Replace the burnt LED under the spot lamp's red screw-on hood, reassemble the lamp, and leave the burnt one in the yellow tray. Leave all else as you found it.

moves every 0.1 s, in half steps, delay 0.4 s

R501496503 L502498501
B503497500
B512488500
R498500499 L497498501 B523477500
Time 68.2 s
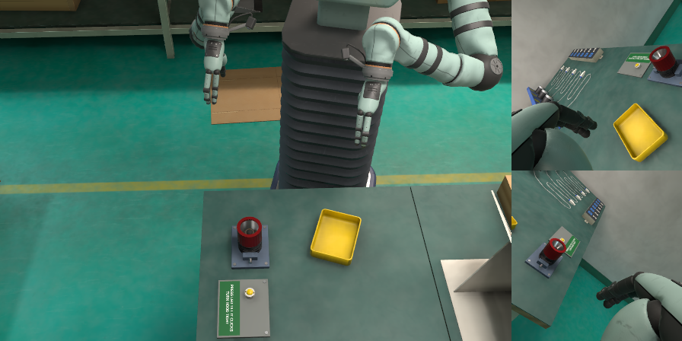C549 R475718507500600500477500403081t513490603i518589604m503590605e463727577 L558723477500600500523500597081t513510603i518411604m503410605e631710509

B531469500
B536464500
B538463500
B534466500
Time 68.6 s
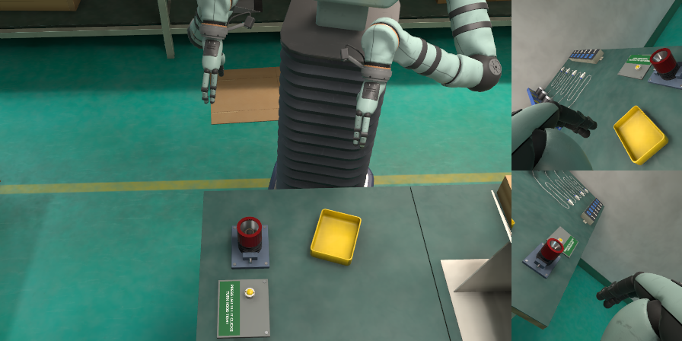C549 R473716506499600500477500403081t513490603i518589604m503590605e461727575 L556723475499600500523500597081t513510603i518411604m503410605e629710507

B527474499
B517484499
hold
hold
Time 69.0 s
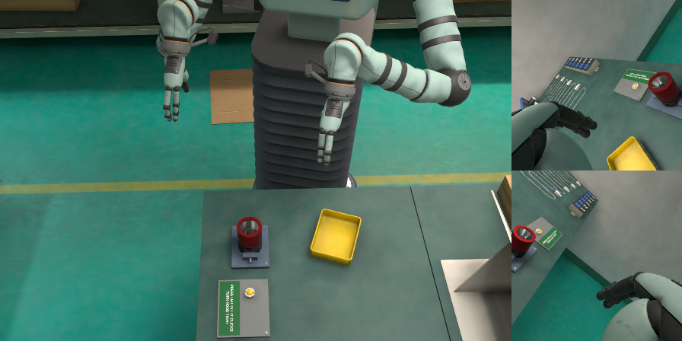C549 R450718492501600501477501403081t513490603i518589604m503590605e443727564 L534723462500600501523499597081t513510603i518411604m503410605e610710496

hold
hold
hold
hold
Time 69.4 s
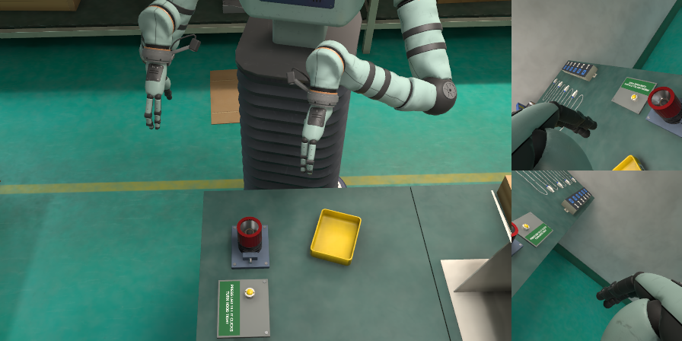C549 R444718488501600500477501403081t513490603i518589604m503590605e433727558 L527723458500600500523500597081t513510603i518411604m503410605e602710490

hold
hold
hold
hold
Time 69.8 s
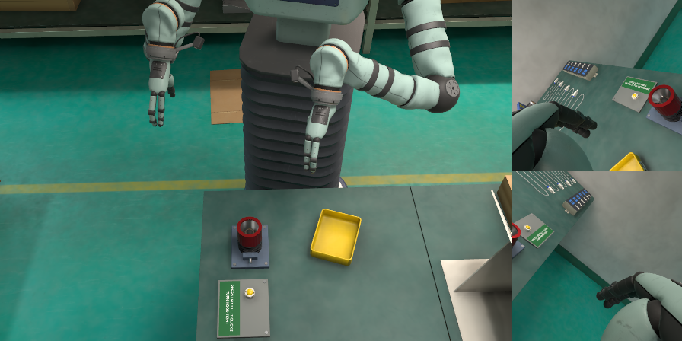C549 R445718489500600500477500403081t513490603i518589604m503590605e433727558 L528723458500600500524500597081t513510603i518411604m503410605e601710490

Le504490493
Le517464477
Le527438465
Le526428462
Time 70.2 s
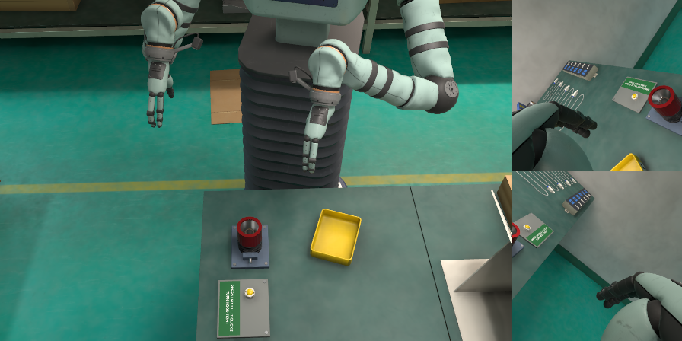C549 R445717489500600500477500403081t513490603i518589604m503590605e433727558 L528723458500600500523500597081t513510603i518411604m503410605e601710490

Le520432468
hold
hold
hold
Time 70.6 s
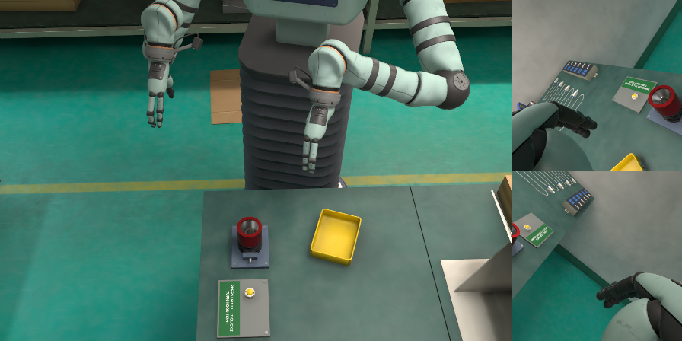C549 R444718489500600500477500403081t513490603i518589604m503590605e433727558 L528723458500600500523500597081t513510603i518411604m503410605e604702485

hold
hold
R502496501 L502496501
Re492502490 Le500498493
R501496503e484506485 L501496503e497502489
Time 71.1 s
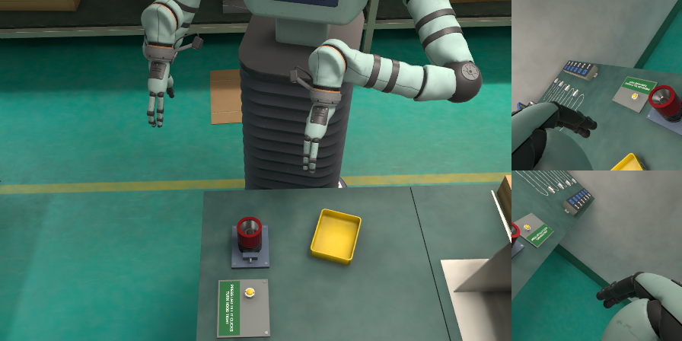C549 R445718489500600500477500403081t513490603i518589604m503590605e433727558 L528723458500600500523500597081t513510603i518411604m503410605e607694481

R501496503e476506482 Le496508488
Re467500481 L500494500e497508486
Re457496482 Le496508483
Re448490481 Le496510483
R501494503e442484480 Le496510481
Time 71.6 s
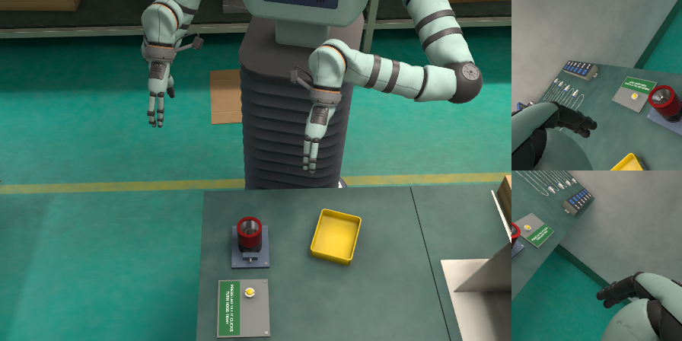C549 R445718489500600500477500403081t513490603i518589604m503590605e432728557 L528723458500600500524500597081t513510603i518411604m503410605e607694480

Re442482480 L501494503e495508478
Re445480479 Le495508478
Re449478480 Le495506478
Re455478481 Le495504478
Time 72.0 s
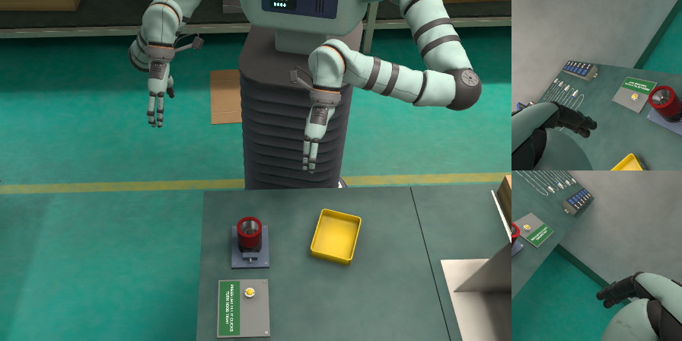C549 R445718489500600500477500403081t513490603i518589604m503590605e423727553 L528723458500600500524500597081t513510603i518411604m503410605e606696477

Re461480483 Le497502479
Re466482483 Le496502481
Re470484484 Le496502481
Re474484486 Le497500482
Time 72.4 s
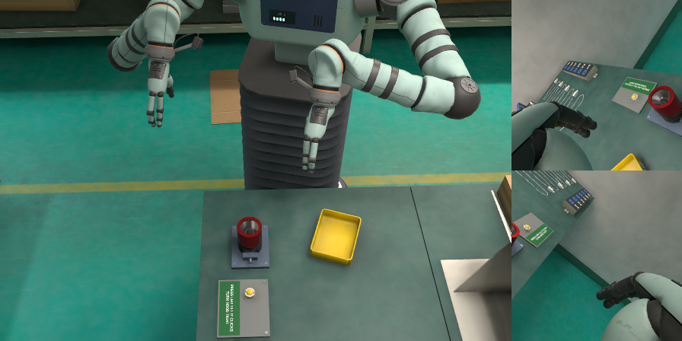C549 R444717489500600500477500403081t513490603i518589604m503590605e410723549 L528723458500600500523500597081t513510603i518411604m503410605e605698472

R502498501e478488486 Le496500483
Re481490486 L503498502e496502483
Re484492488 Le495504485
Re488494490 Le496502488
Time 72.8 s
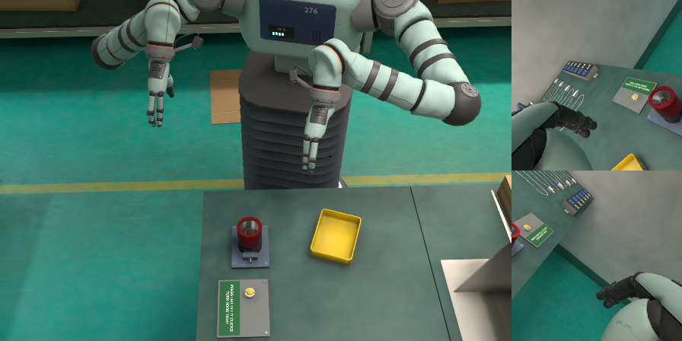C549 R445717489500600500477500403081t513490603i518589604m503590605e402718545 L528723458500600500523500597081t513510603i518411604m503410605e605698468

Re494498491 L501496503e498502492
R501498503 L501498503e499502494
R502500501 Le498506496
R503500502 L502500501
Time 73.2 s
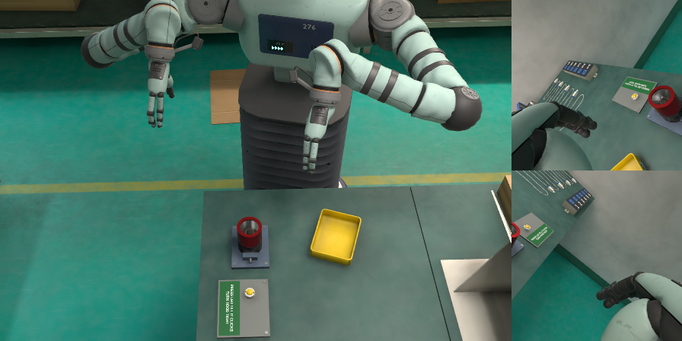C549 R445718489500600500477500403081t513490603i518589604m503590605e397715543 L528723458500600500523500597081t513510603i518411604m503410605e604698464

L502500501
hold
hold
hold
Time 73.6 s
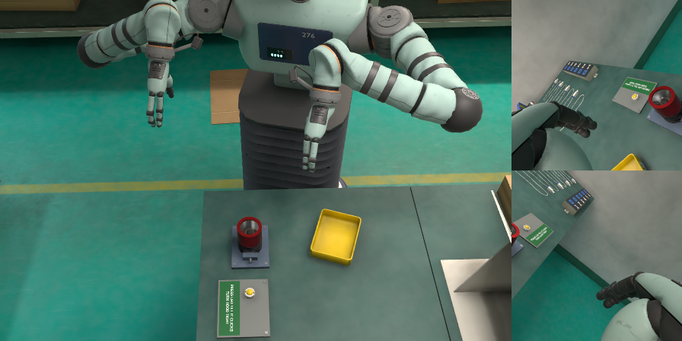C549 R444717489500600500477500403081t513490603i518589604m503590605e396714542 L528723458500600500523500597081t513510603i518411604m503410605e604697463

Li501500500
Lm501500500
Li502500500
Lm502500500
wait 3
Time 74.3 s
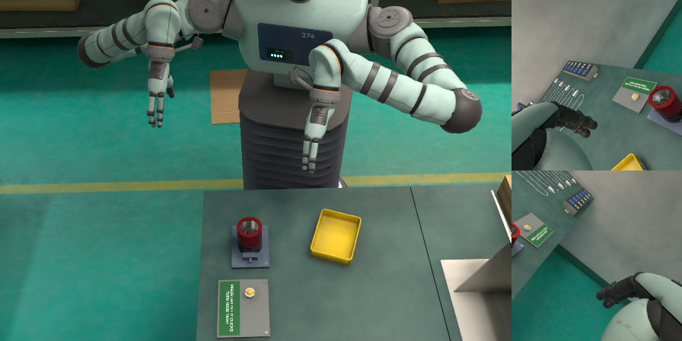C549 R445717489500600500477500403081t513490603i518589604m503590605e396714542 L528723458500600500523500597081t513510603i519411604m504410605e604698463

hold
hold
hold
Ri501500500m501500500
Ri502500500m502500500
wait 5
R516506486500508500500t500504501i500496501m500495500e503486483 L520498498
R532518468500516500500t500510502i500493502e508468465 L542498493
R550526451500524500500t500501500i500496501m500498500e518466438 L563498486
R562532440499530502500t500501500i500499500m500499500e533462414 L580498482
R568536434497532501500m500499500e543454409 L587498479
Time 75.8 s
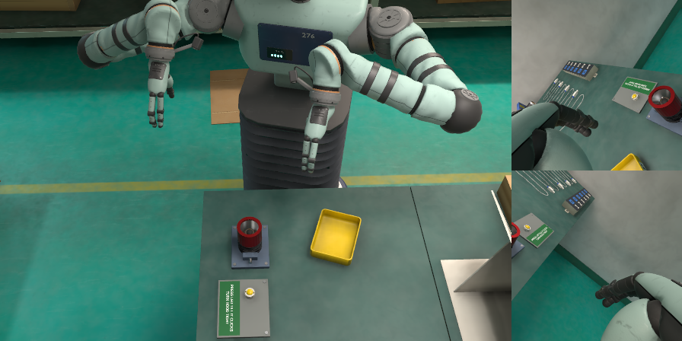C549 R445718488500600500476500403081t513490603i520589604m505590605e396714542 L528723458500600500524500597081t513510603i520411604m506411605e604698463

R569538432498534499500e555446409 L588498480
R566538433498534499500e565446411 L583498484
R566538433497534501500e575448415 L575498486
R564540432497534501500e583458420 L560498488
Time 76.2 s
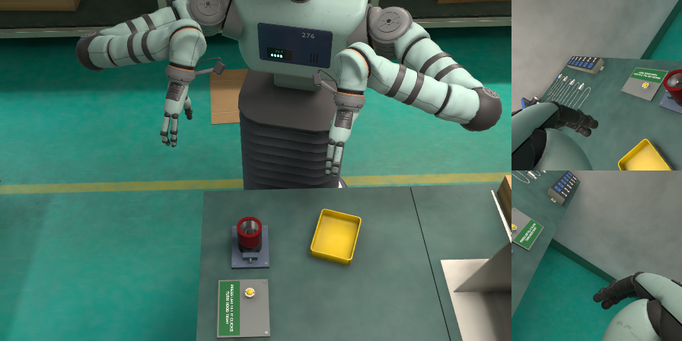C549 R456725476500600501457501410078t513494604i520584606m505586605e400706529 L543723454500600500524500597081t513510603i520411604m506411605e617702468

R564538432498534499500e591470427 L541496491
R564538432498534499500 L519498496
R563538433498534499500e604500440
R562538435498532499500e606498451 L498496503
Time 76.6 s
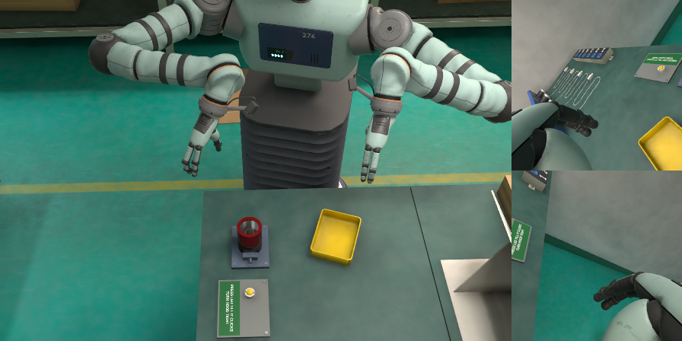C549 R470734461500600501435500424078t513494604i520585605m505585605e414693510 L560723450500600500524500597081t513510603i520411604m506411605e633707480

R557534439497530501500e603514461
R546526453496524500500
R534520469497516498500
R517510485498508499500
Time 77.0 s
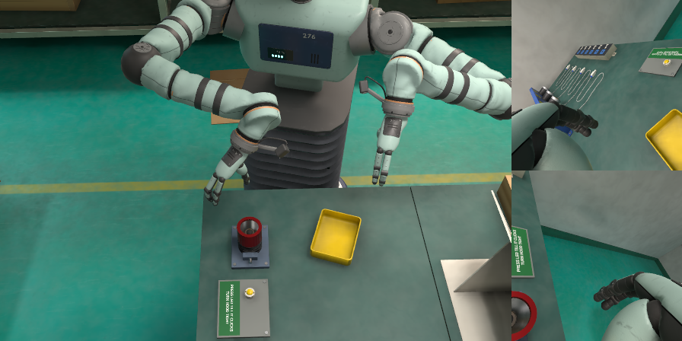C549 R484744445500600501417501444078t513494604i520585605m505585605e436689495 L564723449500600500524500597081t513510603i520411604m506411605e637709484

hold
hold
hold
hold
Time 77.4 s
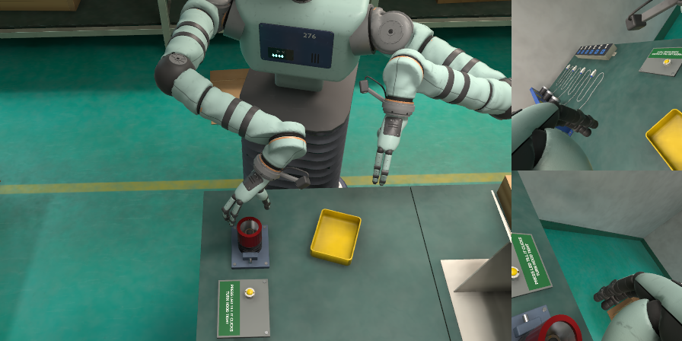C549 R493749436500600501409500458078t513494604i520585605m505585605e454692489 L564723449500600500523500597081t513510603i520411604m506411605e637708484

hold
R500496504 L498496503
R498494503 L497494505
R498494503
hold
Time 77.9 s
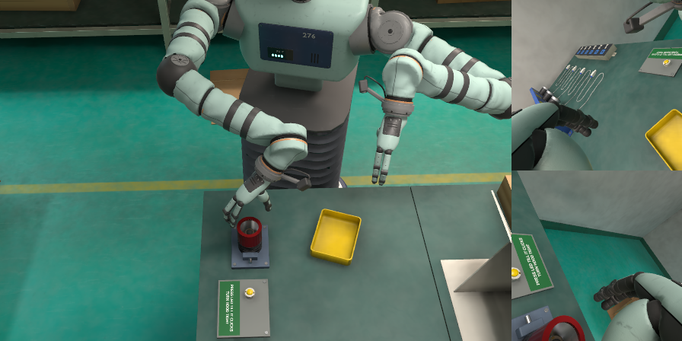C549 R493750435500600500409500458078t513494604i520585605m505585605e455692488 L564723449500600500523500597081t513510603i520411604m506411605e637709484

hold
R498518503500508500500t500504500i500497500m500497500e515494498
R496538502500518500500t500506501i500497501e533482497
R496548502498524499500t500520501i500491501m500491500e547478497
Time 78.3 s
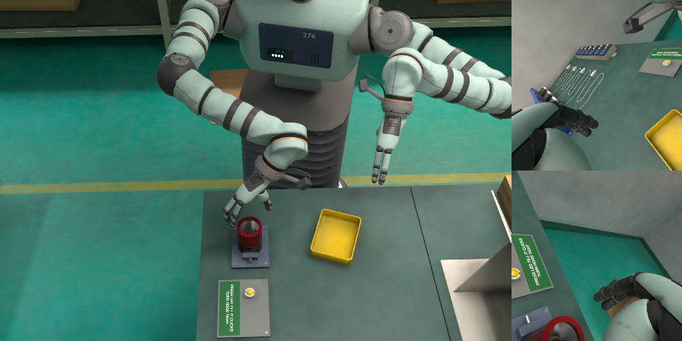C549 R493749436500600500409500458078t513494604i520585605m505585605e455692488 L564723450500600500523500597081t513510603i520411604m506411605e637708484

R496554502498526499500t500504500i500496500m500496500e556484497
R496544502500524500500t500502499i500498499m500495500e550496499
R496530502500518500500t500494499i500499499m500497500e539504498
R499514502i500497500e522504499
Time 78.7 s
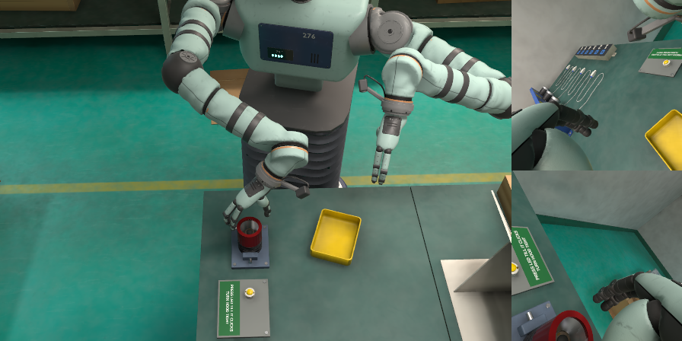C549 R493755436500600500406500466071t513498605i520582606m505582605e458690488 L564723449500600500523500597081t513510603i520411604m506411605e637708484

R499502502498502499500t500509500m500496500e507504500
Rt500502500m500499500e503504499
Rt500508500i500497500m500496500
Rt501519498i500490499m500490498
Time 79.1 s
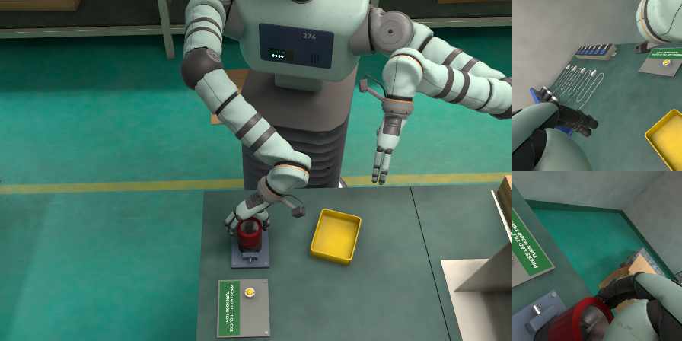C549 R493765435500600500402500481062t513502605i520577605m505576605e469687488 L564723449500600500523500597081t513510603i520411604m506411605e637708484

Rt502535492i499482498m500482496
Rt503540489i499480498m500480495
Rt503541487i498478496m500478494
Rt504542486i498477496m500477494
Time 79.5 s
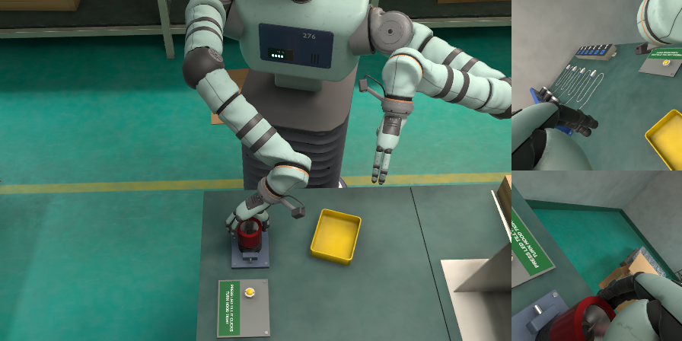C549 R493765435500600500402500482055t513506605i520574606m505573605e470687488 L564723450500600500523500597081t513510603i520411604m506411605e637708484

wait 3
R498496503500486500500t503541487i497479497
R498496503500472500500t503540488m500479495
R499496502500456500500
R499496502500438500500t499539488i499480497m501480495
R499496502500422500500t498538488
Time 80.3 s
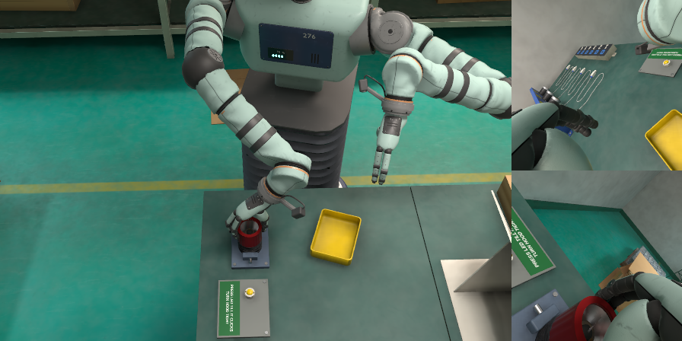C549 R493765436500600500402500482050t513509605i521571605m505571605e469687488 L564723450500600500523500597081t513510603i520411604m506411605e637708484

R499496502500410500500t497538488m501481495
R499498502500404500500
R499496502498404499500t499538489
R499496502498404499500e420520525
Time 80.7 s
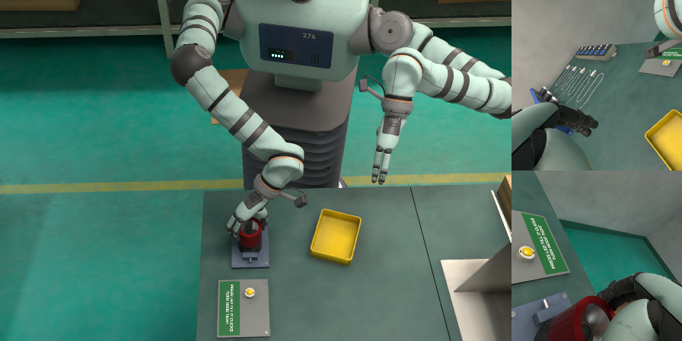C549 R493765436500600500413500451050t518508605i519571605m504570605e462685488 L564723450500600500524500597081t513510603i520411604m506411605e637708484

R498496503500404500500
R498498503501406498500t503537490i498482498
R498498503501406498500
R498498503501412498500
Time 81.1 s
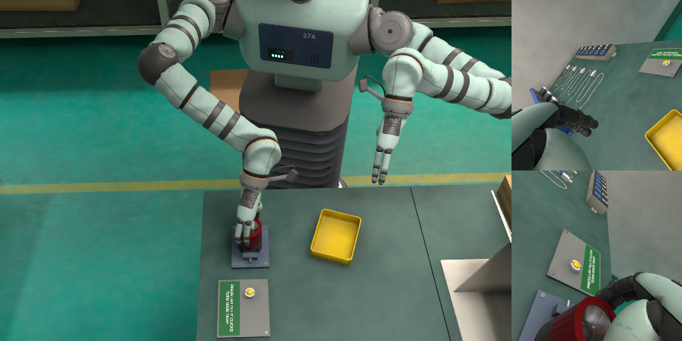C549 R493765436500600500466500406050t513508604i521570605m505571605e443687492 L564723449500600500524500597081t513510603i520411604m506411605e637708484

R497498501501422498500
R497498501500422500500t504538489i497481497e482556505
R497498501500414500500
R497498501501406498500
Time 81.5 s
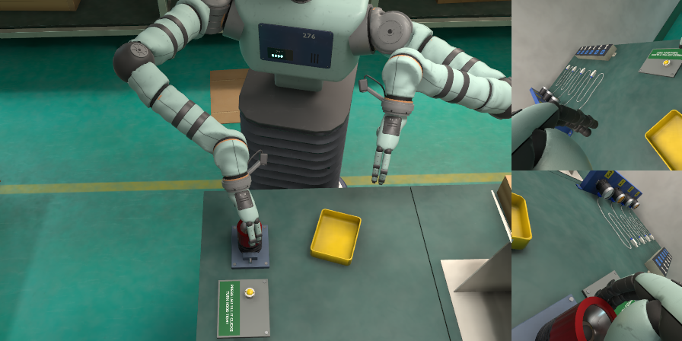C549 R493765436499600500537500407050t512508604i521570606m505571605e430690498 L564723449500600500523500597081t513510603i520411604m506411605e637708484

R499498502501404498500
R499496502503404499500t502539488i497480497m500480495
R502496501503404499500
R501496503501426498500t500521497i499489499m500489498e585530471
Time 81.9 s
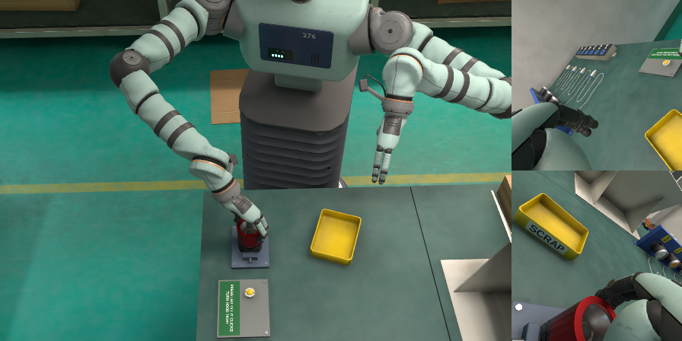C549 R493765436499600499585501447050t513508604i521570606m505571605e426699499 L564723450500600500523500597081t513510603i520411604m506411605e637708484

R501496503501466498500t499500500i501500500m500499500
Rt499499500i500501500m500501500
R500496504t499499500i500501500m500502500
Rt499499500i499502500m500502500
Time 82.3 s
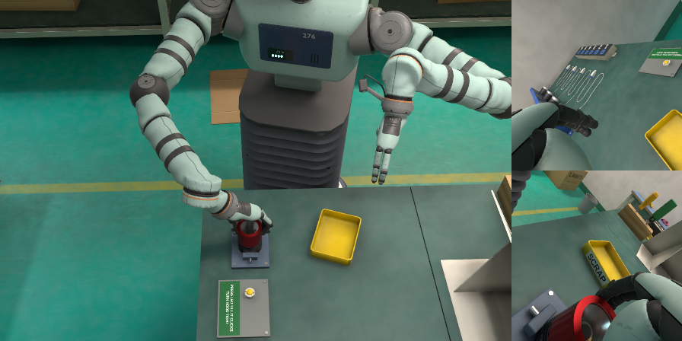C549 R493765435500600500598500518050t515508604i521571606m505571605e439711493 L564723450500600500523500597081t513510603i520411604m506411605e637708484

Rt499498500i500502500m500502500
Rt499490499i499509500m500508500
Rt499492500m500508500
Rt499495500i499505500m500505500
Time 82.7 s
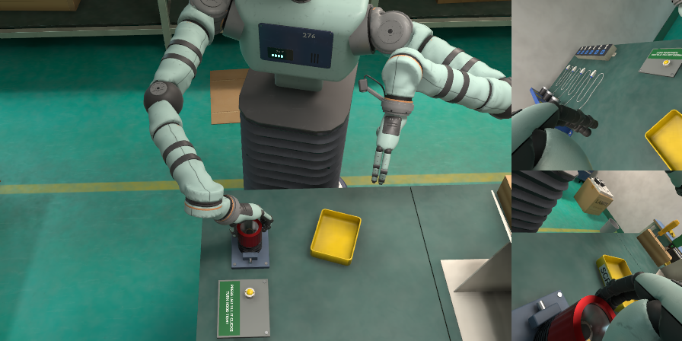C549 R493765435501600500595499532055t515506604i521573605m505573605e444713492 L564723450500600500524500597081t513510603i520411604m506411605e637708484

Rt499500500i500499500m500499500
R498498503499524502500t499502500i500497500
R498498503499568502500
R498496503500596500500
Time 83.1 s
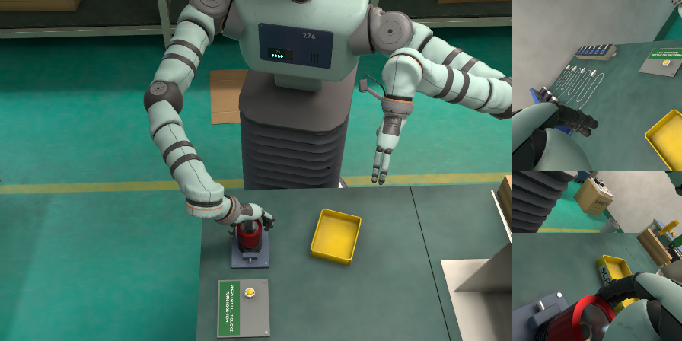C549 R493765435501600500595499532070t514498604i520581606m505580605e444713492 L564723449500600500523500597081t513510603i520411604m506411605e637708484

R497496505498606499500
R498496503498604499500e450448523
R501496503499596497500
R501496503499590497500
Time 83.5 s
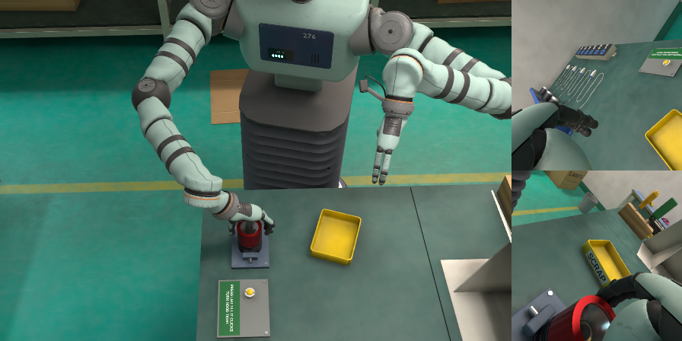C549 R493765435499600500600501499067t513499604i520579606m505579605e437713495 L564723449500600500524500597081t513510603i520411604m506411605e637708484

R501498503499590497500
R501496503498594499500
R500496500498600499500
R500494500498606499500
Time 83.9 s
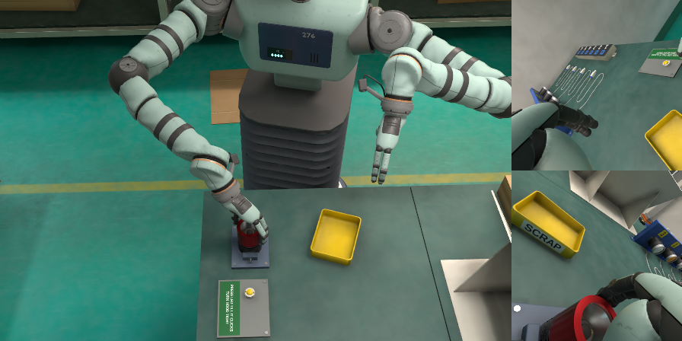C549 R493765436499600500572501430067t513499604i520578606m505579605e425703500 L564723450500600500523500597081t513510603i520411604m506411605e637708484

R500494500500608500500
R500496500499608502500e588484461
R499498502501608503500
R499496502501608503500t500502500m500498500
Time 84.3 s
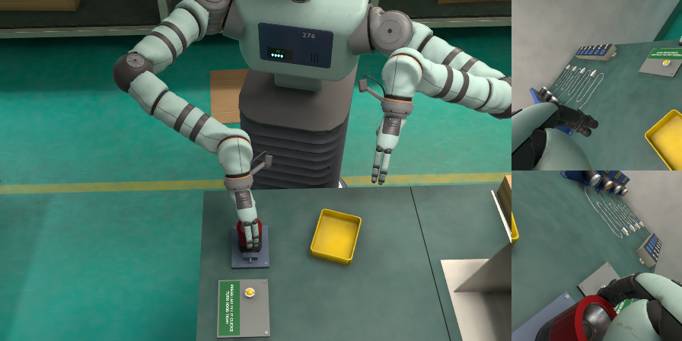C549 R493765436501600500506500400067t513499604i520578606m505579605e429698498 L564723450500600500523500597081t513510603i520411604m506411605e637708484

R500496504501606503500t500506500i500496500m500495500
R500498507502600501500e613468489
R500496504502574501500t500506500i500496500m500495500e603458498
R500490500500536500500t500505500i500496500m500495500e560474502
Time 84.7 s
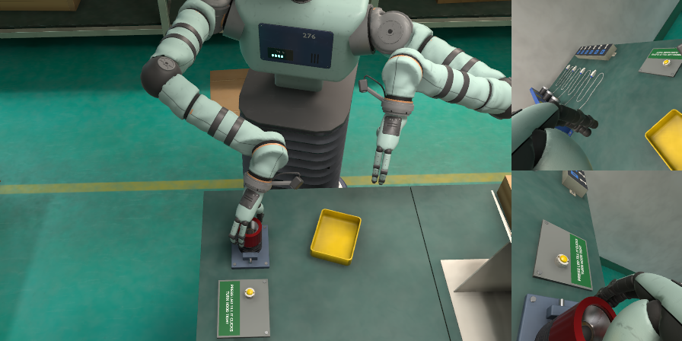C549 R493765435501600500431501427067t513499604i520578606m505579605e446694490 L564723449500600500523500597081t513510603i520411604m506411605e637708484

Rt500501500i500496500m500495500
R498496503500498500500i500496500m500499500 L496496502
R498496503500468500500t500502500i500501500
R499496502500426500500t501520499i499494500m500492499
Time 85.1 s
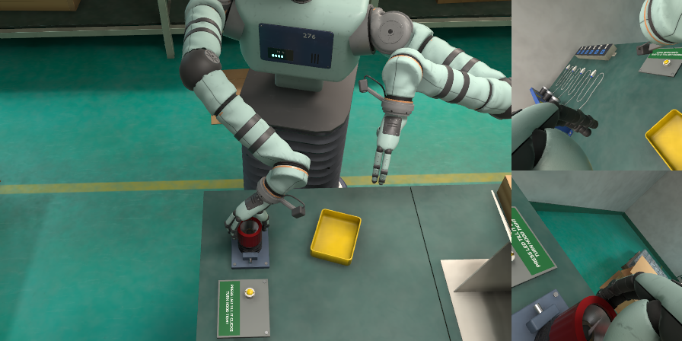C549 R493765435500600500402500482056t513505604i520574606m505573605e468688488 L564723449500600500523500597081t513510603i520411604m506411605e637708484

R501496503500400500500t502536493i499486499m500484497
R500496504500394500500t503543487i498480497m500480494
R498498503500392500500t502539489i499482498m500481495
R496498502501392498500t501535490
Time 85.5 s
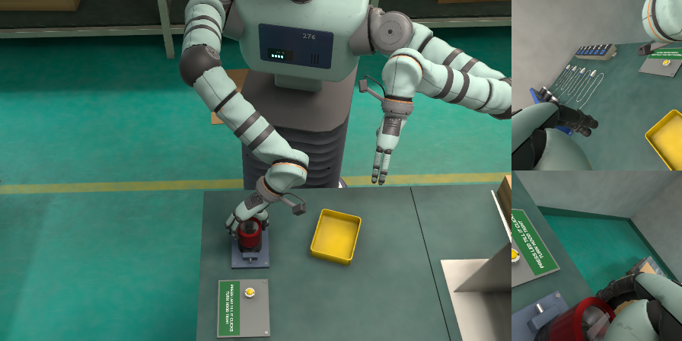C549 R493765435500600500406500466055t513505604i520572606m505572606e468685488 L564723449500600500523500597081t513510603i520411604m506411605e637708484

R496496502501392498500t500529494i499486499m500485497e407518531
R496498502498392499500t499521496i499490499m500488498
R496498502498402499500t499516498i499493499m500491498
R496498502501416498500t498512499i499496500m500493499e474494515
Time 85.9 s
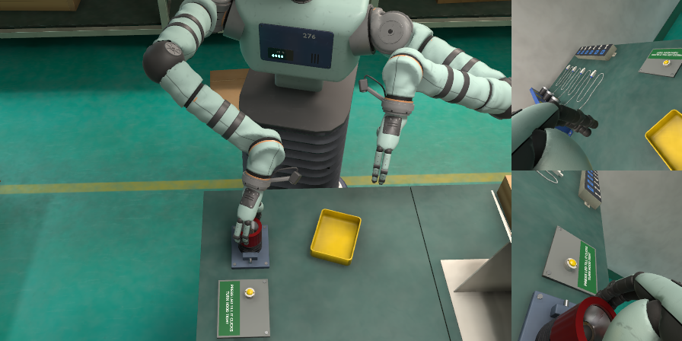C549 R493765436500600500460500408050t514509605i520571606m505572605e448685491 L564723450500600500524500597081t513510603i520411604m506411605e637708484

R496498502501422498500t498507500i499497500m500495500
R497498501500426500500t498506500i499498500m500495500e482528505
R498496499500428500500t499509499i499496500m500493499e472582506
R497498501500426500500t499517498i499493499m500490498e480606506
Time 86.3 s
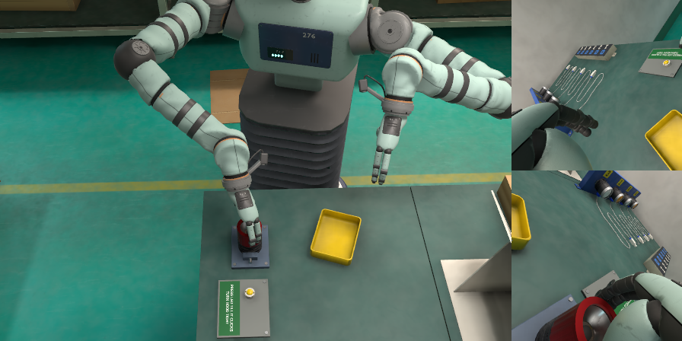C549 R493765436500600500535500406051t513508605i521571605m506572605e432688497 L564723449500600500523500597081t513510603i520411604m506411605e637708484

R496498500501414498500t500529495i499488499m500486497
R497498501501400498500t500532493i499486498m500484496
R499496502501394498500t499528494i499487499m499485497
R500496500501396498500t498523496i499489499m499488498e601542460
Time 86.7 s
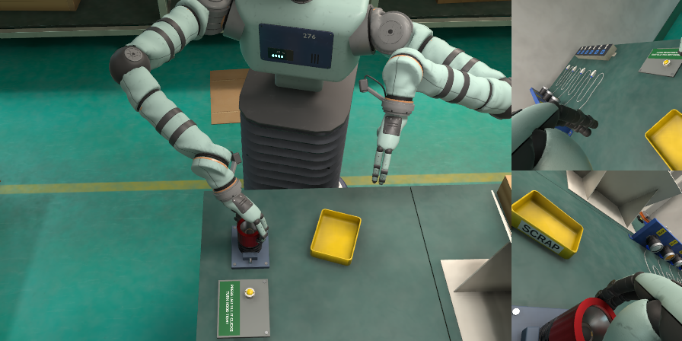C549 R493765436499600500580501440052t513507605i520571605m506571605e427694499 L564723450500600500523500597081t513510603i520411604m506411605e637708484

R502496501501428498500t499509499i499496500m500495499
R501496503501472498500t499499500i499500500m501500500
R501496503501494498500t499499500i500501500m500501500
Rt499499500i500502500m500502500
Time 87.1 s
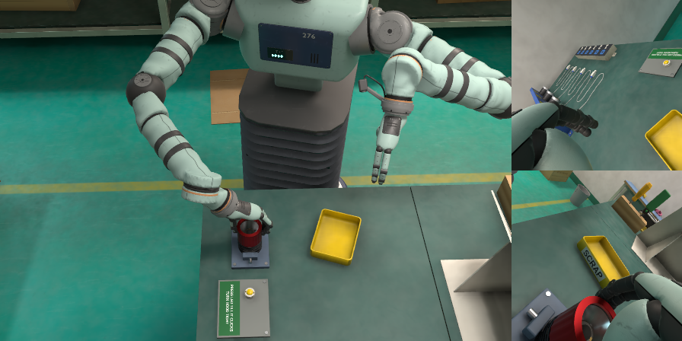C549 R493765436499600499599501511050t515509605i521571605m505572605e434710495 L564723449500600500523500597081t513510603i520411604m506411605e637708484

R498498503500500500500t499499500i500502500m500502500
Rt499496500i500505500m500505500
Rt498493500i500505500m500506500
R501496503t498495500m500504500
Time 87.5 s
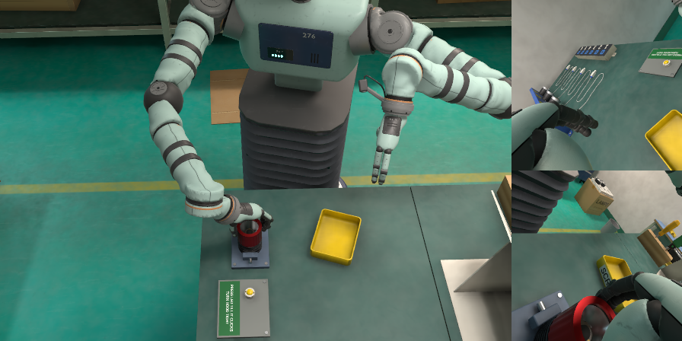C549 R493765435500600500594500533054t515506605i520573605m506573605e444713492 L564723449500600500524500597081t513510603i520411604m506411605e637708484

hold
hold
hold
hold
hold
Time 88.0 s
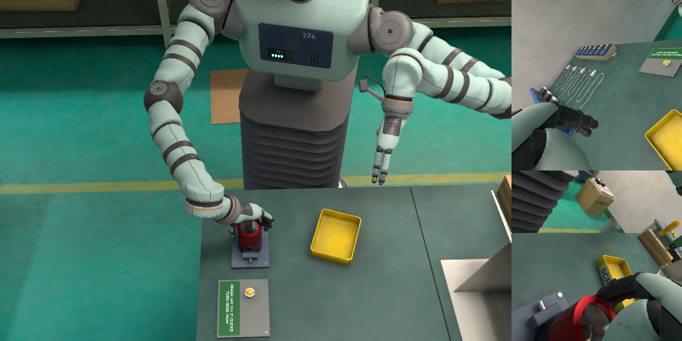C549 R493765435500600500594500533065t514500605i521578605m506579605e444713492 L564723449500600500523500597081t513510603i520411604m506411605e637708484

R497498505
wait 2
R498496503500546500500
R498496503500592500500
R497496505498606499500
R497496505498608499500
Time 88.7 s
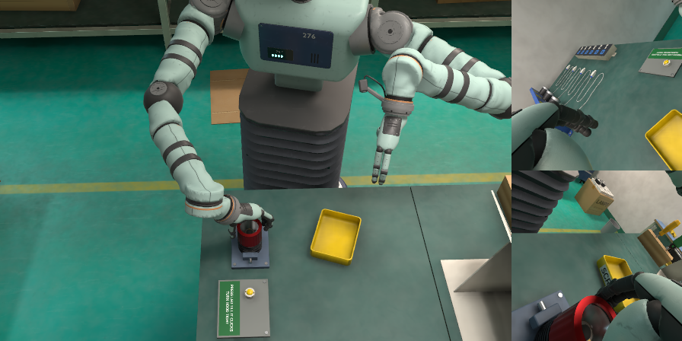C549 R493765436500600500594500533066t513500605i521578605m506579605e444713492 L564723449500600500523500597081t513510603i520411604m506411605e637708484

R500496504498602499500
R502496504498596499500
R502496504501592498500
R501496503499592497500
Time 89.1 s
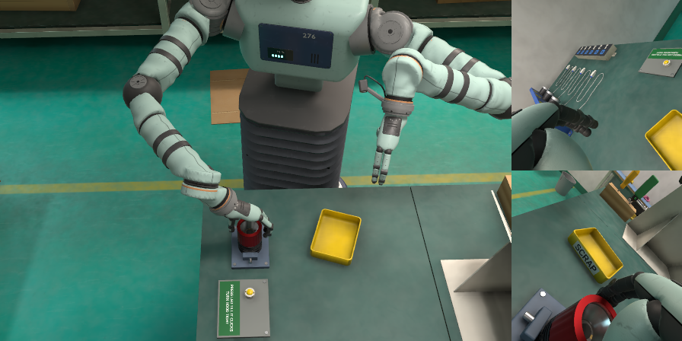C549 R492765436499600500598501479066t513500605i520578605m506579605e430712498 L564723449500600500524500597081t513510603i520411604m506411605e637708484

R499496502498596499500
R498496499498604499500
R498496499498608499500
R502496501499608502500e581486461
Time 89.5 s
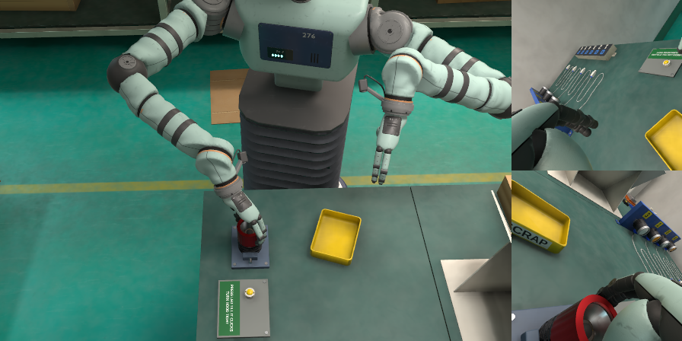C549 R493765436499600501557501418066t513500605i520578605m506579605e425700500 L564723449500600500523500597081t513510603i520411604m506411605e637708484

R501496503501608503500
R499496502501608503500
R499496502501600503500t500505500i500495500m500495500
R500496504500586500500
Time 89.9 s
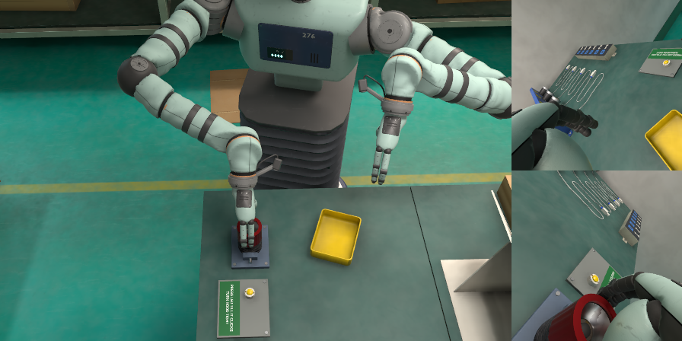C549 R492765436501600500484500401066t513500605i520578605m506579605e433699495 L564723449500600500523500597081t513510603i520411604m506411605e637708484

R500498507502576501500e594466490
R500496504502560501500t500509500i499496500m500496499e597444500
R500490500498532499500t501523498i499488500m499489499e560464502
R499492502500510500500t503538492i498481498m499482496e522490502
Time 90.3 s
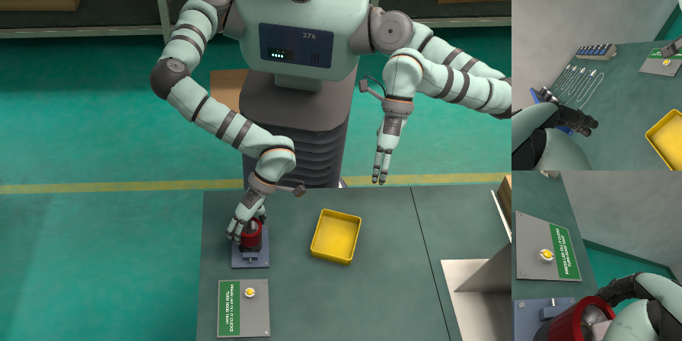C549 R492765435500600500418500443065t513500605i520578605m506578605e453695489 L564723449500600500523500597081t513510603i520411604m506411605e637708484

R496496502500500500500t504541488i498479497m499480495
R496496502500476500500i498478496m500480495
R496496502500434500500t503536490i499480497m500483496
R496496502500404500500t503532493i499483498m500486497
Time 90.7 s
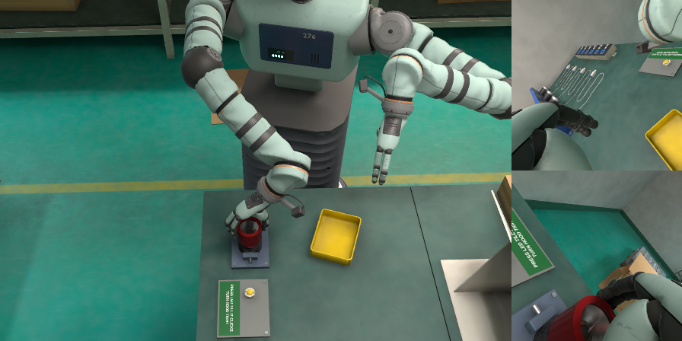C549 R493765436500600499402500483053t512507605i520572605m506572605e470686488 L564723449500600500523500597081t513510603i520411604m506411605e637708484

R498496503500392500500t502524496i499487499m500490498
R499496502500390500500t501517498i499491499m500493499
R499496502500390500500t500512499i499493500m501495500
R500496504498392499500t500509500i499495500m501497500e405520530
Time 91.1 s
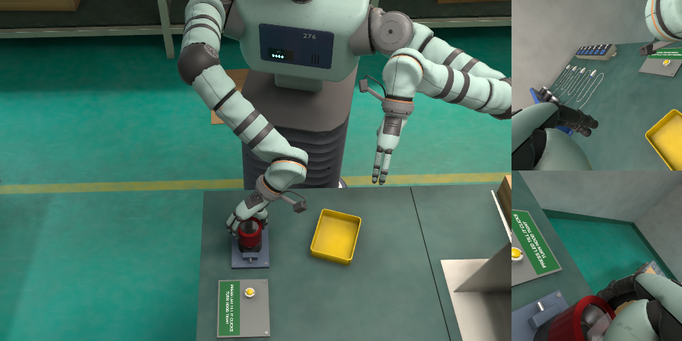C549 R493765436500600500408500461050t512508605i520571605m505570605e465684488 L564723449500600500523500597081t513510603i520411604m506411605e637708484

R500496504499392497500t499507500i499496500m501498500
R500498504501396498500t499510499i499494499m500496499
R500498504500410500500t500518498i499489499m500491498e468500518
R499498506500420500500t502528494i499483498m500485497
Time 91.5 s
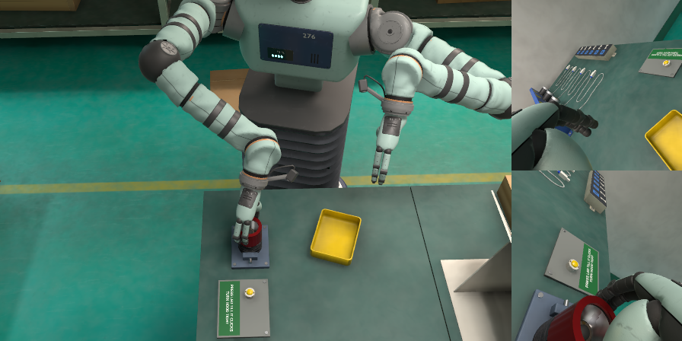C549 R492765436500600500465500406051t513507605i520571605m505571605e444685492 L564723449500600500524500597081t513510603i520411604m506411605e637708484

R500496504498424499500t502531493i499481498m500483496
R501496503498426499500t502527494i499482498m500484497e471570508
R501496503499426497500t502523496i499485499m500487498e475608506
R498496503501416498500t503521497i499489499m500490498
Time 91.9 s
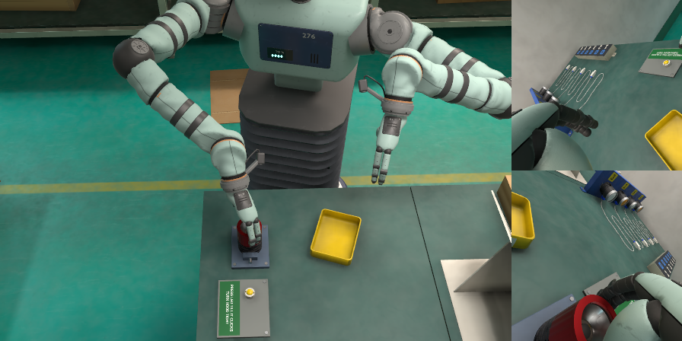C549 R492765436499600501539501408052t512508605i520573605m505572605e431687498 L564723449500600500523500597081t513510603i520411604m506411605e637708484

R498496503500402500500t503516499i499491500m500492499
R500496504500394500500t502511499i499493500m500494499
R500496504498392499500t501508500i499494500m500496500e593546461
R500496504498420499500t500504500i500497500m500498500e586534469
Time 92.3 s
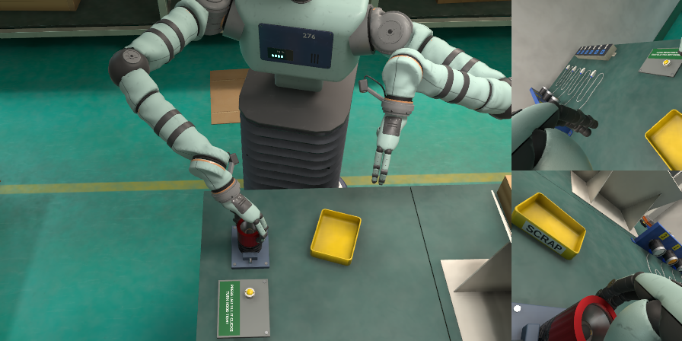C549 R493765436500600500582501443051t511508604i520571605m505571605e426698499 L564723449500600500524500597081t513510603i520411604m506411605e637708484

R499496506500462500500t499501500i501500500m501500500
Rt499500500i500501500m500501500e520510494
R497496505499502502500t500499500i500502500m500502500
R498498503499532502500t501499500i500503500m500502500
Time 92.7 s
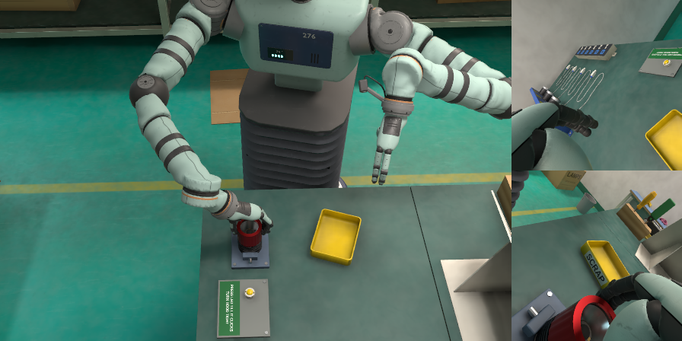C549 R493765435500600500598500518052t513507605i520572605m505572605e439712494 L564723449500600500523500597081t513510603i520411604m506411605e637708484

R498498503501576503500t501497500i500504500m500503500
R498496503500600500500t501492500i500506500m500507500
R498496503498606499500t500494500i500504500m500505500
R498498503498608499500i500501500m500502500
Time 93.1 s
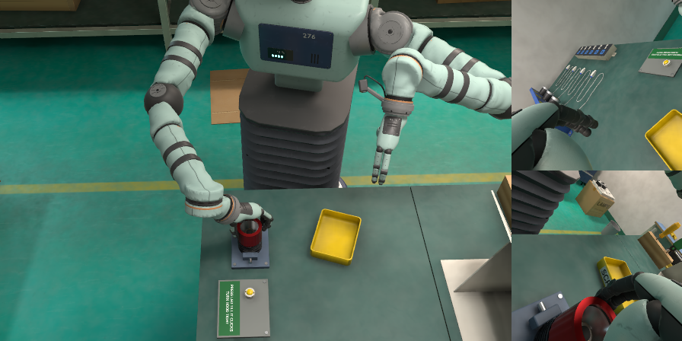C549 R493764436501600500594499533055t512506605i520573605m505573605e444715492 L564723449500600500524500597081t513510603i520411604m506411605e637708484

R501496503498604499500t500500499e470458514
R502496504499600497500t500501500
R501496503499602497500
R499496502498604499500
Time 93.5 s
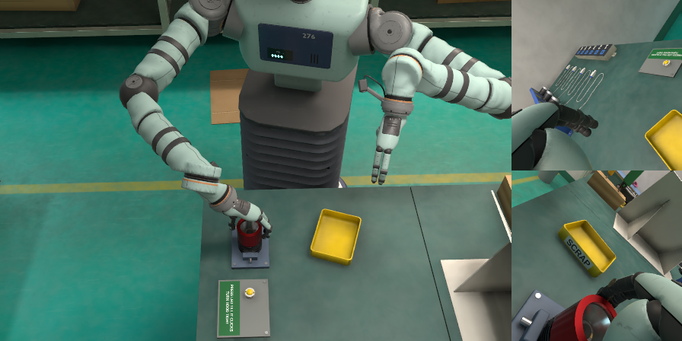C549 R492765436499600500594501467067t512500605i521579605m505579605e428713500 L564723450500600500523500597081t513510603i520411604m506411605e637708484

R500496500498606499500
R500496500498608499500
R500496500499610502500
R499496502501610503500e592478459
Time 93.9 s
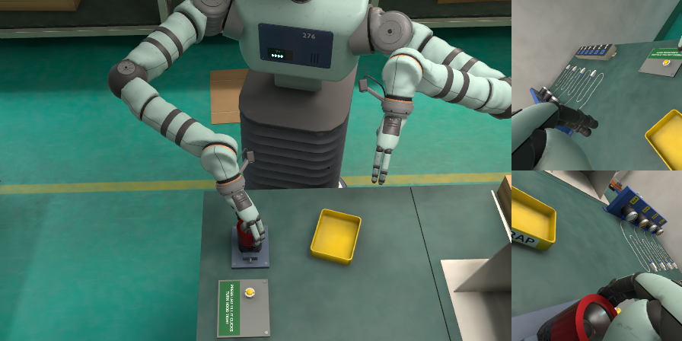C549 R492765436500600501543501410066t512500604i521578605m505579605e424705501 L564723449500600500523500597081t513510603i520411604m506411605e637708484

R501496503501608503500e601464464
R501496503501602503500t500504500i499495500m500495500
R500496504502590501500e594466481
R500500507502582501500t500504500e617426491
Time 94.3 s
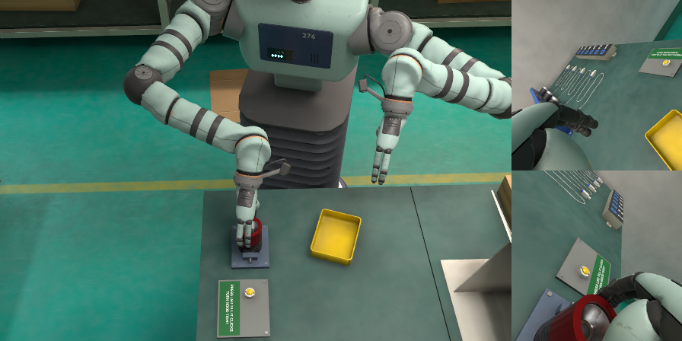C549 R492765436501600500464500407066t512500605i521578605m505578605e436704494 L564723449500600500523500597081t513510603i520411604m506411605e637708484

R498494503500556500500t500506500i500497500m500497500e600428499
R498486499497524501500t501516499i500492500m500493499
Rt500501500i501500500m501500500
R496498502t500501500i500499500m500499500
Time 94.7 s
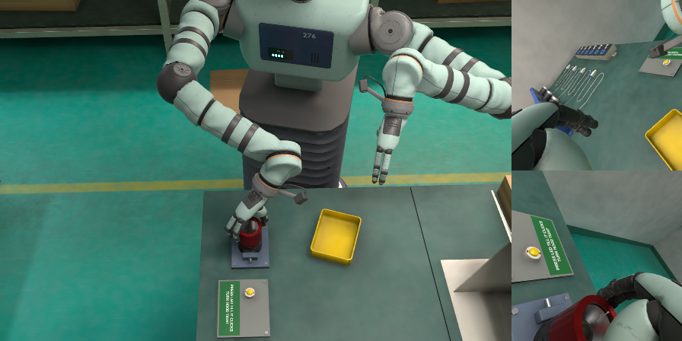C549 R493765436500600500410501457060t513502605i520575605m505575605e457696488 L564723449500600500523500597081t513510603i520411604m506411605e637708484

Rt501517499i499491500m500492499
Rt503534493i498483498m500484496
Rt504543488i498479497m500480495
Rt504540489i499481497m500482495
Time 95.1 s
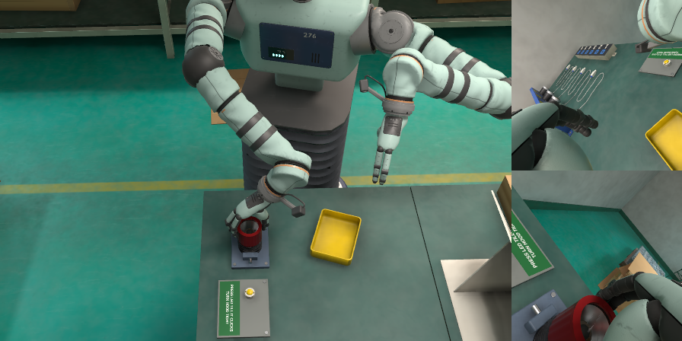C549 R493764436500600499402500482053t512507605i520572605m505572605e469686488 L564723449500600500523500597081t513510603i520411604m506411605e637708484

Rt504536491i499482497m499483496
Rt503530493i499485498m500486497
Rt502523496i498489499m500489498
Rt502517498i499492499m500493499
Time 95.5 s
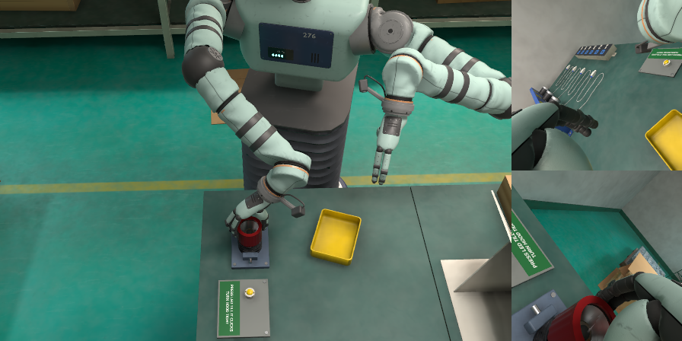C549 R493765436500600500402500482050t512508605i520570605m505570605e469686488 L564723449500600500523500597081t513510603i520411604m506411605e637708484

Rt502511500i499495500m500495500
R498496503500468500500t502508500i500497500m500497500
R498496503500422500500t501507500m500498500
R497498501500400500500t500510500i500495500m500496500
R499498502501394498500t500518499i499491500m500492499
R499496502501392498500t501528496i499487499m500488498
R499498502498392499500t502531493i498484498m500485496e403518526
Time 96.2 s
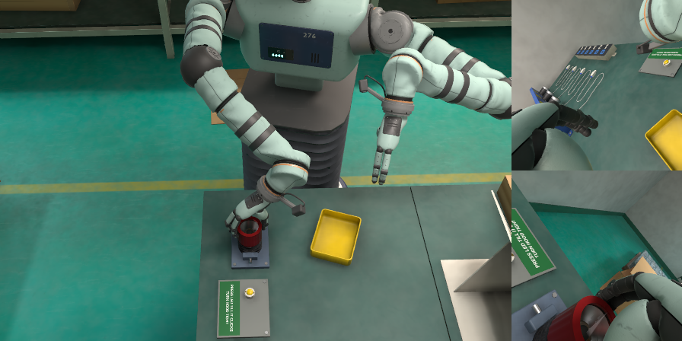C549 R493764436500600500404500472052t513506605i520571605m505571605e467685488 L564723449500600500524500597081t513510603i520411604m506411605e637708484

R501498503498392499500t502531493
R500496504501392498500t502530494m500486497
R500498504501402498500t502526495i499486498m500487497
R500498504501414498500t501521497i500488499m500489498e474500515
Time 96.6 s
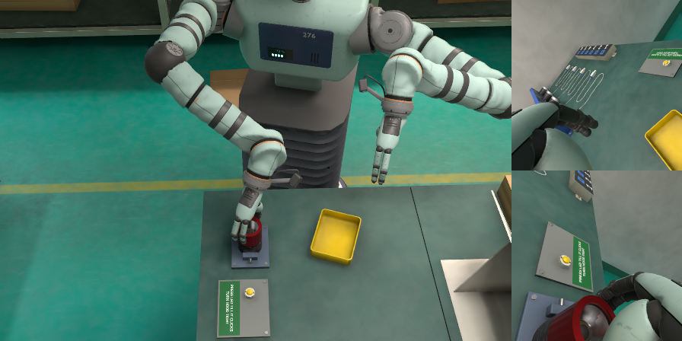C549 R493764436500600500453500412051t513507605i520571606m505571605e447686491 L564723449500600500524500597081t513510603i520411604m506411605e637708484

R500498504501422498500t500514499i500492500m501492499
R501498503500426500500t500509499i500493500m501494499e485532505
R501498503500428500500t501507500i499494500m501495500e481580504
R498498503501424498500t501509499m500494499e489600503
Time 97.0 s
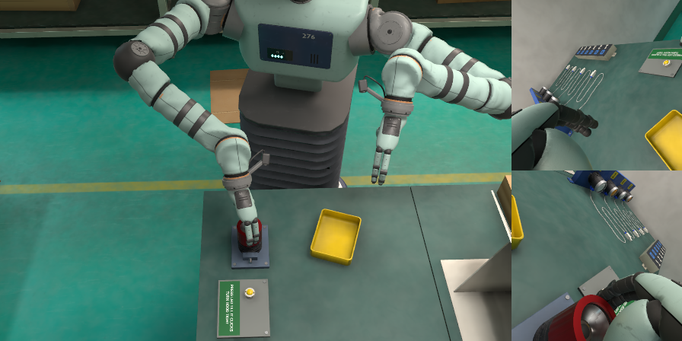C549 R492764436500600500530500405050t513508605i520572605m505571605e430689498 L564723449500600500523500597081t513510603i520411604m506411605e637708484

R498498503501412498500t502515499i499491500m500492499
R498498503500398500500t502523497i499487499m500487498
R500496504500392500500t502526495i499484498m500485497
R500496504498398499500t501519497i499488499m500489498
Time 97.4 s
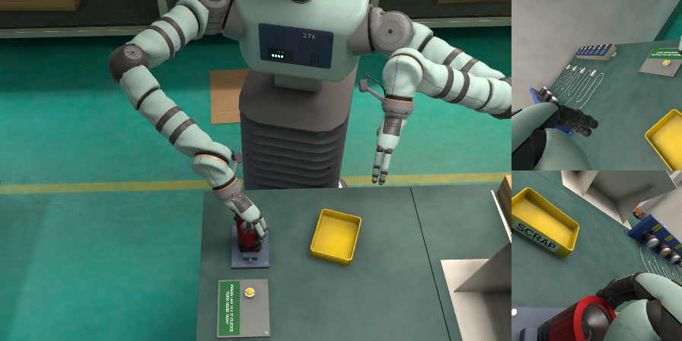C549 R493764436499600500577501437052t511507605i520572605m505572605e426696499 L564723449500600500523500597081t513510603i520411604m506411605e637708484

R500496504498434499500t501506500i500497500m500497500e575522474
R499496506499474502500t500499500i500501500m500501500
R499496506501496503500t500499500i500503500m500502500
R497496505499512502500t500499500i500503500m500503500e493512503
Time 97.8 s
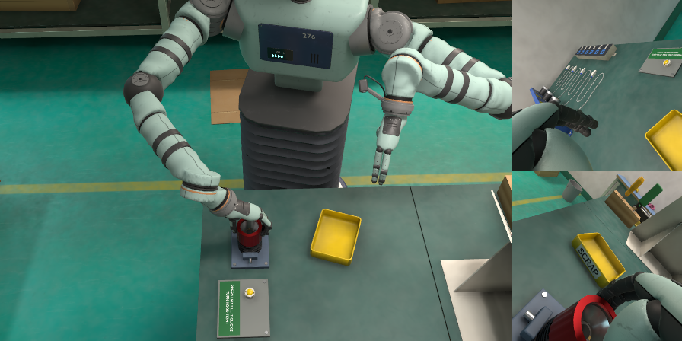C549 R493764435500600500600500505051t512508605i520572605m505571605e435711495 L564723449500600500523500597081t513510603i520411604m506411605e637708484

R498498503499550502500t501499500i500503500m500503500
R499498502500588500500t501494500i500506500m500506500
R498496503500604500500i500504500
R498496503500608500500m501503500
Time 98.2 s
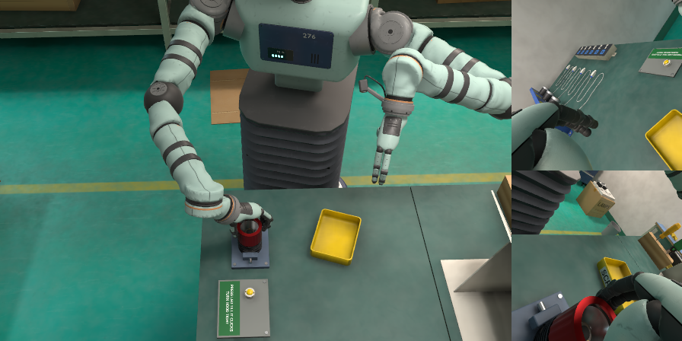C549 R493764436501600500594499534055t511506604i520573605m505573605e444713492 L564723449500600500524500597081t513510603i520411604m506411605e637708484

R500496504498604499500
R500496504498600499500
R502498504499598497500
R501496503499600497500
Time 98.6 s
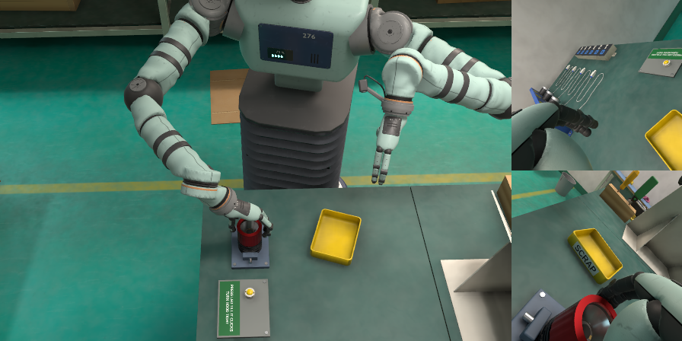C549 R492764436499600500598501479064t512501604i520578605m505578605e430714499 L564723449500600500524500597081t513510603i520411604m506411605e637708484

R500496500498604499500
R500496500497608501500e555488466
R500496500499608502500
R499496502500608500500
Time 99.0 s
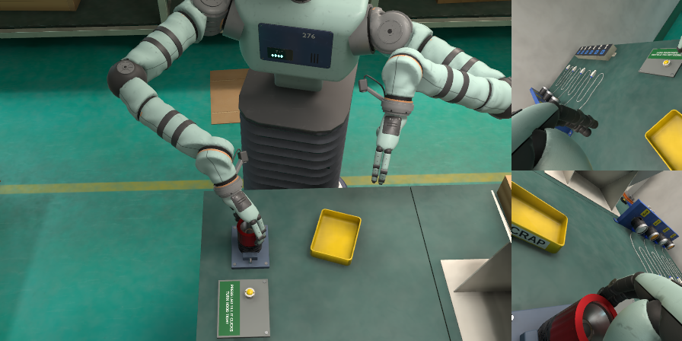C549 R492765436500600501555501416067t512500604i520579605m506579605e424705501 L564723450500600500523500597081t513510603i520411604m506411605e637708484

R499496502500608500500e593478461
R499496502501608503500t500502500i500499500m500499500e604464466
R500494504501600503500
R501496506503586502500t501514501i500494501m500494500e595468484
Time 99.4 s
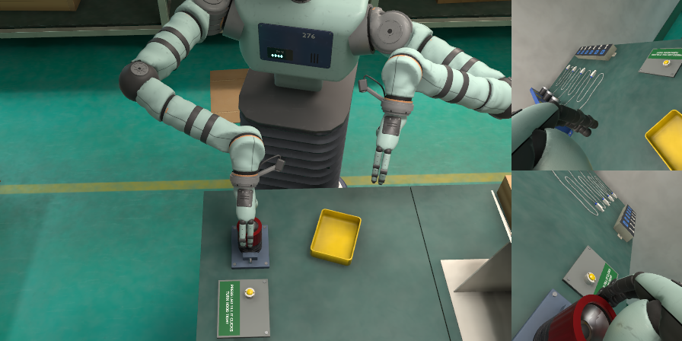C549 R493765436501600500478500402067t512500604i520579605m506579605e434702495 L564723449500600500523500597081t513510603i520411604m506411605e637708484

R499498506503576502500t500503500i500497500m500497500e612438495
R499494502499550502500t500504500i500496500m500495500e588444503
R498488499497520501500t500497500i500498500m500495500
Rt501498500i500496500
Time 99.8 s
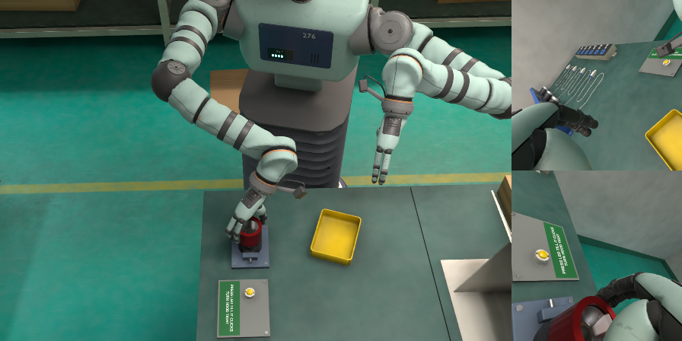C549 R493764436501600499415500447065t512501604i520578605m506578605e454696488 L564723449500600500523500597081t513510603i520411604m506411605e637708484

R496498502501492498500i500496500m500500499
R499498502500456500500m500501500
R501496503500416500500t501510500i500497500m500494499e437484506
R500496504500396500500t501527497i499489499m499486498
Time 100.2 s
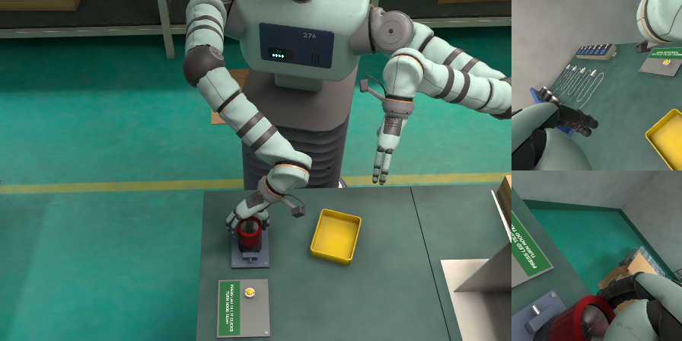C549 R493764436500600500401500483056t512505605i520574606m506573605e470686488 L565723450500600500523500597081t513510603i520411604m506411605e637708484

R500496504500392500500t503541490i498481497m499479494
R498498503501394498500t502540490i498480497m499479494
R498498503501394498500t501538490i499478496m500478494e406520526
R498496503498392499500t500532492i499481497m500480495
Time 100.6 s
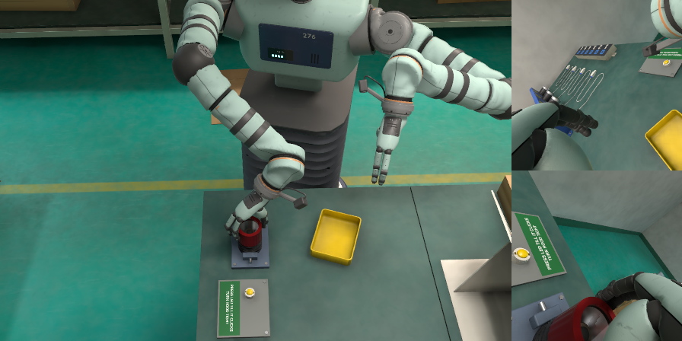C549 R493764435500600500412500452055t513504605i520571606m506572605e462684489 L564723449500600500524500597081t513510603i520411604m506411605e637708484

R497498505498394499500t499527494i499485498m501483496
R497498505501406498500t499520497i499489499m501487498
R497498505503416499500t498513499i499492500m501490499
R497498505501422498500t498508500i499494500m500491499
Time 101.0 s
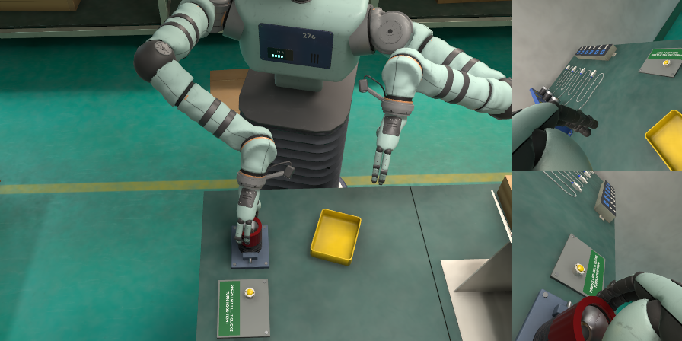C549 R493764436500600500476500403050t514508605i520570605m504570605e441685493 L564723449500600500524500597081t513510603i520411604m506411605e637708484

R498498503500426500500t499505500i499495500m500492499e482540505
R499498502500428500500t500504500i500496500m500493499e480586506
R496498502501424498500t500512499i500492499m500490498
R495498504503410499500t501523497i499488499m500486497
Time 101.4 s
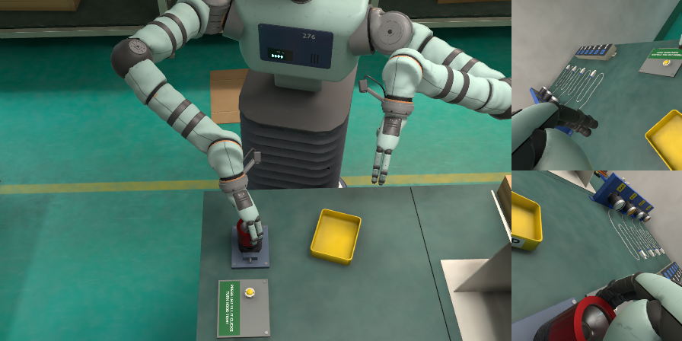C549 R493764436499600500547501412051t513508605i520571605m506571605e430688498 L564723449500600500523500597081t513510603i520411604m506411605e637708484

R495498504503396499500t501533493i498482497m500480495
R498496503501392498500t501530494m500481496
R498496503501406498500t500519498i499489499m500487498e594534463
R498496503501446498500t500504500i500498500m500497500
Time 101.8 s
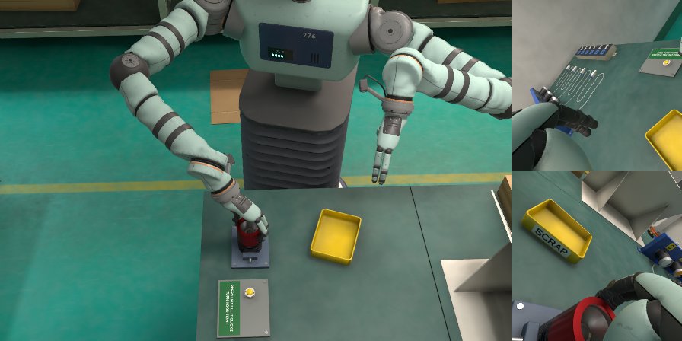C549 R493764436499600499588500452052t513506605i520571605m505571605e426701499 L564723449500600500523500597081t513510603i520411604m506411605e637708484

Rt500499500i500501500m500501500
Rt500499500i500502500m500502500
Rt500498500i500502500m500502500
Rt500498500i500503500m500502500
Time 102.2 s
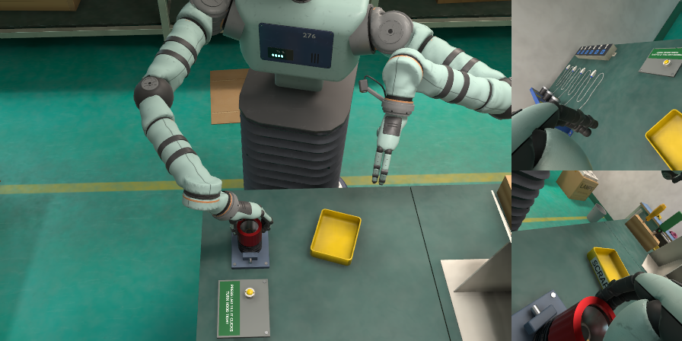C549 R493764436500600500597500526051t513508605i520570605m506571605e441712493 L564723449500600500523500597081t513510603i520411604m506411605e637708484

R500498504t500494500i500506500m500506500
Rt500495500
Rm500504500
Rm500501500
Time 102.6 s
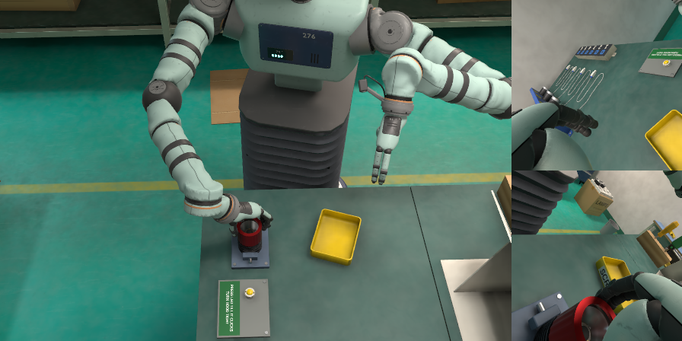C549 R493764436501600500594499533055t513506605i520573605m505574606e444712492 L564723449500600500524500597081t513510603i520411604m506411605e637708484

hold
hold
R499498502499546502500i499500500
R499498502499592502500
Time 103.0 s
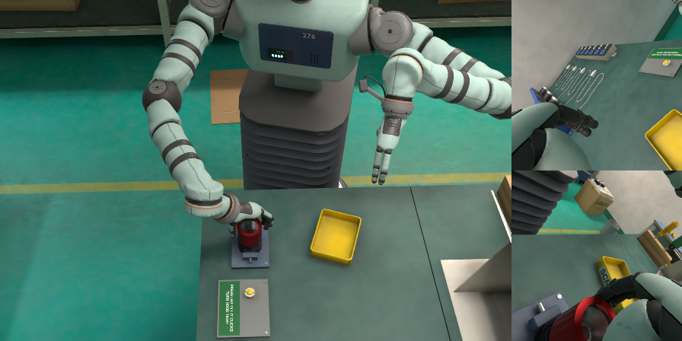C549 R493764436501600500594499533066t513500605i521579605m506579606e444712492 L564723449500600500523500597081t513510603i520411604m506411605e637708484

R497496505498606499500
R497496505498606499500
R500496504499600497500e464436515
R501496503499592497500
R501496503501590498500e505452496
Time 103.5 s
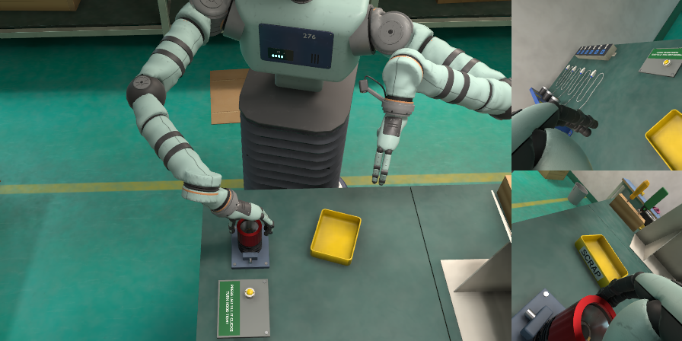C549 R493764435499600500599501489067t513500605i520579605m506579606e434712496 L564723449500600500524500597081t513510603i520411604m506411605e637708484

R502496504499590497500
R501496503498592499500
R498494499497600501500
R498494499497606501500
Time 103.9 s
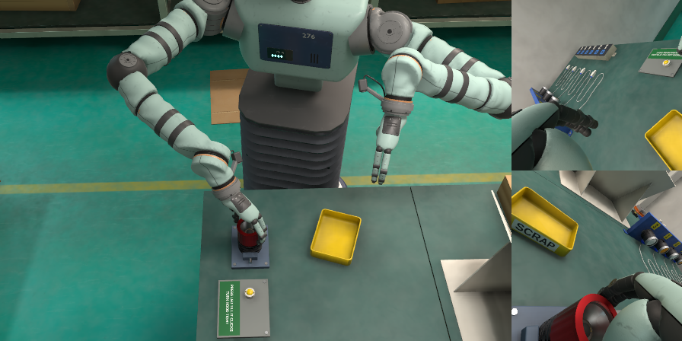C549 R492764436499600501566501425067t513500605i520579605m506579606e425699500 L564723449500600500523500597081t513510603i520411604m506411605e637708484

R500496500500608500500
R502496501500608500500
R501498503501608503500
R498496503501608503500t500503500i500496500m500497500
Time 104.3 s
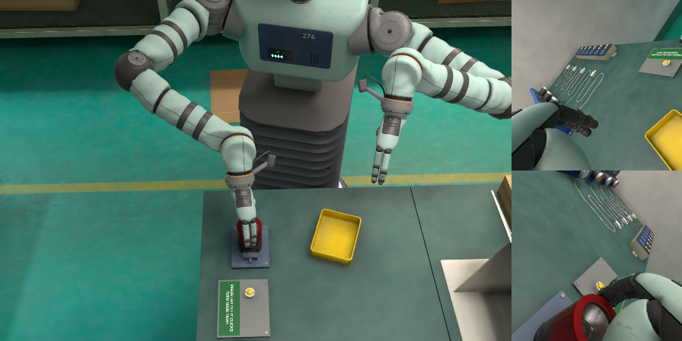C549 R492764436501600500498500400067t513500605i520579605m506579606e430696497 L564723449500600500523500597081t513510603i520411604m506411605e637708484

R500496504502604501500t500504500i500495500m500496500e603486482
R500498507502592501500t500506500i500492500m500493500e616460492
R500496504502558501500t500509500m500495500e592458501
R500492500500524500500t500504500i500495500m500495500
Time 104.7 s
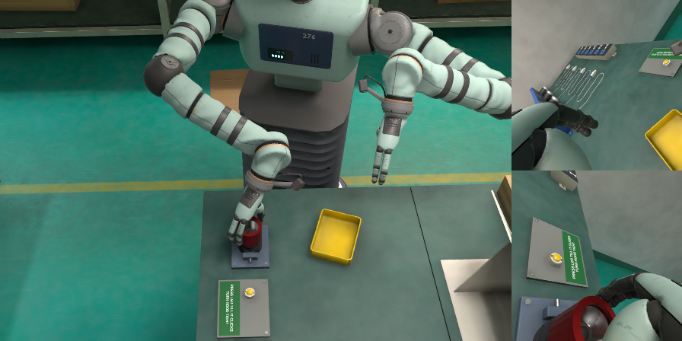C549 R493764436501600500426500433067t513500605i520579605m506579606e448693490 L564723449500600500523500597081t513510603i520411604m506411605e637708484

R499494502500504500500t500498500i501500500m500495500
R496496502500490500500t501506500i500495500m500496499
R498496503500452500500t502524497i499487499m500489497
R501496503500412500500t503541490i498480497m499484495
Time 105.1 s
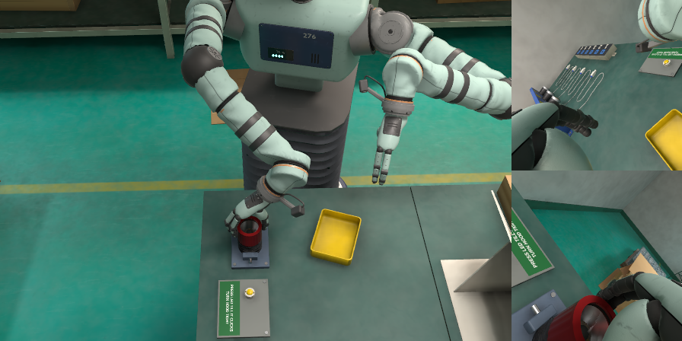C549 R493764436500600500402500482054t512506605i520572605m505573606e469686488 L564723449500600500523500597081t513510603i520411604m506411605e637708484

R501496503500396500500t503543488i498480497m499482495
R498496503500392500500t503543487i498477496m500480495
R498496503500392500500t503540488i499477496
R498496503501392498500t502536490i499480497m501482496e405520528
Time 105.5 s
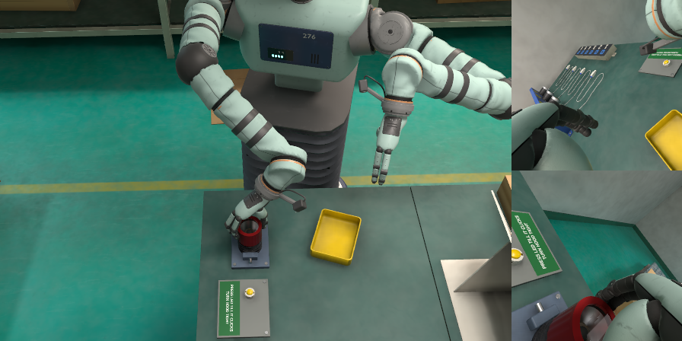C549 R493764436500600500409500459051t513506605i520570605m505570605e466684488 L564723449500600500524500597081t513510603i520411604m506411605e637708484

R500496504501394498500t502529494i499483498m500485497
R500496504499396497500t501521497i499487499m500489498
R500498504501406498500t501515498i499490499m500492498e456508522
R499498506501416498500t501511499i499492500m500493499
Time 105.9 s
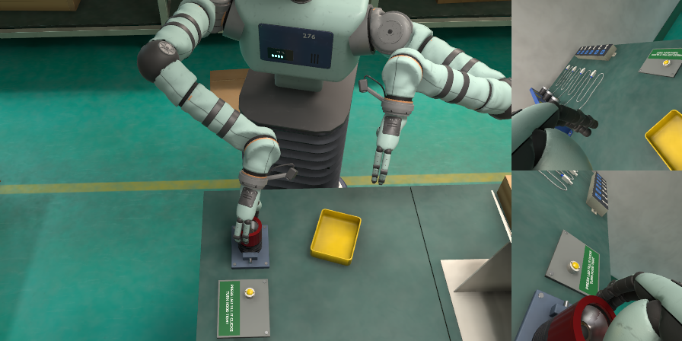C549 R493764436499600500468500405050t513508605i520571605m505570605e446685492 L564723449500600500524500597081t513510603i520411604m506411605e637708484

R500498504501422498500t501507500i499493500m500494500
R499496502500426500500t501510499i499490499m500492499e480548506
R499496502500428500500t502519498i499486499m500488498e477594507
R498498503501422498500t503533493i498481497m500483496
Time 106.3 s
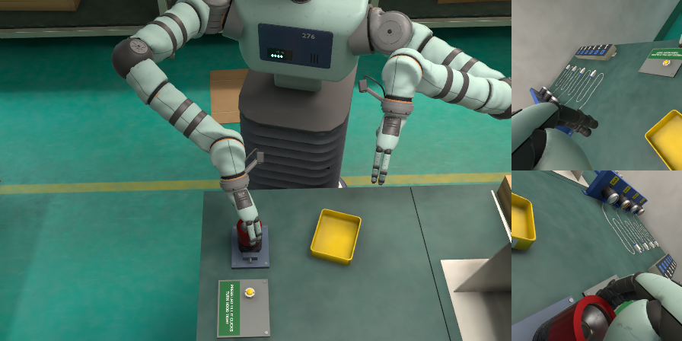C549 R493764436499600500541501409051t512508605i521572605m505572605e431687498 L564723449500600500523500597081t513510603i520411604m506411605e637708484

R497498505501406498500t504540489i498478496m500480495
R497496505500396500500t503538490m500481495
R500496504500392500500t503535491i498479497
R500494504500408500500t503532493i498481498m500483496e594530463
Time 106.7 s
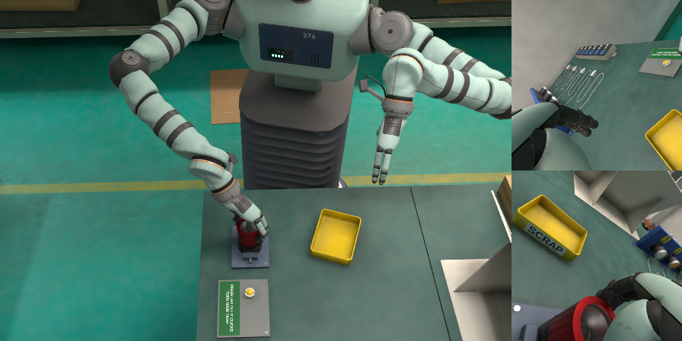C549 R493764435499600500584501446051t512507605i520571605m505571605e426697499 L564723449500600500523500597081t513510603i520411604m506411605e637708484

R499492506500452500500t503527495i499484498m500486497
R497492505t502521497i499487499m500489498
R498490503499498502500t502516498i499490499m500491498e511508497
R498490503t502514499i499491500m500493499e510510499
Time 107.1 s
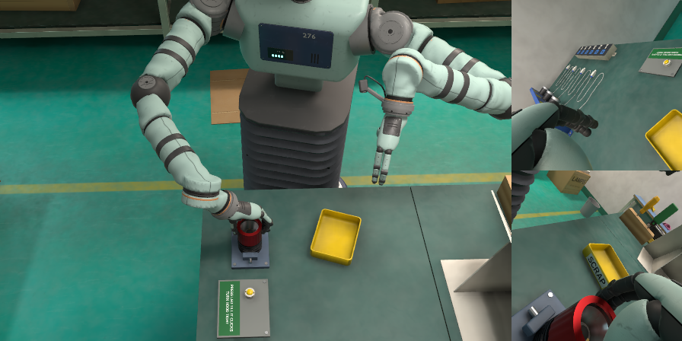C549 R493764435500600500598500520050t512508605i520571605m505570605e437710494 L564723449500600500523500597081t513510603i520411604m506411605e637708484

Ri499491499
Rt502519498i499489499m500491499
Rt502529495i498484498m500487497
Rt503538491i498480497m500483496
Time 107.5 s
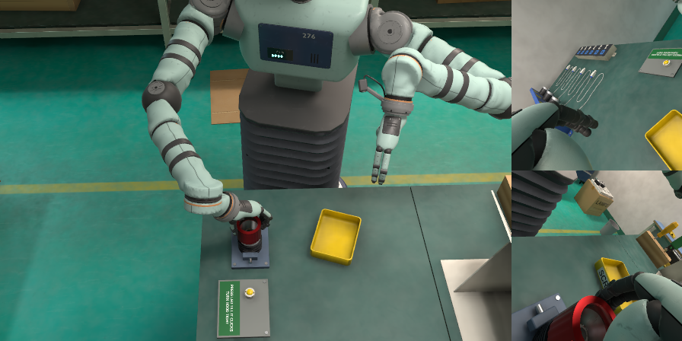C549 R492763436501600500594500533051t512507605i520571605m505570605e443713492 L564723450500600500524500597081t513510603i520411604m506411605e637708484

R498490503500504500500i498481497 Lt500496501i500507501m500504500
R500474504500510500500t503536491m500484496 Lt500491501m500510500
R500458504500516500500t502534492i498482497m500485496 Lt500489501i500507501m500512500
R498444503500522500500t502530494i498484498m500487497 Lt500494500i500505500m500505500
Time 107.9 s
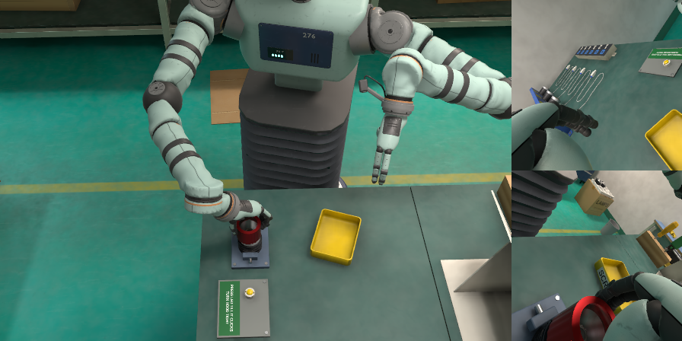C549 R493762436500600500594500533051t513507605i520570605m505569605e444713492 L564723449500600500523500597081t513510603i520411604m506411605e637708484

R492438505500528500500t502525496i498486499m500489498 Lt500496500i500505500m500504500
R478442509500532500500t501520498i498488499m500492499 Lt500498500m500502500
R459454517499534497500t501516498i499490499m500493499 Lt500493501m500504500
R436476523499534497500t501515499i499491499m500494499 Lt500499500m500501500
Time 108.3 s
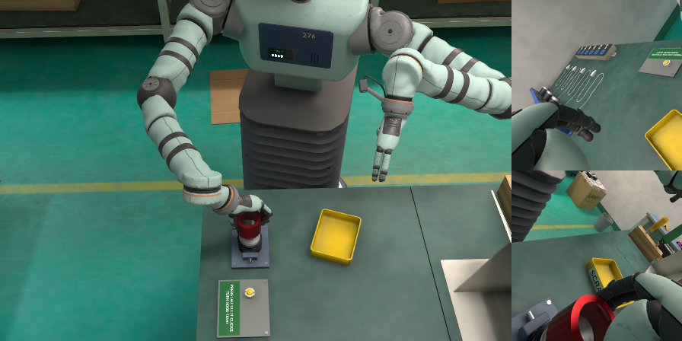C549 R493756436500600500597500524050t513507605i520570605m505569605e441711493 L564723449500600500523500597069t513501605i520419605m505420605e637708484

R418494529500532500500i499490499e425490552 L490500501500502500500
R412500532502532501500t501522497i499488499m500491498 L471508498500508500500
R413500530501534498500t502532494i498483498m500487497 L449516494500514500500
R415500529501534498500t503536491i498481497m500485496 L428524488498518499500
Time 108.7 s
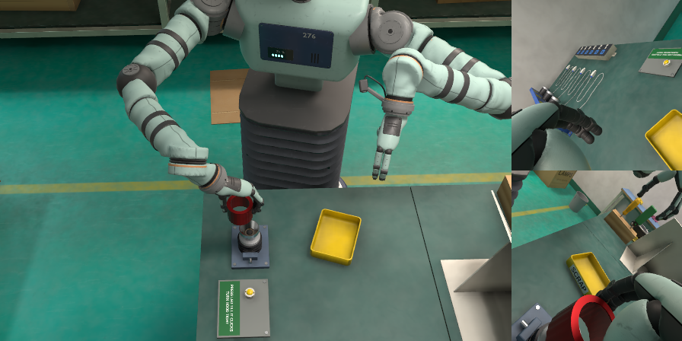C549 R486745438500600499600500499051t513507605i520570605m505570606e429705498 L564723449500600500524500597061t513497605i520423605m505423605e637708484

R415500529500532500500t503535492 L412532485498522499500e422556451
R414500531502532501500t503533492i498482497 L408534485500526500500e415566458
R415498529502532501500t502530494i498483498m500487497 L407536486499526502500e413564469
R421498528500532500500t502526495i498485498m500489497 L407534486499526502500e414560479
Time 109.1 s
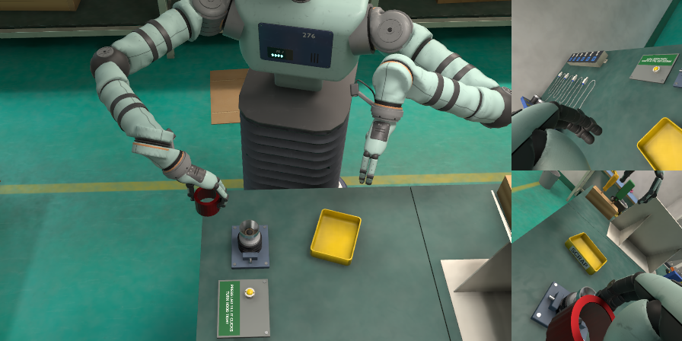C549 R467746444500600499596499473050t513507605i520570605m505569605e412703511 L556726448500600501531499595062t513498605i520423605m505423605e633712480

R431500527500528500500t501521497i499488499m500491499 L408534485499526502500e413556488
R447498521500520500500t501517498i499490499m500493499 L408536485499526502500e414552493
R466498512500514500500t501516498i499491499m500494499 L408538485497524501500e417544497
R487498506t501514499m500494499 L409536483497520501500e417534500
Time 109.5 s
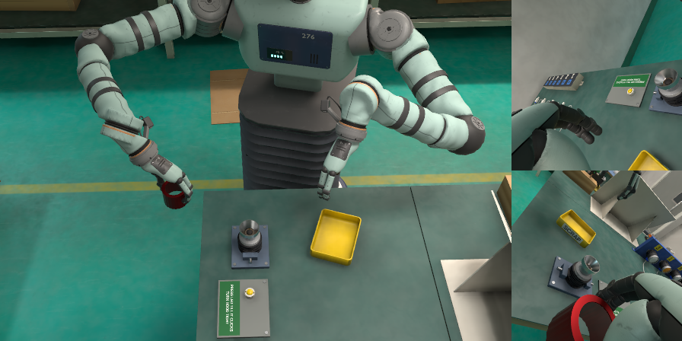C549 R448746450500600500587500450050t513507605i520570605m505569605e401701526 L535734444500600501548499588063t513498605i520423605m505423605e615723471

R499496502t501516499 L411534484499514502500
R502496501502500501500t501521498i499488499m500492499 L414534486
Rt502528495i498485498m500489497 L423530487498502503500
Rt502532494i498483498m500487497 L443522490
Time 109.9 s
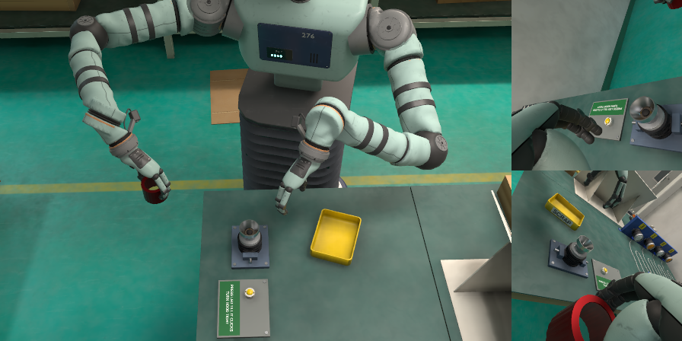C549 R437747454500600499579499438051t513507604i520570605m505570605e397699536 L515743440501600501564499577063t513498605i520423605m505423605e596733469

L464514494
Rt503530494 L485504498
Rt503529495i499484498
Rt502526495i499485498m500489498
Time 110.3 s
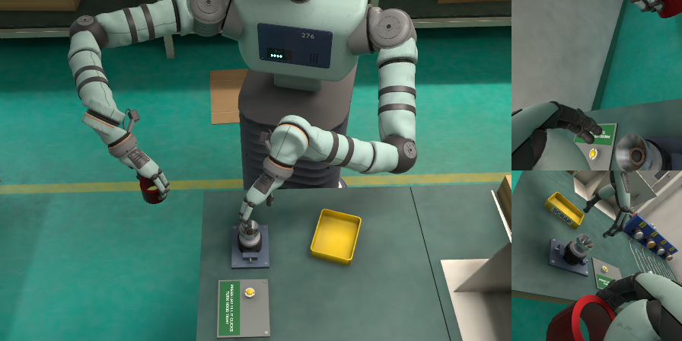C549 R437747454500600500579500438050t512507604i520570605m505569605e397698536 L496750437501600501568499574063t513498605i520423605m505423605e579736469

R503496502t502524496i499486498m500490498 L503496502500500500500
Rt502522497i498487499m500491499
Rt502521498i498488499m500492499 L502496501
Rt501519498i498489499
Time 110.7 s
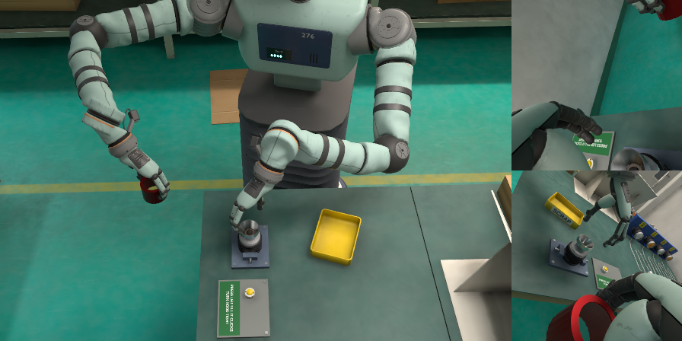C549 R437747454500600500579500438050t513507605i520570605m505569605e397698536 L493752436500600500567500574063t513498605i520423605m505423605e575737469

Rm501493499
R504496500t501520498m501492499 L506496501
R507496500t502525496i499486498m500490498 L507496500
Rt502529495i499484498m500488497
Rt502530494m500487497
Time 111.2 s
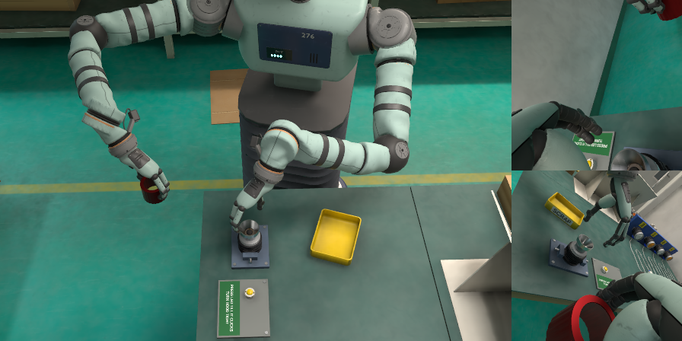C549 R437747454500600500579500438051t513507604i520570605m505569606e397698536 L492752436500600500568500574063t513498605i520423605m505423605e575737469

Ri498484498
Rt502528495m500488498 Lm500501500
Rt502527496i498485498m500489498 L501506503t500497500i500501500
Rt502524496i498486498m500490498 L501522503t500491500i500504500m500504500
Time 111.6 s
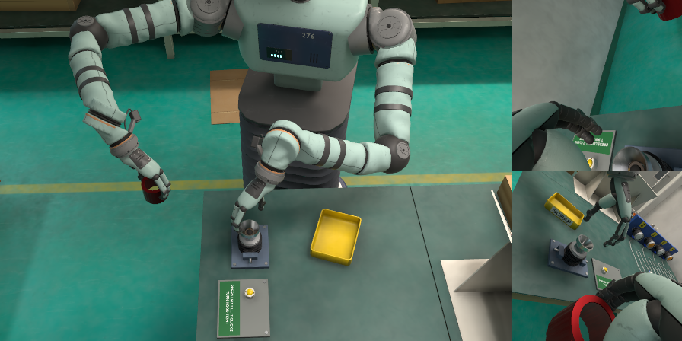C549 R438747454500600500579500438050t513507604i520570605m505569605e397698536 L493752436500600500568500574063t513498605i520423605m505423605e575737469

Rt502522497i498488499m500491498 L501532503t500496500i500502500m500502500
Rt502520498i499489499m500492499 L501534503t499500500i501500500m500501500
Rt502519498m500493499 L501530503499500502500t500499500i500504500m500504500
Ri499489499 L501526503t500496500i500502500m500502500
Rt501519498 L503516502t500498500m500502500
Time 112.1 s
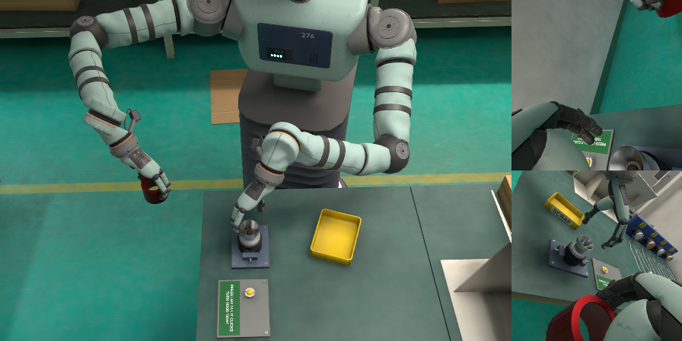C549 R438747454500600500579500438050t512507605i520570605m505569605e397698536 L493754436500600500567500574059t513496605i520424605m505424605e576738470

Rt502526496i498486499m500489498 L503504502t500498500i500501500m500502500
Rt502529495i498484498m500488497 Lt500492499i500505500m500505499
Rt502530494 Lt500501500i500501500m500501500
Lt500496500i500505500m500505500
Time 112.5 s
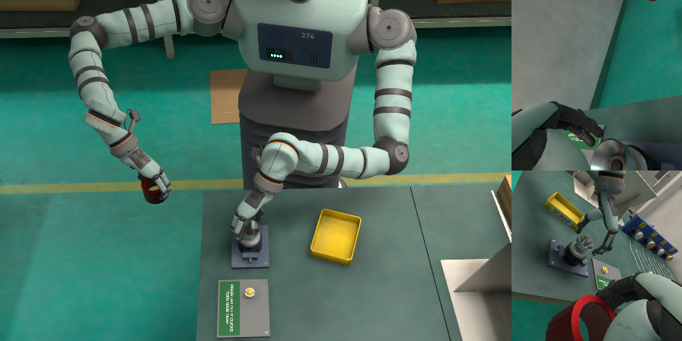C549 R438747454500600500579500438051t513507604i520570605m505569606e397698536 L492762436500600500567500574052t513493605i520427605m505428605e576742472

Lt500501500i500505500
Rt502527495 Lm500505500
Rt501525496i499485498m500489498 Li500502500m500501500
Rt501523497i499487499m500491499 Lt500492500m500502500
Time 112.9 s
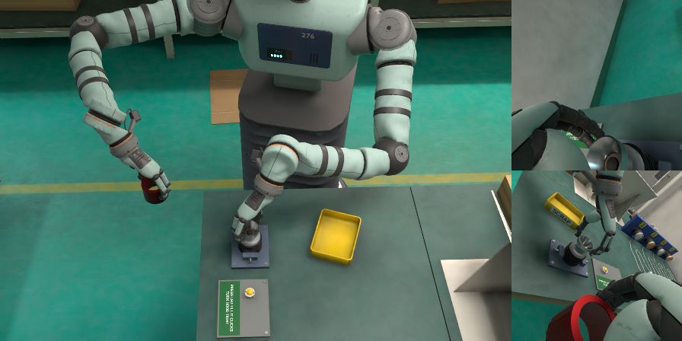C549 R438747454500600500579500438050t513507604i520570605m505569605e397698536 L492763436500600500567500574045t513488604i520430605m505431605e577742472

Rt501521498i499488499 Lt501485498i500504499m500504499
Rt501519498i498489499m500492499 Lt501481497i499506499m500507498
Rt501518498 Lt501484497i499507499m500508498
Rt501520498 Lt501484497i499509499m500510498
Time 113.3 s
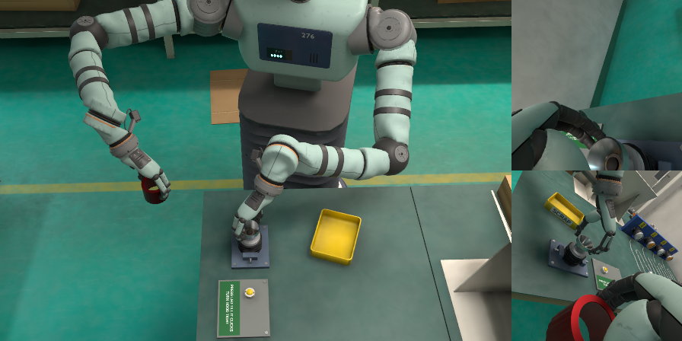C549 R438747454500600500579500438050t513507604i520570605m505569605e397698536 L492763436500600500567500574044t513490604i520434606m505433605e577742472

Rt502528495i499485498m500488497
Rt502531494i499483498m500487497
Rt502532493i498483497
Rt502531494
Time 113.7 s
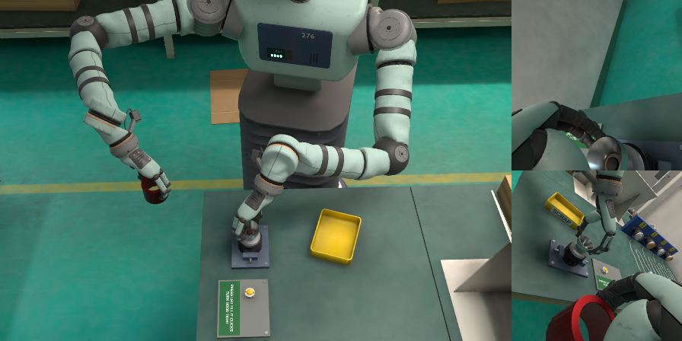C549 R438747454500600500579500438051t512507605i520570605m505569606e397698536 L492763436500600500567500574041t513487604i520433605m505433605e577742472

Rt502529494 L502486501
Rt502527495i499485498m500489497 L502468501
Rt502524497i499487499m501490498 L509456496
Rt502521497i499488499m501492498 L519452488
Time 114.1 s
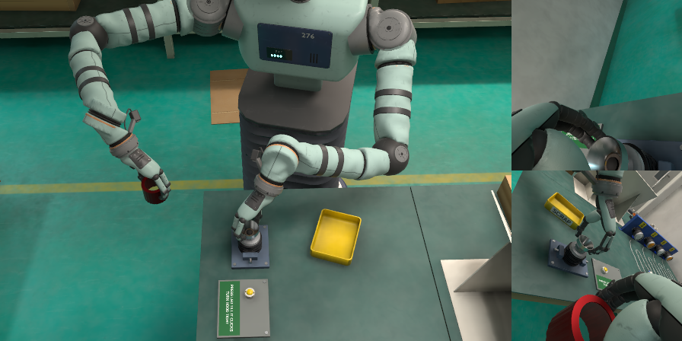C549 R438747454500600500579500438050t512507604i520570605m505569606e397698536 L492763436500600500567500574041t513487604i520434605m505433605e577742472

Rt502519498i499489499 L538464470
Rt501518498m500493499 L560482446
Ri498489499 L574496435
Rt501521498i498488499m500492499 L576500432
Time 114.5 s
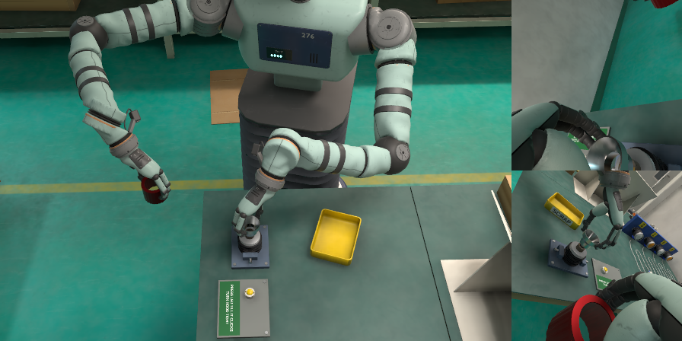C549 R438747454500600500579500438050t512507605i520570605m505569605e397698536 L494756435500600500567500574041t513487604i520434605m505433605e576740471

Rt502527495i498485498m500489497 L565518442
Rt503530494i498484498m500487497 L550544458
R501496503t503531494i498483498 L532562475
L515572491
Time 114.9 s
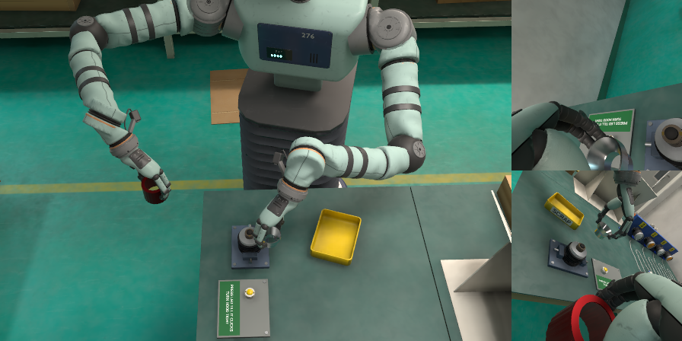C549 R438747453500600500579500438051t512507604i520570605m506570605e397698536 L506753423499600500568500574041t513487604i520434605m505433605e584737469

Rt502528495i499484498 L504564500
Rt502526496i499485498m500489498 L501546503
Rt502524496i499486498m500490498 L501530503
Rt502522497i498487499m500491499 L501522503t500484497m500509498
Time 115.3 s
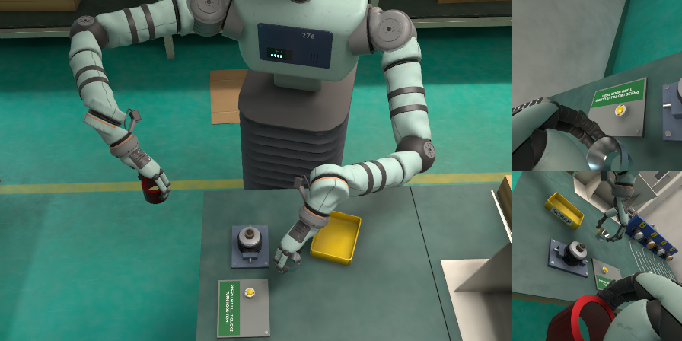C549 R438747454500600500579500438050t513507605i520570605m506569605e397698536 L516765414500600500568500574041t513487604i520434605m505433605e591739471

Rt502521498i498488499m500492499 L501512503t500492499i500504500m500504499
Rt502520498 Lt500501500i500499500m500500501
Rt501519498i498488499 Lm500499500
Rt501521498 Lt500501500i500498500m500498500
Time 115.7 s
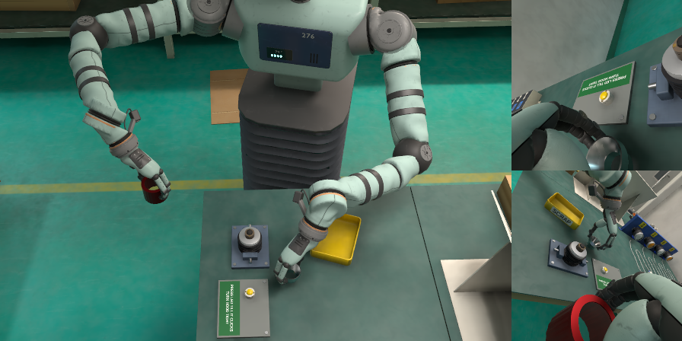C549 R438747454500600500579500438050t513507605i520570605m506569605e397698536 L516775414500600500567500574041t513487604i520434605m505433605e591744474

Rt502529495i498484498m500488498 Lt500502500i500498500m500498500
Rt502532493i499482497m500486497 Lt500503500i500497500m500497500
Rt503533492m500485496 Lt500507500i500494500m500494500
Lt500506500
Rt502531494m500486497
Rt502527495i498485498m500488498
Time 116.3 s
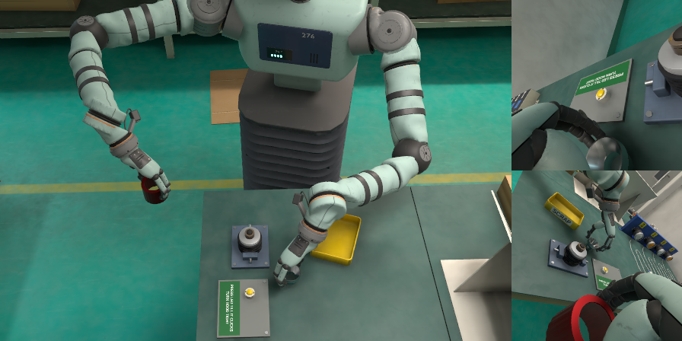C549 R438747454500600500579500438050t513507605i520570605m505569606e397698536 L516776414500600500567500574046t513490604i520431605m505431606e591745474

Rt502523497i498487499m500491499
Rt502518498i498489499m500493499
Rt501515499i498491499m500495499
Rt501513499i499492499
Rt501515499i499491499
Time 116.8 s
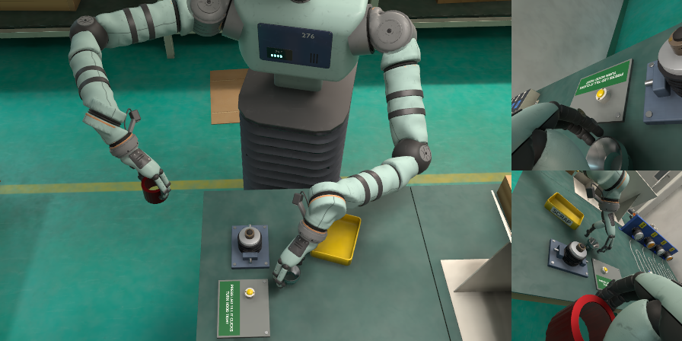C549 R438747454500600500579500438050t512507605i520570605m505569605e397698536 L516776414500600500567500574057t513496604i520426605m505425605e591745474

Rt502523497i499487499m500491498
Rt502533493i498482498m500486497
L502484501
Rt502533493 L502466501
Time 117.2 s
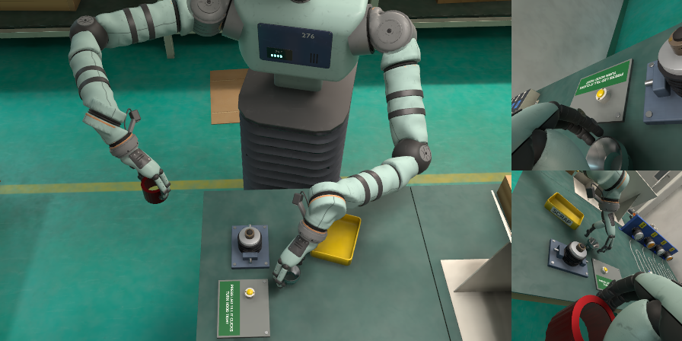C549 R438747454500600500579500438051t513506605i520570605m505569606e397698536 L516776414500600500567500574058t513496604i520426605m505425605e591745474

Rt502531493 L503444502
Rt502529495i499484498m500488498 L502424504t500498500m500501500e493474481
Rt502525496i499486498m500489498 L488422516t500493500i500506500m500506500
Rt502522497i499487498m500491498 L466440535t500488500i500512500m500512500
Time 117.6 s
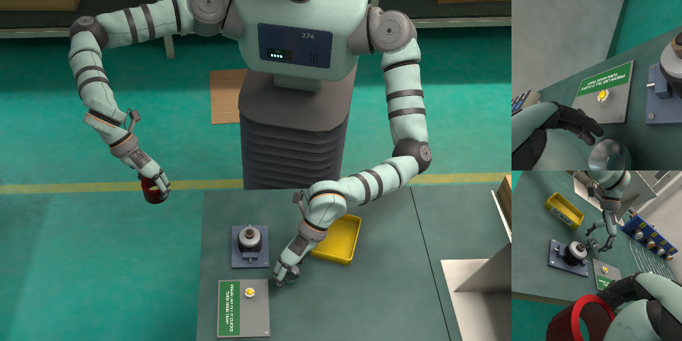C549 R438747454500600500579500438050t513507604i520570605m505569605e397698536 L516774414500600500567500574058t513496604i520426605m505425605e591745474

Rt501519498i499489499m500492499 L449462551t500496500i499502500m500501500
Rt501516498i499490499m500493499 L440484562t500491499i499504500m500504499
Rt501515499m500494499 L436494564t500498500i500503500m500504500
Rt501516499 L440496562t500496500m500505500
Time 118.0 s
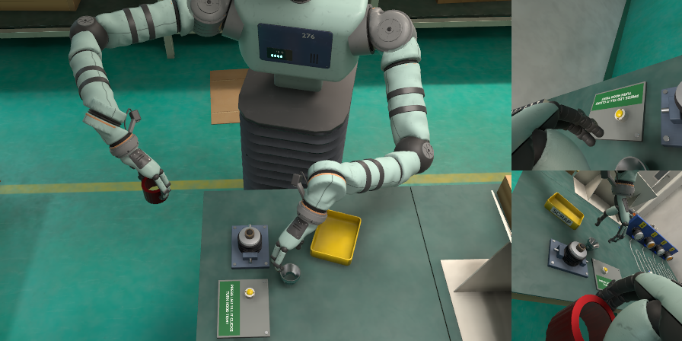C549 R438747454500600500579500438050t512507605i520570605m505569606e397698536 L513759417500600500567501574051t513493604i520429605m505428606e590740471

Rt502523497i498487499m500491498 L452500550t500500501i500501500m500501500
Rt502529495i498484498m500488497 L469504535t500492499i500504499m500503499
Rt503532494i498483498m500486497 L486504519t500499500i500501500m500501500
Rt503532493 L496500507t500495499i500504499m500504499
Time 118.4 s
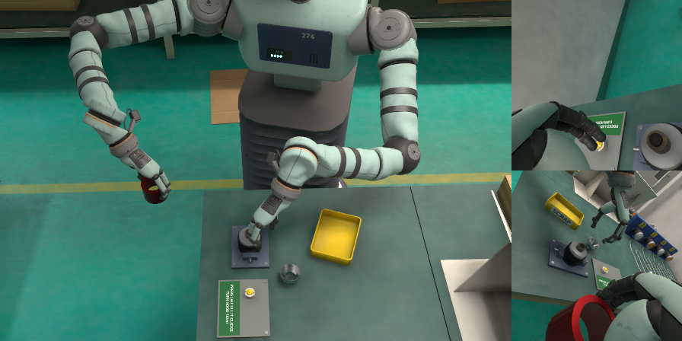C549 R438747454500600500579500438051t512506604i520570605m505569606e397698536 L500756429500600500567500574037t513485604i520435606m505435605e582739470

Rm500487497 Lt500503500i500499500m500500501
Rt502530494 L503496502
Rt502527495i499485498m500489497 Li500499500m500499500
Rt501523496i499486498m500490498 L502506501
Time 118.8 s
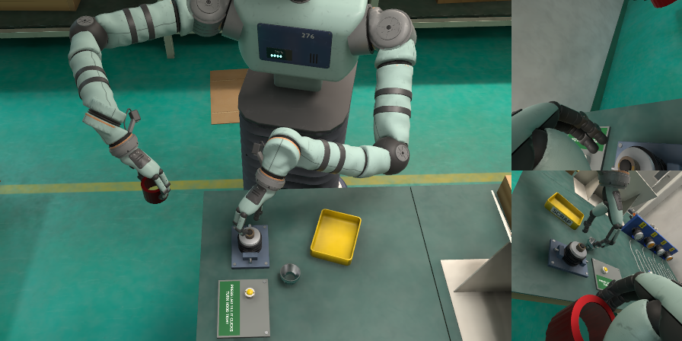C549 R438747454500600500579500438050t513507605i520570605m505569605e397698536 L493758436500600500567500574031t513481604i520438605m505437605e576740471

Rt501520498i499488499m500492499 L502520501501500498500
Rt501518498i498489499m500493499 L501526503
Rt501517498i498490499m500494499 L501528503i500499500
Rt501516498 L502526501t500499500i500501500m500501500
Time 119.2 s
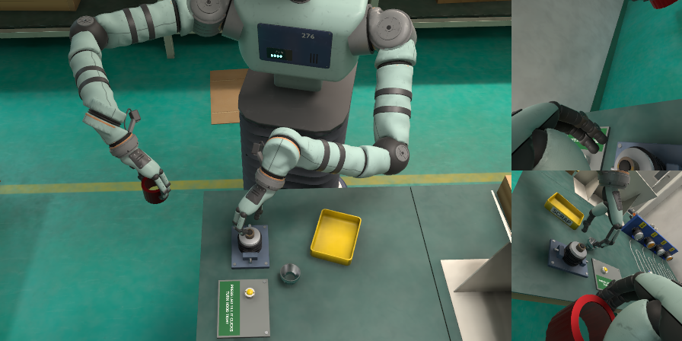C549 R438747454500600500579500438050t513507605i520570605m505569605e397698536 L493758436500600500567500574033t513483604i520438605m505437605e576741471

Rt502519498i499489499m501493499 L502522501t500492499i500503500m500503499
Rt502526496i499486498m500489498 L503514502t500498500i500502500m500502500
Rt502528495i499485498m500488497 Lt500496500m500502500
Rt502529495 Lt501487497i499506499m500507499
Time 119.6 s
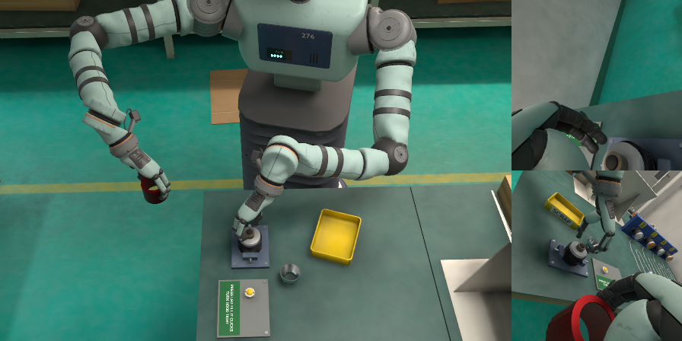C549 R438747454500600500579500438051t512507604i520570605m505569606e397698536 L493764436501600500567499574034t513484604i520437605m505437605e576743473

Rt502527496m500489498 Lt500497501i500504501m500504501
Lt500494501i500509501m500508501
Rt502525496i498486498m500491498 Lt500501501i500504501m500503501
Rt502523497i499487499 Lt501489496i499504498m500504497
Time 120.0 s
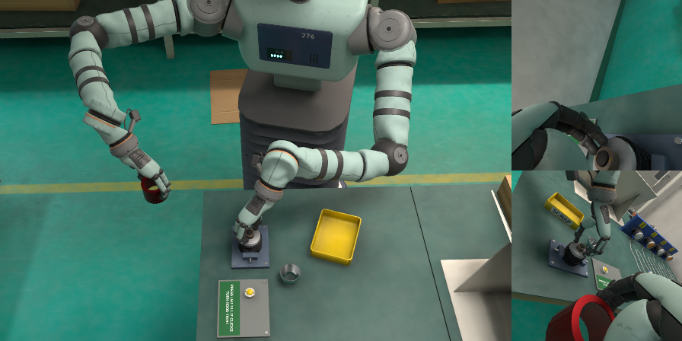C549 R438747454500600500579500438050t513507604i520570605m505569605e397698536 L493767436501600500568499574027t513479604i520440605m505440605e577745474

Rt501521498i499488499m500492499 Lt502478491i498507496m499508495
Rt501520498i499489499 Lt503473488i498510495m499510494
Rm500493499 Lt503476489
Rt502523497i498487499m500491498 Lt503475489i499513496m500512495
Rt502527496i498485499m500489498
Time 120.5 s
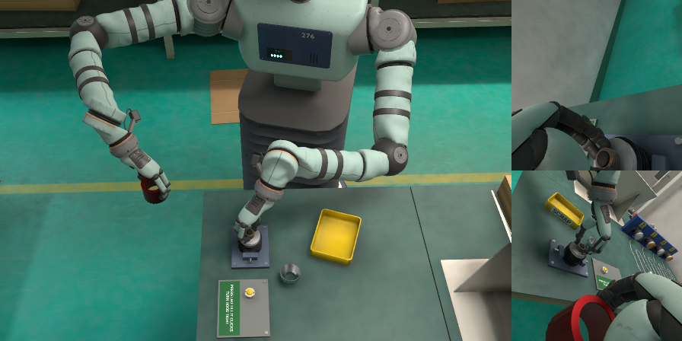C549 R438747454500600500579500438050t513507604i520570605m505569605e397698536 L493767436501600500567499574018t513476604i520445606m505446605e577744474

Rt502529495i498485498
Ri499484498m500488498
Rt502529494m500488497 L502496501
L502488501
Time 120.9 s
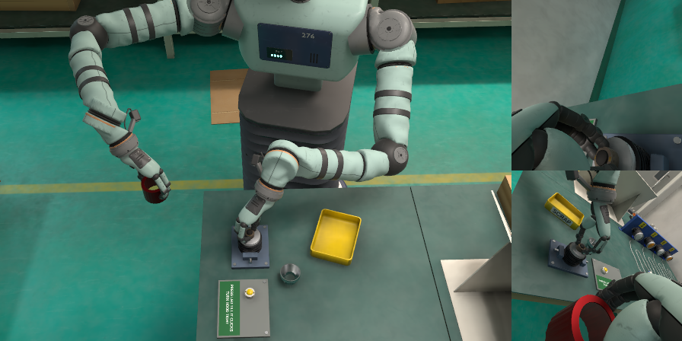C549 R438747454500600500579500438051t512507604i520570605m505569606e397698536 L493767436501600500568499574015t513473603i519445604m504446604e577745474

L500480500
Rt502527496i498485498m500489498 L502474501
Rt502524497i498486498m500490498 L501466503
Rt502521497i498488498m500492498 L503458502
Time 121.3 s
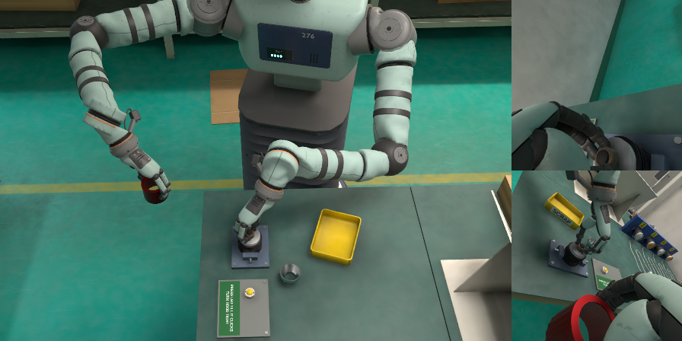C549 R438747454500600500579500438050t512507604i520570605m505569606e397698536 L493767436501600500567499574014t513473603i520446605m505446604e577745474

Rt502519498i499489499m500493499 L503456502
Rt502517498i499490499m501494499 L502472501
L502490501
Rt501519498i499489499m500493499
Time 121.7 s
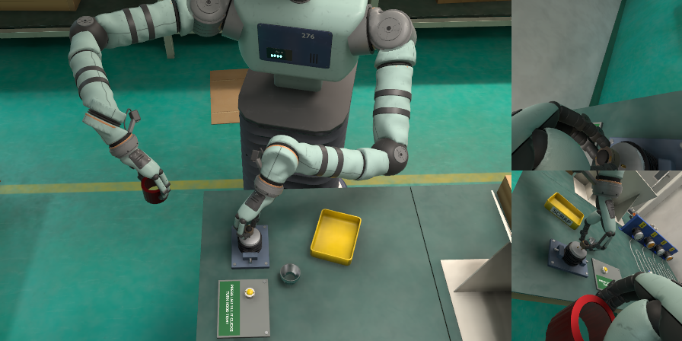C549 R438747454500600500579500438050t512507604i520570605m505569606e397698536 L493762436501600500567499574014t514473603i520446605m505446604e576742472

Rt501524497i498487499m500491498
Rt502526496i498486498m500489498 L508498503t502477490i498511496
Rt502527496i498485498 L525500506t501480492i498509497m500510496
L545502507t501482493
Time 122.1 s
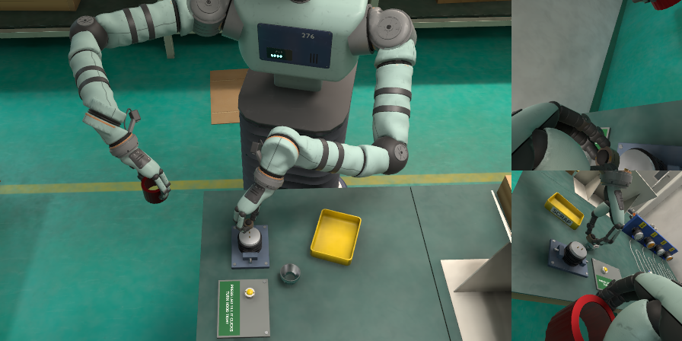C549 R438747454500600500579500438051t513507604i520570605m506569606e397698536 L493757436501600500567499574014t514473603i520446605m505446604e575740471

Rt502526496 L565504510t501484494i498508498m500509497
L581508511t501485495i498507498m500508497
Rt502524497i499486499m500490498 L589510513
L593508514t501486496i499507498
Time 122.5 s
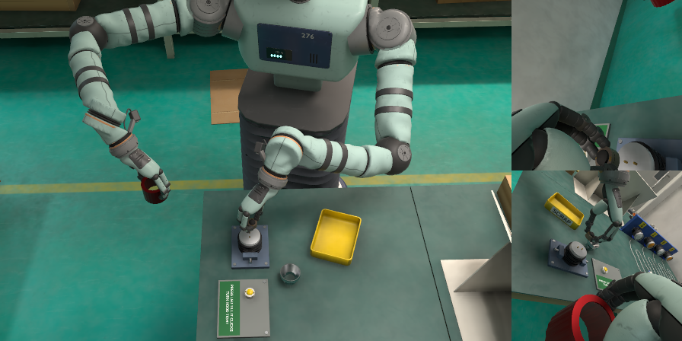C549 R438747454500600500579500438050t513507604i520570605m506569606e397698536 L496757436500600500568499574014t513473603i520445605m505446605e577740471

Rt501522497i499487498m500491498 L593508514500502500500
L591510513t501486495m500507497e579512536
Rt502525496i498486498m500490498 L587510512e573510539
Rt502526496 L580508512e566502537
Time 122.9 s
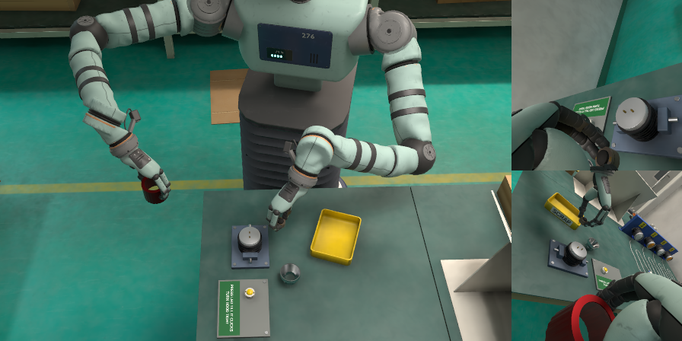C549 R438747454500600500579500438050t513507604i520570605m506569606e397698536 L514759439500600500567500574015t513473604i519445605m505445605e593744474

L562506511t501487495i499506498
Rt502525496 L542502505
Rt502523497i499487499m500491498 L519500503t501487496
Rt502522497 L506498501
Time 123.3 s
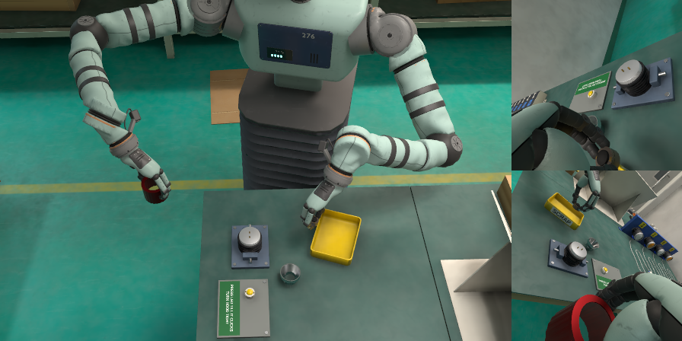C549 R438747454500600500579500438050t512507604i520570605m506569606e397698536 L533762441500600499568501573015t513473604i520445605m506445605e611747482

Ri499488499
Rt502521498m500492499
Rt502525496i498486498m500490498
Rt502526496
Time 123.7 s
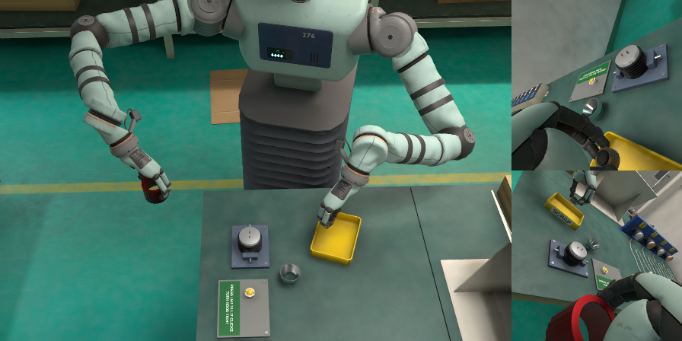C549 R438747454500600500579500438050t513507604i520570605m506569605e397698536 L541763442500600500568500573015t513473604i520445605m506445605e620746487

Rt502527495i498485498m500489497 L501498503
Rt502527496m500489498
Rt502526496
L501498503
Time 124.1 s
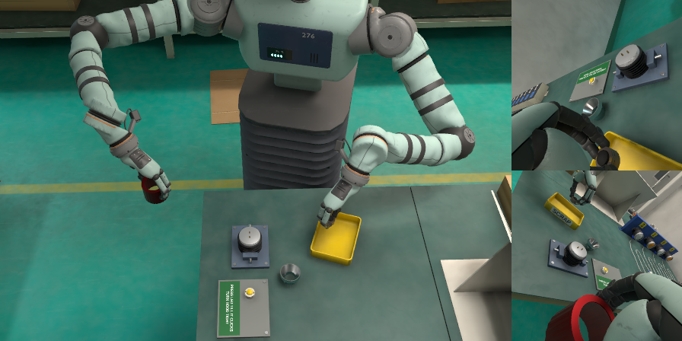C549 R438747454500600500579500438050t513507604i520570605m506569606e397698536 L541763442500600500568500573016t513473604i520445605m506445605e620746487

Rt502524497i499487499m500491499
Rt501522497i499488499
Rt501521497m500492498 L510506504
L520520506
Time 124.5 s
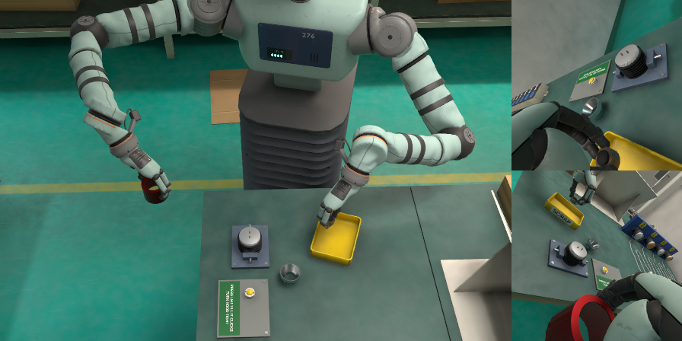C549 R438747454500600500579500438050t513507605i520570605m506569605e397698536 L540763442500600500568500573016t513473604i520445605m506445605e620746487

L524538508
Rt502525496i499486498m500490498 L519552507
Rt502527496i499485498m500489498 L510550504
L503538502
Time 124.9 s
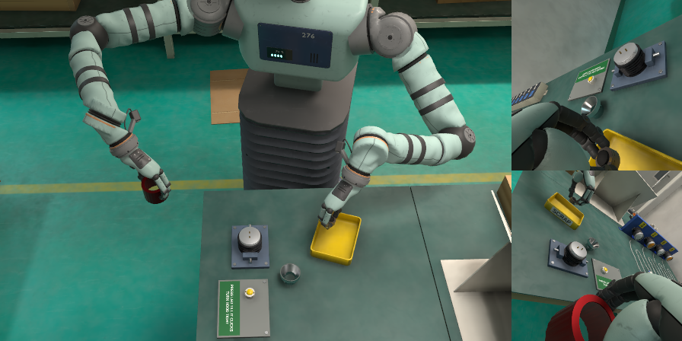C549 R438747454500600500579500438050t513507604i520570605m506569606e397698536 L542765442500600500568500573016t513473604i520445605m506445605e620746488

L502526501
Rt502526496 L502518501t502487496i499505499e493516512
Rt502524496i498486498m500490498 L501510503t501494499i499502500m500503499e493512507
Rt502523497i498487499 L501502503t499500500i500499500m500499500
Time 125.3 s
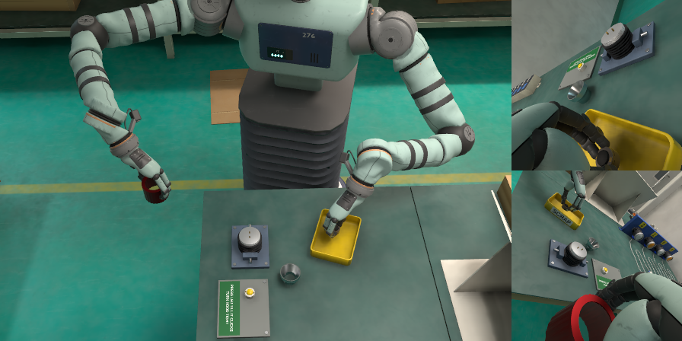C549 R438747454500600500579500438050t513507604i521570605m506569605e397698536 L545775443500600500568500573016t513473604i520445605m506445605e623751494

Rt502522497m500491499 Lt499501500
Ri498488499 Lt500501500i500499500m500498500
Lt500502500i500498500m500498500
Rm500491498 Lt500503500i500497500m500497500
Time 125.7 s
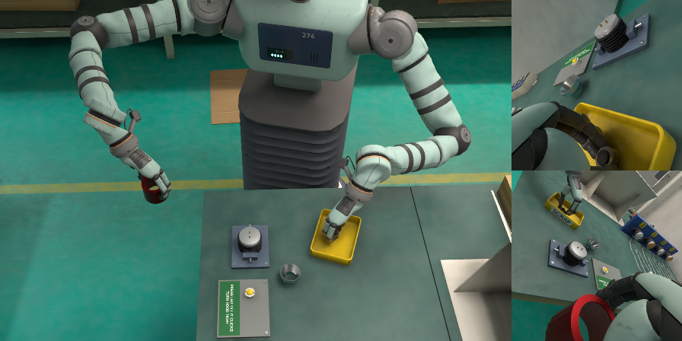C549 R438747454500600500579500438050t513507604i520570605m506569605e397698536 L545779443500600500568500573017t513474604i520444605m506445605e622754497

Lt500507500i500494500m500495500
Li500496500
Li500498500
hold
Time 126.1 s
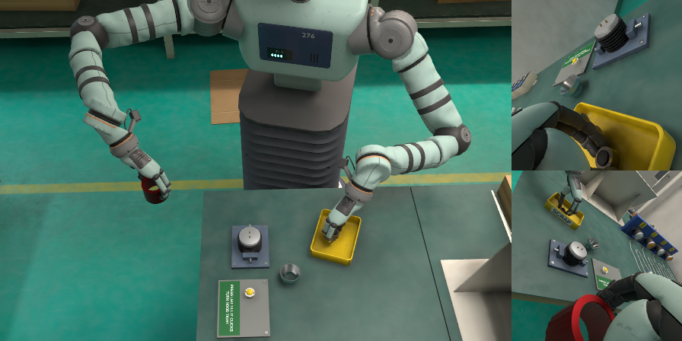C549 R438747454500600500579500438051t513507604i520571605m506569606e397698536 L545779443500600500568500573021t513476604i520442605m506443605e622754497

hold
L502494501
L502474501
L500452500
L498428499
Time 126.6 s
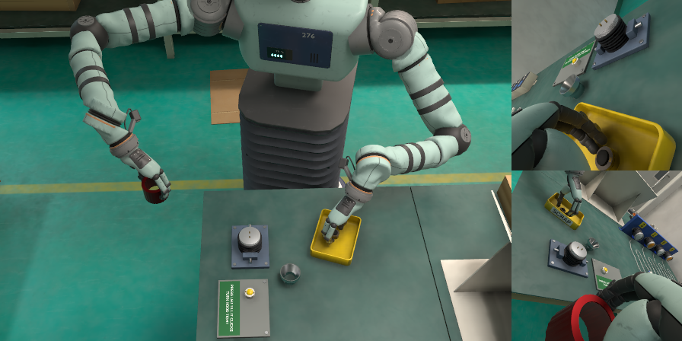C549 R438747454500600500579500438050t513507605i520571605m506569606e397698536 L545779443500600500568500573031t513482604i520438605m506438605e622754497

L490416494502500501500t500503500i500498500m500498500
L465436473502498501500
L440466453500496500500t500502500
L425484443499494502500
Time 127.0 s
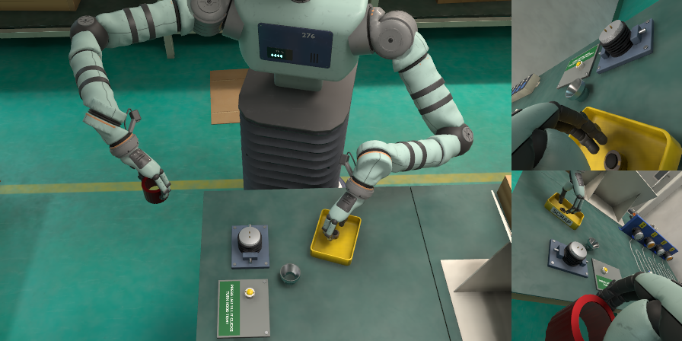C549 R438747454500600500579500438050t513507605i520571605m506569606e397698536 L545774443500600500568500573031t513482604i520438605m506438605e623752495

L420492443499494502500e409500457
L420496443499494502500e407498463
R502496504498500499500 L422498444e410490467
L423498442497496501500
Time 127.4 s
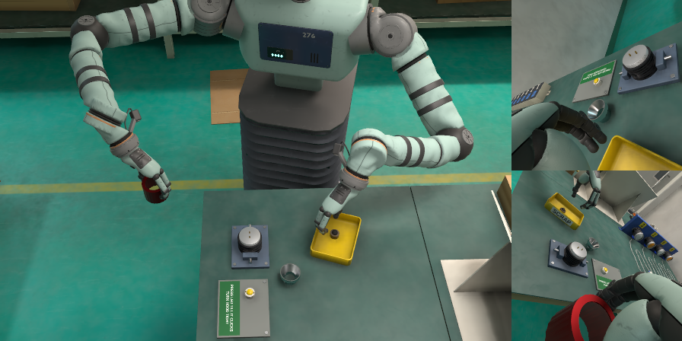C549 R438746454500600500579500438051t513507605i520571605m506569606e397698536 L537761437500600501567500574036t513485604i520437605m506437605e616744483

L423498442497494501500
R502496501 L423496442497494501500
L423500442497494501500
Rt501523497i499487499 L428510445
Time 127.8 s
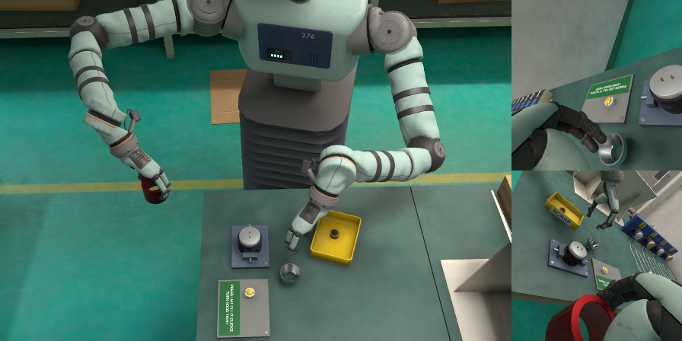C549 R438747454500600500579500438051t513507605i520571605m506569606e397698536 L520761424499600501564499577036t513485604i520436605m506436605e596743474

L439520454497496501500
L463530472
L488534490
L501522498
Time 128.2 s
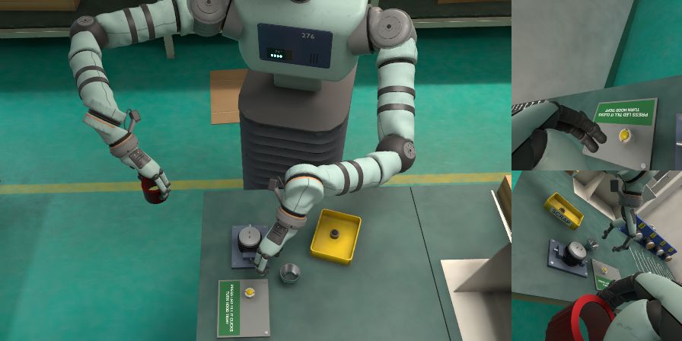C549 R438747453500600500579499438051t513507605i520571605m506569606e397698536 L502761410500600501561499580036t513485604i520436605m506436605e576735468

L503506502
hold
hold
L501514503t500499500i500502500m500501500
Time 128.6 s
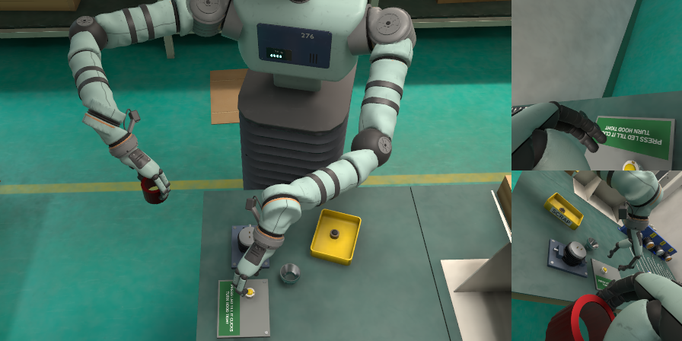C549 R438747454501600500579499438050t513507605i520571605m506569606e397698536 L493767403500600501559499581036t513485604i520436605m506436605e564731469

L501528503t500495500m500502500
L502532504t500499500
L502532504t500496500i500501500
L502526504t500499500i500501500m500502500
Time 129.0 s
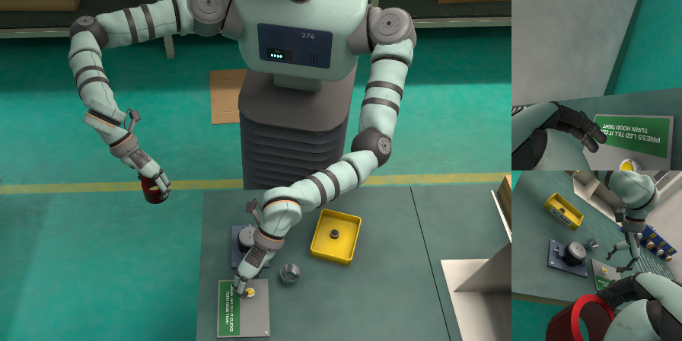C549 R438747454501600500579499438050t513507604i520571605m506569606e397698536 L493768403500600500559500581036t513485604i520436605m506436605e564731469

L502520504t500498500m500501500
L503510502t500492499i500504500m499504500
L503502502t500501500i500501500m499500500
Lt500495499i500502500m500503500
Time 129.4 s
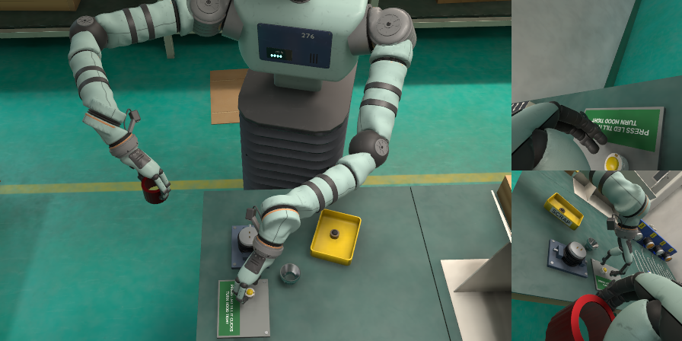C549 R438747453501600500579499438050t513507604i520571605m506569606e397698536 L492776403500600500559500581031t513482604i520438605m506438605e563734470

Lt500501500i500501500
Lt500498500i500507500m500507500
Lt500498501i500509500m500504500
Li500504500m500504500
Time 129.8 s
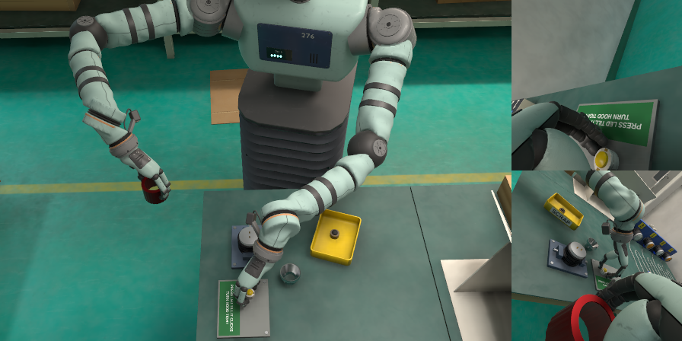C549 R438747454501600500579499438050t513507604i520571605m506569606e397698536 L492779403500600500559500581024t513477604i520441605m505441605e562735471

Lt500502500i500505500m500499500
Lt500497499i499501499m500502499
Lt501491497i499505498m500505498
Lt501484495i499506497m500508497
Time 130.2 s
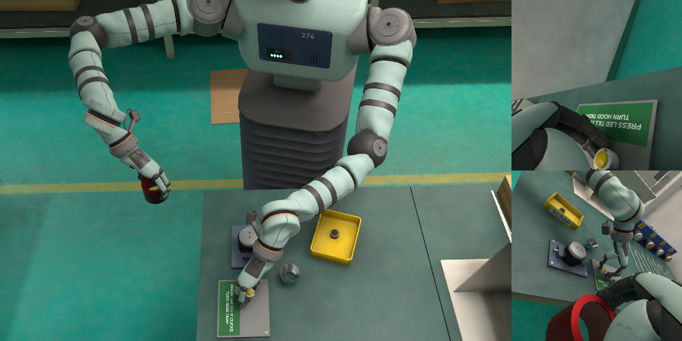C549 R438747454501600500579499438050t513507604i520571605m506569606e397698536 L492779403500600500559500581019t513477604i520446605m505445605e562735471

Lt501486496i499505498m500506498
Li499505499
Li499506499
hold
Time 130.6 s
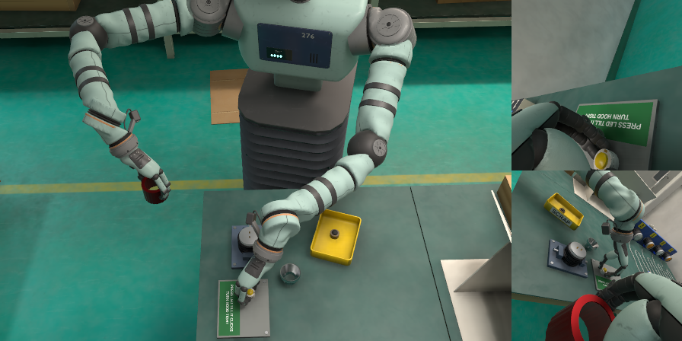C549 R438747454501600500579499438050t513507604i520571605m506569606e397698536 L492779403500600500559500581017t513477604i520447605m505446605e562735471

hold
L502472504t501486496m499506498
L502446504
L502422508i499507498m499507498
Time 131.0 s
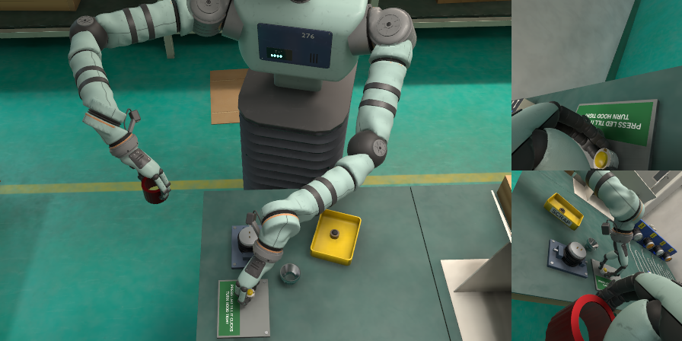C549 R438747454501600500579499438050t513507604i520571605m506569606e397698536 L492779403500600500559500581016t513476604i520447605m506446605e562735471

L503410514500502500500m500507497
L504432519500514500500
L504464524500526500500
L504480524500532500500
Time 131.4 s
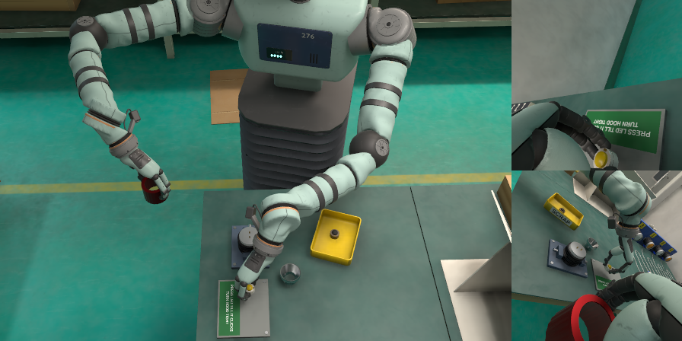C549 R438747453501600500579499438050t513507604i520571605m506569606e397698536 L492772404500600500559500581016t513475604i520447605m505446605e563734470

L501486524500536500500
L502492527500536500500
L504494528500536500500
L502494530500536500500
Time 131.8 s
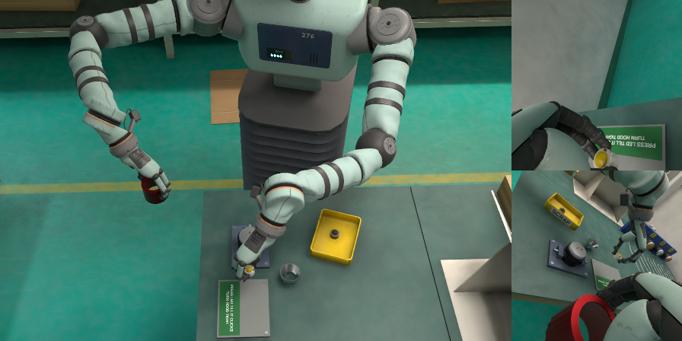C549 R438747454501600500579499438050t513507604i520571605m506569606e397698536 L492760408500600500569500572016t513475604i520447605m505446605e566731468

L502496530502536501500
L502498530502536501500
L503498533500534500500
L503496533500534500500
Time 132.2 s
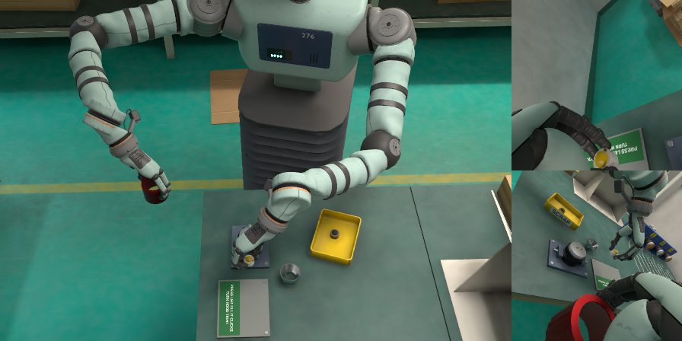C549 R438747453501600500579499438050t513507604i520571605m506569606e397698536 L492759413500600499587501550016t513475604i520447605m505446605e569732468

L502496530501536498500
L502498530501536498500
L503496533502536501500
L503496533502536501500
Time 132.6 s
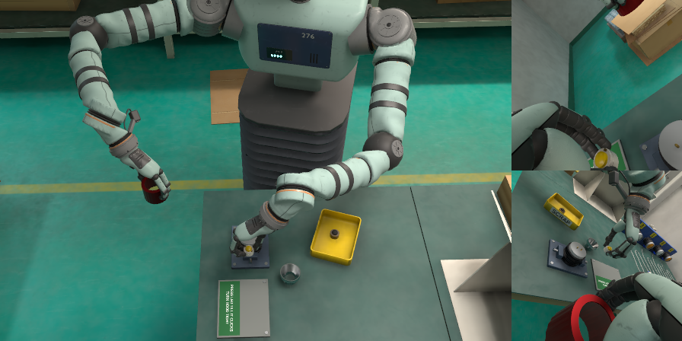C549 R438747453501600500579499438050t513507604i520571605m506569606e397698536 L492759420500600499597501525016t513475604i520447605m505446605e571733468

L501496532500536500500
L502496530500536500500
L502498530500534500500
L503502525500534500500
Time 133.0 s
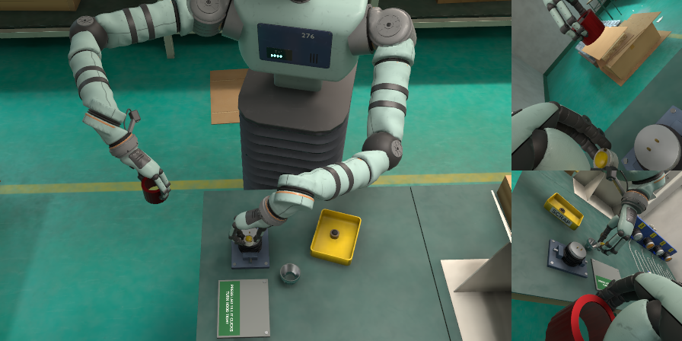C549 R438747454501600500579499438050t513507604i520571605m506569606e397698536 L493759426500600500600500497016t513475604i520447605m505446605e570733468

L503506521501532498500
L503518518501520498500
L503528514
L504520509
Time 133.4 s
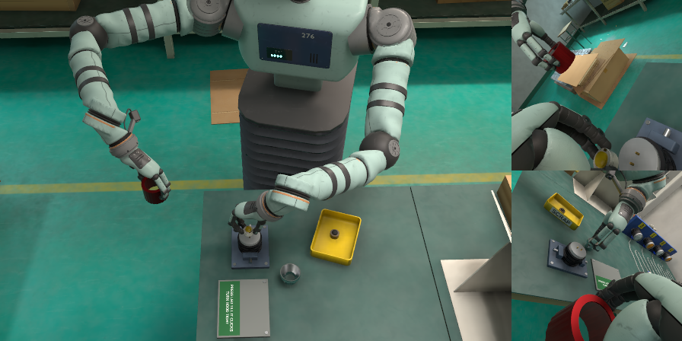C549 R438747454501600500579499438050t513507604i520571605m506569606e397698536 L492759433499600499595500470016t513475604i520447605m505446605e569733468

hold
hold
hold
L502498501500508500500
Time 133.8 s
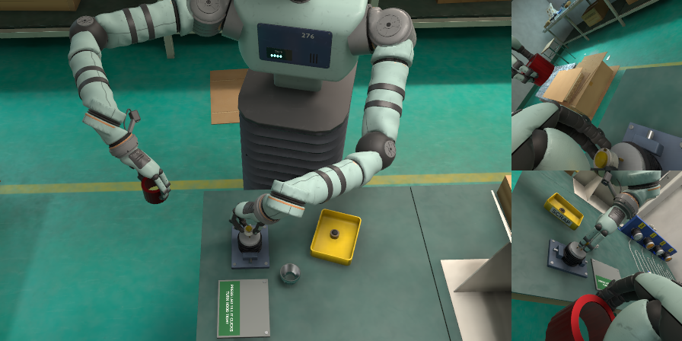C549 R438747453501600500579499438050t513507605i520571605m506569606e397698536 L493764436500600500591500459016t513475604i520447605m505446605e567734469

L502502501500518500500
L503502502499520502500
L503502502499518502500
L503502502500512500500
L502504504500506500500
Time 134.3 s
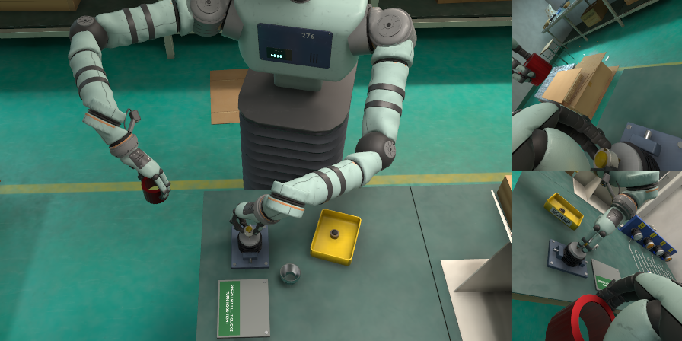C549 R438747454501600500579499438050t513507604i520571605m506569606e397698536 L492764436500600500590500456016t513475604i520447605m505446605e566734470

L503506502500502500500
L503506502
hold
hold
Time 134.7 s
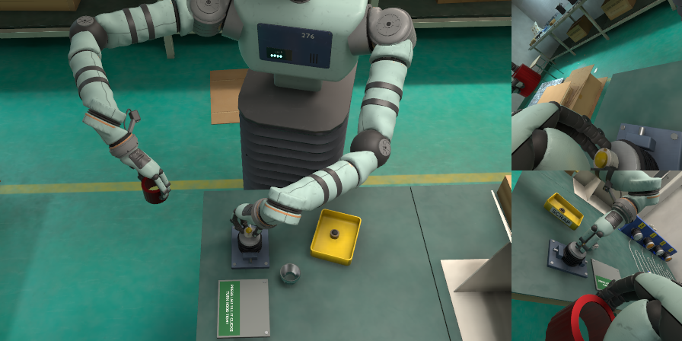C549 R438747453501600500579499438050t513507604i520571605m506569606e397698536 L493766436500600500583500445016t513475604i520447605m505446605e563733469

hold
Lt500493498i499504499m500503499
Lt499500500i500501500m500501500
Lt500501500i500499500m500499500
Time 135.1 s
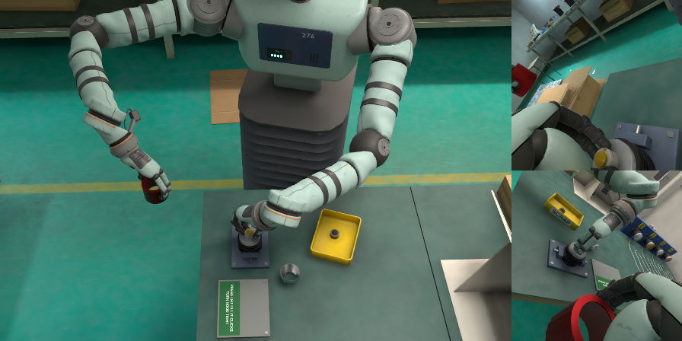C549 R438747454500600500579499438050t513507604i520571605m506569606e397698536 L493767436500600500583500444016t513475604i520448605m505447604e563733470

L502498501t500501500i500498500m500498500
Lt500501500i500497500m500497500
Lt500502500i500497500m500497500
Lm500498500
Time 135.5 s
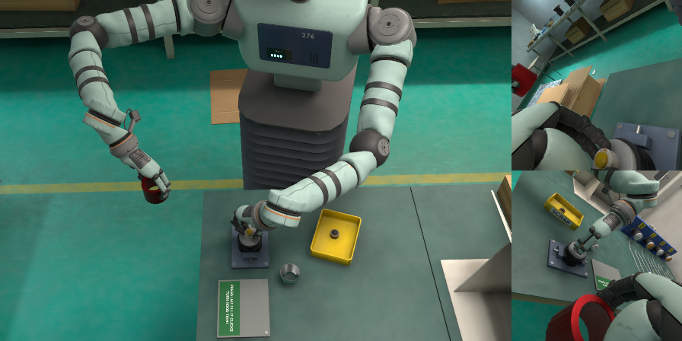C549 R438747454501600500579499438050t513507604i520571605m506569606e397698536 L493767436500600500583500444018t513477604i520447605m505446605e563733470

Lt500501500i500498500
L503494502t500499500i500498500
L503486502
L503480502t499500500i499500500m500499500
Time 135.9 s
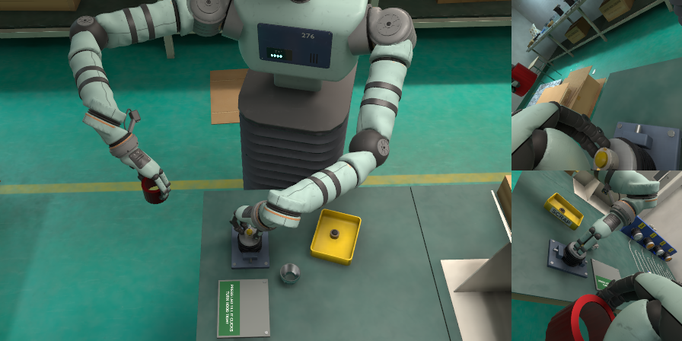C549 R438747453501600500579499438050t513507604i520571605m506569606e397698536 L493767436500600500583500444023t513479604i520444605m505443605e563733470

L504478500t500491498i499505499m500503499
L503482499t499499500i500502500m500501500
Lt500493499i500503500m500503500
L502496504t502483495i499508498m500508498
Lt500499501i500503500m500503501
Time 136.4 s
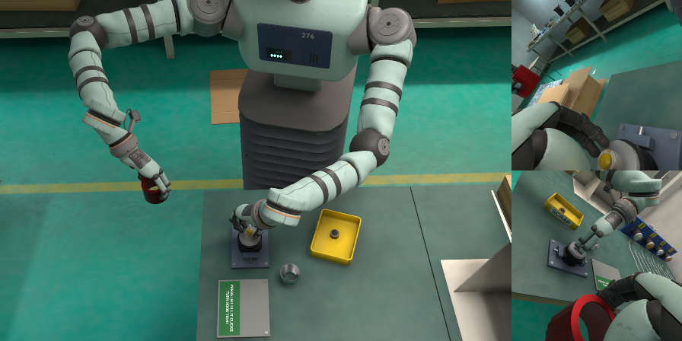C549 R438747453501600500579499438050t513507604i520571605m506569606e397698536 L493765436500600500583500444023t513478604i520443605m505443605e563732469

Lt499501502i500503501m500503501
Lt499505502i501498501m500499501
Lt501488496i499507498m500507497
Lt500497499i500503499m500502499
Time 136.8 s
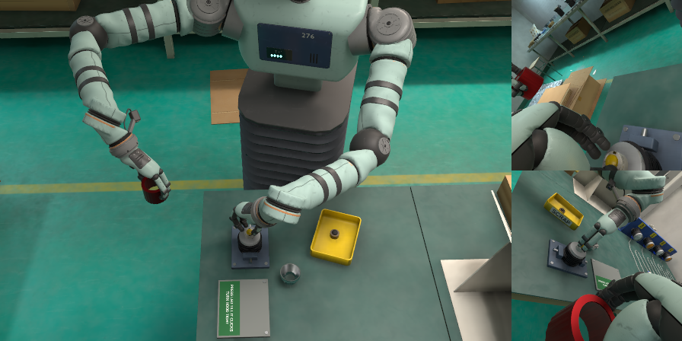C549 R438747454501600500579499438050t513507604i520571605m506569606e397698536 L492764436500600500583500444011t513471603i520447605m505446604e563731469

L503500502t501490496i499506498m500505498
Rt503523497 L503504502t499505502i501497501m500498502
L503506502t499508503
L502510504t499509503i501496502
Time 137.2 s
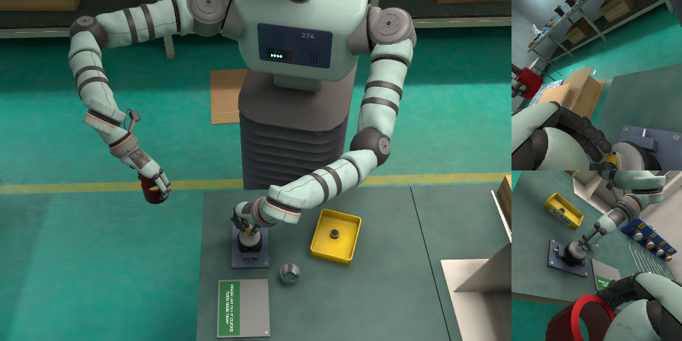C549 R438747454501600500579499438050t513507604i520571605m506569606e397698536 L493764436500600500583500444006t513469603i520450605m505450604e563731469

Rt502526496i499486498m499489498 L502512501t499509503i500498501
Rt502528496i499485498m499488498 L503514499t500509503
Rt501528495 Lt500509502
Rt501527496m500489498 Lt500509502i501497501
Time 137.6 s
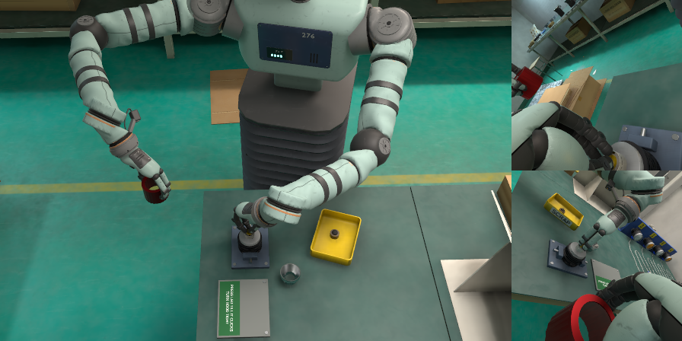C549 R438746454500600500579499438050t513507605i520571605m506569606e397698536 L493764436500600500583500444001t513465603i520452605m505451604e563731469

Lt500510502i501497501
L504512500t499510502i500499500
L504510500t499514502i500498499m500496500
L504494500t499521501i500492499m500489500
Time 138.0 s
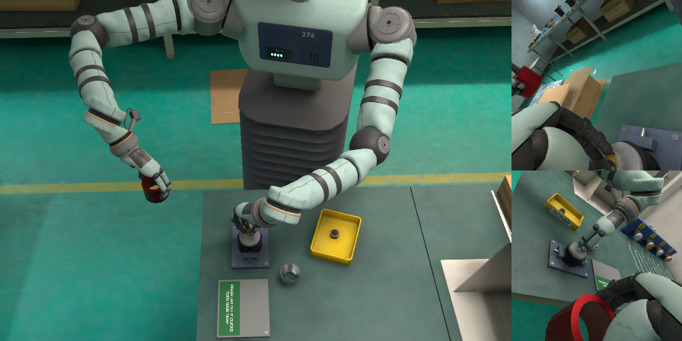C549 R438746454500600499579499438050t514507605i520570605m505569606e397699536 L492764436499600500583500444004t513468604i519452605m505451605e563731469

L507478500t499529500i500487500m500481500
L508462498502492501500i500483500m500482500
Rt502528495i498485498 L512460496500484500500t500513499i500482500m500483500
L517476492500476500500t500505500i500487500
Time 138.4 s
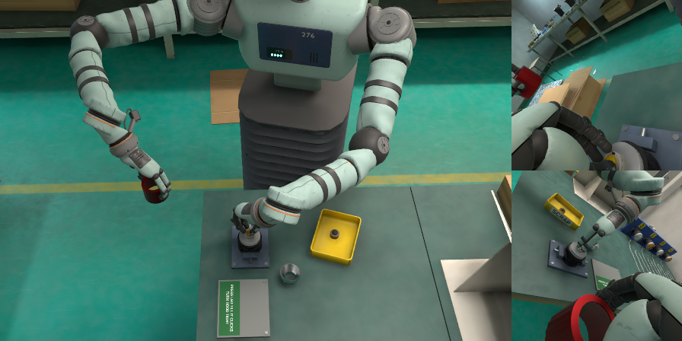C549 R438747454501600500579499438050t513507605i521570605m505569606e397699536 L492765436500600500583500444010t513472604i520449605m505449605e563731469

L520492487500470500500t500501500i500492500
L521498485499466502500
L521500482499464502500t500499500
L522502483502466501500
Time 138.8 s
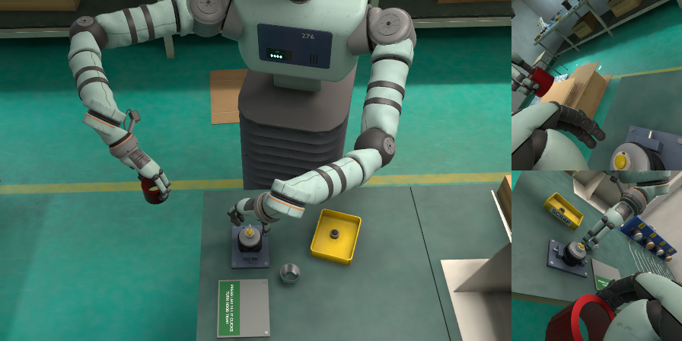C549 R438747453501600500579499438050t513507605i520570605m505569606e397698536 L494758434500600500587500451056t512497604i520430605m505428605e565730468

L522500483502466501500
L522500483500466500500
L521500485500466500500
L522500483500466500500
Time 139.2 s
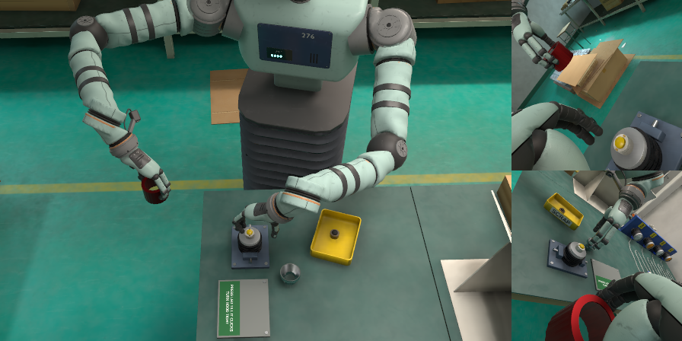C549 R438747453501600500579499438050t513507605i520570605m505569606e397698536 L498759430500600500597500476060t512497604i520425605m505425605e573733468

L522500483500466500500
Rt501527495 L522502483500466500500
L521500485500466500500
L521500485498466499500
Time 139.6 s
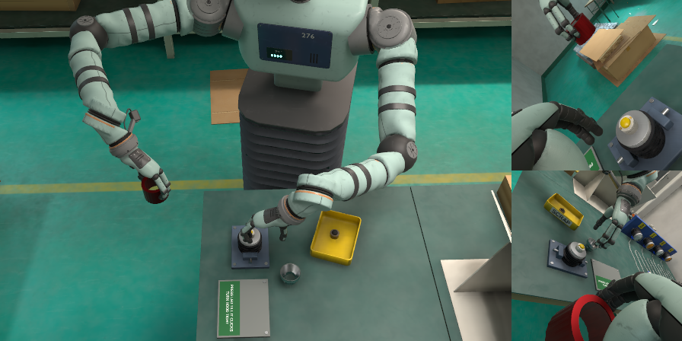C549 R438747454501600500579499438050t513507605i520570605m505569606e397698536 L503759426500600501600500502060t512497604i520424605m505425605e579736468

Rt501526496 L521500485497466501500
Rt501524497i499486499m501490498 L522500483499466502500
Rt501522497i499487498m501491498 L522500483500466500500
Rt501521497 L522500483500466500500
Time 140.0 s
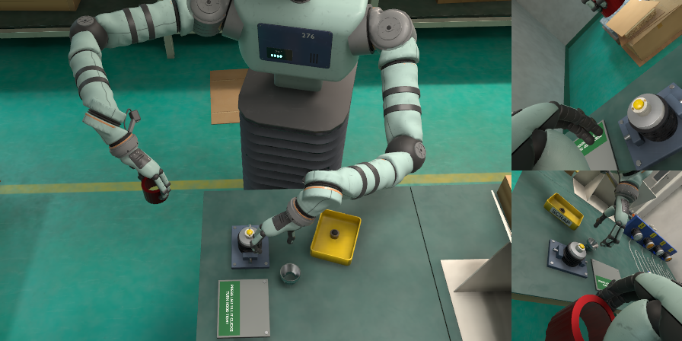C549 R438747453501600500579499438050t513507605i520570605m505569606e397698536 L507760422500600501596500529060t512497604i520424605m505425605e584737469

Rt502525496m500490498 L521502485500466500500
Rt502527495i498485498m500489497 L518502486500466500500
Rt502528495 L516506489500470500500
L513514491500480500500
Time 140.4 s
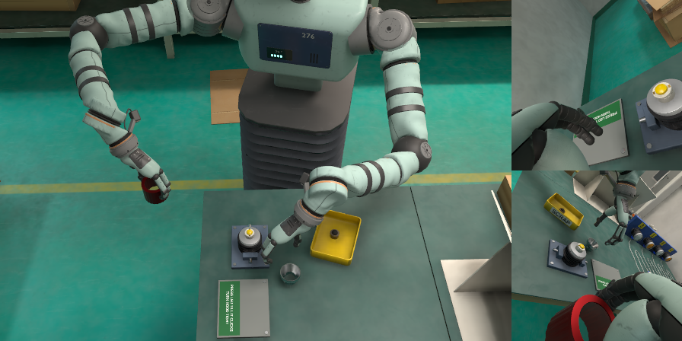C549 R438747454501600500579499438050t512507605i521570605m506569606e397698536 L511761418499600500585500553060t512497604i520424605m505425605e588739470

Rt503527496 L510520495498490499500
L506514499
Rt503525496i498486498m500490498
Rt502523497i498487499m500491499 L502496501500500500500
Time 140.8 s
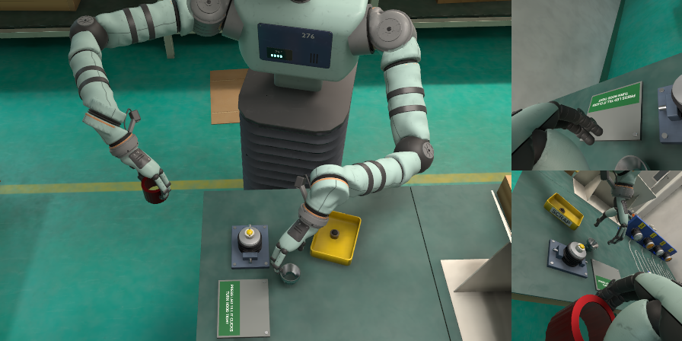C549 R438747454501600500579499438050t512507605i520570605m506569605e397698536 L515762415499600500570500571060t512497604i520424605m505425605e590740471

Rt502526495i498486498m499490498
Rt502527495m499489498
Ri499485498
Rt502525496i499486498m500489498 L502506504
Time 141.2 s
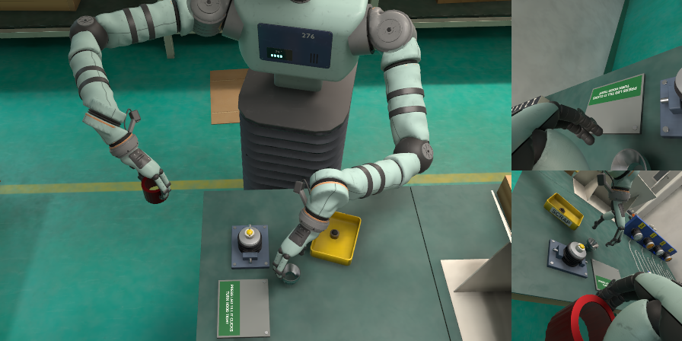C549 R438747453501600500579499438050t513507605i520570605m506569605e397698536 L516765414500600500568500573060t512497604i520424605m505425605e590741472

Rt501523497i499486499m501490498 L502522504
Rt501521498i499487499m501491499 L502532501
Rt501520498i499488499m500492499 L502534501500498500500
Rt501519498 L501530503t500495500i500505500m500505500
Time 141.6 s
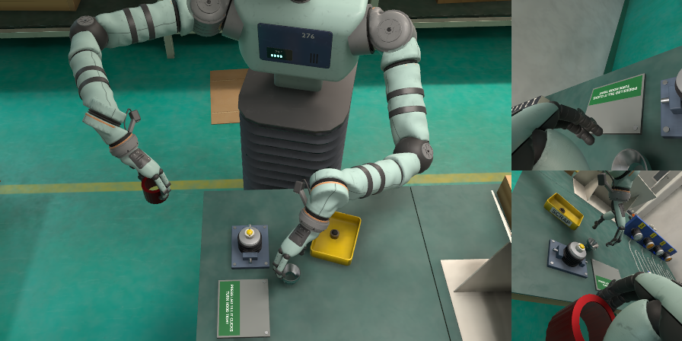C549 R438747453501600500579499438050t513507604i520571605m505569605e397698536 L516765414500600500568500573060t512497604i520424605m505425605e590741472

Rt502523497i498487499m500491498 L502526504t501494500i500503500m500502500
Rt502529495i498484498m500488497 L503518502t500497500
Rt502530494m500487497 Lt500496500i500502500m500502500
Rt503531494i498483498 Lt500491500i499505500m500505500
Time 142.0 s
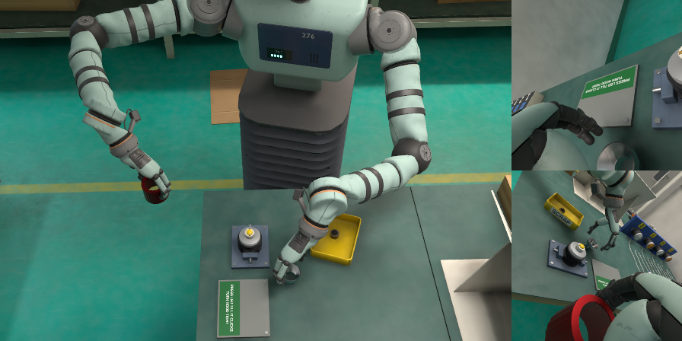C549 R438747453500600500579499438051t512507605i521570605m506569606e397698536 L516773414500600500567500574060t512497604i520425605m505425605e590744474

Lt500497500i500504500
Rt502529495i498484498 Lt500496500i500505500m500505500
Rt502527495m500489498 Lt500501500i501500500m500505500
Rt502525496i499486498m500490498 Lm500500501
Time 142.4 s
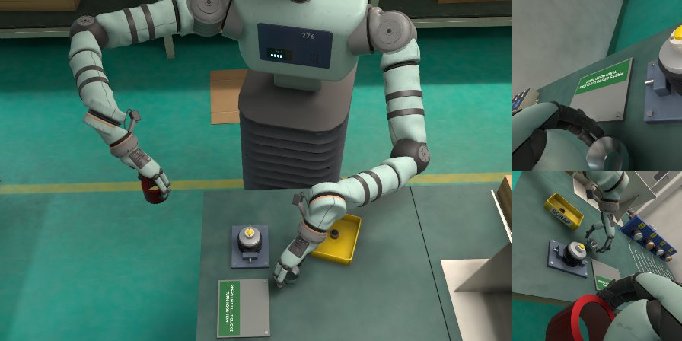C549 R438747454500600500579499438050t512507605i520570605m505569605e397698536 L516776414500600500567500574051t513492604i520428605m505428605e590746475

Rt502523496i499487498m500491498 Lt500493500i500503500m500502500
Rt502522497 Lt501486499i499506500m500504499
Rt502521498i498488499m500492499 Lt501482497i499508499m500507498
Rt502520498 Lt501484497i499508499
Lt501483497i499510499m500509498
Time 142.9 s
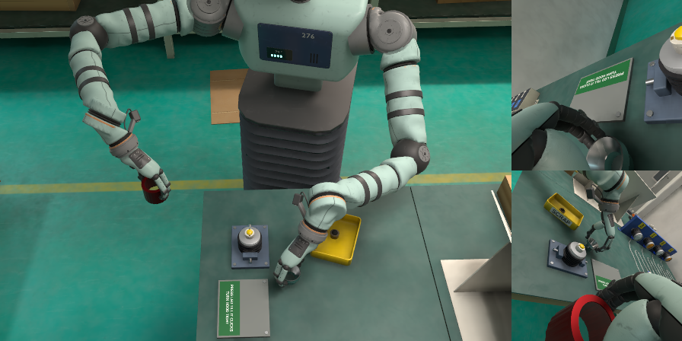C549 R438747453501600500579499438050t513507605i520570605m505569606e397698536 L516776414500600500567500574045t513489604i521431605m505432606e590746475

Rt502527496i499486499m500489498 Lt501484497
Rt502530494i499484498m500488497
Rt502531494i499483498m500487497 L501494503m500509498
Rt502530494 L501474503
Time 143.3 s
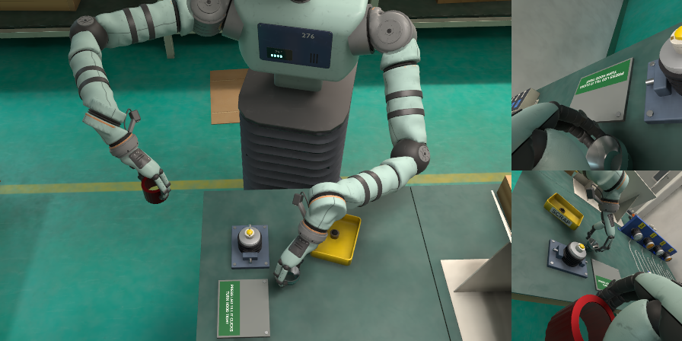C549 R438747453501600500579499438051t513507605i520570605m505569606e397698536 L516776414500600500567500574041t513486604i520433605m505432605e590746475

Rt502529494 L502450501
Rt502527495i498484498m500488497 L502424501
Rt501525496i498485498m500490498 L499410506
Rt501523497i498487498m500491498 L481420523
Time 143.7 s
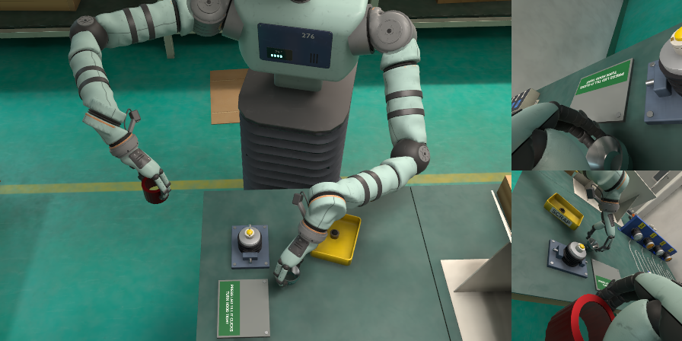C549 R438747453501600500579499438050t513507605i520570605m505569606e397698536 L516775414500600500567500574041t513486605i520433605m505433605e590746475

Rt501521497m500492498 L460440541
Rt501520498i499488499 L442466558
Rt501519498i499489499m500493499 L432486566e451508502
L431496568
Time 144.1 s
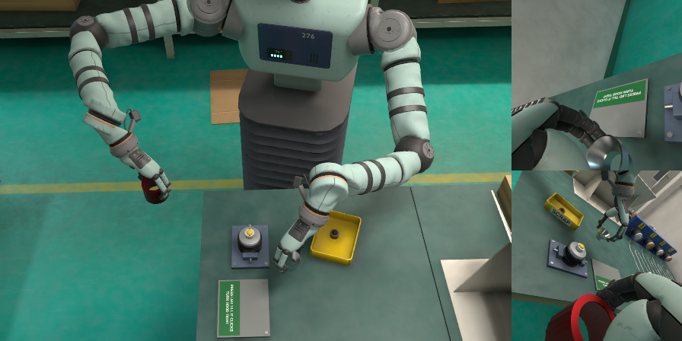C549 R438747453500600500579499438050t513507605i520570605m505569606e397698536 L515759415500600500567500574041t513486605i520433605m505433605e590740471

Rt502527495i498485498m500489498 L436502564
Rt502530494i498484498m500487497 L457512546
L480522525
Rt502529495 L494516510
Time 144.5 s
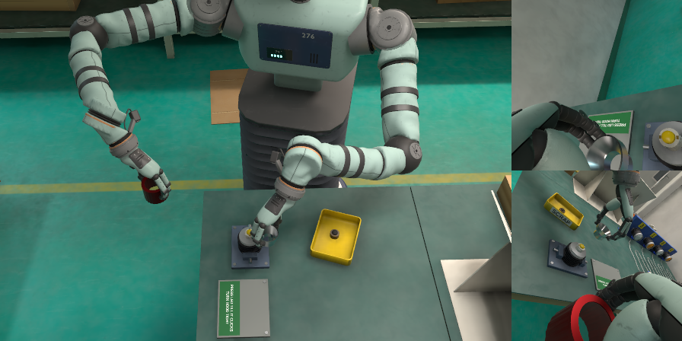C549 R438747454500600500579499438051t513507605i520570605m505569605e397698536 L501753427500600500567500574041t513486605i520433605m505433605e582738469

Rt502527495m500488497
Rt502524496i498486498m500490498
Rt502522497i499487499m500491499
Rt501520498i499488499m500492499
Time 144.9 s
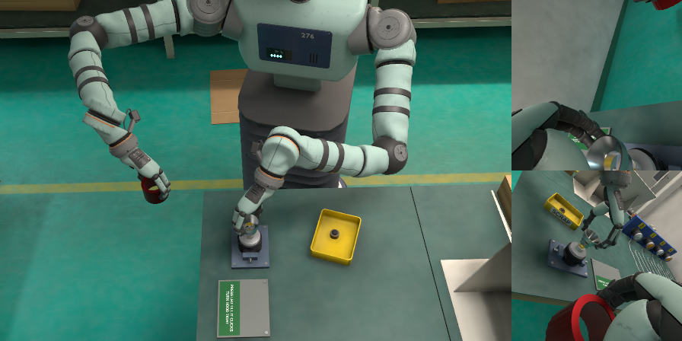C549 R438747454501600500579499438050t513507605i520570605m505569605e397698536 L493757436500600500567500574041t513486605i520433605m505433605e575740471

Rt501519498i499489499m500493499 L502504504
Rt501518498 L502510504
Rt501519498 L503512502
Rt502526496i498485499m500489498 L503512502
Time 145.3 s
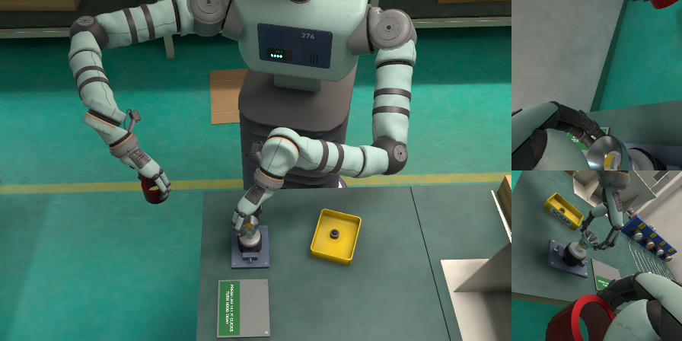C549 R438747454501600500579499438050t513507605i520570605m505569606e397698536 L493758436500600500567500574041t513486605i520433605m505433605e575741472

Rt502529495i498484498m500488497 L502514501
Rm500487497 L502516501
hold
hold
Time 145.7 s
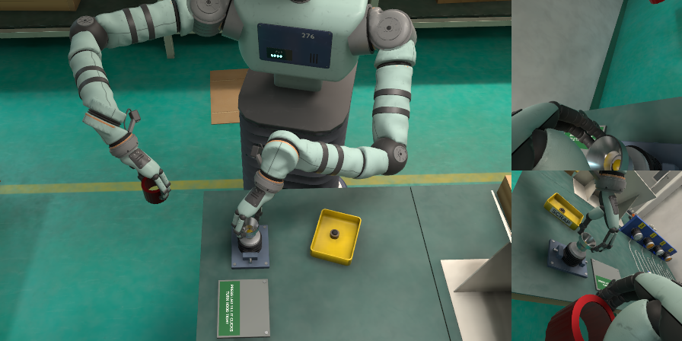C549 R438747454501600500579499438051t513507605i520571605m505569606e397698536 L493760436500600500567500574041t513486605i520433605m505433605e576742472

Rm500488498
hold
Lt500487498i499507499m500507499
Lt500496500i500502500m500502500
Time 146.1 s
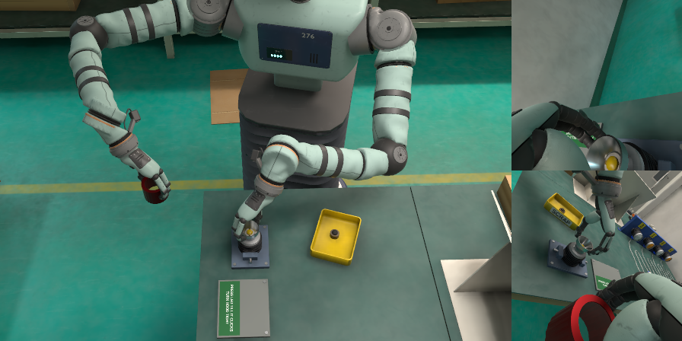C549 R438747454501600500579499438050t512507605i520570605m505569605e397698536 L493763436500600500567500574041t513486605i520433605m505433605e576743473

Rt502527495m500489497 Lt500501500i500499500m500499500
Lt500501500i500499500m500499500
Lt500501500i500498500m500498500
Lt500502500i500497500m500497500
Rt502525496i499486498m500490498 Lt500506500i500494500m500494500
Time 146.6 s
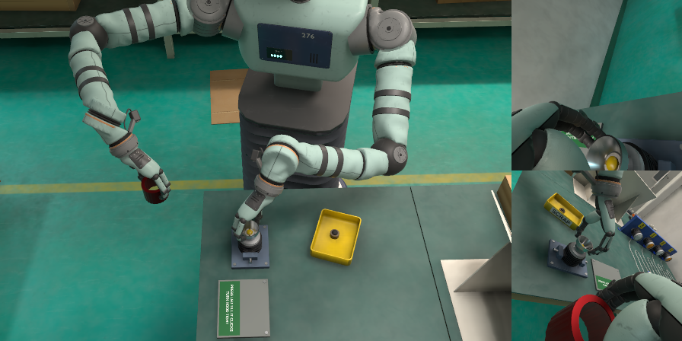C549 R438747454501600500579499438050t512507605i520570605m505569606e397699536 L493763436500600500567500574041t513487605i520433605m505433605e576743473

Rt502523497i499487498m500491498 Lt500510500i500492500m500492500
Rt502521498i499488499m500492499 Lt500508500m500494500
Rt502520498 Li499497500m500497500
Ri498489499m500493499
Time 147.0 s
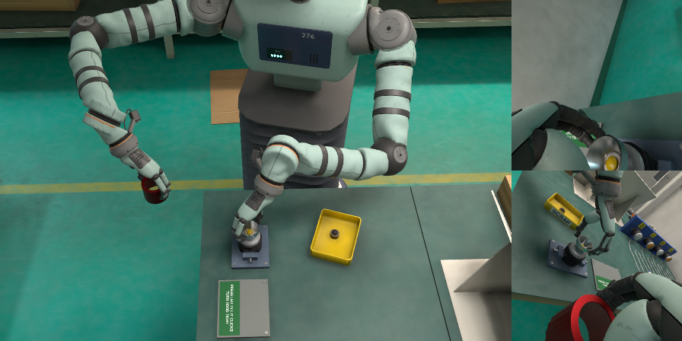C549 R438747453501600500579499438050t513507604i520570605m505569605e397699536 L493763436500600500567500574046t512489605i521431605m505430605e576744473

Rt502523497i498487499m500491498
Rt502529495i498484498m500488497
Rt502530494
L503498502
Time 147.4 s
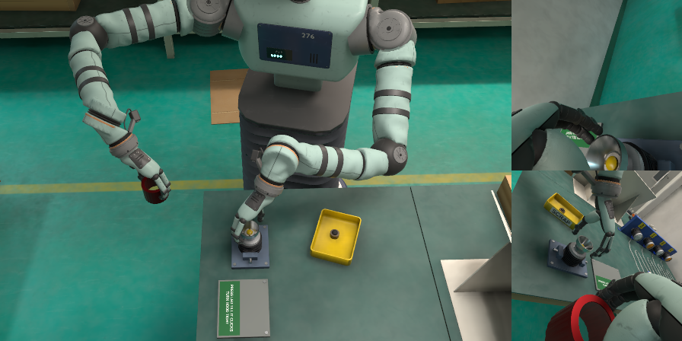C549 R438747454501600500579499438051t513507605i520570605m505569606e397698536 L493763436500600500567500574062t512498605i520423605m505423605e576744473

L503494502
Rt502529495 L502478501
Rt502526496i499485498m500489498 L503460502
Rt501524496i499487498m500490498 L512440503
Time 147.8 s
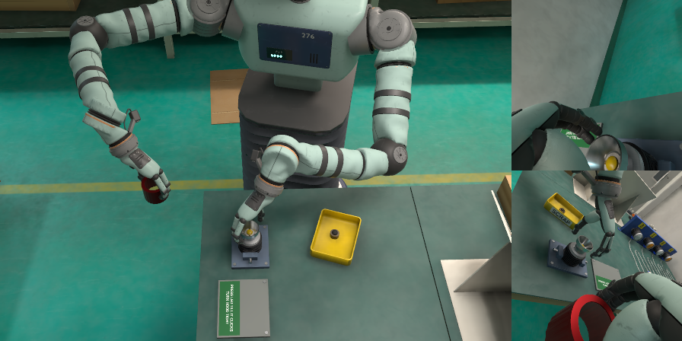C549 R438747454501600500579499438050t513507605i520570605m505569605e397698536 L493763436500600500567500574062t512498605i520423605m505423605e576744473

Rt501521497i499488499m500492499 L525428502500498500500
Rt501520498 L558444501500496500500
Rt501519498i499489499m500493499 L590466500500492500500
Rt501518498 L604478499502490501500
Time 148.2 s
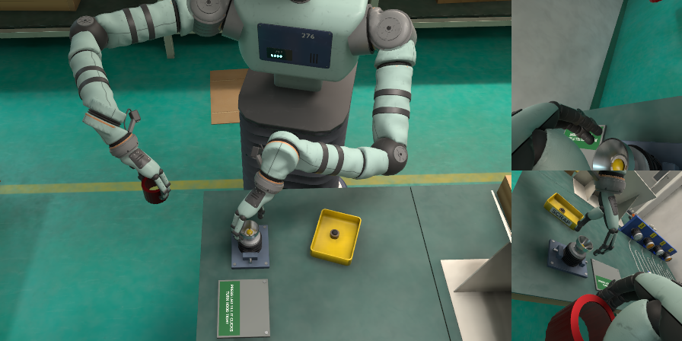C549 R438747453501600500579499438050t513507605i520570605m505569605e397698536 L493759436500600500567500574062t512498605i520423605m505423605e576742472

Rt501520498 L609482500503490499500
Rt502527496i498485498m500489498 L609484500501492498500e583500514
R504496500t502529495i498484498m500488497 L606484500501492498500e582498521
R522496495500492500500m500487497 L606484500501490498500e584492524
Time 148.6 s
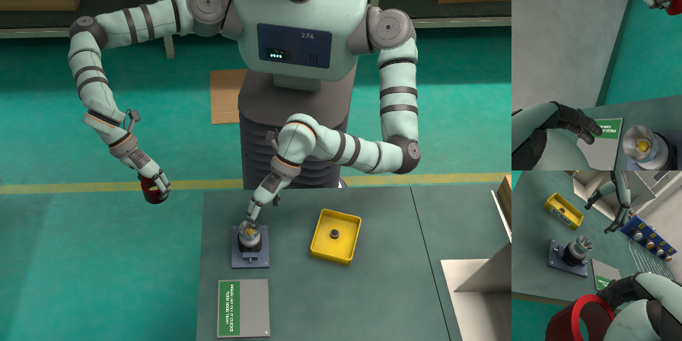C549 R438747454501600500579499438051t513507605i520571605m505569606e397698536 L504748436500600500565501576062t512498605i520423605m505423605e584738470

R545498488500482500500 L607484499501490498500e583488529
R567498480501474503500 L605484498501490498500e579488533
R584498475501468503500m500488498 L600484499500492500500e572488536
R591498472500466500500 L580488501500494500500e556490531
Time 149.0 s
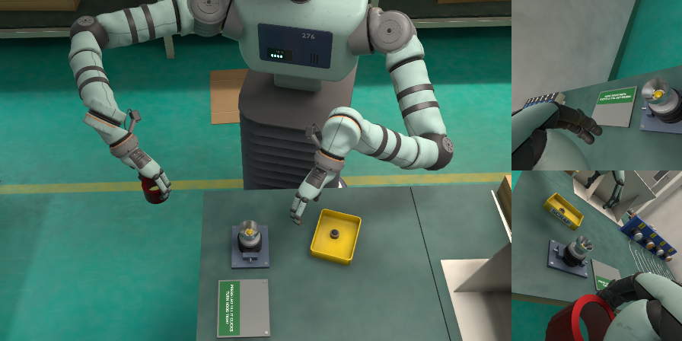C549 R438747453501600500579499438050t513507605i520570605m505569606e397699536 L528744436499600500560500580062t512498605i520423605m505423605e603738473

R593498473498464499500 L556492502501494498500e537492521
R593498473498464499500 L528492501
R591498472500464500500t502527495
R591498472500464500500 L501498503
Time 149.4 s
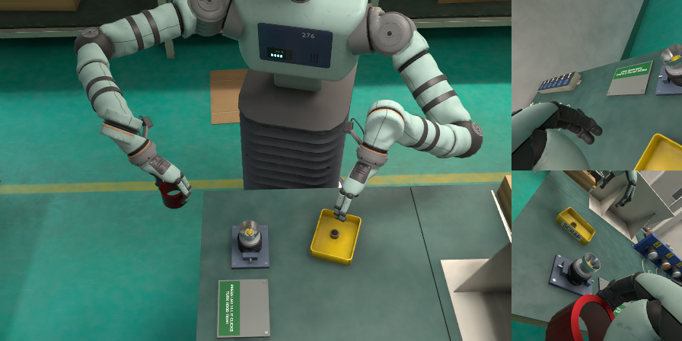C549 R452747449500600500589501454050t513507605i520570605m505569606e402701525 L550741435499600500554501584062t512498605i520423605m505423605e621735480

R590500474500466500500e582504433
R583504477500466500500t502525496i498485498m500489498
R569510480497468501500t502523497i499486499m500490498
R542520489497476501500t501522497i499487499m500491498
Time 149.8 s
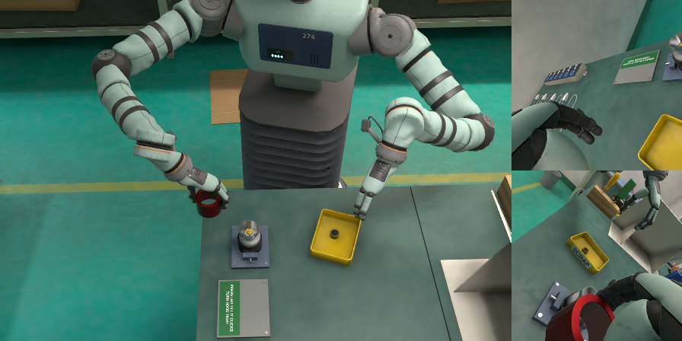C549 R472747442500600500598500481050t513507605i520570605m505569606e415705508 L558740435500600500552500586062t512498605i520423605m505423605e627734483

R518526497498482499500t501521497
R503516502t501520498i498488499m500492499
R498502503
hold
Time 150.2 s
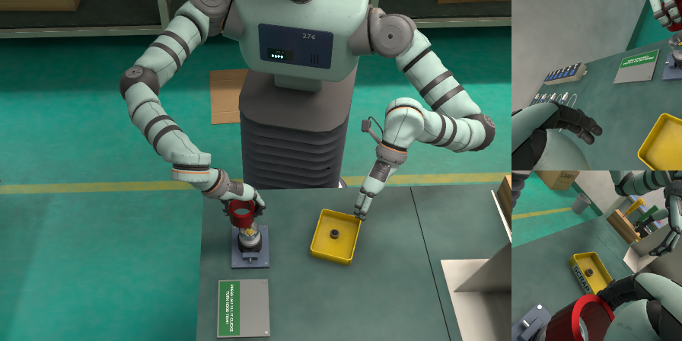C549 R491749436499600501600500507050t513507605i520570605m505569606e433706496 L558740435500600500552500586062t512498605i520423605m505423605e627734483

Rt502527495i499485498m500488497
Rt502531494i499483498m500487497
Rt503532493
R496498502t502531494
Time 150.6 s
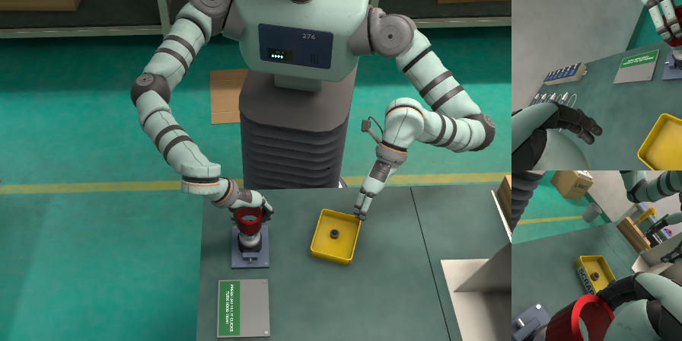C549 R493753436500600500599500515051t512507605i520571605m505569606e437709494 L558740435500600500552500586062t512498605i520423605m505423605e627734483

R495498504t502529495 L496496502
R495496504t502526496i498485498m500489498
Rt502523497i498487499m500490498
Rt502521497i498488498m500492498
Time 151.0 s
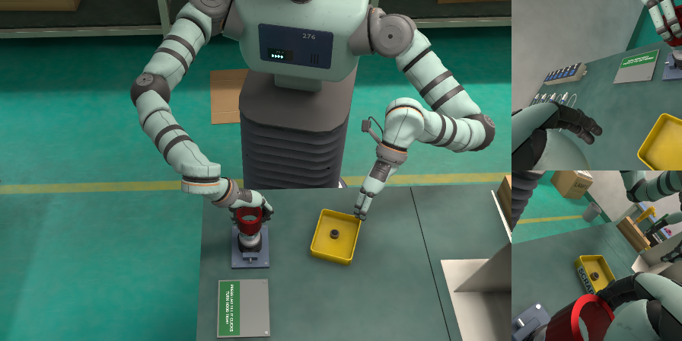C549 R493753436500600500599500515050t513508605i520570605m505569606e437709494 L558740435500600500552500586062t512498605i520423605m505423605e627734483

Rt502520498i498488499
R502500501500498500500t502519498
R503508499497496498500t502526496i499485498m500489498
R501516498497492498500t502531494i499483498m500487498
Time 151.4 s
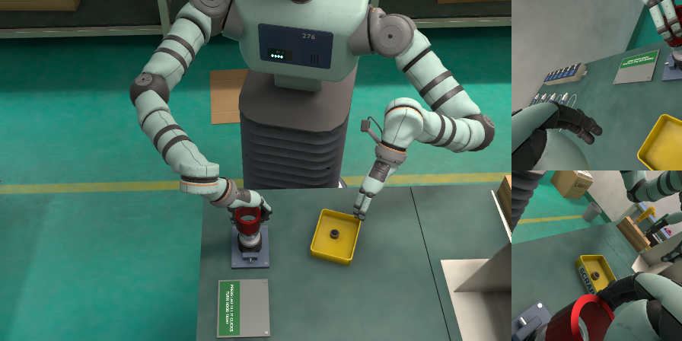C549 R493753436500600500599500515050t512507605i520570605m505569606e437709494 L557740435500600500552500586062t512498605i520423605m505423605e627734483

R502524501499484497500t502533493i499482497m500487497
R501526503498480499500t502532493
R501524503500480500500t502531494i498483498
R500520504500484500500t502529495i498484498
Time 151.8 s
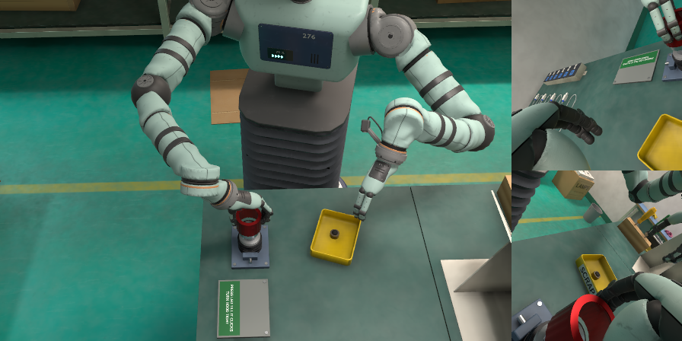C549 R493755435501600499599500517050t513507605i520570605m505569605e437710494 L557740435500600500552500586062t512498605i520423605m505423605e627734483

R500514504t502526496i498486498m500490498
R498508503499498502500t502523497i498487499m500491499
R498508503t501521498i499488499m500492499
R499506502500500500500t501519498i499489499m500493499
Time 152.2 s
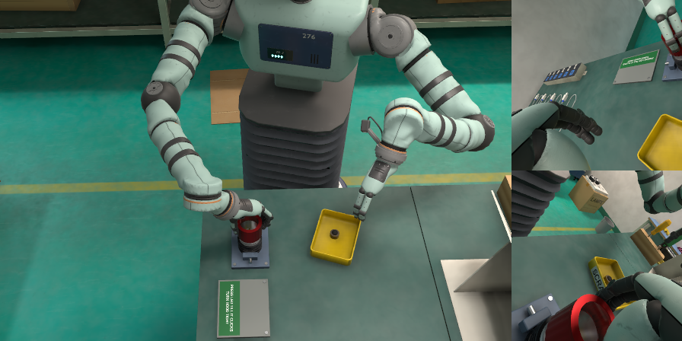C549 R493761435502600499595498531050t513507605i520570605m505569606e443713492 L557740435500600500552500586062t512498605i520423605m505423605e627734483

hold
Rt502527495i498485498m500489497
Rt502531494i498483498m500487497
Rt502532493
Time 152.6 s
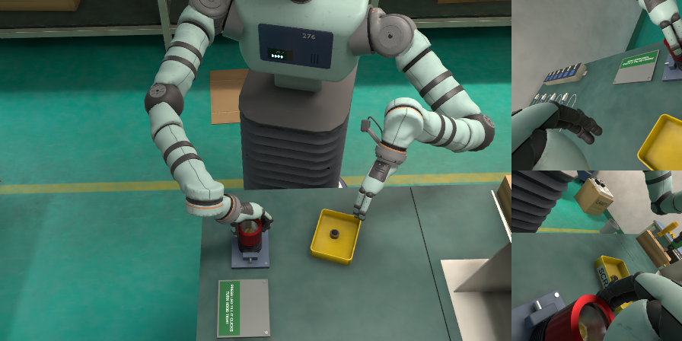C549 R493764435501600499594499533051t513507605i520570605m505569606e444715492 L557740435500600500552500586062t512498605i520423605m505423605e627734483

R499500506500506500500
R497500508501516503500t502530494
R496500507502540504500
R496500507501574503500t504526496i498486498m500489498e431496530
R496500507500596500500t505523497i499487498m500491498e420484537
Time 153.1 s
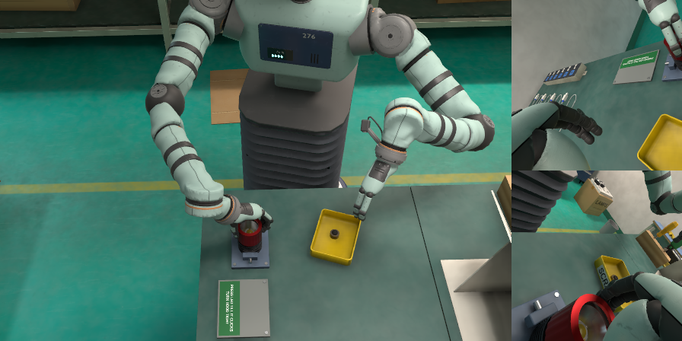C549 R493764435501600499595499533050t513507605i520570605m505569606e445715492 L557740435500600500552500586062t512498605i520423605m505423605e627734483

R496500507500604500500t505520498i499489499m500492499
R499500506500604500500t505519498
R500500507498600499500t506518498m501492499
R500500507500600500500t505520498m501491499
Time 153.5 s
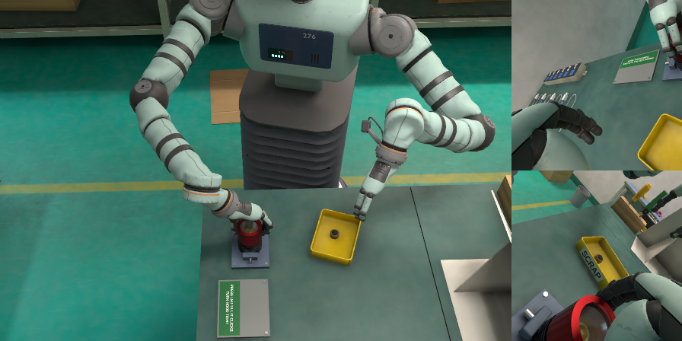C549 R493764435499600500600501492050t510507605i520570605m505569606e435715496 L558740435500600500552500586062t512498605i520423605m505423605e627734483

R502500508500602500500t506523497i498486499m500490498
R503500507498604499500t506527495i498484498m500487497 L501496503
R504500505498604499500t506528495i498483498m500486497
R504500505500604500500
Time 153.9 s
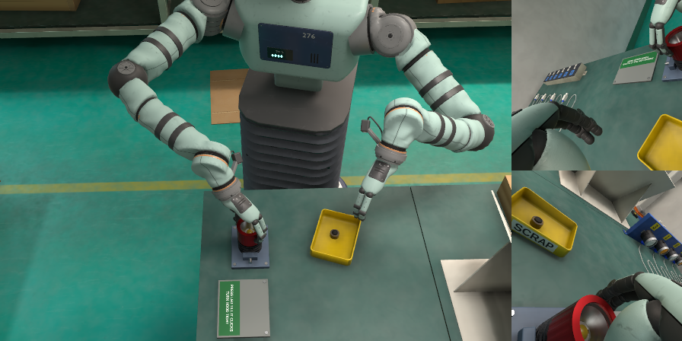C549 R492764435499600500565501424051t511508604i520571605m505570606e424705501 L557740435500600500552500586062t512498605i520423605m505423605e627734483

R504500505500604500500t505527495m500488498
R503500502499604502500t504526496i499484498
R503500502499604502500t504525496i499485498m500489498e597480466
R503498502500600500500t504524496
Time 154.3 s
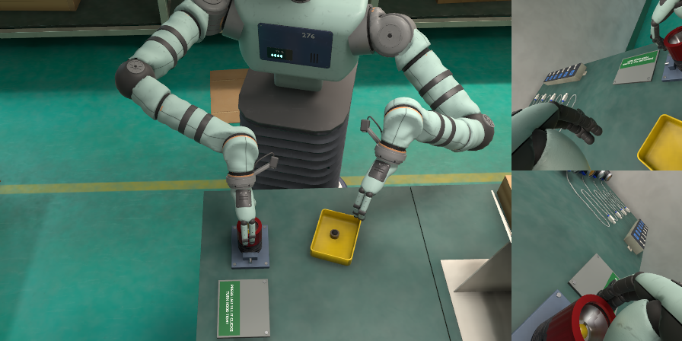C549 R492764436500600500492500400050t512508605i519571605m505570605e430701497 L557740435500600500552500586062t512498605i520423605m505423605e627734483

R503500502500590500500t504523497i499486499m501490499
R502502504502582501500t504521498i499488499m501491499e611446489
R502500501500558500500t502510500i499494500m500496500e603432498
R501498498497526501500t499500500i499500500m499500500
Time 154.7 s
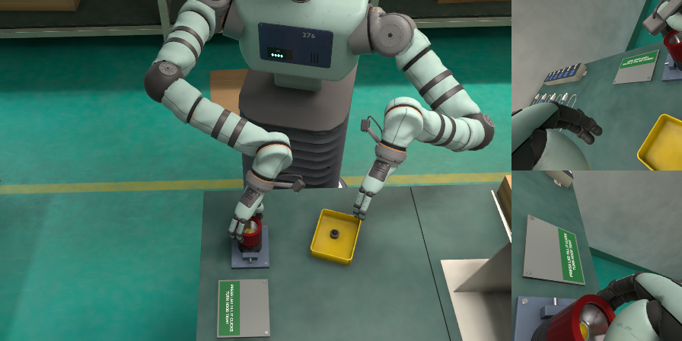C549 R492764436500600500424500435050t512507605i520570605m505569605e447698490 L557740435500600500552500586062t512498605i520423605m505423605e626734483

R500498500t500499500i500501500m499501500
Rt501498500i500501500m500501500
Rt502498500i500502500m500501500
Rt501497500i500503500m500503500
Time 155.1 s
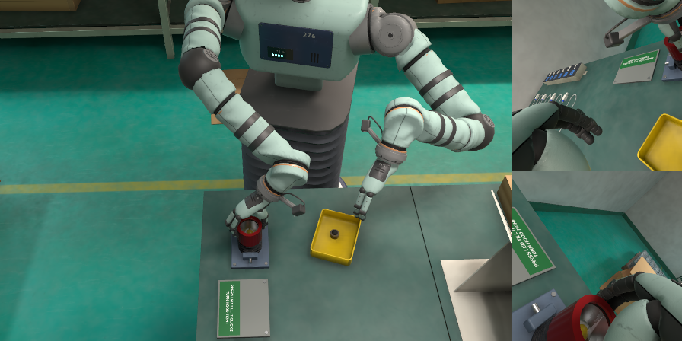C549 R493764436500600500402500480051t511507605i520571605m505570606e468688488 L558740435500600500552500586062t512498605i520423605m505423605e626734483

Rt502493500i500507500m501508500
Rt501495500i500505500
Rt501497500m501504500
hold
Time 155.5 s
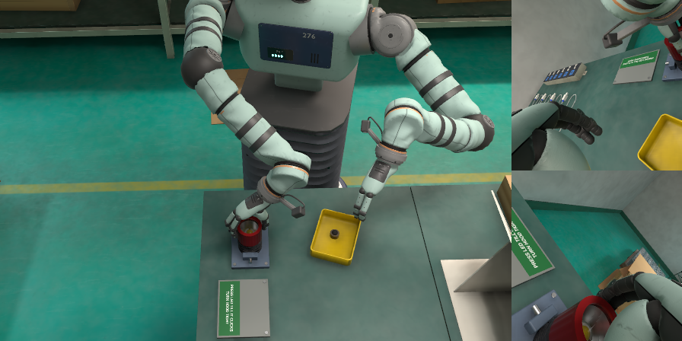C549 R493765436500600500402500481056t511504605i520573605m504572606e469687488 L558740435500600500552500586062t512498605i520423605m505423605e626734483

R499496502500494500500
R499494502500484500500t500501500
R498494503500462500500
R498496503501436498500
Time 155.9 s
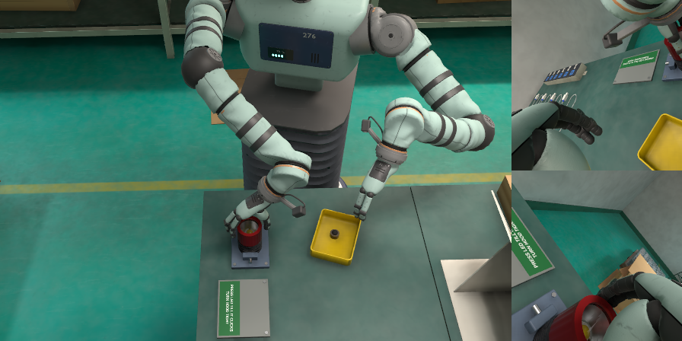C549 R493765436500600500402500481067t512499605i520579605m505579606e469687488 L558740435500600500552500586062t512498605i520423605m505423605e627734483

R498498503501416498500
R498498503500402500500
R498498503500396500500
R499496502499394497500e406516526
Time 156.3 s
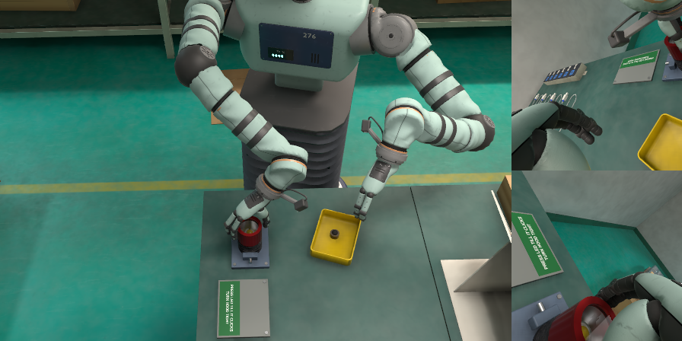C549 R493764436499600500409500460066t512500605i520579605m505579606e466686488 L558740435500600500552500586062t512498605i520423605m505423605e626734483

R499498502499394497500
R498498503501392498500
R498498503501400498500
R498498503501412498500
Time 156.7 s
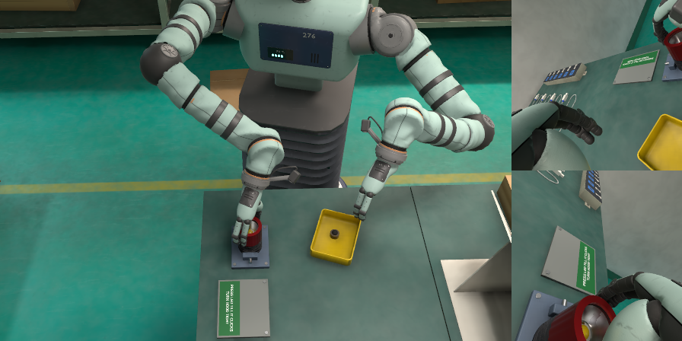C549 R493764436499600500461500408066t513500605i520579605m505579606e447686491 L557740435500600500552500586062t512498605i520423605m505423605e626734483

R497498501501420498500
R499496497501422498500e484534507
R501496498499422497500e482582505
R499498502501416498500
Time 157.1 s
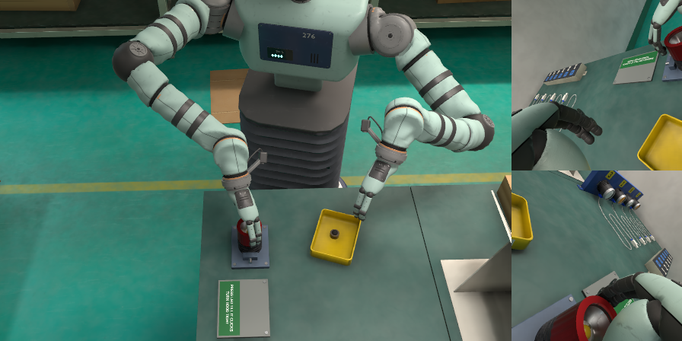C549 R493764436499600501537501407066t512500605i520579605m505579606e431689497 L557740435500600500552500586062t512498605i520423605m505423605e627734483

R496498502500406500500
R499496502499396497500t500503500i500495500m500497499
R502496504501392498500t500505500m500496499
R502496504500406500500i500494500m500495500e597532462
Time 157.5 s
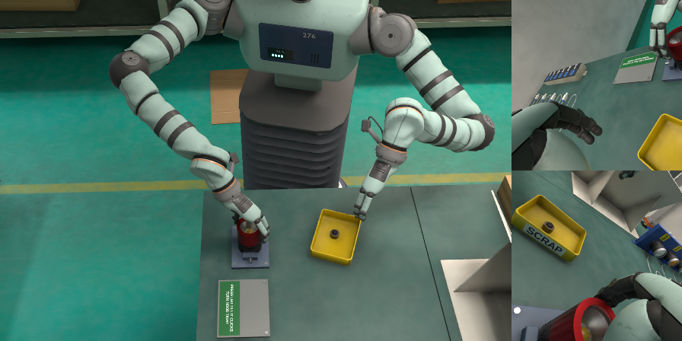C549 R493764436499600501583501445066t512500605i520579605m505579606e426698499 L558740435500600500552500586062t512498605i520423605m505423605e627734483

R502496504498444499500t500504500i500494500m500495500
R500500504499480502500t500504500m500495500
R498496503499498502500t500504500i500499500m500495500e514508497
R498496503499518502500t500511500i500494500m500496500e490514505
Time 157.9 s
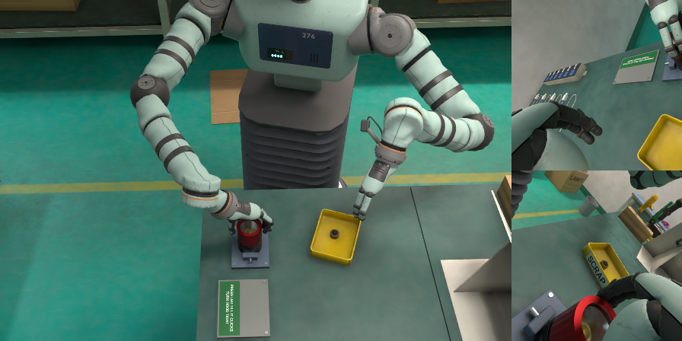C549 R493764435500600500598500519060t513503605i520574605m505576605e437711494 L557740435500600500552500586062t512498605i520423605m505423605e627734483

R498498503501558503500t501527496i499486499m500489498
R498498503499592502500t504541489i499478497m499481495
R498498503498606499500t504539490i498479497
R498498503498608499500t504536491
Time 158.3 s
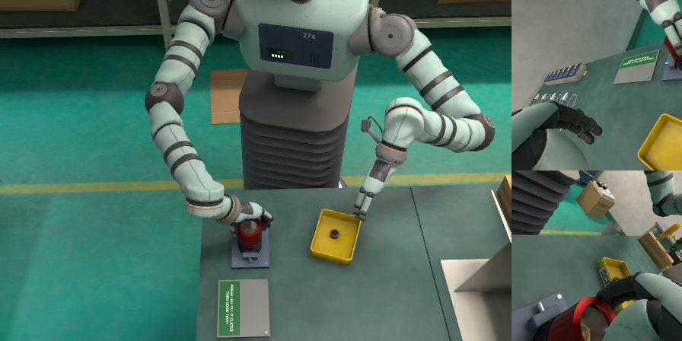C549 R493764436501600500594499533054t513505605i520572605m505572605e445714492 L558740435500600500552500586062t512498605i520423605m505423605e627734483

R498498503500606500500t503530494i498482498m500485497
R500498504500602500500t503522496i498486498m501488498
R500498504498602499500t502514498i499490499m501492499
R500498504498602499500t502508500i499493500m501495500
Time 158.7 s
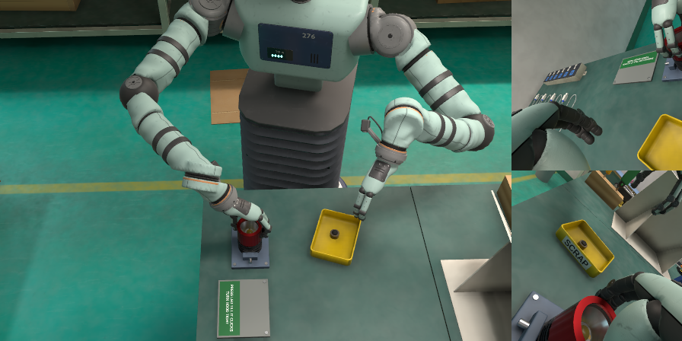C549 R493764436499600500594501465050t512508605i521571605m505571605e429714499 L557740435500600500552500586062t512498605i520423605m505423605e627734483

R500498504498606499500t502506500i499494500m500496500
R501498503498608499500t502505500m500496500
R501496503499608502500t502508500i498492500m500494499e575484460
R501498503501608503500t502516498i498489499m500491498
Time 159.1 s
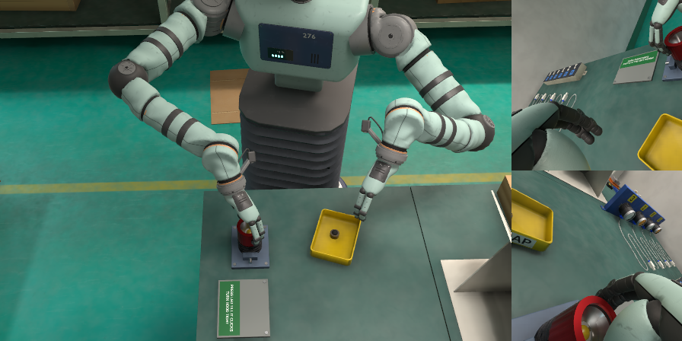C549 R493764436499600501542501409051t512508604i520571605m505571605e424705501 L558740435500600500552500586062t512498605i520423605m505423605e627734483

R501498503499608502500t502526496i498484498m500487497e597474462
R500498504499606502500t502529495i498483498m500486497
R500496504501594503500t502527495e594474479
R501498506502580504500t502525496i499485498m500488498e598454486
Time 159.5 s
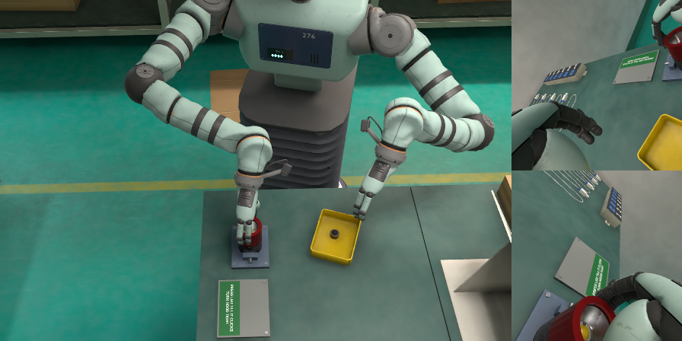C549 R493764436501600501462501407052t513507605i520571605m505571605e435703495 L557740435500600500552500586062t512498605i520423605m505423605e627734483

R501498506501568503500t501517498i499490499m500492499e608430497
R499496502497540501500t500505500i499497500m500497500e577450501
R499494502497514501500t499499500i499500500m500501500
Rt500498500i500501500
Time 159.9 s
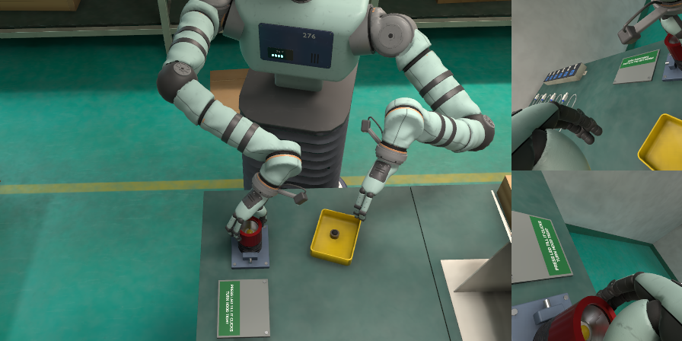C549 R493765436500600501409501457051t513508604i520571605m505571605e455697488 L558740435500600500552500586062t512498605i520423605m505423605e626734483

Rt500498500i500501500m500501500
R499496502t500498500i500502500m500502500
Rt500494500i500506500m500506500
Rm500506500
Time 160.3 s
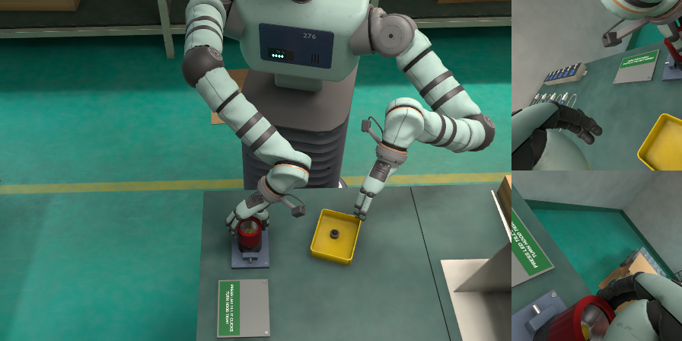C549 R493764436500600500402500481054t513506604i520573605m505572605e469686488 L558740435500600500552500586062t512498605i520423605m505423605e626734483

Rt500496500
Rm501501500
hold
hold
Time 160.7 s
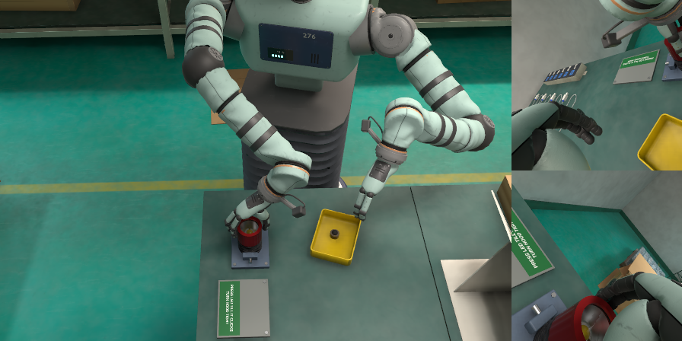C549 R493764436500600500402500481062t513502605i520576605m505576605e470686488 L558740435500600500552500586062t512498605i520423605m505423605e627734483

R498498503500454500500
R498498503500408500500
R498496503501394498500
R498496503501394498500
R499496502498394499500
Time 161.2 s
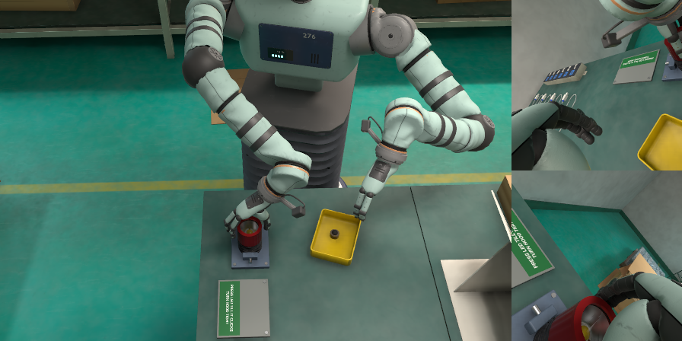C549 R493764436500600500402500481067t513500604i520579605m506579605e470686488 L558740435500600500552500586062t512498605i520423605m505423605e626734483

R499498502498392499500
R498498503501392498500
R498498503501396498500e434514530
R498498503501404498500
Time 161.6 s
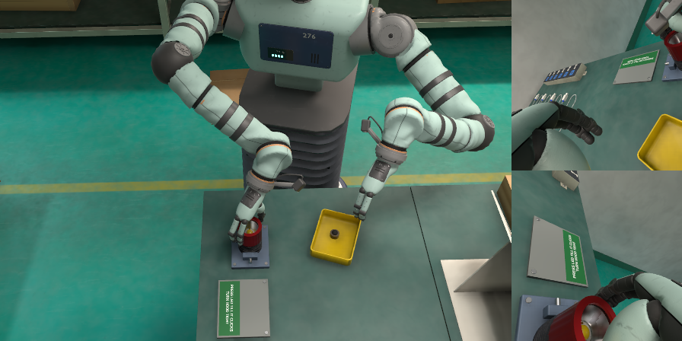C549 R493764436500600501441500419067t513499604i520579605m506578605e451685490 L557740435500600500552500586062t512498605i520423605m505423605e626734483

R499498502501414498500
R498498499501422498500
R497496498499424497500e479556508
R498496499498424499500e480598506
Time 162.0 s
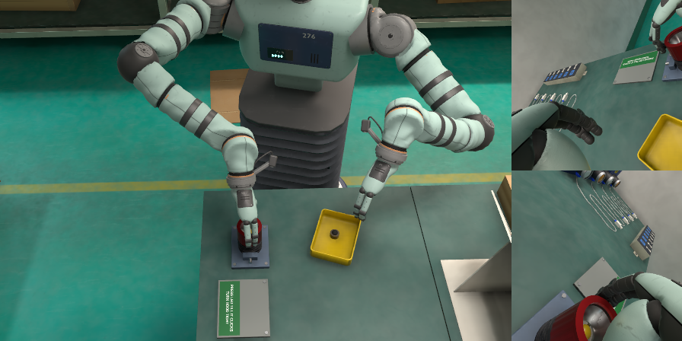C549 R493764436499600501519501402067t513499604i520579605m506578605e432689497 L557740435500600500552500586062t512498605i520423605m505423605e627734483

R497498501500416500500
R498498503501402498500
R501496503499394497500t500505500i500495500m500495500
R503496502498392499500
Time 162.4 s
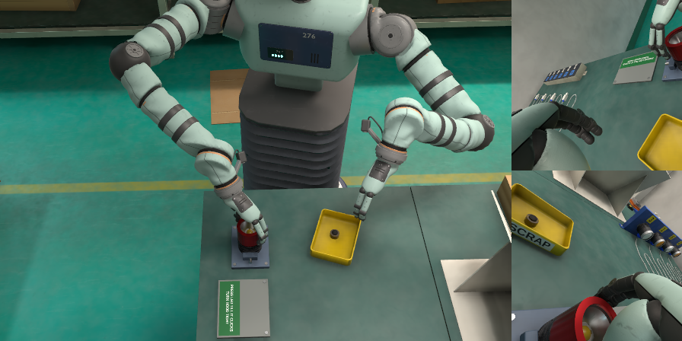C549 R493764436499600501572501431067t513499604i520579605m506578605e427693499 L558740435500600500552500586062t512498605i520423605m505423605e626734483

R502496504500416500500t500505500i500494500m500495500e595524465
R501498506500458500500t500505500i500494500m500495500
R499498506501488503500t500505500m500495500
R498496503501500503500t500504500i500498500m500499500e511510497
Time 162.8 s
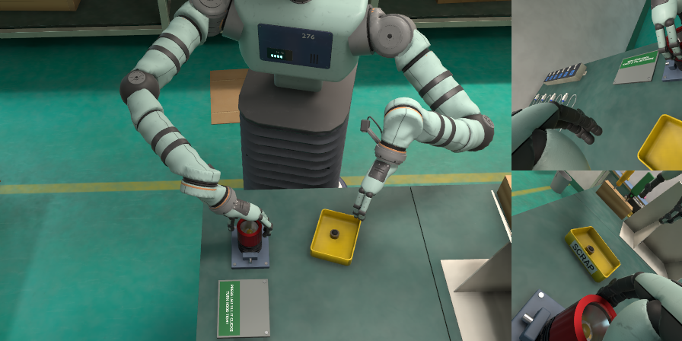C549 R492764435500600500600500496065t513500604i520578605m506578605e433710496 L557740435500600500552500586062t512498605i520423605m505423605e627734483

R499498502499528502500t501519499i499491500m500492499e476516511
R499498502499570502500t502534493i498484498m499485496
R498496503499598502500t503539490i498481497m499482495
R497498505499608502500t502535492i498482498m499484496
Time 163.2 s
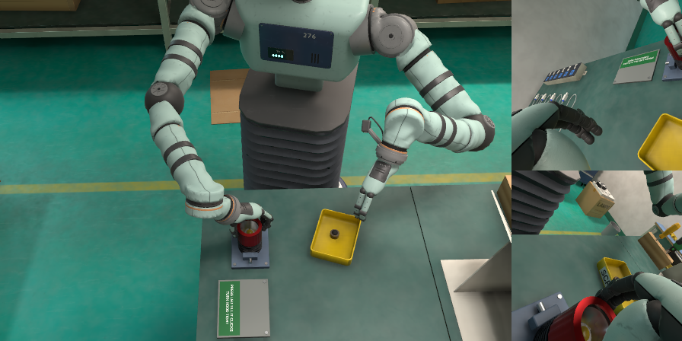C549 R493764436501600500594499535054t513505604i520571605m506572605e445713492 L558740435500600500552500586062t512498605i520423605m505423605e627734483

R498498503498608499500t502532493
R499498502498604499500t502525496i499486499m500487498
R500498504500600500500t502517498i499490499m500490499
R500498504500600500500t501511499i499493499m500494499
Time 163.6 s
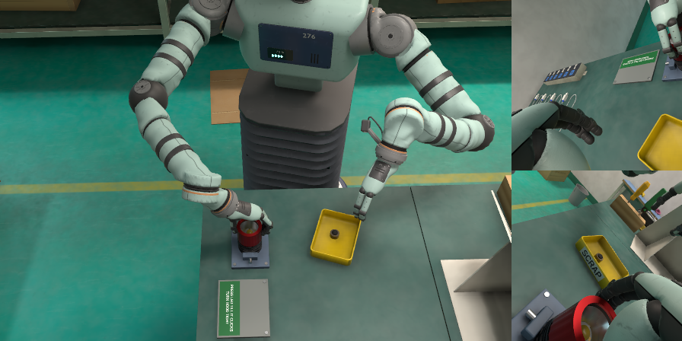C549 R493764436499600500599501490050t513508605i520570605m505571605e432715497 L557740435500600500552500586062t512498605i520423605m505423605e627734483

R501498503498604499500t502506500i499495500m500495500
R501496503497606501500t502505500i499495500m500496500
R499496502499608502500t502508500i499493500m500494499
R499498502499608502500t502515498i499490499m500490498
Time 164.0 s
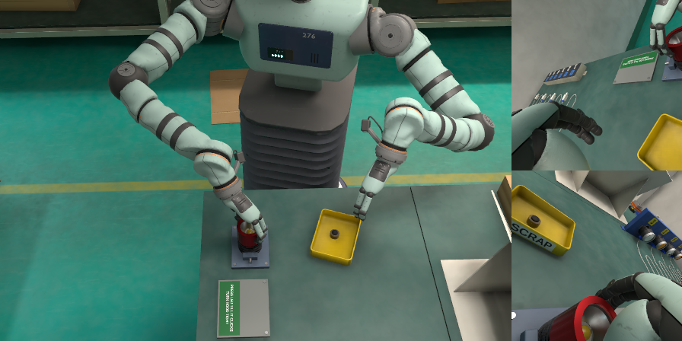C549 R493764436499600501562501422051t512508605i521571605m505572605e424706501 L558740435500600500552500586062t512498605i520423605m505423605e627734483

R501496503499608502500t502525496i499485499m500486497e589478459
R500496504501608503500t503530494i498484498m500485497e602464462
R498496503500602504500t502527495i498485498m500486497
R501496503500588504500t502523497i498486499m500487498
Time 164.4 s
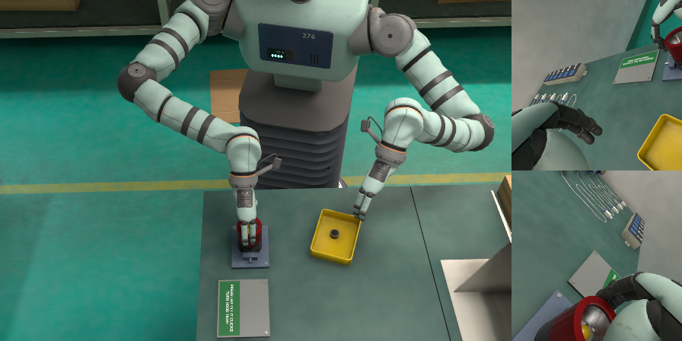C549 R493765436501600501486501401053t513507605i520571605m505572606e432704496 L557740435500600500552500586062t512498605i520423605m505423605e626734483

R501500506503578502500t501520497i499489499m500490498e603448489
R500496504502562501500t501511499i499494500m500494499e605430498
R499494502499534502500t499501500i500499500m500499500e567462502
Rt499499500i500501500m500501500
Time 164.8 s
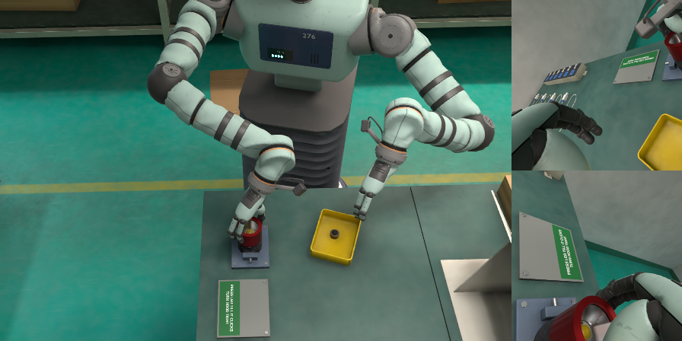C549 R493765436501600500419501441051t513508604i520570605m505571605e451698489 L558740435500600500552500586062t512498605i520423605m505423605e626734483

R498496503500500500500t500499500i500501500m500501500
R498496503500476500500t500498500i500501500m500501500
R499496502500434500500t500498500i499502500m500502500
R499496502500404500500t500493500i499507500m500507500
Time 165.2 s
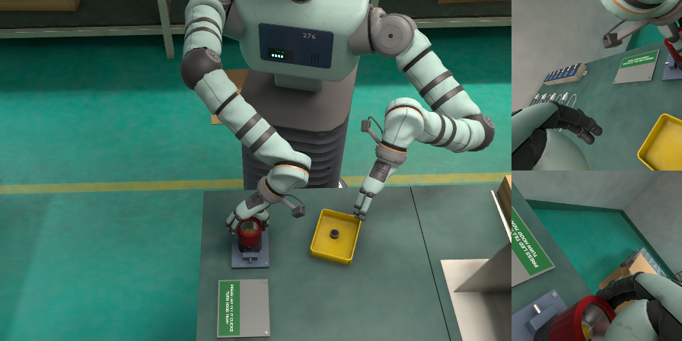C549 R493765436500600500402500482052t513507604i520571605m505572605e469687488 L558740435500600500552500586062t512498605i520423605m505423605e626734483

R498496503500394500500t500495500m500506500
R498496503500392500500i500504500m500503500e403506519
R498498503501392498500
R499498502501392498500
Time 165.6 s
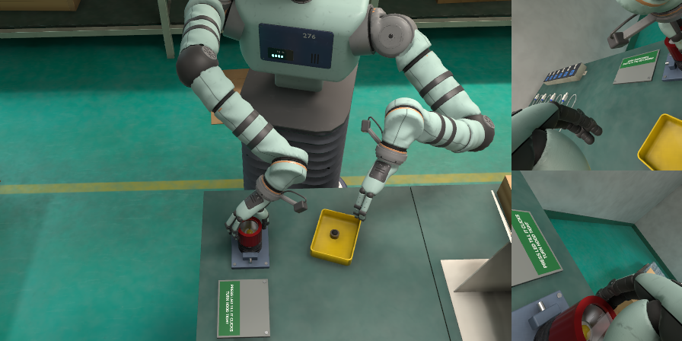C549 R493765436500600500408500460057t513504604i520573605m505574605e464685488 L558740435500600500552500586062t512498605i520423605m505423605e626734483

R498498503501394498500e419520532
R496498502501400498500
R497498501499410497500
R499496502499420497500
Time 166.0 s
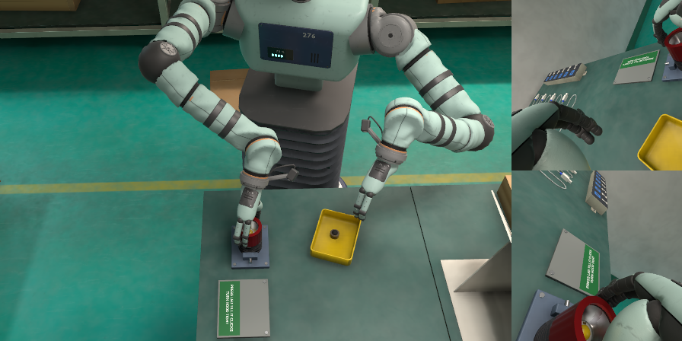C549 R493764436499600501467500406067t513500604i520579605m505579605e443686492 L558740435500600500552500586062t512498605i520423605m505423605e626734483

R499498502500424500500
R498496499500424500500e480568506
R498496499501424498500e486602503
R496498502501412498500
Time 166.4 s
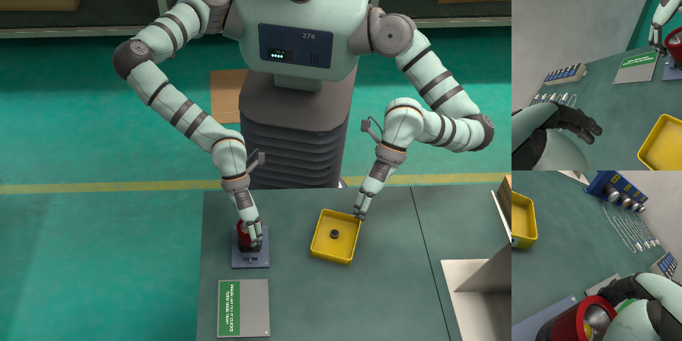C549 R493765436499600501541501409067t513500604i520579605m505578605e430689498 L557740435500600500552500586062t512498605i520423605m505423605e626734483

R498498503499400497500t500502500i500499500m500498500
R501498503499394497500t500505500i500495500m500495500
R503496502500394500500
R502496504500428500500i500499500m500499500e581520468
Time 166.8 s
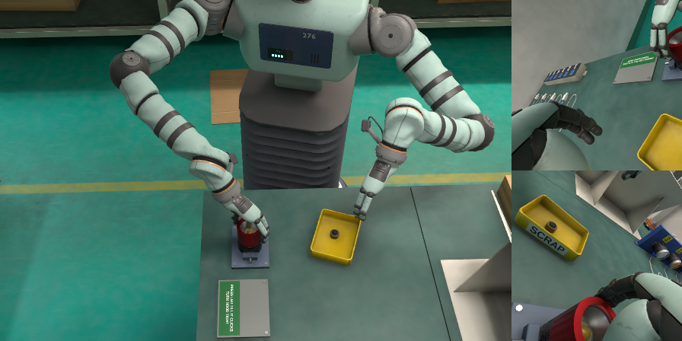C549 R493764436499600501584501446067t513500604i520579605m505578605e426700499 L558740435500600500552500586062t512498605i520423605m505423605e626734483

R502496504499472502500t500514500i500494500m500494499
Rt499501500i500499500m500499500
Rm500499500
R500498504t500503500i500498500m500498500
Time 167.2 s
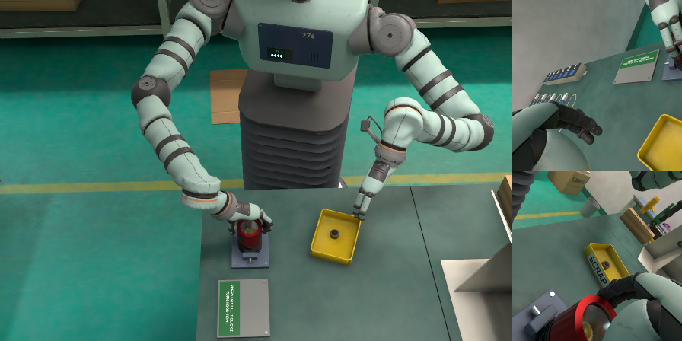C549 R493765436500600500598500522059t513503604i520575605m505575605e440712493 L557740435500600500552500586062t512498605i520423605m505423605e626734483

Rt501521498i499489500m500489499
Rt503536492i499482498m499482496
Rt503542488i498480497m499480495
Rt503538490i499482498m500482496
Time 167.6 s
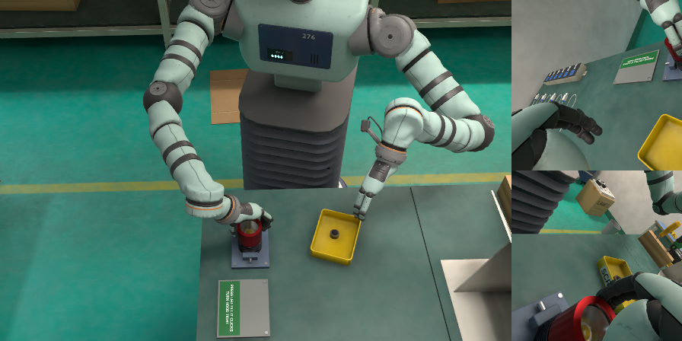C549 R493764436500600500594500534055t513505605i520574605m505573605e444713492 L557740435500600500552500586062t512498605i520423605m505423605e627734483

R500496504t503535491m500483496
Rt502529494i499486498m500486497
Rt501521497i499490499m500489498
R500496504500504500500t501514499i499493500m500493499
R500496504500538500500t500510500i499496500m501495500
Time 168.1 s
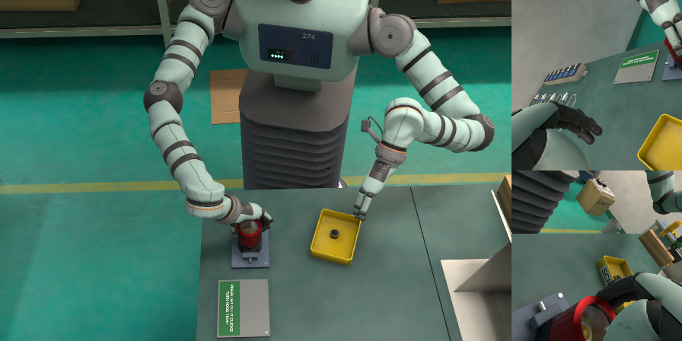C549 R493765436500600500594500533050t513508605i520571606m505571605e444713492 L557740435500600500552500586062t512498605i520423605m505423605e627734483

R498498503500580500500t501508500i499497500m500496500
R498498503498600499500
R496498502497606501500t502517499i499493500m500493499e435460532
R498498503498602499500t503527496i499488499m500487498
R498498503498594499500t503535492i499482498m500482496
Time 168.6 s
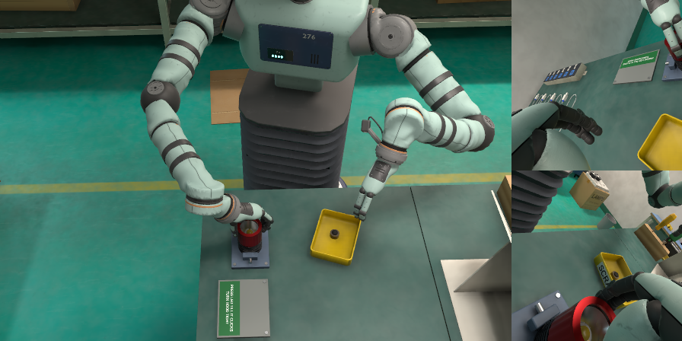C549 R493765436499600500598501521052t512506605i520571606m505571605e440713493 L558740435500600500552500586062t512498605i520423605m505423605e627734483

R500498504500590500500t503535491
R500498504500592500500t503532492e514478490
R501498503498596499500t504529494i498484498m500484496
R501498503498602499500t504524496i498487499m500487498
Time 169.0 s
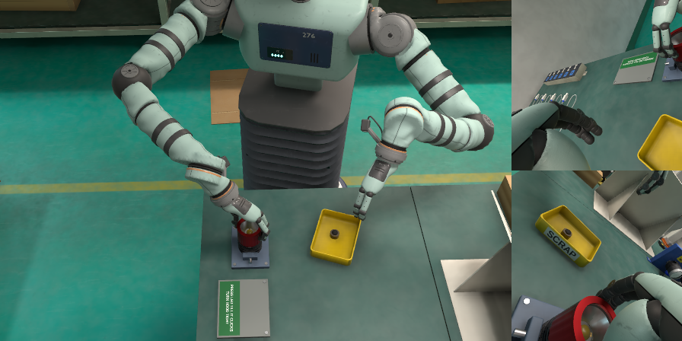C549 R493765436499600500585501447051t512508605i520572606m505571605e426705500 L557740435500600500552500586062t512498605i520423605m505423605e626734484

R499498502499606502500t504518498i499490499m500490498
R499498502499606502500t503513499i499493500m500492499
R499496502499608502500t501509499i499494500m500494499e590484462
R499498502499608502500t501507500i499495500
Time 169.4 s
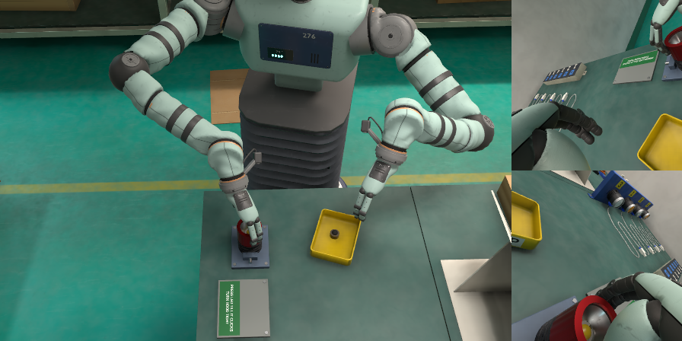C549 R493765436500600501530501405050t511509605i520571606m505572605e427698499 L558740435500600500552500586062t512498605i520423605m505423605e626734483

R499498502500608504500t501511499i499493500m500493499
R499496502501602503500t501520497i499490499m500490498
R501498506501592503500t501523497i499489499m500489498e615464490
R501496503499564502500t501509500i500496500m500496500e598456498
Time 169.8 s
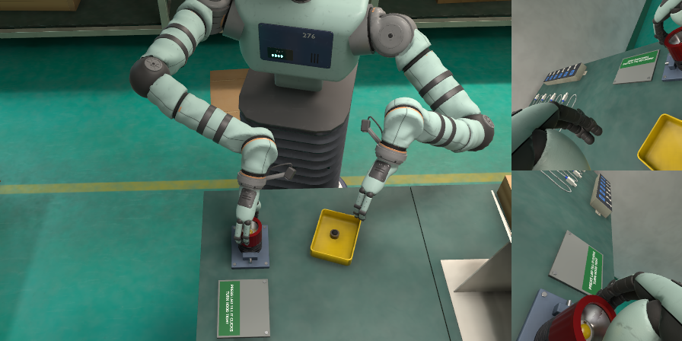C549 R493765436501600501452501412052t513508605i520572605m505572605e442696492 L558740435500600500552500586062t512498605i520423605m505423605e626734483

R500494500497530501500t499498500i500501500m500501500
R497494501500506500500t500497500i500501500m500501500e519496500
R496496502500494500500t501497500i500502500m500501500
R499496502499460502500t501497500i500502500m500502500
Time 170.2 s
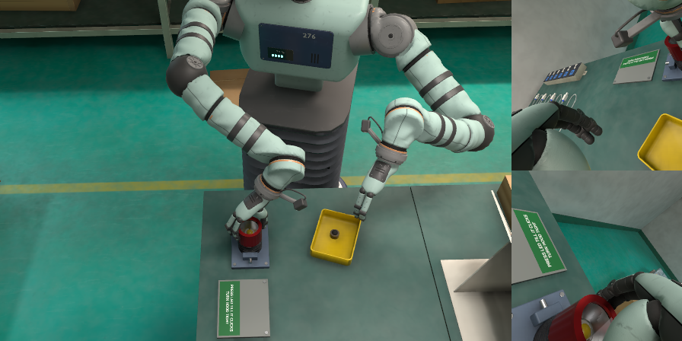C549 R493765436500600501404500470051t514508604i520571605m506571605e464690488 L558740435500600500552500586062t512498605i520423605m505423605e626734483

R501496503500418500500t501496500i500505500m500505500
R498496503500398500500t500496500m500506500
R498496503500394500500m500504500
R498498503501392498500
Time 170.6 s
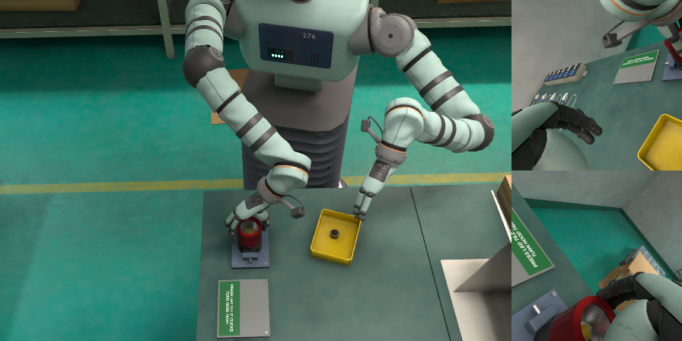C549 R493765436500600500402500481056t513505604i520573605m506573605e470686488 L557740435500600500552500586062t512498605i520423605m505423605e626734483

R499498502501392498500
R499498502500394500500e413522530
R498498503500394500500
R496498502501402498500
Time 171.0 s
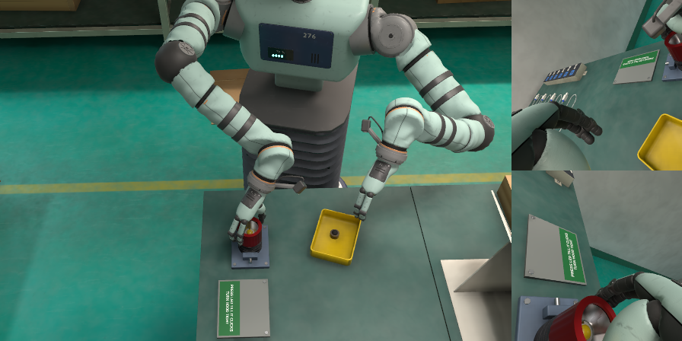C549 R493765436500600500438500422065t513501605i520578605m506578605e453684490 L558740435500600500552500586062t512498605i520423605m505423605e626734483

R496498502501416498500
R497496501499424497500
R498496499499426497500
R499496497501426498500e480582506
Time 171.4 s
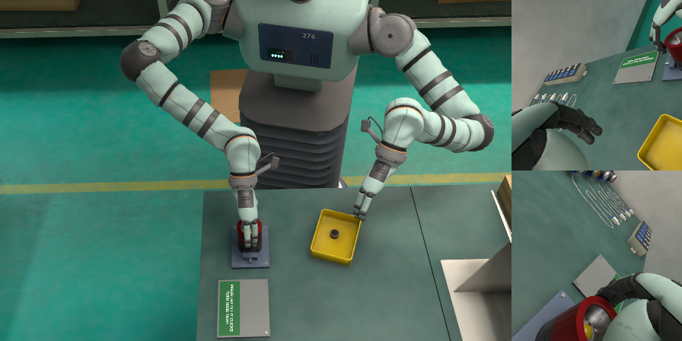C549 R493765436499600501515501401065t513500604i520578605m506578605e434688496 L558740435500600500552500586062t512498605i520423605m505423605e626734483

R500496500500422500500
R496498502500410500500
R498498503501398498500t500504500i500497500m500497500
R501498503501392498500t500505500i499498500
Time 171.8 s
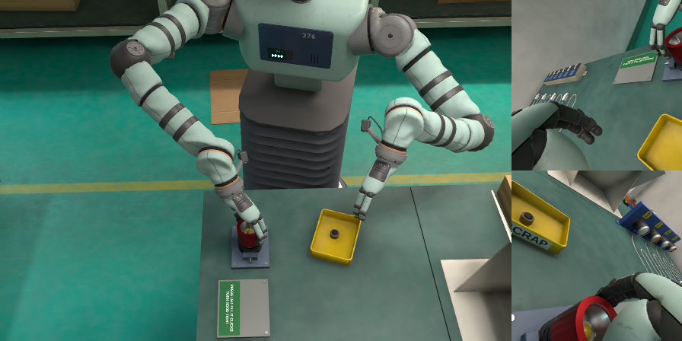C549 R493765436499600500569501428065t513500604i520578605m506578605e428691499 L558740435500600500552500586062t512498605i520423605m505423605e626734483

R502496504498402499500t500517500i499492500m500492499e597534462
R502496504498440499500t499504500i500496500m500496500
R500498504499478502500t499500500i500495500m500495500e537514490
R500498504501496503500t500509500i500496500m500496500
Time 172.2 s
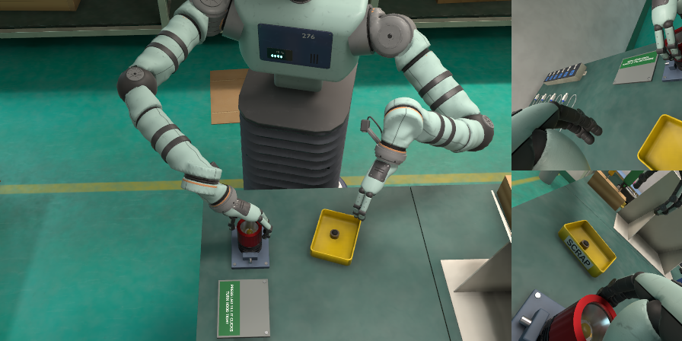C549 R492765436499600501599501487065t513501604i520577605m506578605e432708497 L557740435500600500552500586062t512498605i520423605m505423605e626734483

R500498504501514503500t501526496i499488499m500489498
R498498503499554502500t503541489i499482498m499482496
R498498503499590502500t504543487i498481497m499481495
R498498503500604500500t504540488i498480497
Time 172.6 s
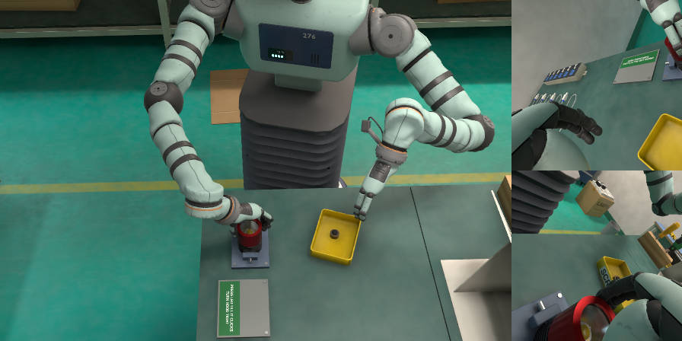C549 R493765436501600500594499535055t513506605i520573605m506573605e445714492 L558740435500600500552500586062t512498605i520423605m505423605e626734483

R499498502498608499500t503533492i498483498m500484497
R501498503497604501500t502525495i498487499m501487498
R501498503500598500500t501518498i498491500m501491499
R501500503501596498500t501512499i499494500m501494500
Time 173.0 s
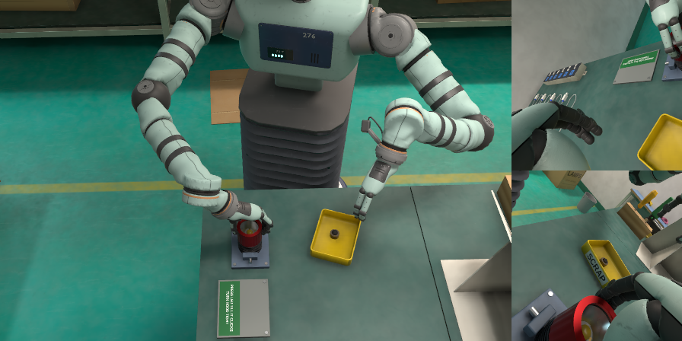C549 R493765436499600500600501498050t513509605i521571605m505571605e434714497 L557740435500600500552500586062t512498605i520423605m505423605e626734484

R501498503498598499500t501508500i499496500m500496500
R501498503497602501500t501506500i499497500m500497500
R499498502499606502500t502509499i499495500m500495499
R499498502499608502500t502516498i499492500m500491499
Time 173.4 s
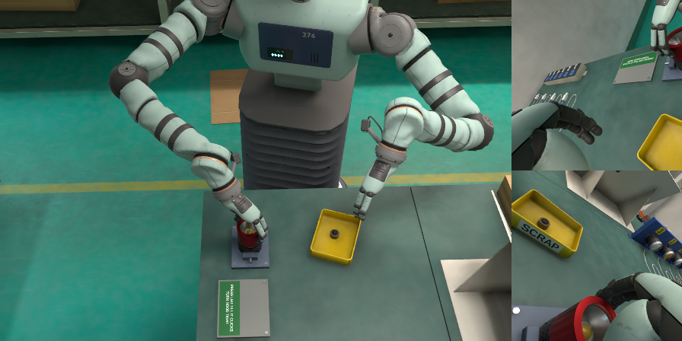C549 R493765436499600501569501427051t513508605i520572605m505572605e424705501 L558740435500600500552500586062t512498605i520423605m505423605e626734484

R499498502499608502500t503527495i498486499m500486498
R499498502501608503500t503532493i498483498m500484497
R499498502501606503500t503530494i498484498m500485497
R499496502501596503500t502527495i499486499m500487498
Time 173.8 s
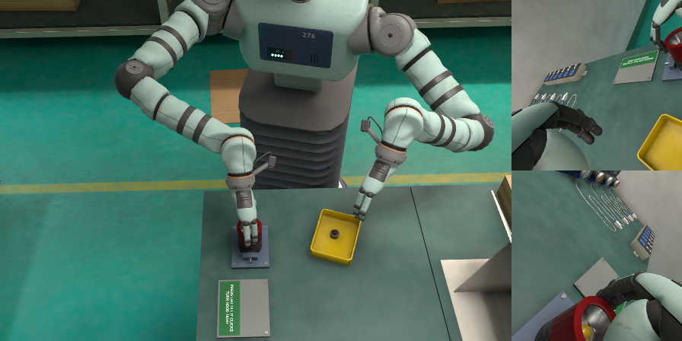C549 R493765436501600501498501400053t513507605i520572605m505572605e430702497 L557740435500600500552500586062t512498605i520423605m505423605e626734483

R500498504501584503500t502524496i499488499m501489498e594466481
R499500506502574504500t501518498i499491500m501492499e614426491
R499496502501550503500t500507500i499496500m500496500e594438500
R498494499497520501500t498499500i499500500m499500500
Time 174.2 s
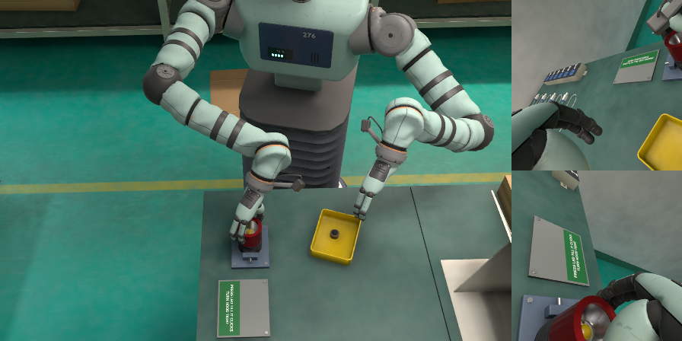C549 R493765436501600500426501433051t514508605i520571605m505571605e448700490 L558740435500600500552500586062t512498605i520423605m505423605e626734483

Rt500499500i499500500m499500500
Rt501498500i500501500m500501500
Rt501498500i500502500m500502500
Rt500496500i500505500m500505500
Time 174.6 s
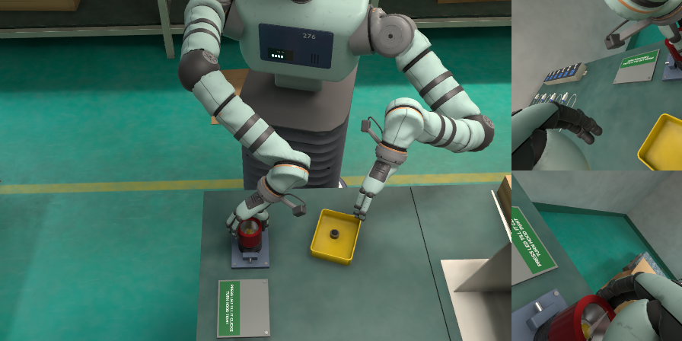C549 R493765436500600500402500480052t514508605i521572605m505572605e469688488 L558740435500600500552500586062t512498605i520423605m505423605e626734483

Rt500493500i500506500m500506500
Rt499495500i500504500
R498498503m501502500
Rt499500500
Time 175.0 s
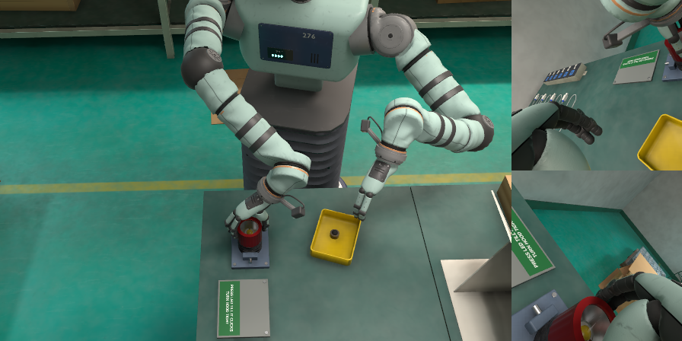C549 R493765436500600500402500481056t513505605i520573605m505573605e469687488 L557740435500600500552500586062t512498605i520423605m505423605e626734483

Rt500501500
hold
hold
R498496503500454500500
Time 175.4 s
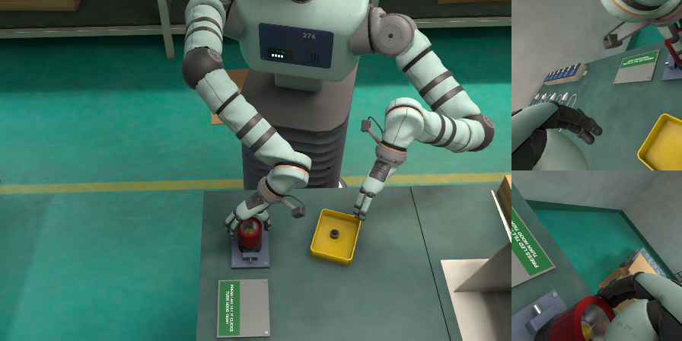C549 R493765436500600500402500481067t513499605i520578605m505579605e469687488 L558740435500600500552500586062t512498605i520423605m505423605e626734483

R498496503500410500500
R498496503501396498500
R498498503501394498500
R499498502500392500500e403516522
R501498503500392500500
R500498504501392498500
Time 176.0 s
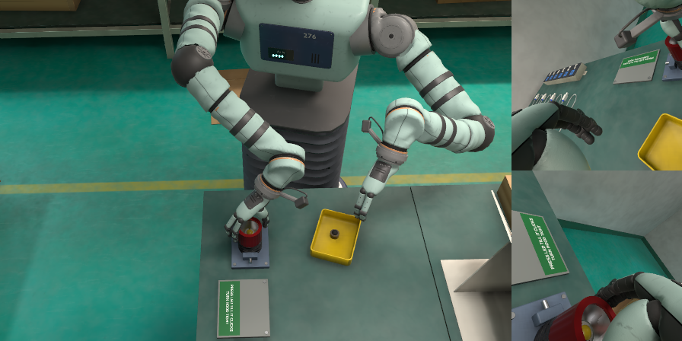C549 R493765436499600500414499449066t513500605i520578605m506579605e461685488 L558740435500600500552500586062t512498605i520423605m505423605e626734483

R496498502501396498500e431514530
R496498502501406498500
R498498503501416498500
R498496499501420498500
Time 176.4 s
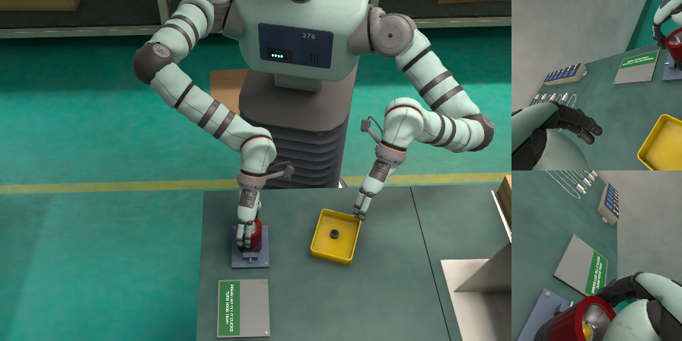C549 R493765436499600500479500402066t513500605i520579605m506579605e440688493 L558740435500600500552500586062t512498605i520423605m505423605e626734483

R499496497501424498500e482554505
R499496497499424497500e480598506
R496498502501416498500
R496500502501404498500
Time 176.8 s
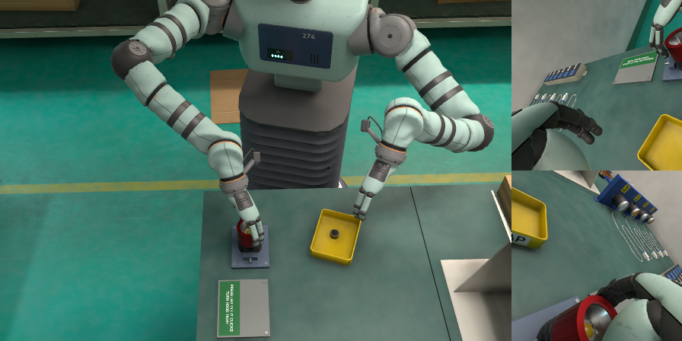C549 R493765436498600500550501413066t513500605i520579605m506579605e429689498 L557740435500600500552500586062t512498605i520423605m505423605e626734483

R501496503499394497500t500504500i500495500m500495500
R502496504499392497500
R502496504500416500500t500504500e592524466
R502498504499460502500t500509500i499496500m500496499
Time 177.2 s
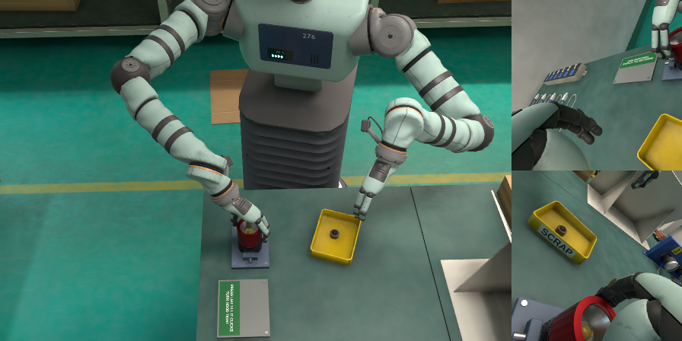C549 R493765436499600501590502457066t513500605i520579605m506579605e427704499 L557740435500600500552500586062t512498605i520423605m505423605e626734483

Rt500501500i500499500m500499500
Rt500507500i500496500m500496500
Rt501519499i499491500m500491499
Rt502534493i499483498m499484496
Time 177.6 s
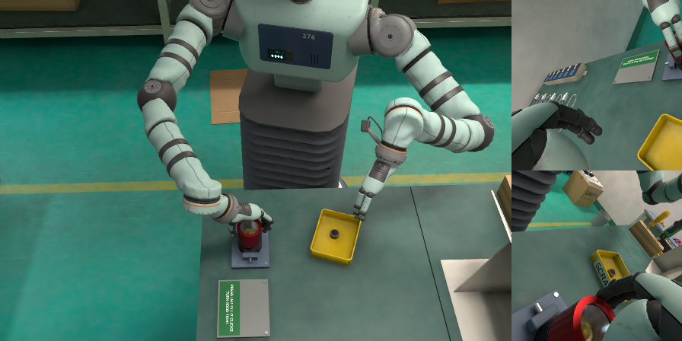C549 R493765435501600500596499529058t513503605i520574605m506574605e443713492 L558740435500600500552500586062t512498605i520423605m505423605e626734483

Rt503541489i498480497m499480495
hold
Rt503542486i498478496m500478494
hold
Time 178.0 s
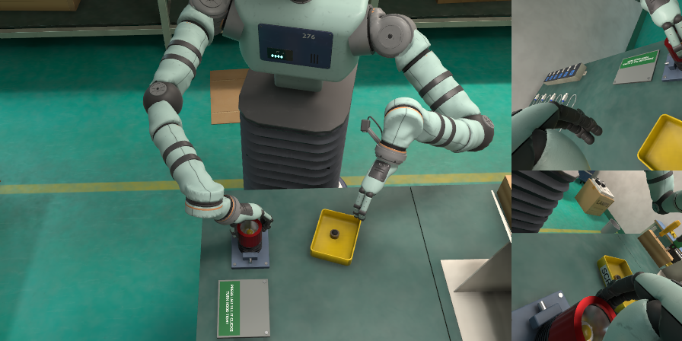C549 R493765436500600500594500533053t513507605i520572605m506572605e444713492 L557740435500600500552500586062t512498605i520423605m505423605e626734483

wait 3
R500496504500540500500
R501496503500582500500t503540488m499479495
R498496503500594500500t503539489i498480497m499480495
R498496503500596500500t503538489m499481495
R499498502497596501500t503537490i498481497
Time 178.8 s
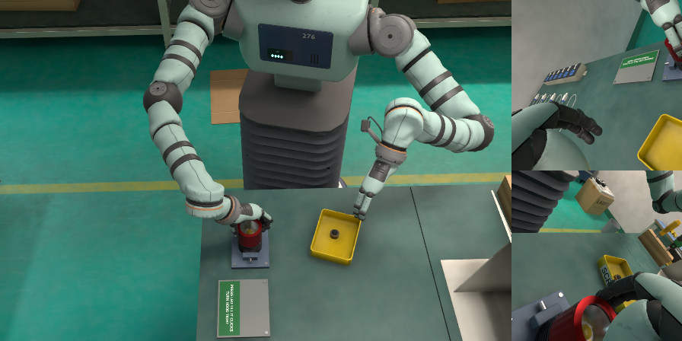C549 R493765436500600500596500529050t513508605i520570605m506570605e444713492 L558740435500600500552500586062t512498605i520423605m505423605e626734483

R499498502497594501500t503536490m500482495e478434509
R498496503500594500500t503536491i498482497m500482496
R500498504501592498500
R500498504500594500500
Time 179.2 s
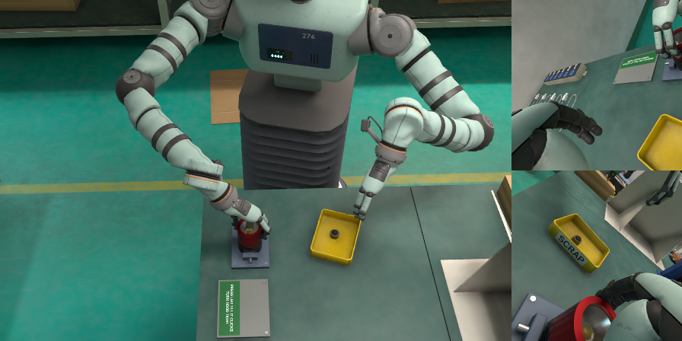C549 R493765436499600501591501458050t513508605i521570605m505571605e428710499 L557740435500600500552500586062t512498605i520423605m505423605e626734483

R499496502500594500500
R499496502497586501500
R499496502499572502500t504537490i498480497m500480495
R499496502501558503500
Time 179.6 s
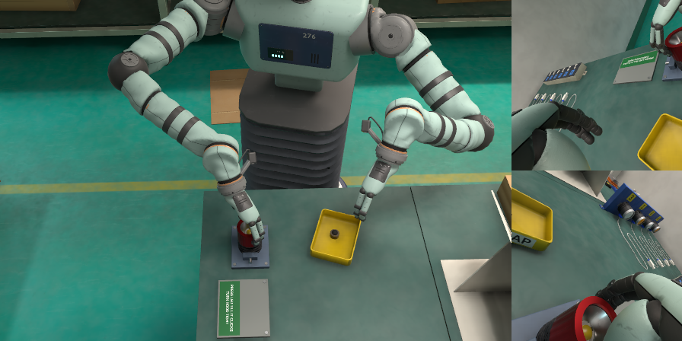C549 R493765436500600501542501409050t512508605i520570605m505571605e426698500 L558740435500600500552500586062t512498605i520423605m505423605e626734483

R498496503501546503500
R498496503500540500500
R499496502500540500500
R498496503500540500500
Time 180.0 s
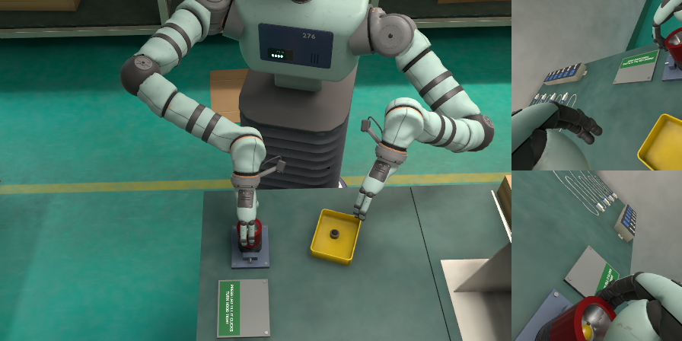C549 R493765436501600500483500401050t513508605i521570605m506571605e433697495 L558740435500600500552500586062t512498605i520423605m505423605e626734483

R498496503499540502500
R498496503501540503500
R498496503502540501500t507536490i496481497m498480495
R498496503500540500500
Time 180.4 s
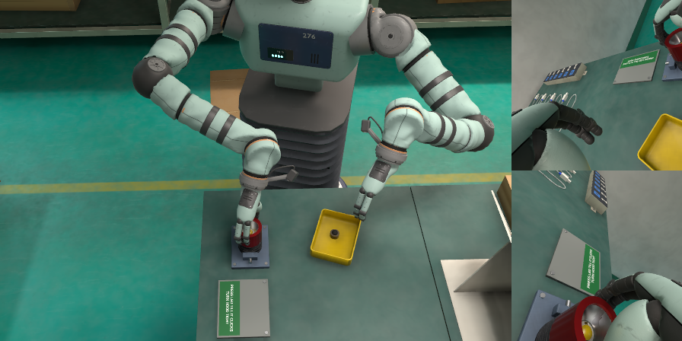C549 R493765436501600500453500412050t511508604i521570605m507571605e441696492 L558740435500600500552500586062t512498605i520423605m505423605e626734483

R498496503500540500500t509535491m498481495
R497496505500540500500
R496496507500540500500t515535491i496483497m497480495
R497496505500494500500t518535491
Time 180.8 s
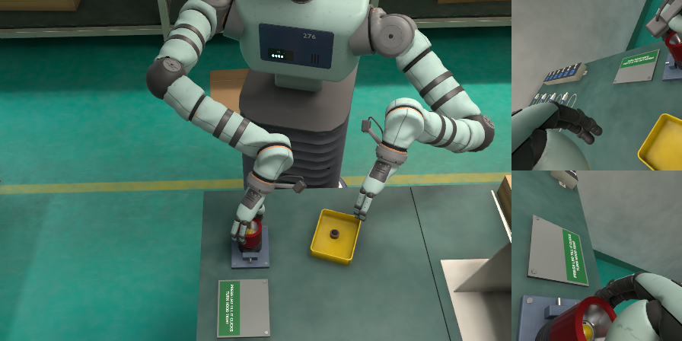C549 R493765435500600500429500429050t509508604i522570605m507571605e449695490 L558740435500600500552500586062t512498605i520423605m505423605e626734483

hold
Rt518535491i496481497
hold
R502496501
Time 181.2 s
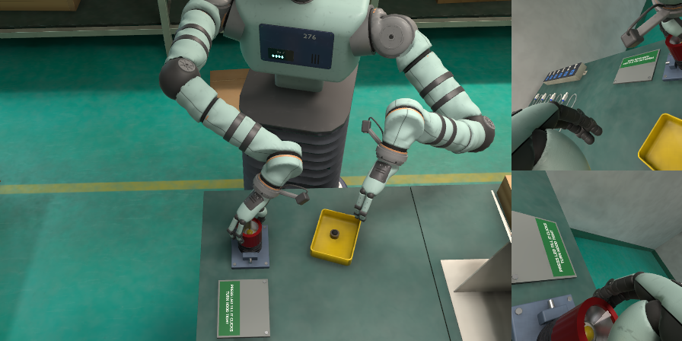C549 R493765435499600500416499446049t504509604i522570605m506572605e456693488 L558740435500600500552500586062t512498605i520423605m505423605e626734483

R502496501500502500500t512527495i497485498m499486497
R501496503498490499500t504509500i499495500m500495500
R501496503498480499500t500499500i500501500m500501500
R501496503500486500500t499499500i500501500
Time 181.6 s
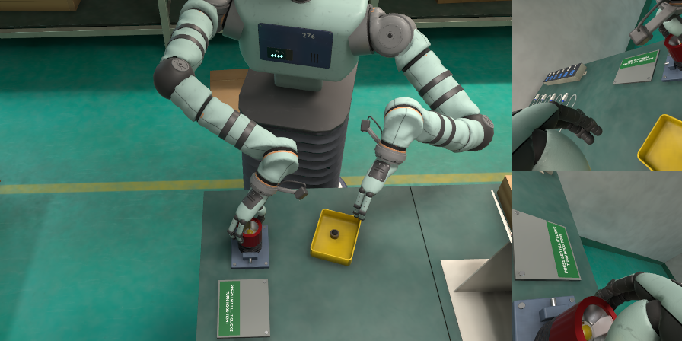C549 R493765435500600500421500439050t509508604i521570605m505571605e453694489 L557740435500600500552500586062t512498605i520423605m505423605e626734483

Rt499499500i500502500m501502500
Rt499498500i500502500m501502500
Rt500494499i500505500m501505500
Rt502490499i500510500m500511499
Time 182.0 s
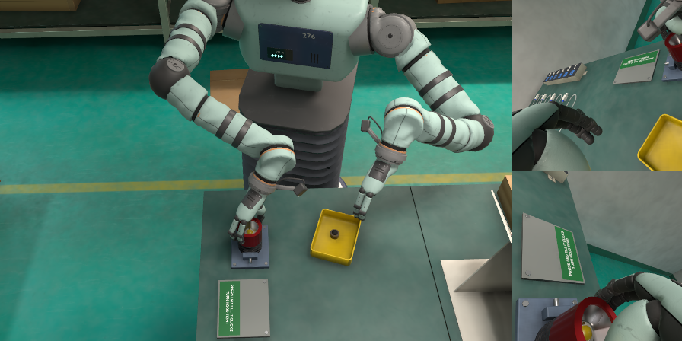C549 R493765435500600500427500431053t510506604i521572605m505572606e451694489 L557740435500600500552500586062t512498605i520423605m505423605e626734483

Rt503491500i499510500m500512500
Rt503495501i499505500m500506500
Rt502499501i499500500m500499500
hold
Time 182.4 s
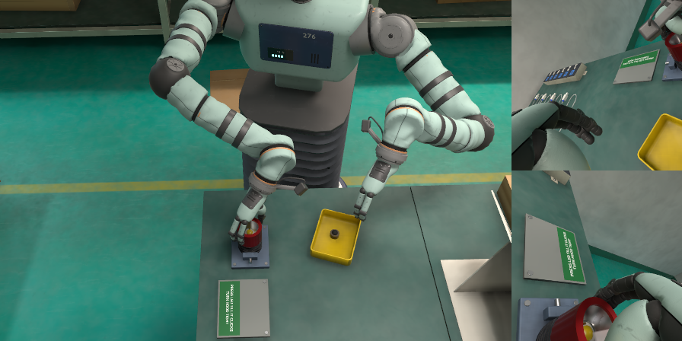C549 R493765435500600500428500431061t509503604i521576605m506576605e451694489 L558740435500600500552500586062t512498605i520423605m505423605e626734483

Rt501501500
Rt500501500
R498494503t500501500
R498478503
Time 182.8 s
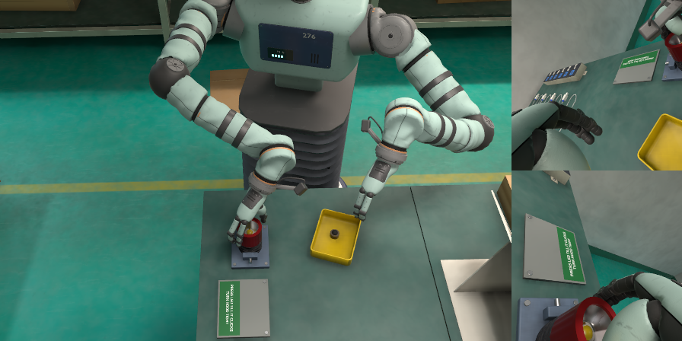C549 R493765435500600500428500431074t512496605i520582606m506583605e451694489 L558740435500600500552500586062t512498605i520423605m505423605e626734483

R499458502t500497500i500503500m500503500
R498440503t500493499i500506499m500508500
R496430507500498500500i500507499m500507500
R489434514501490498500t500496499
R481442523500480500500
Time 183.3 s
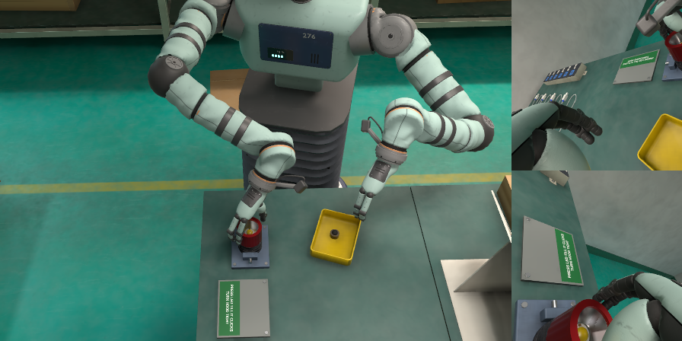C549 R493762436500600500428500431073t513497605i520582606m505582605e450693489 L558740435500600500552500586062t512498605i520423605m505423605e626734483

R473452532500474500500
R469460537500470500500
R468464539500468500500
R468464539500468500500
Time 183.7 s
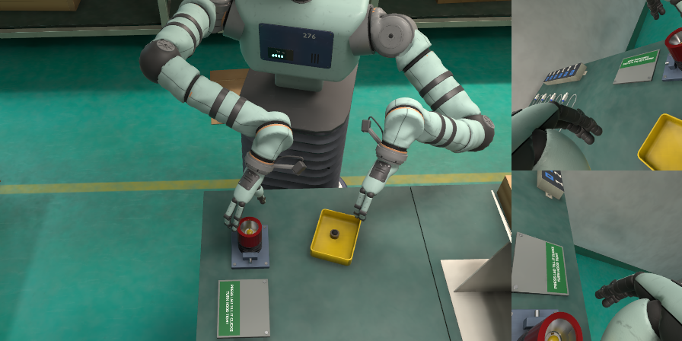C549 R492749437500600500432500427081t512490604i520589604m506589605e447685491 L558740435500600500552500586062t512498605i520423605m505423605e626734483

R469466537502470501500
R473470535502474501500
R479476527500478500500
R486482519501484498500
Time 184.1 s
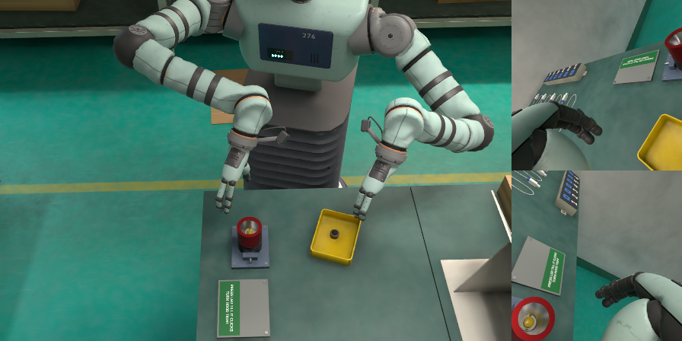C549 R485740445500600499451499413081t512490603i520589604m506589605e433680498 L558740435500600500552500586062t512498605i520423605m505423605e626734483

R493490512
hold
hold
hold
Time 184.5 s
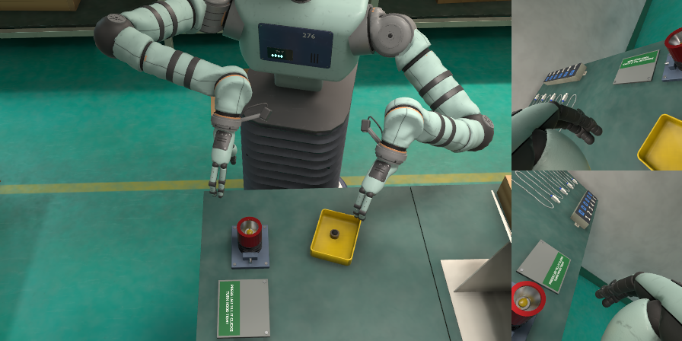C549 R480734451500600499468499405081t512490603i520589604m506589605e421679507 L557740435500600500552500586062t512498605i520423605m505423605e626734483

hold
hold
hold
R502498501
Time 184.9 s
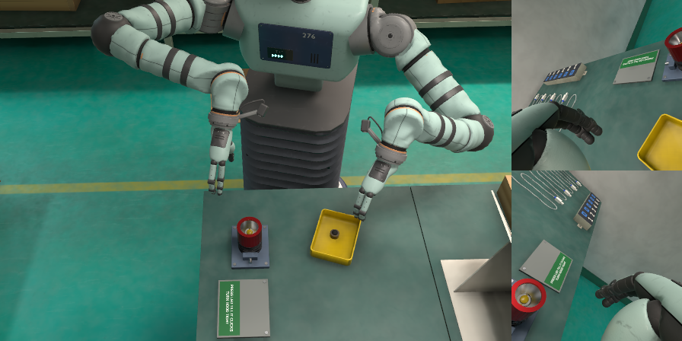C549 R479734452501600500470500405081t512490603i520589604m506589605e419678508 L558740435500600500552500586062t512498605i520423605m505423605e626734483

hold
hold
hold
hold
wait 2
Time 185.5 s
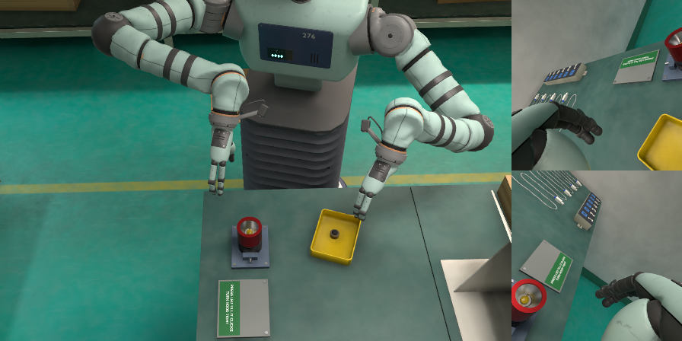C549 R480734452501600500469500405081t512490603i520589604m506589605e420678508 L557740435500600500552500586062t512498605i520423605m505423605e626734483

hold
hold
hold
hold
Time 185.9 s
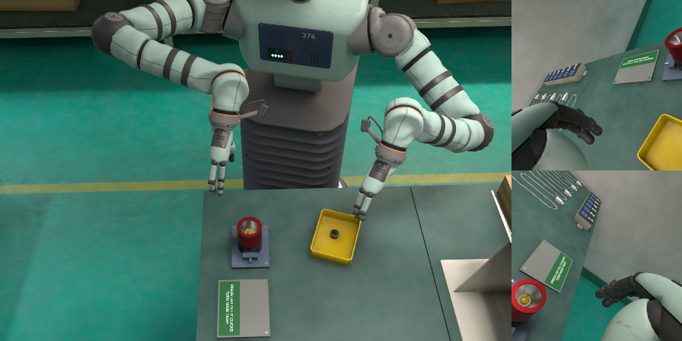C549 R480734452501600500469500405081t512490603i520589604m506589605e420678508 L557740435500600500552500586062t512498605i520423605m505423605e626734483

hold
hold
hold
hold
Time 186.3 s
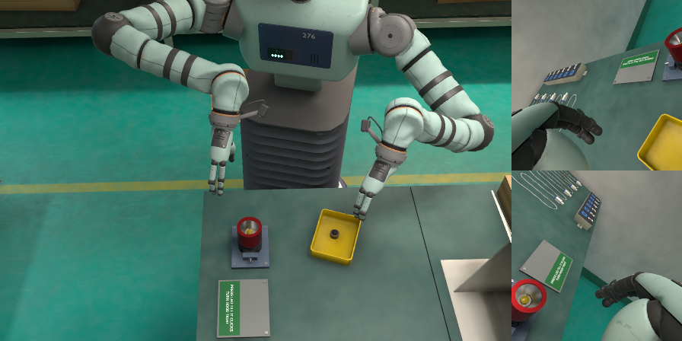C549 R480734452501600500469500405081t512490603i520589604m506589605e420678508 L557740435500600500552500586062t512498605i520423605m505423605e626734483

done
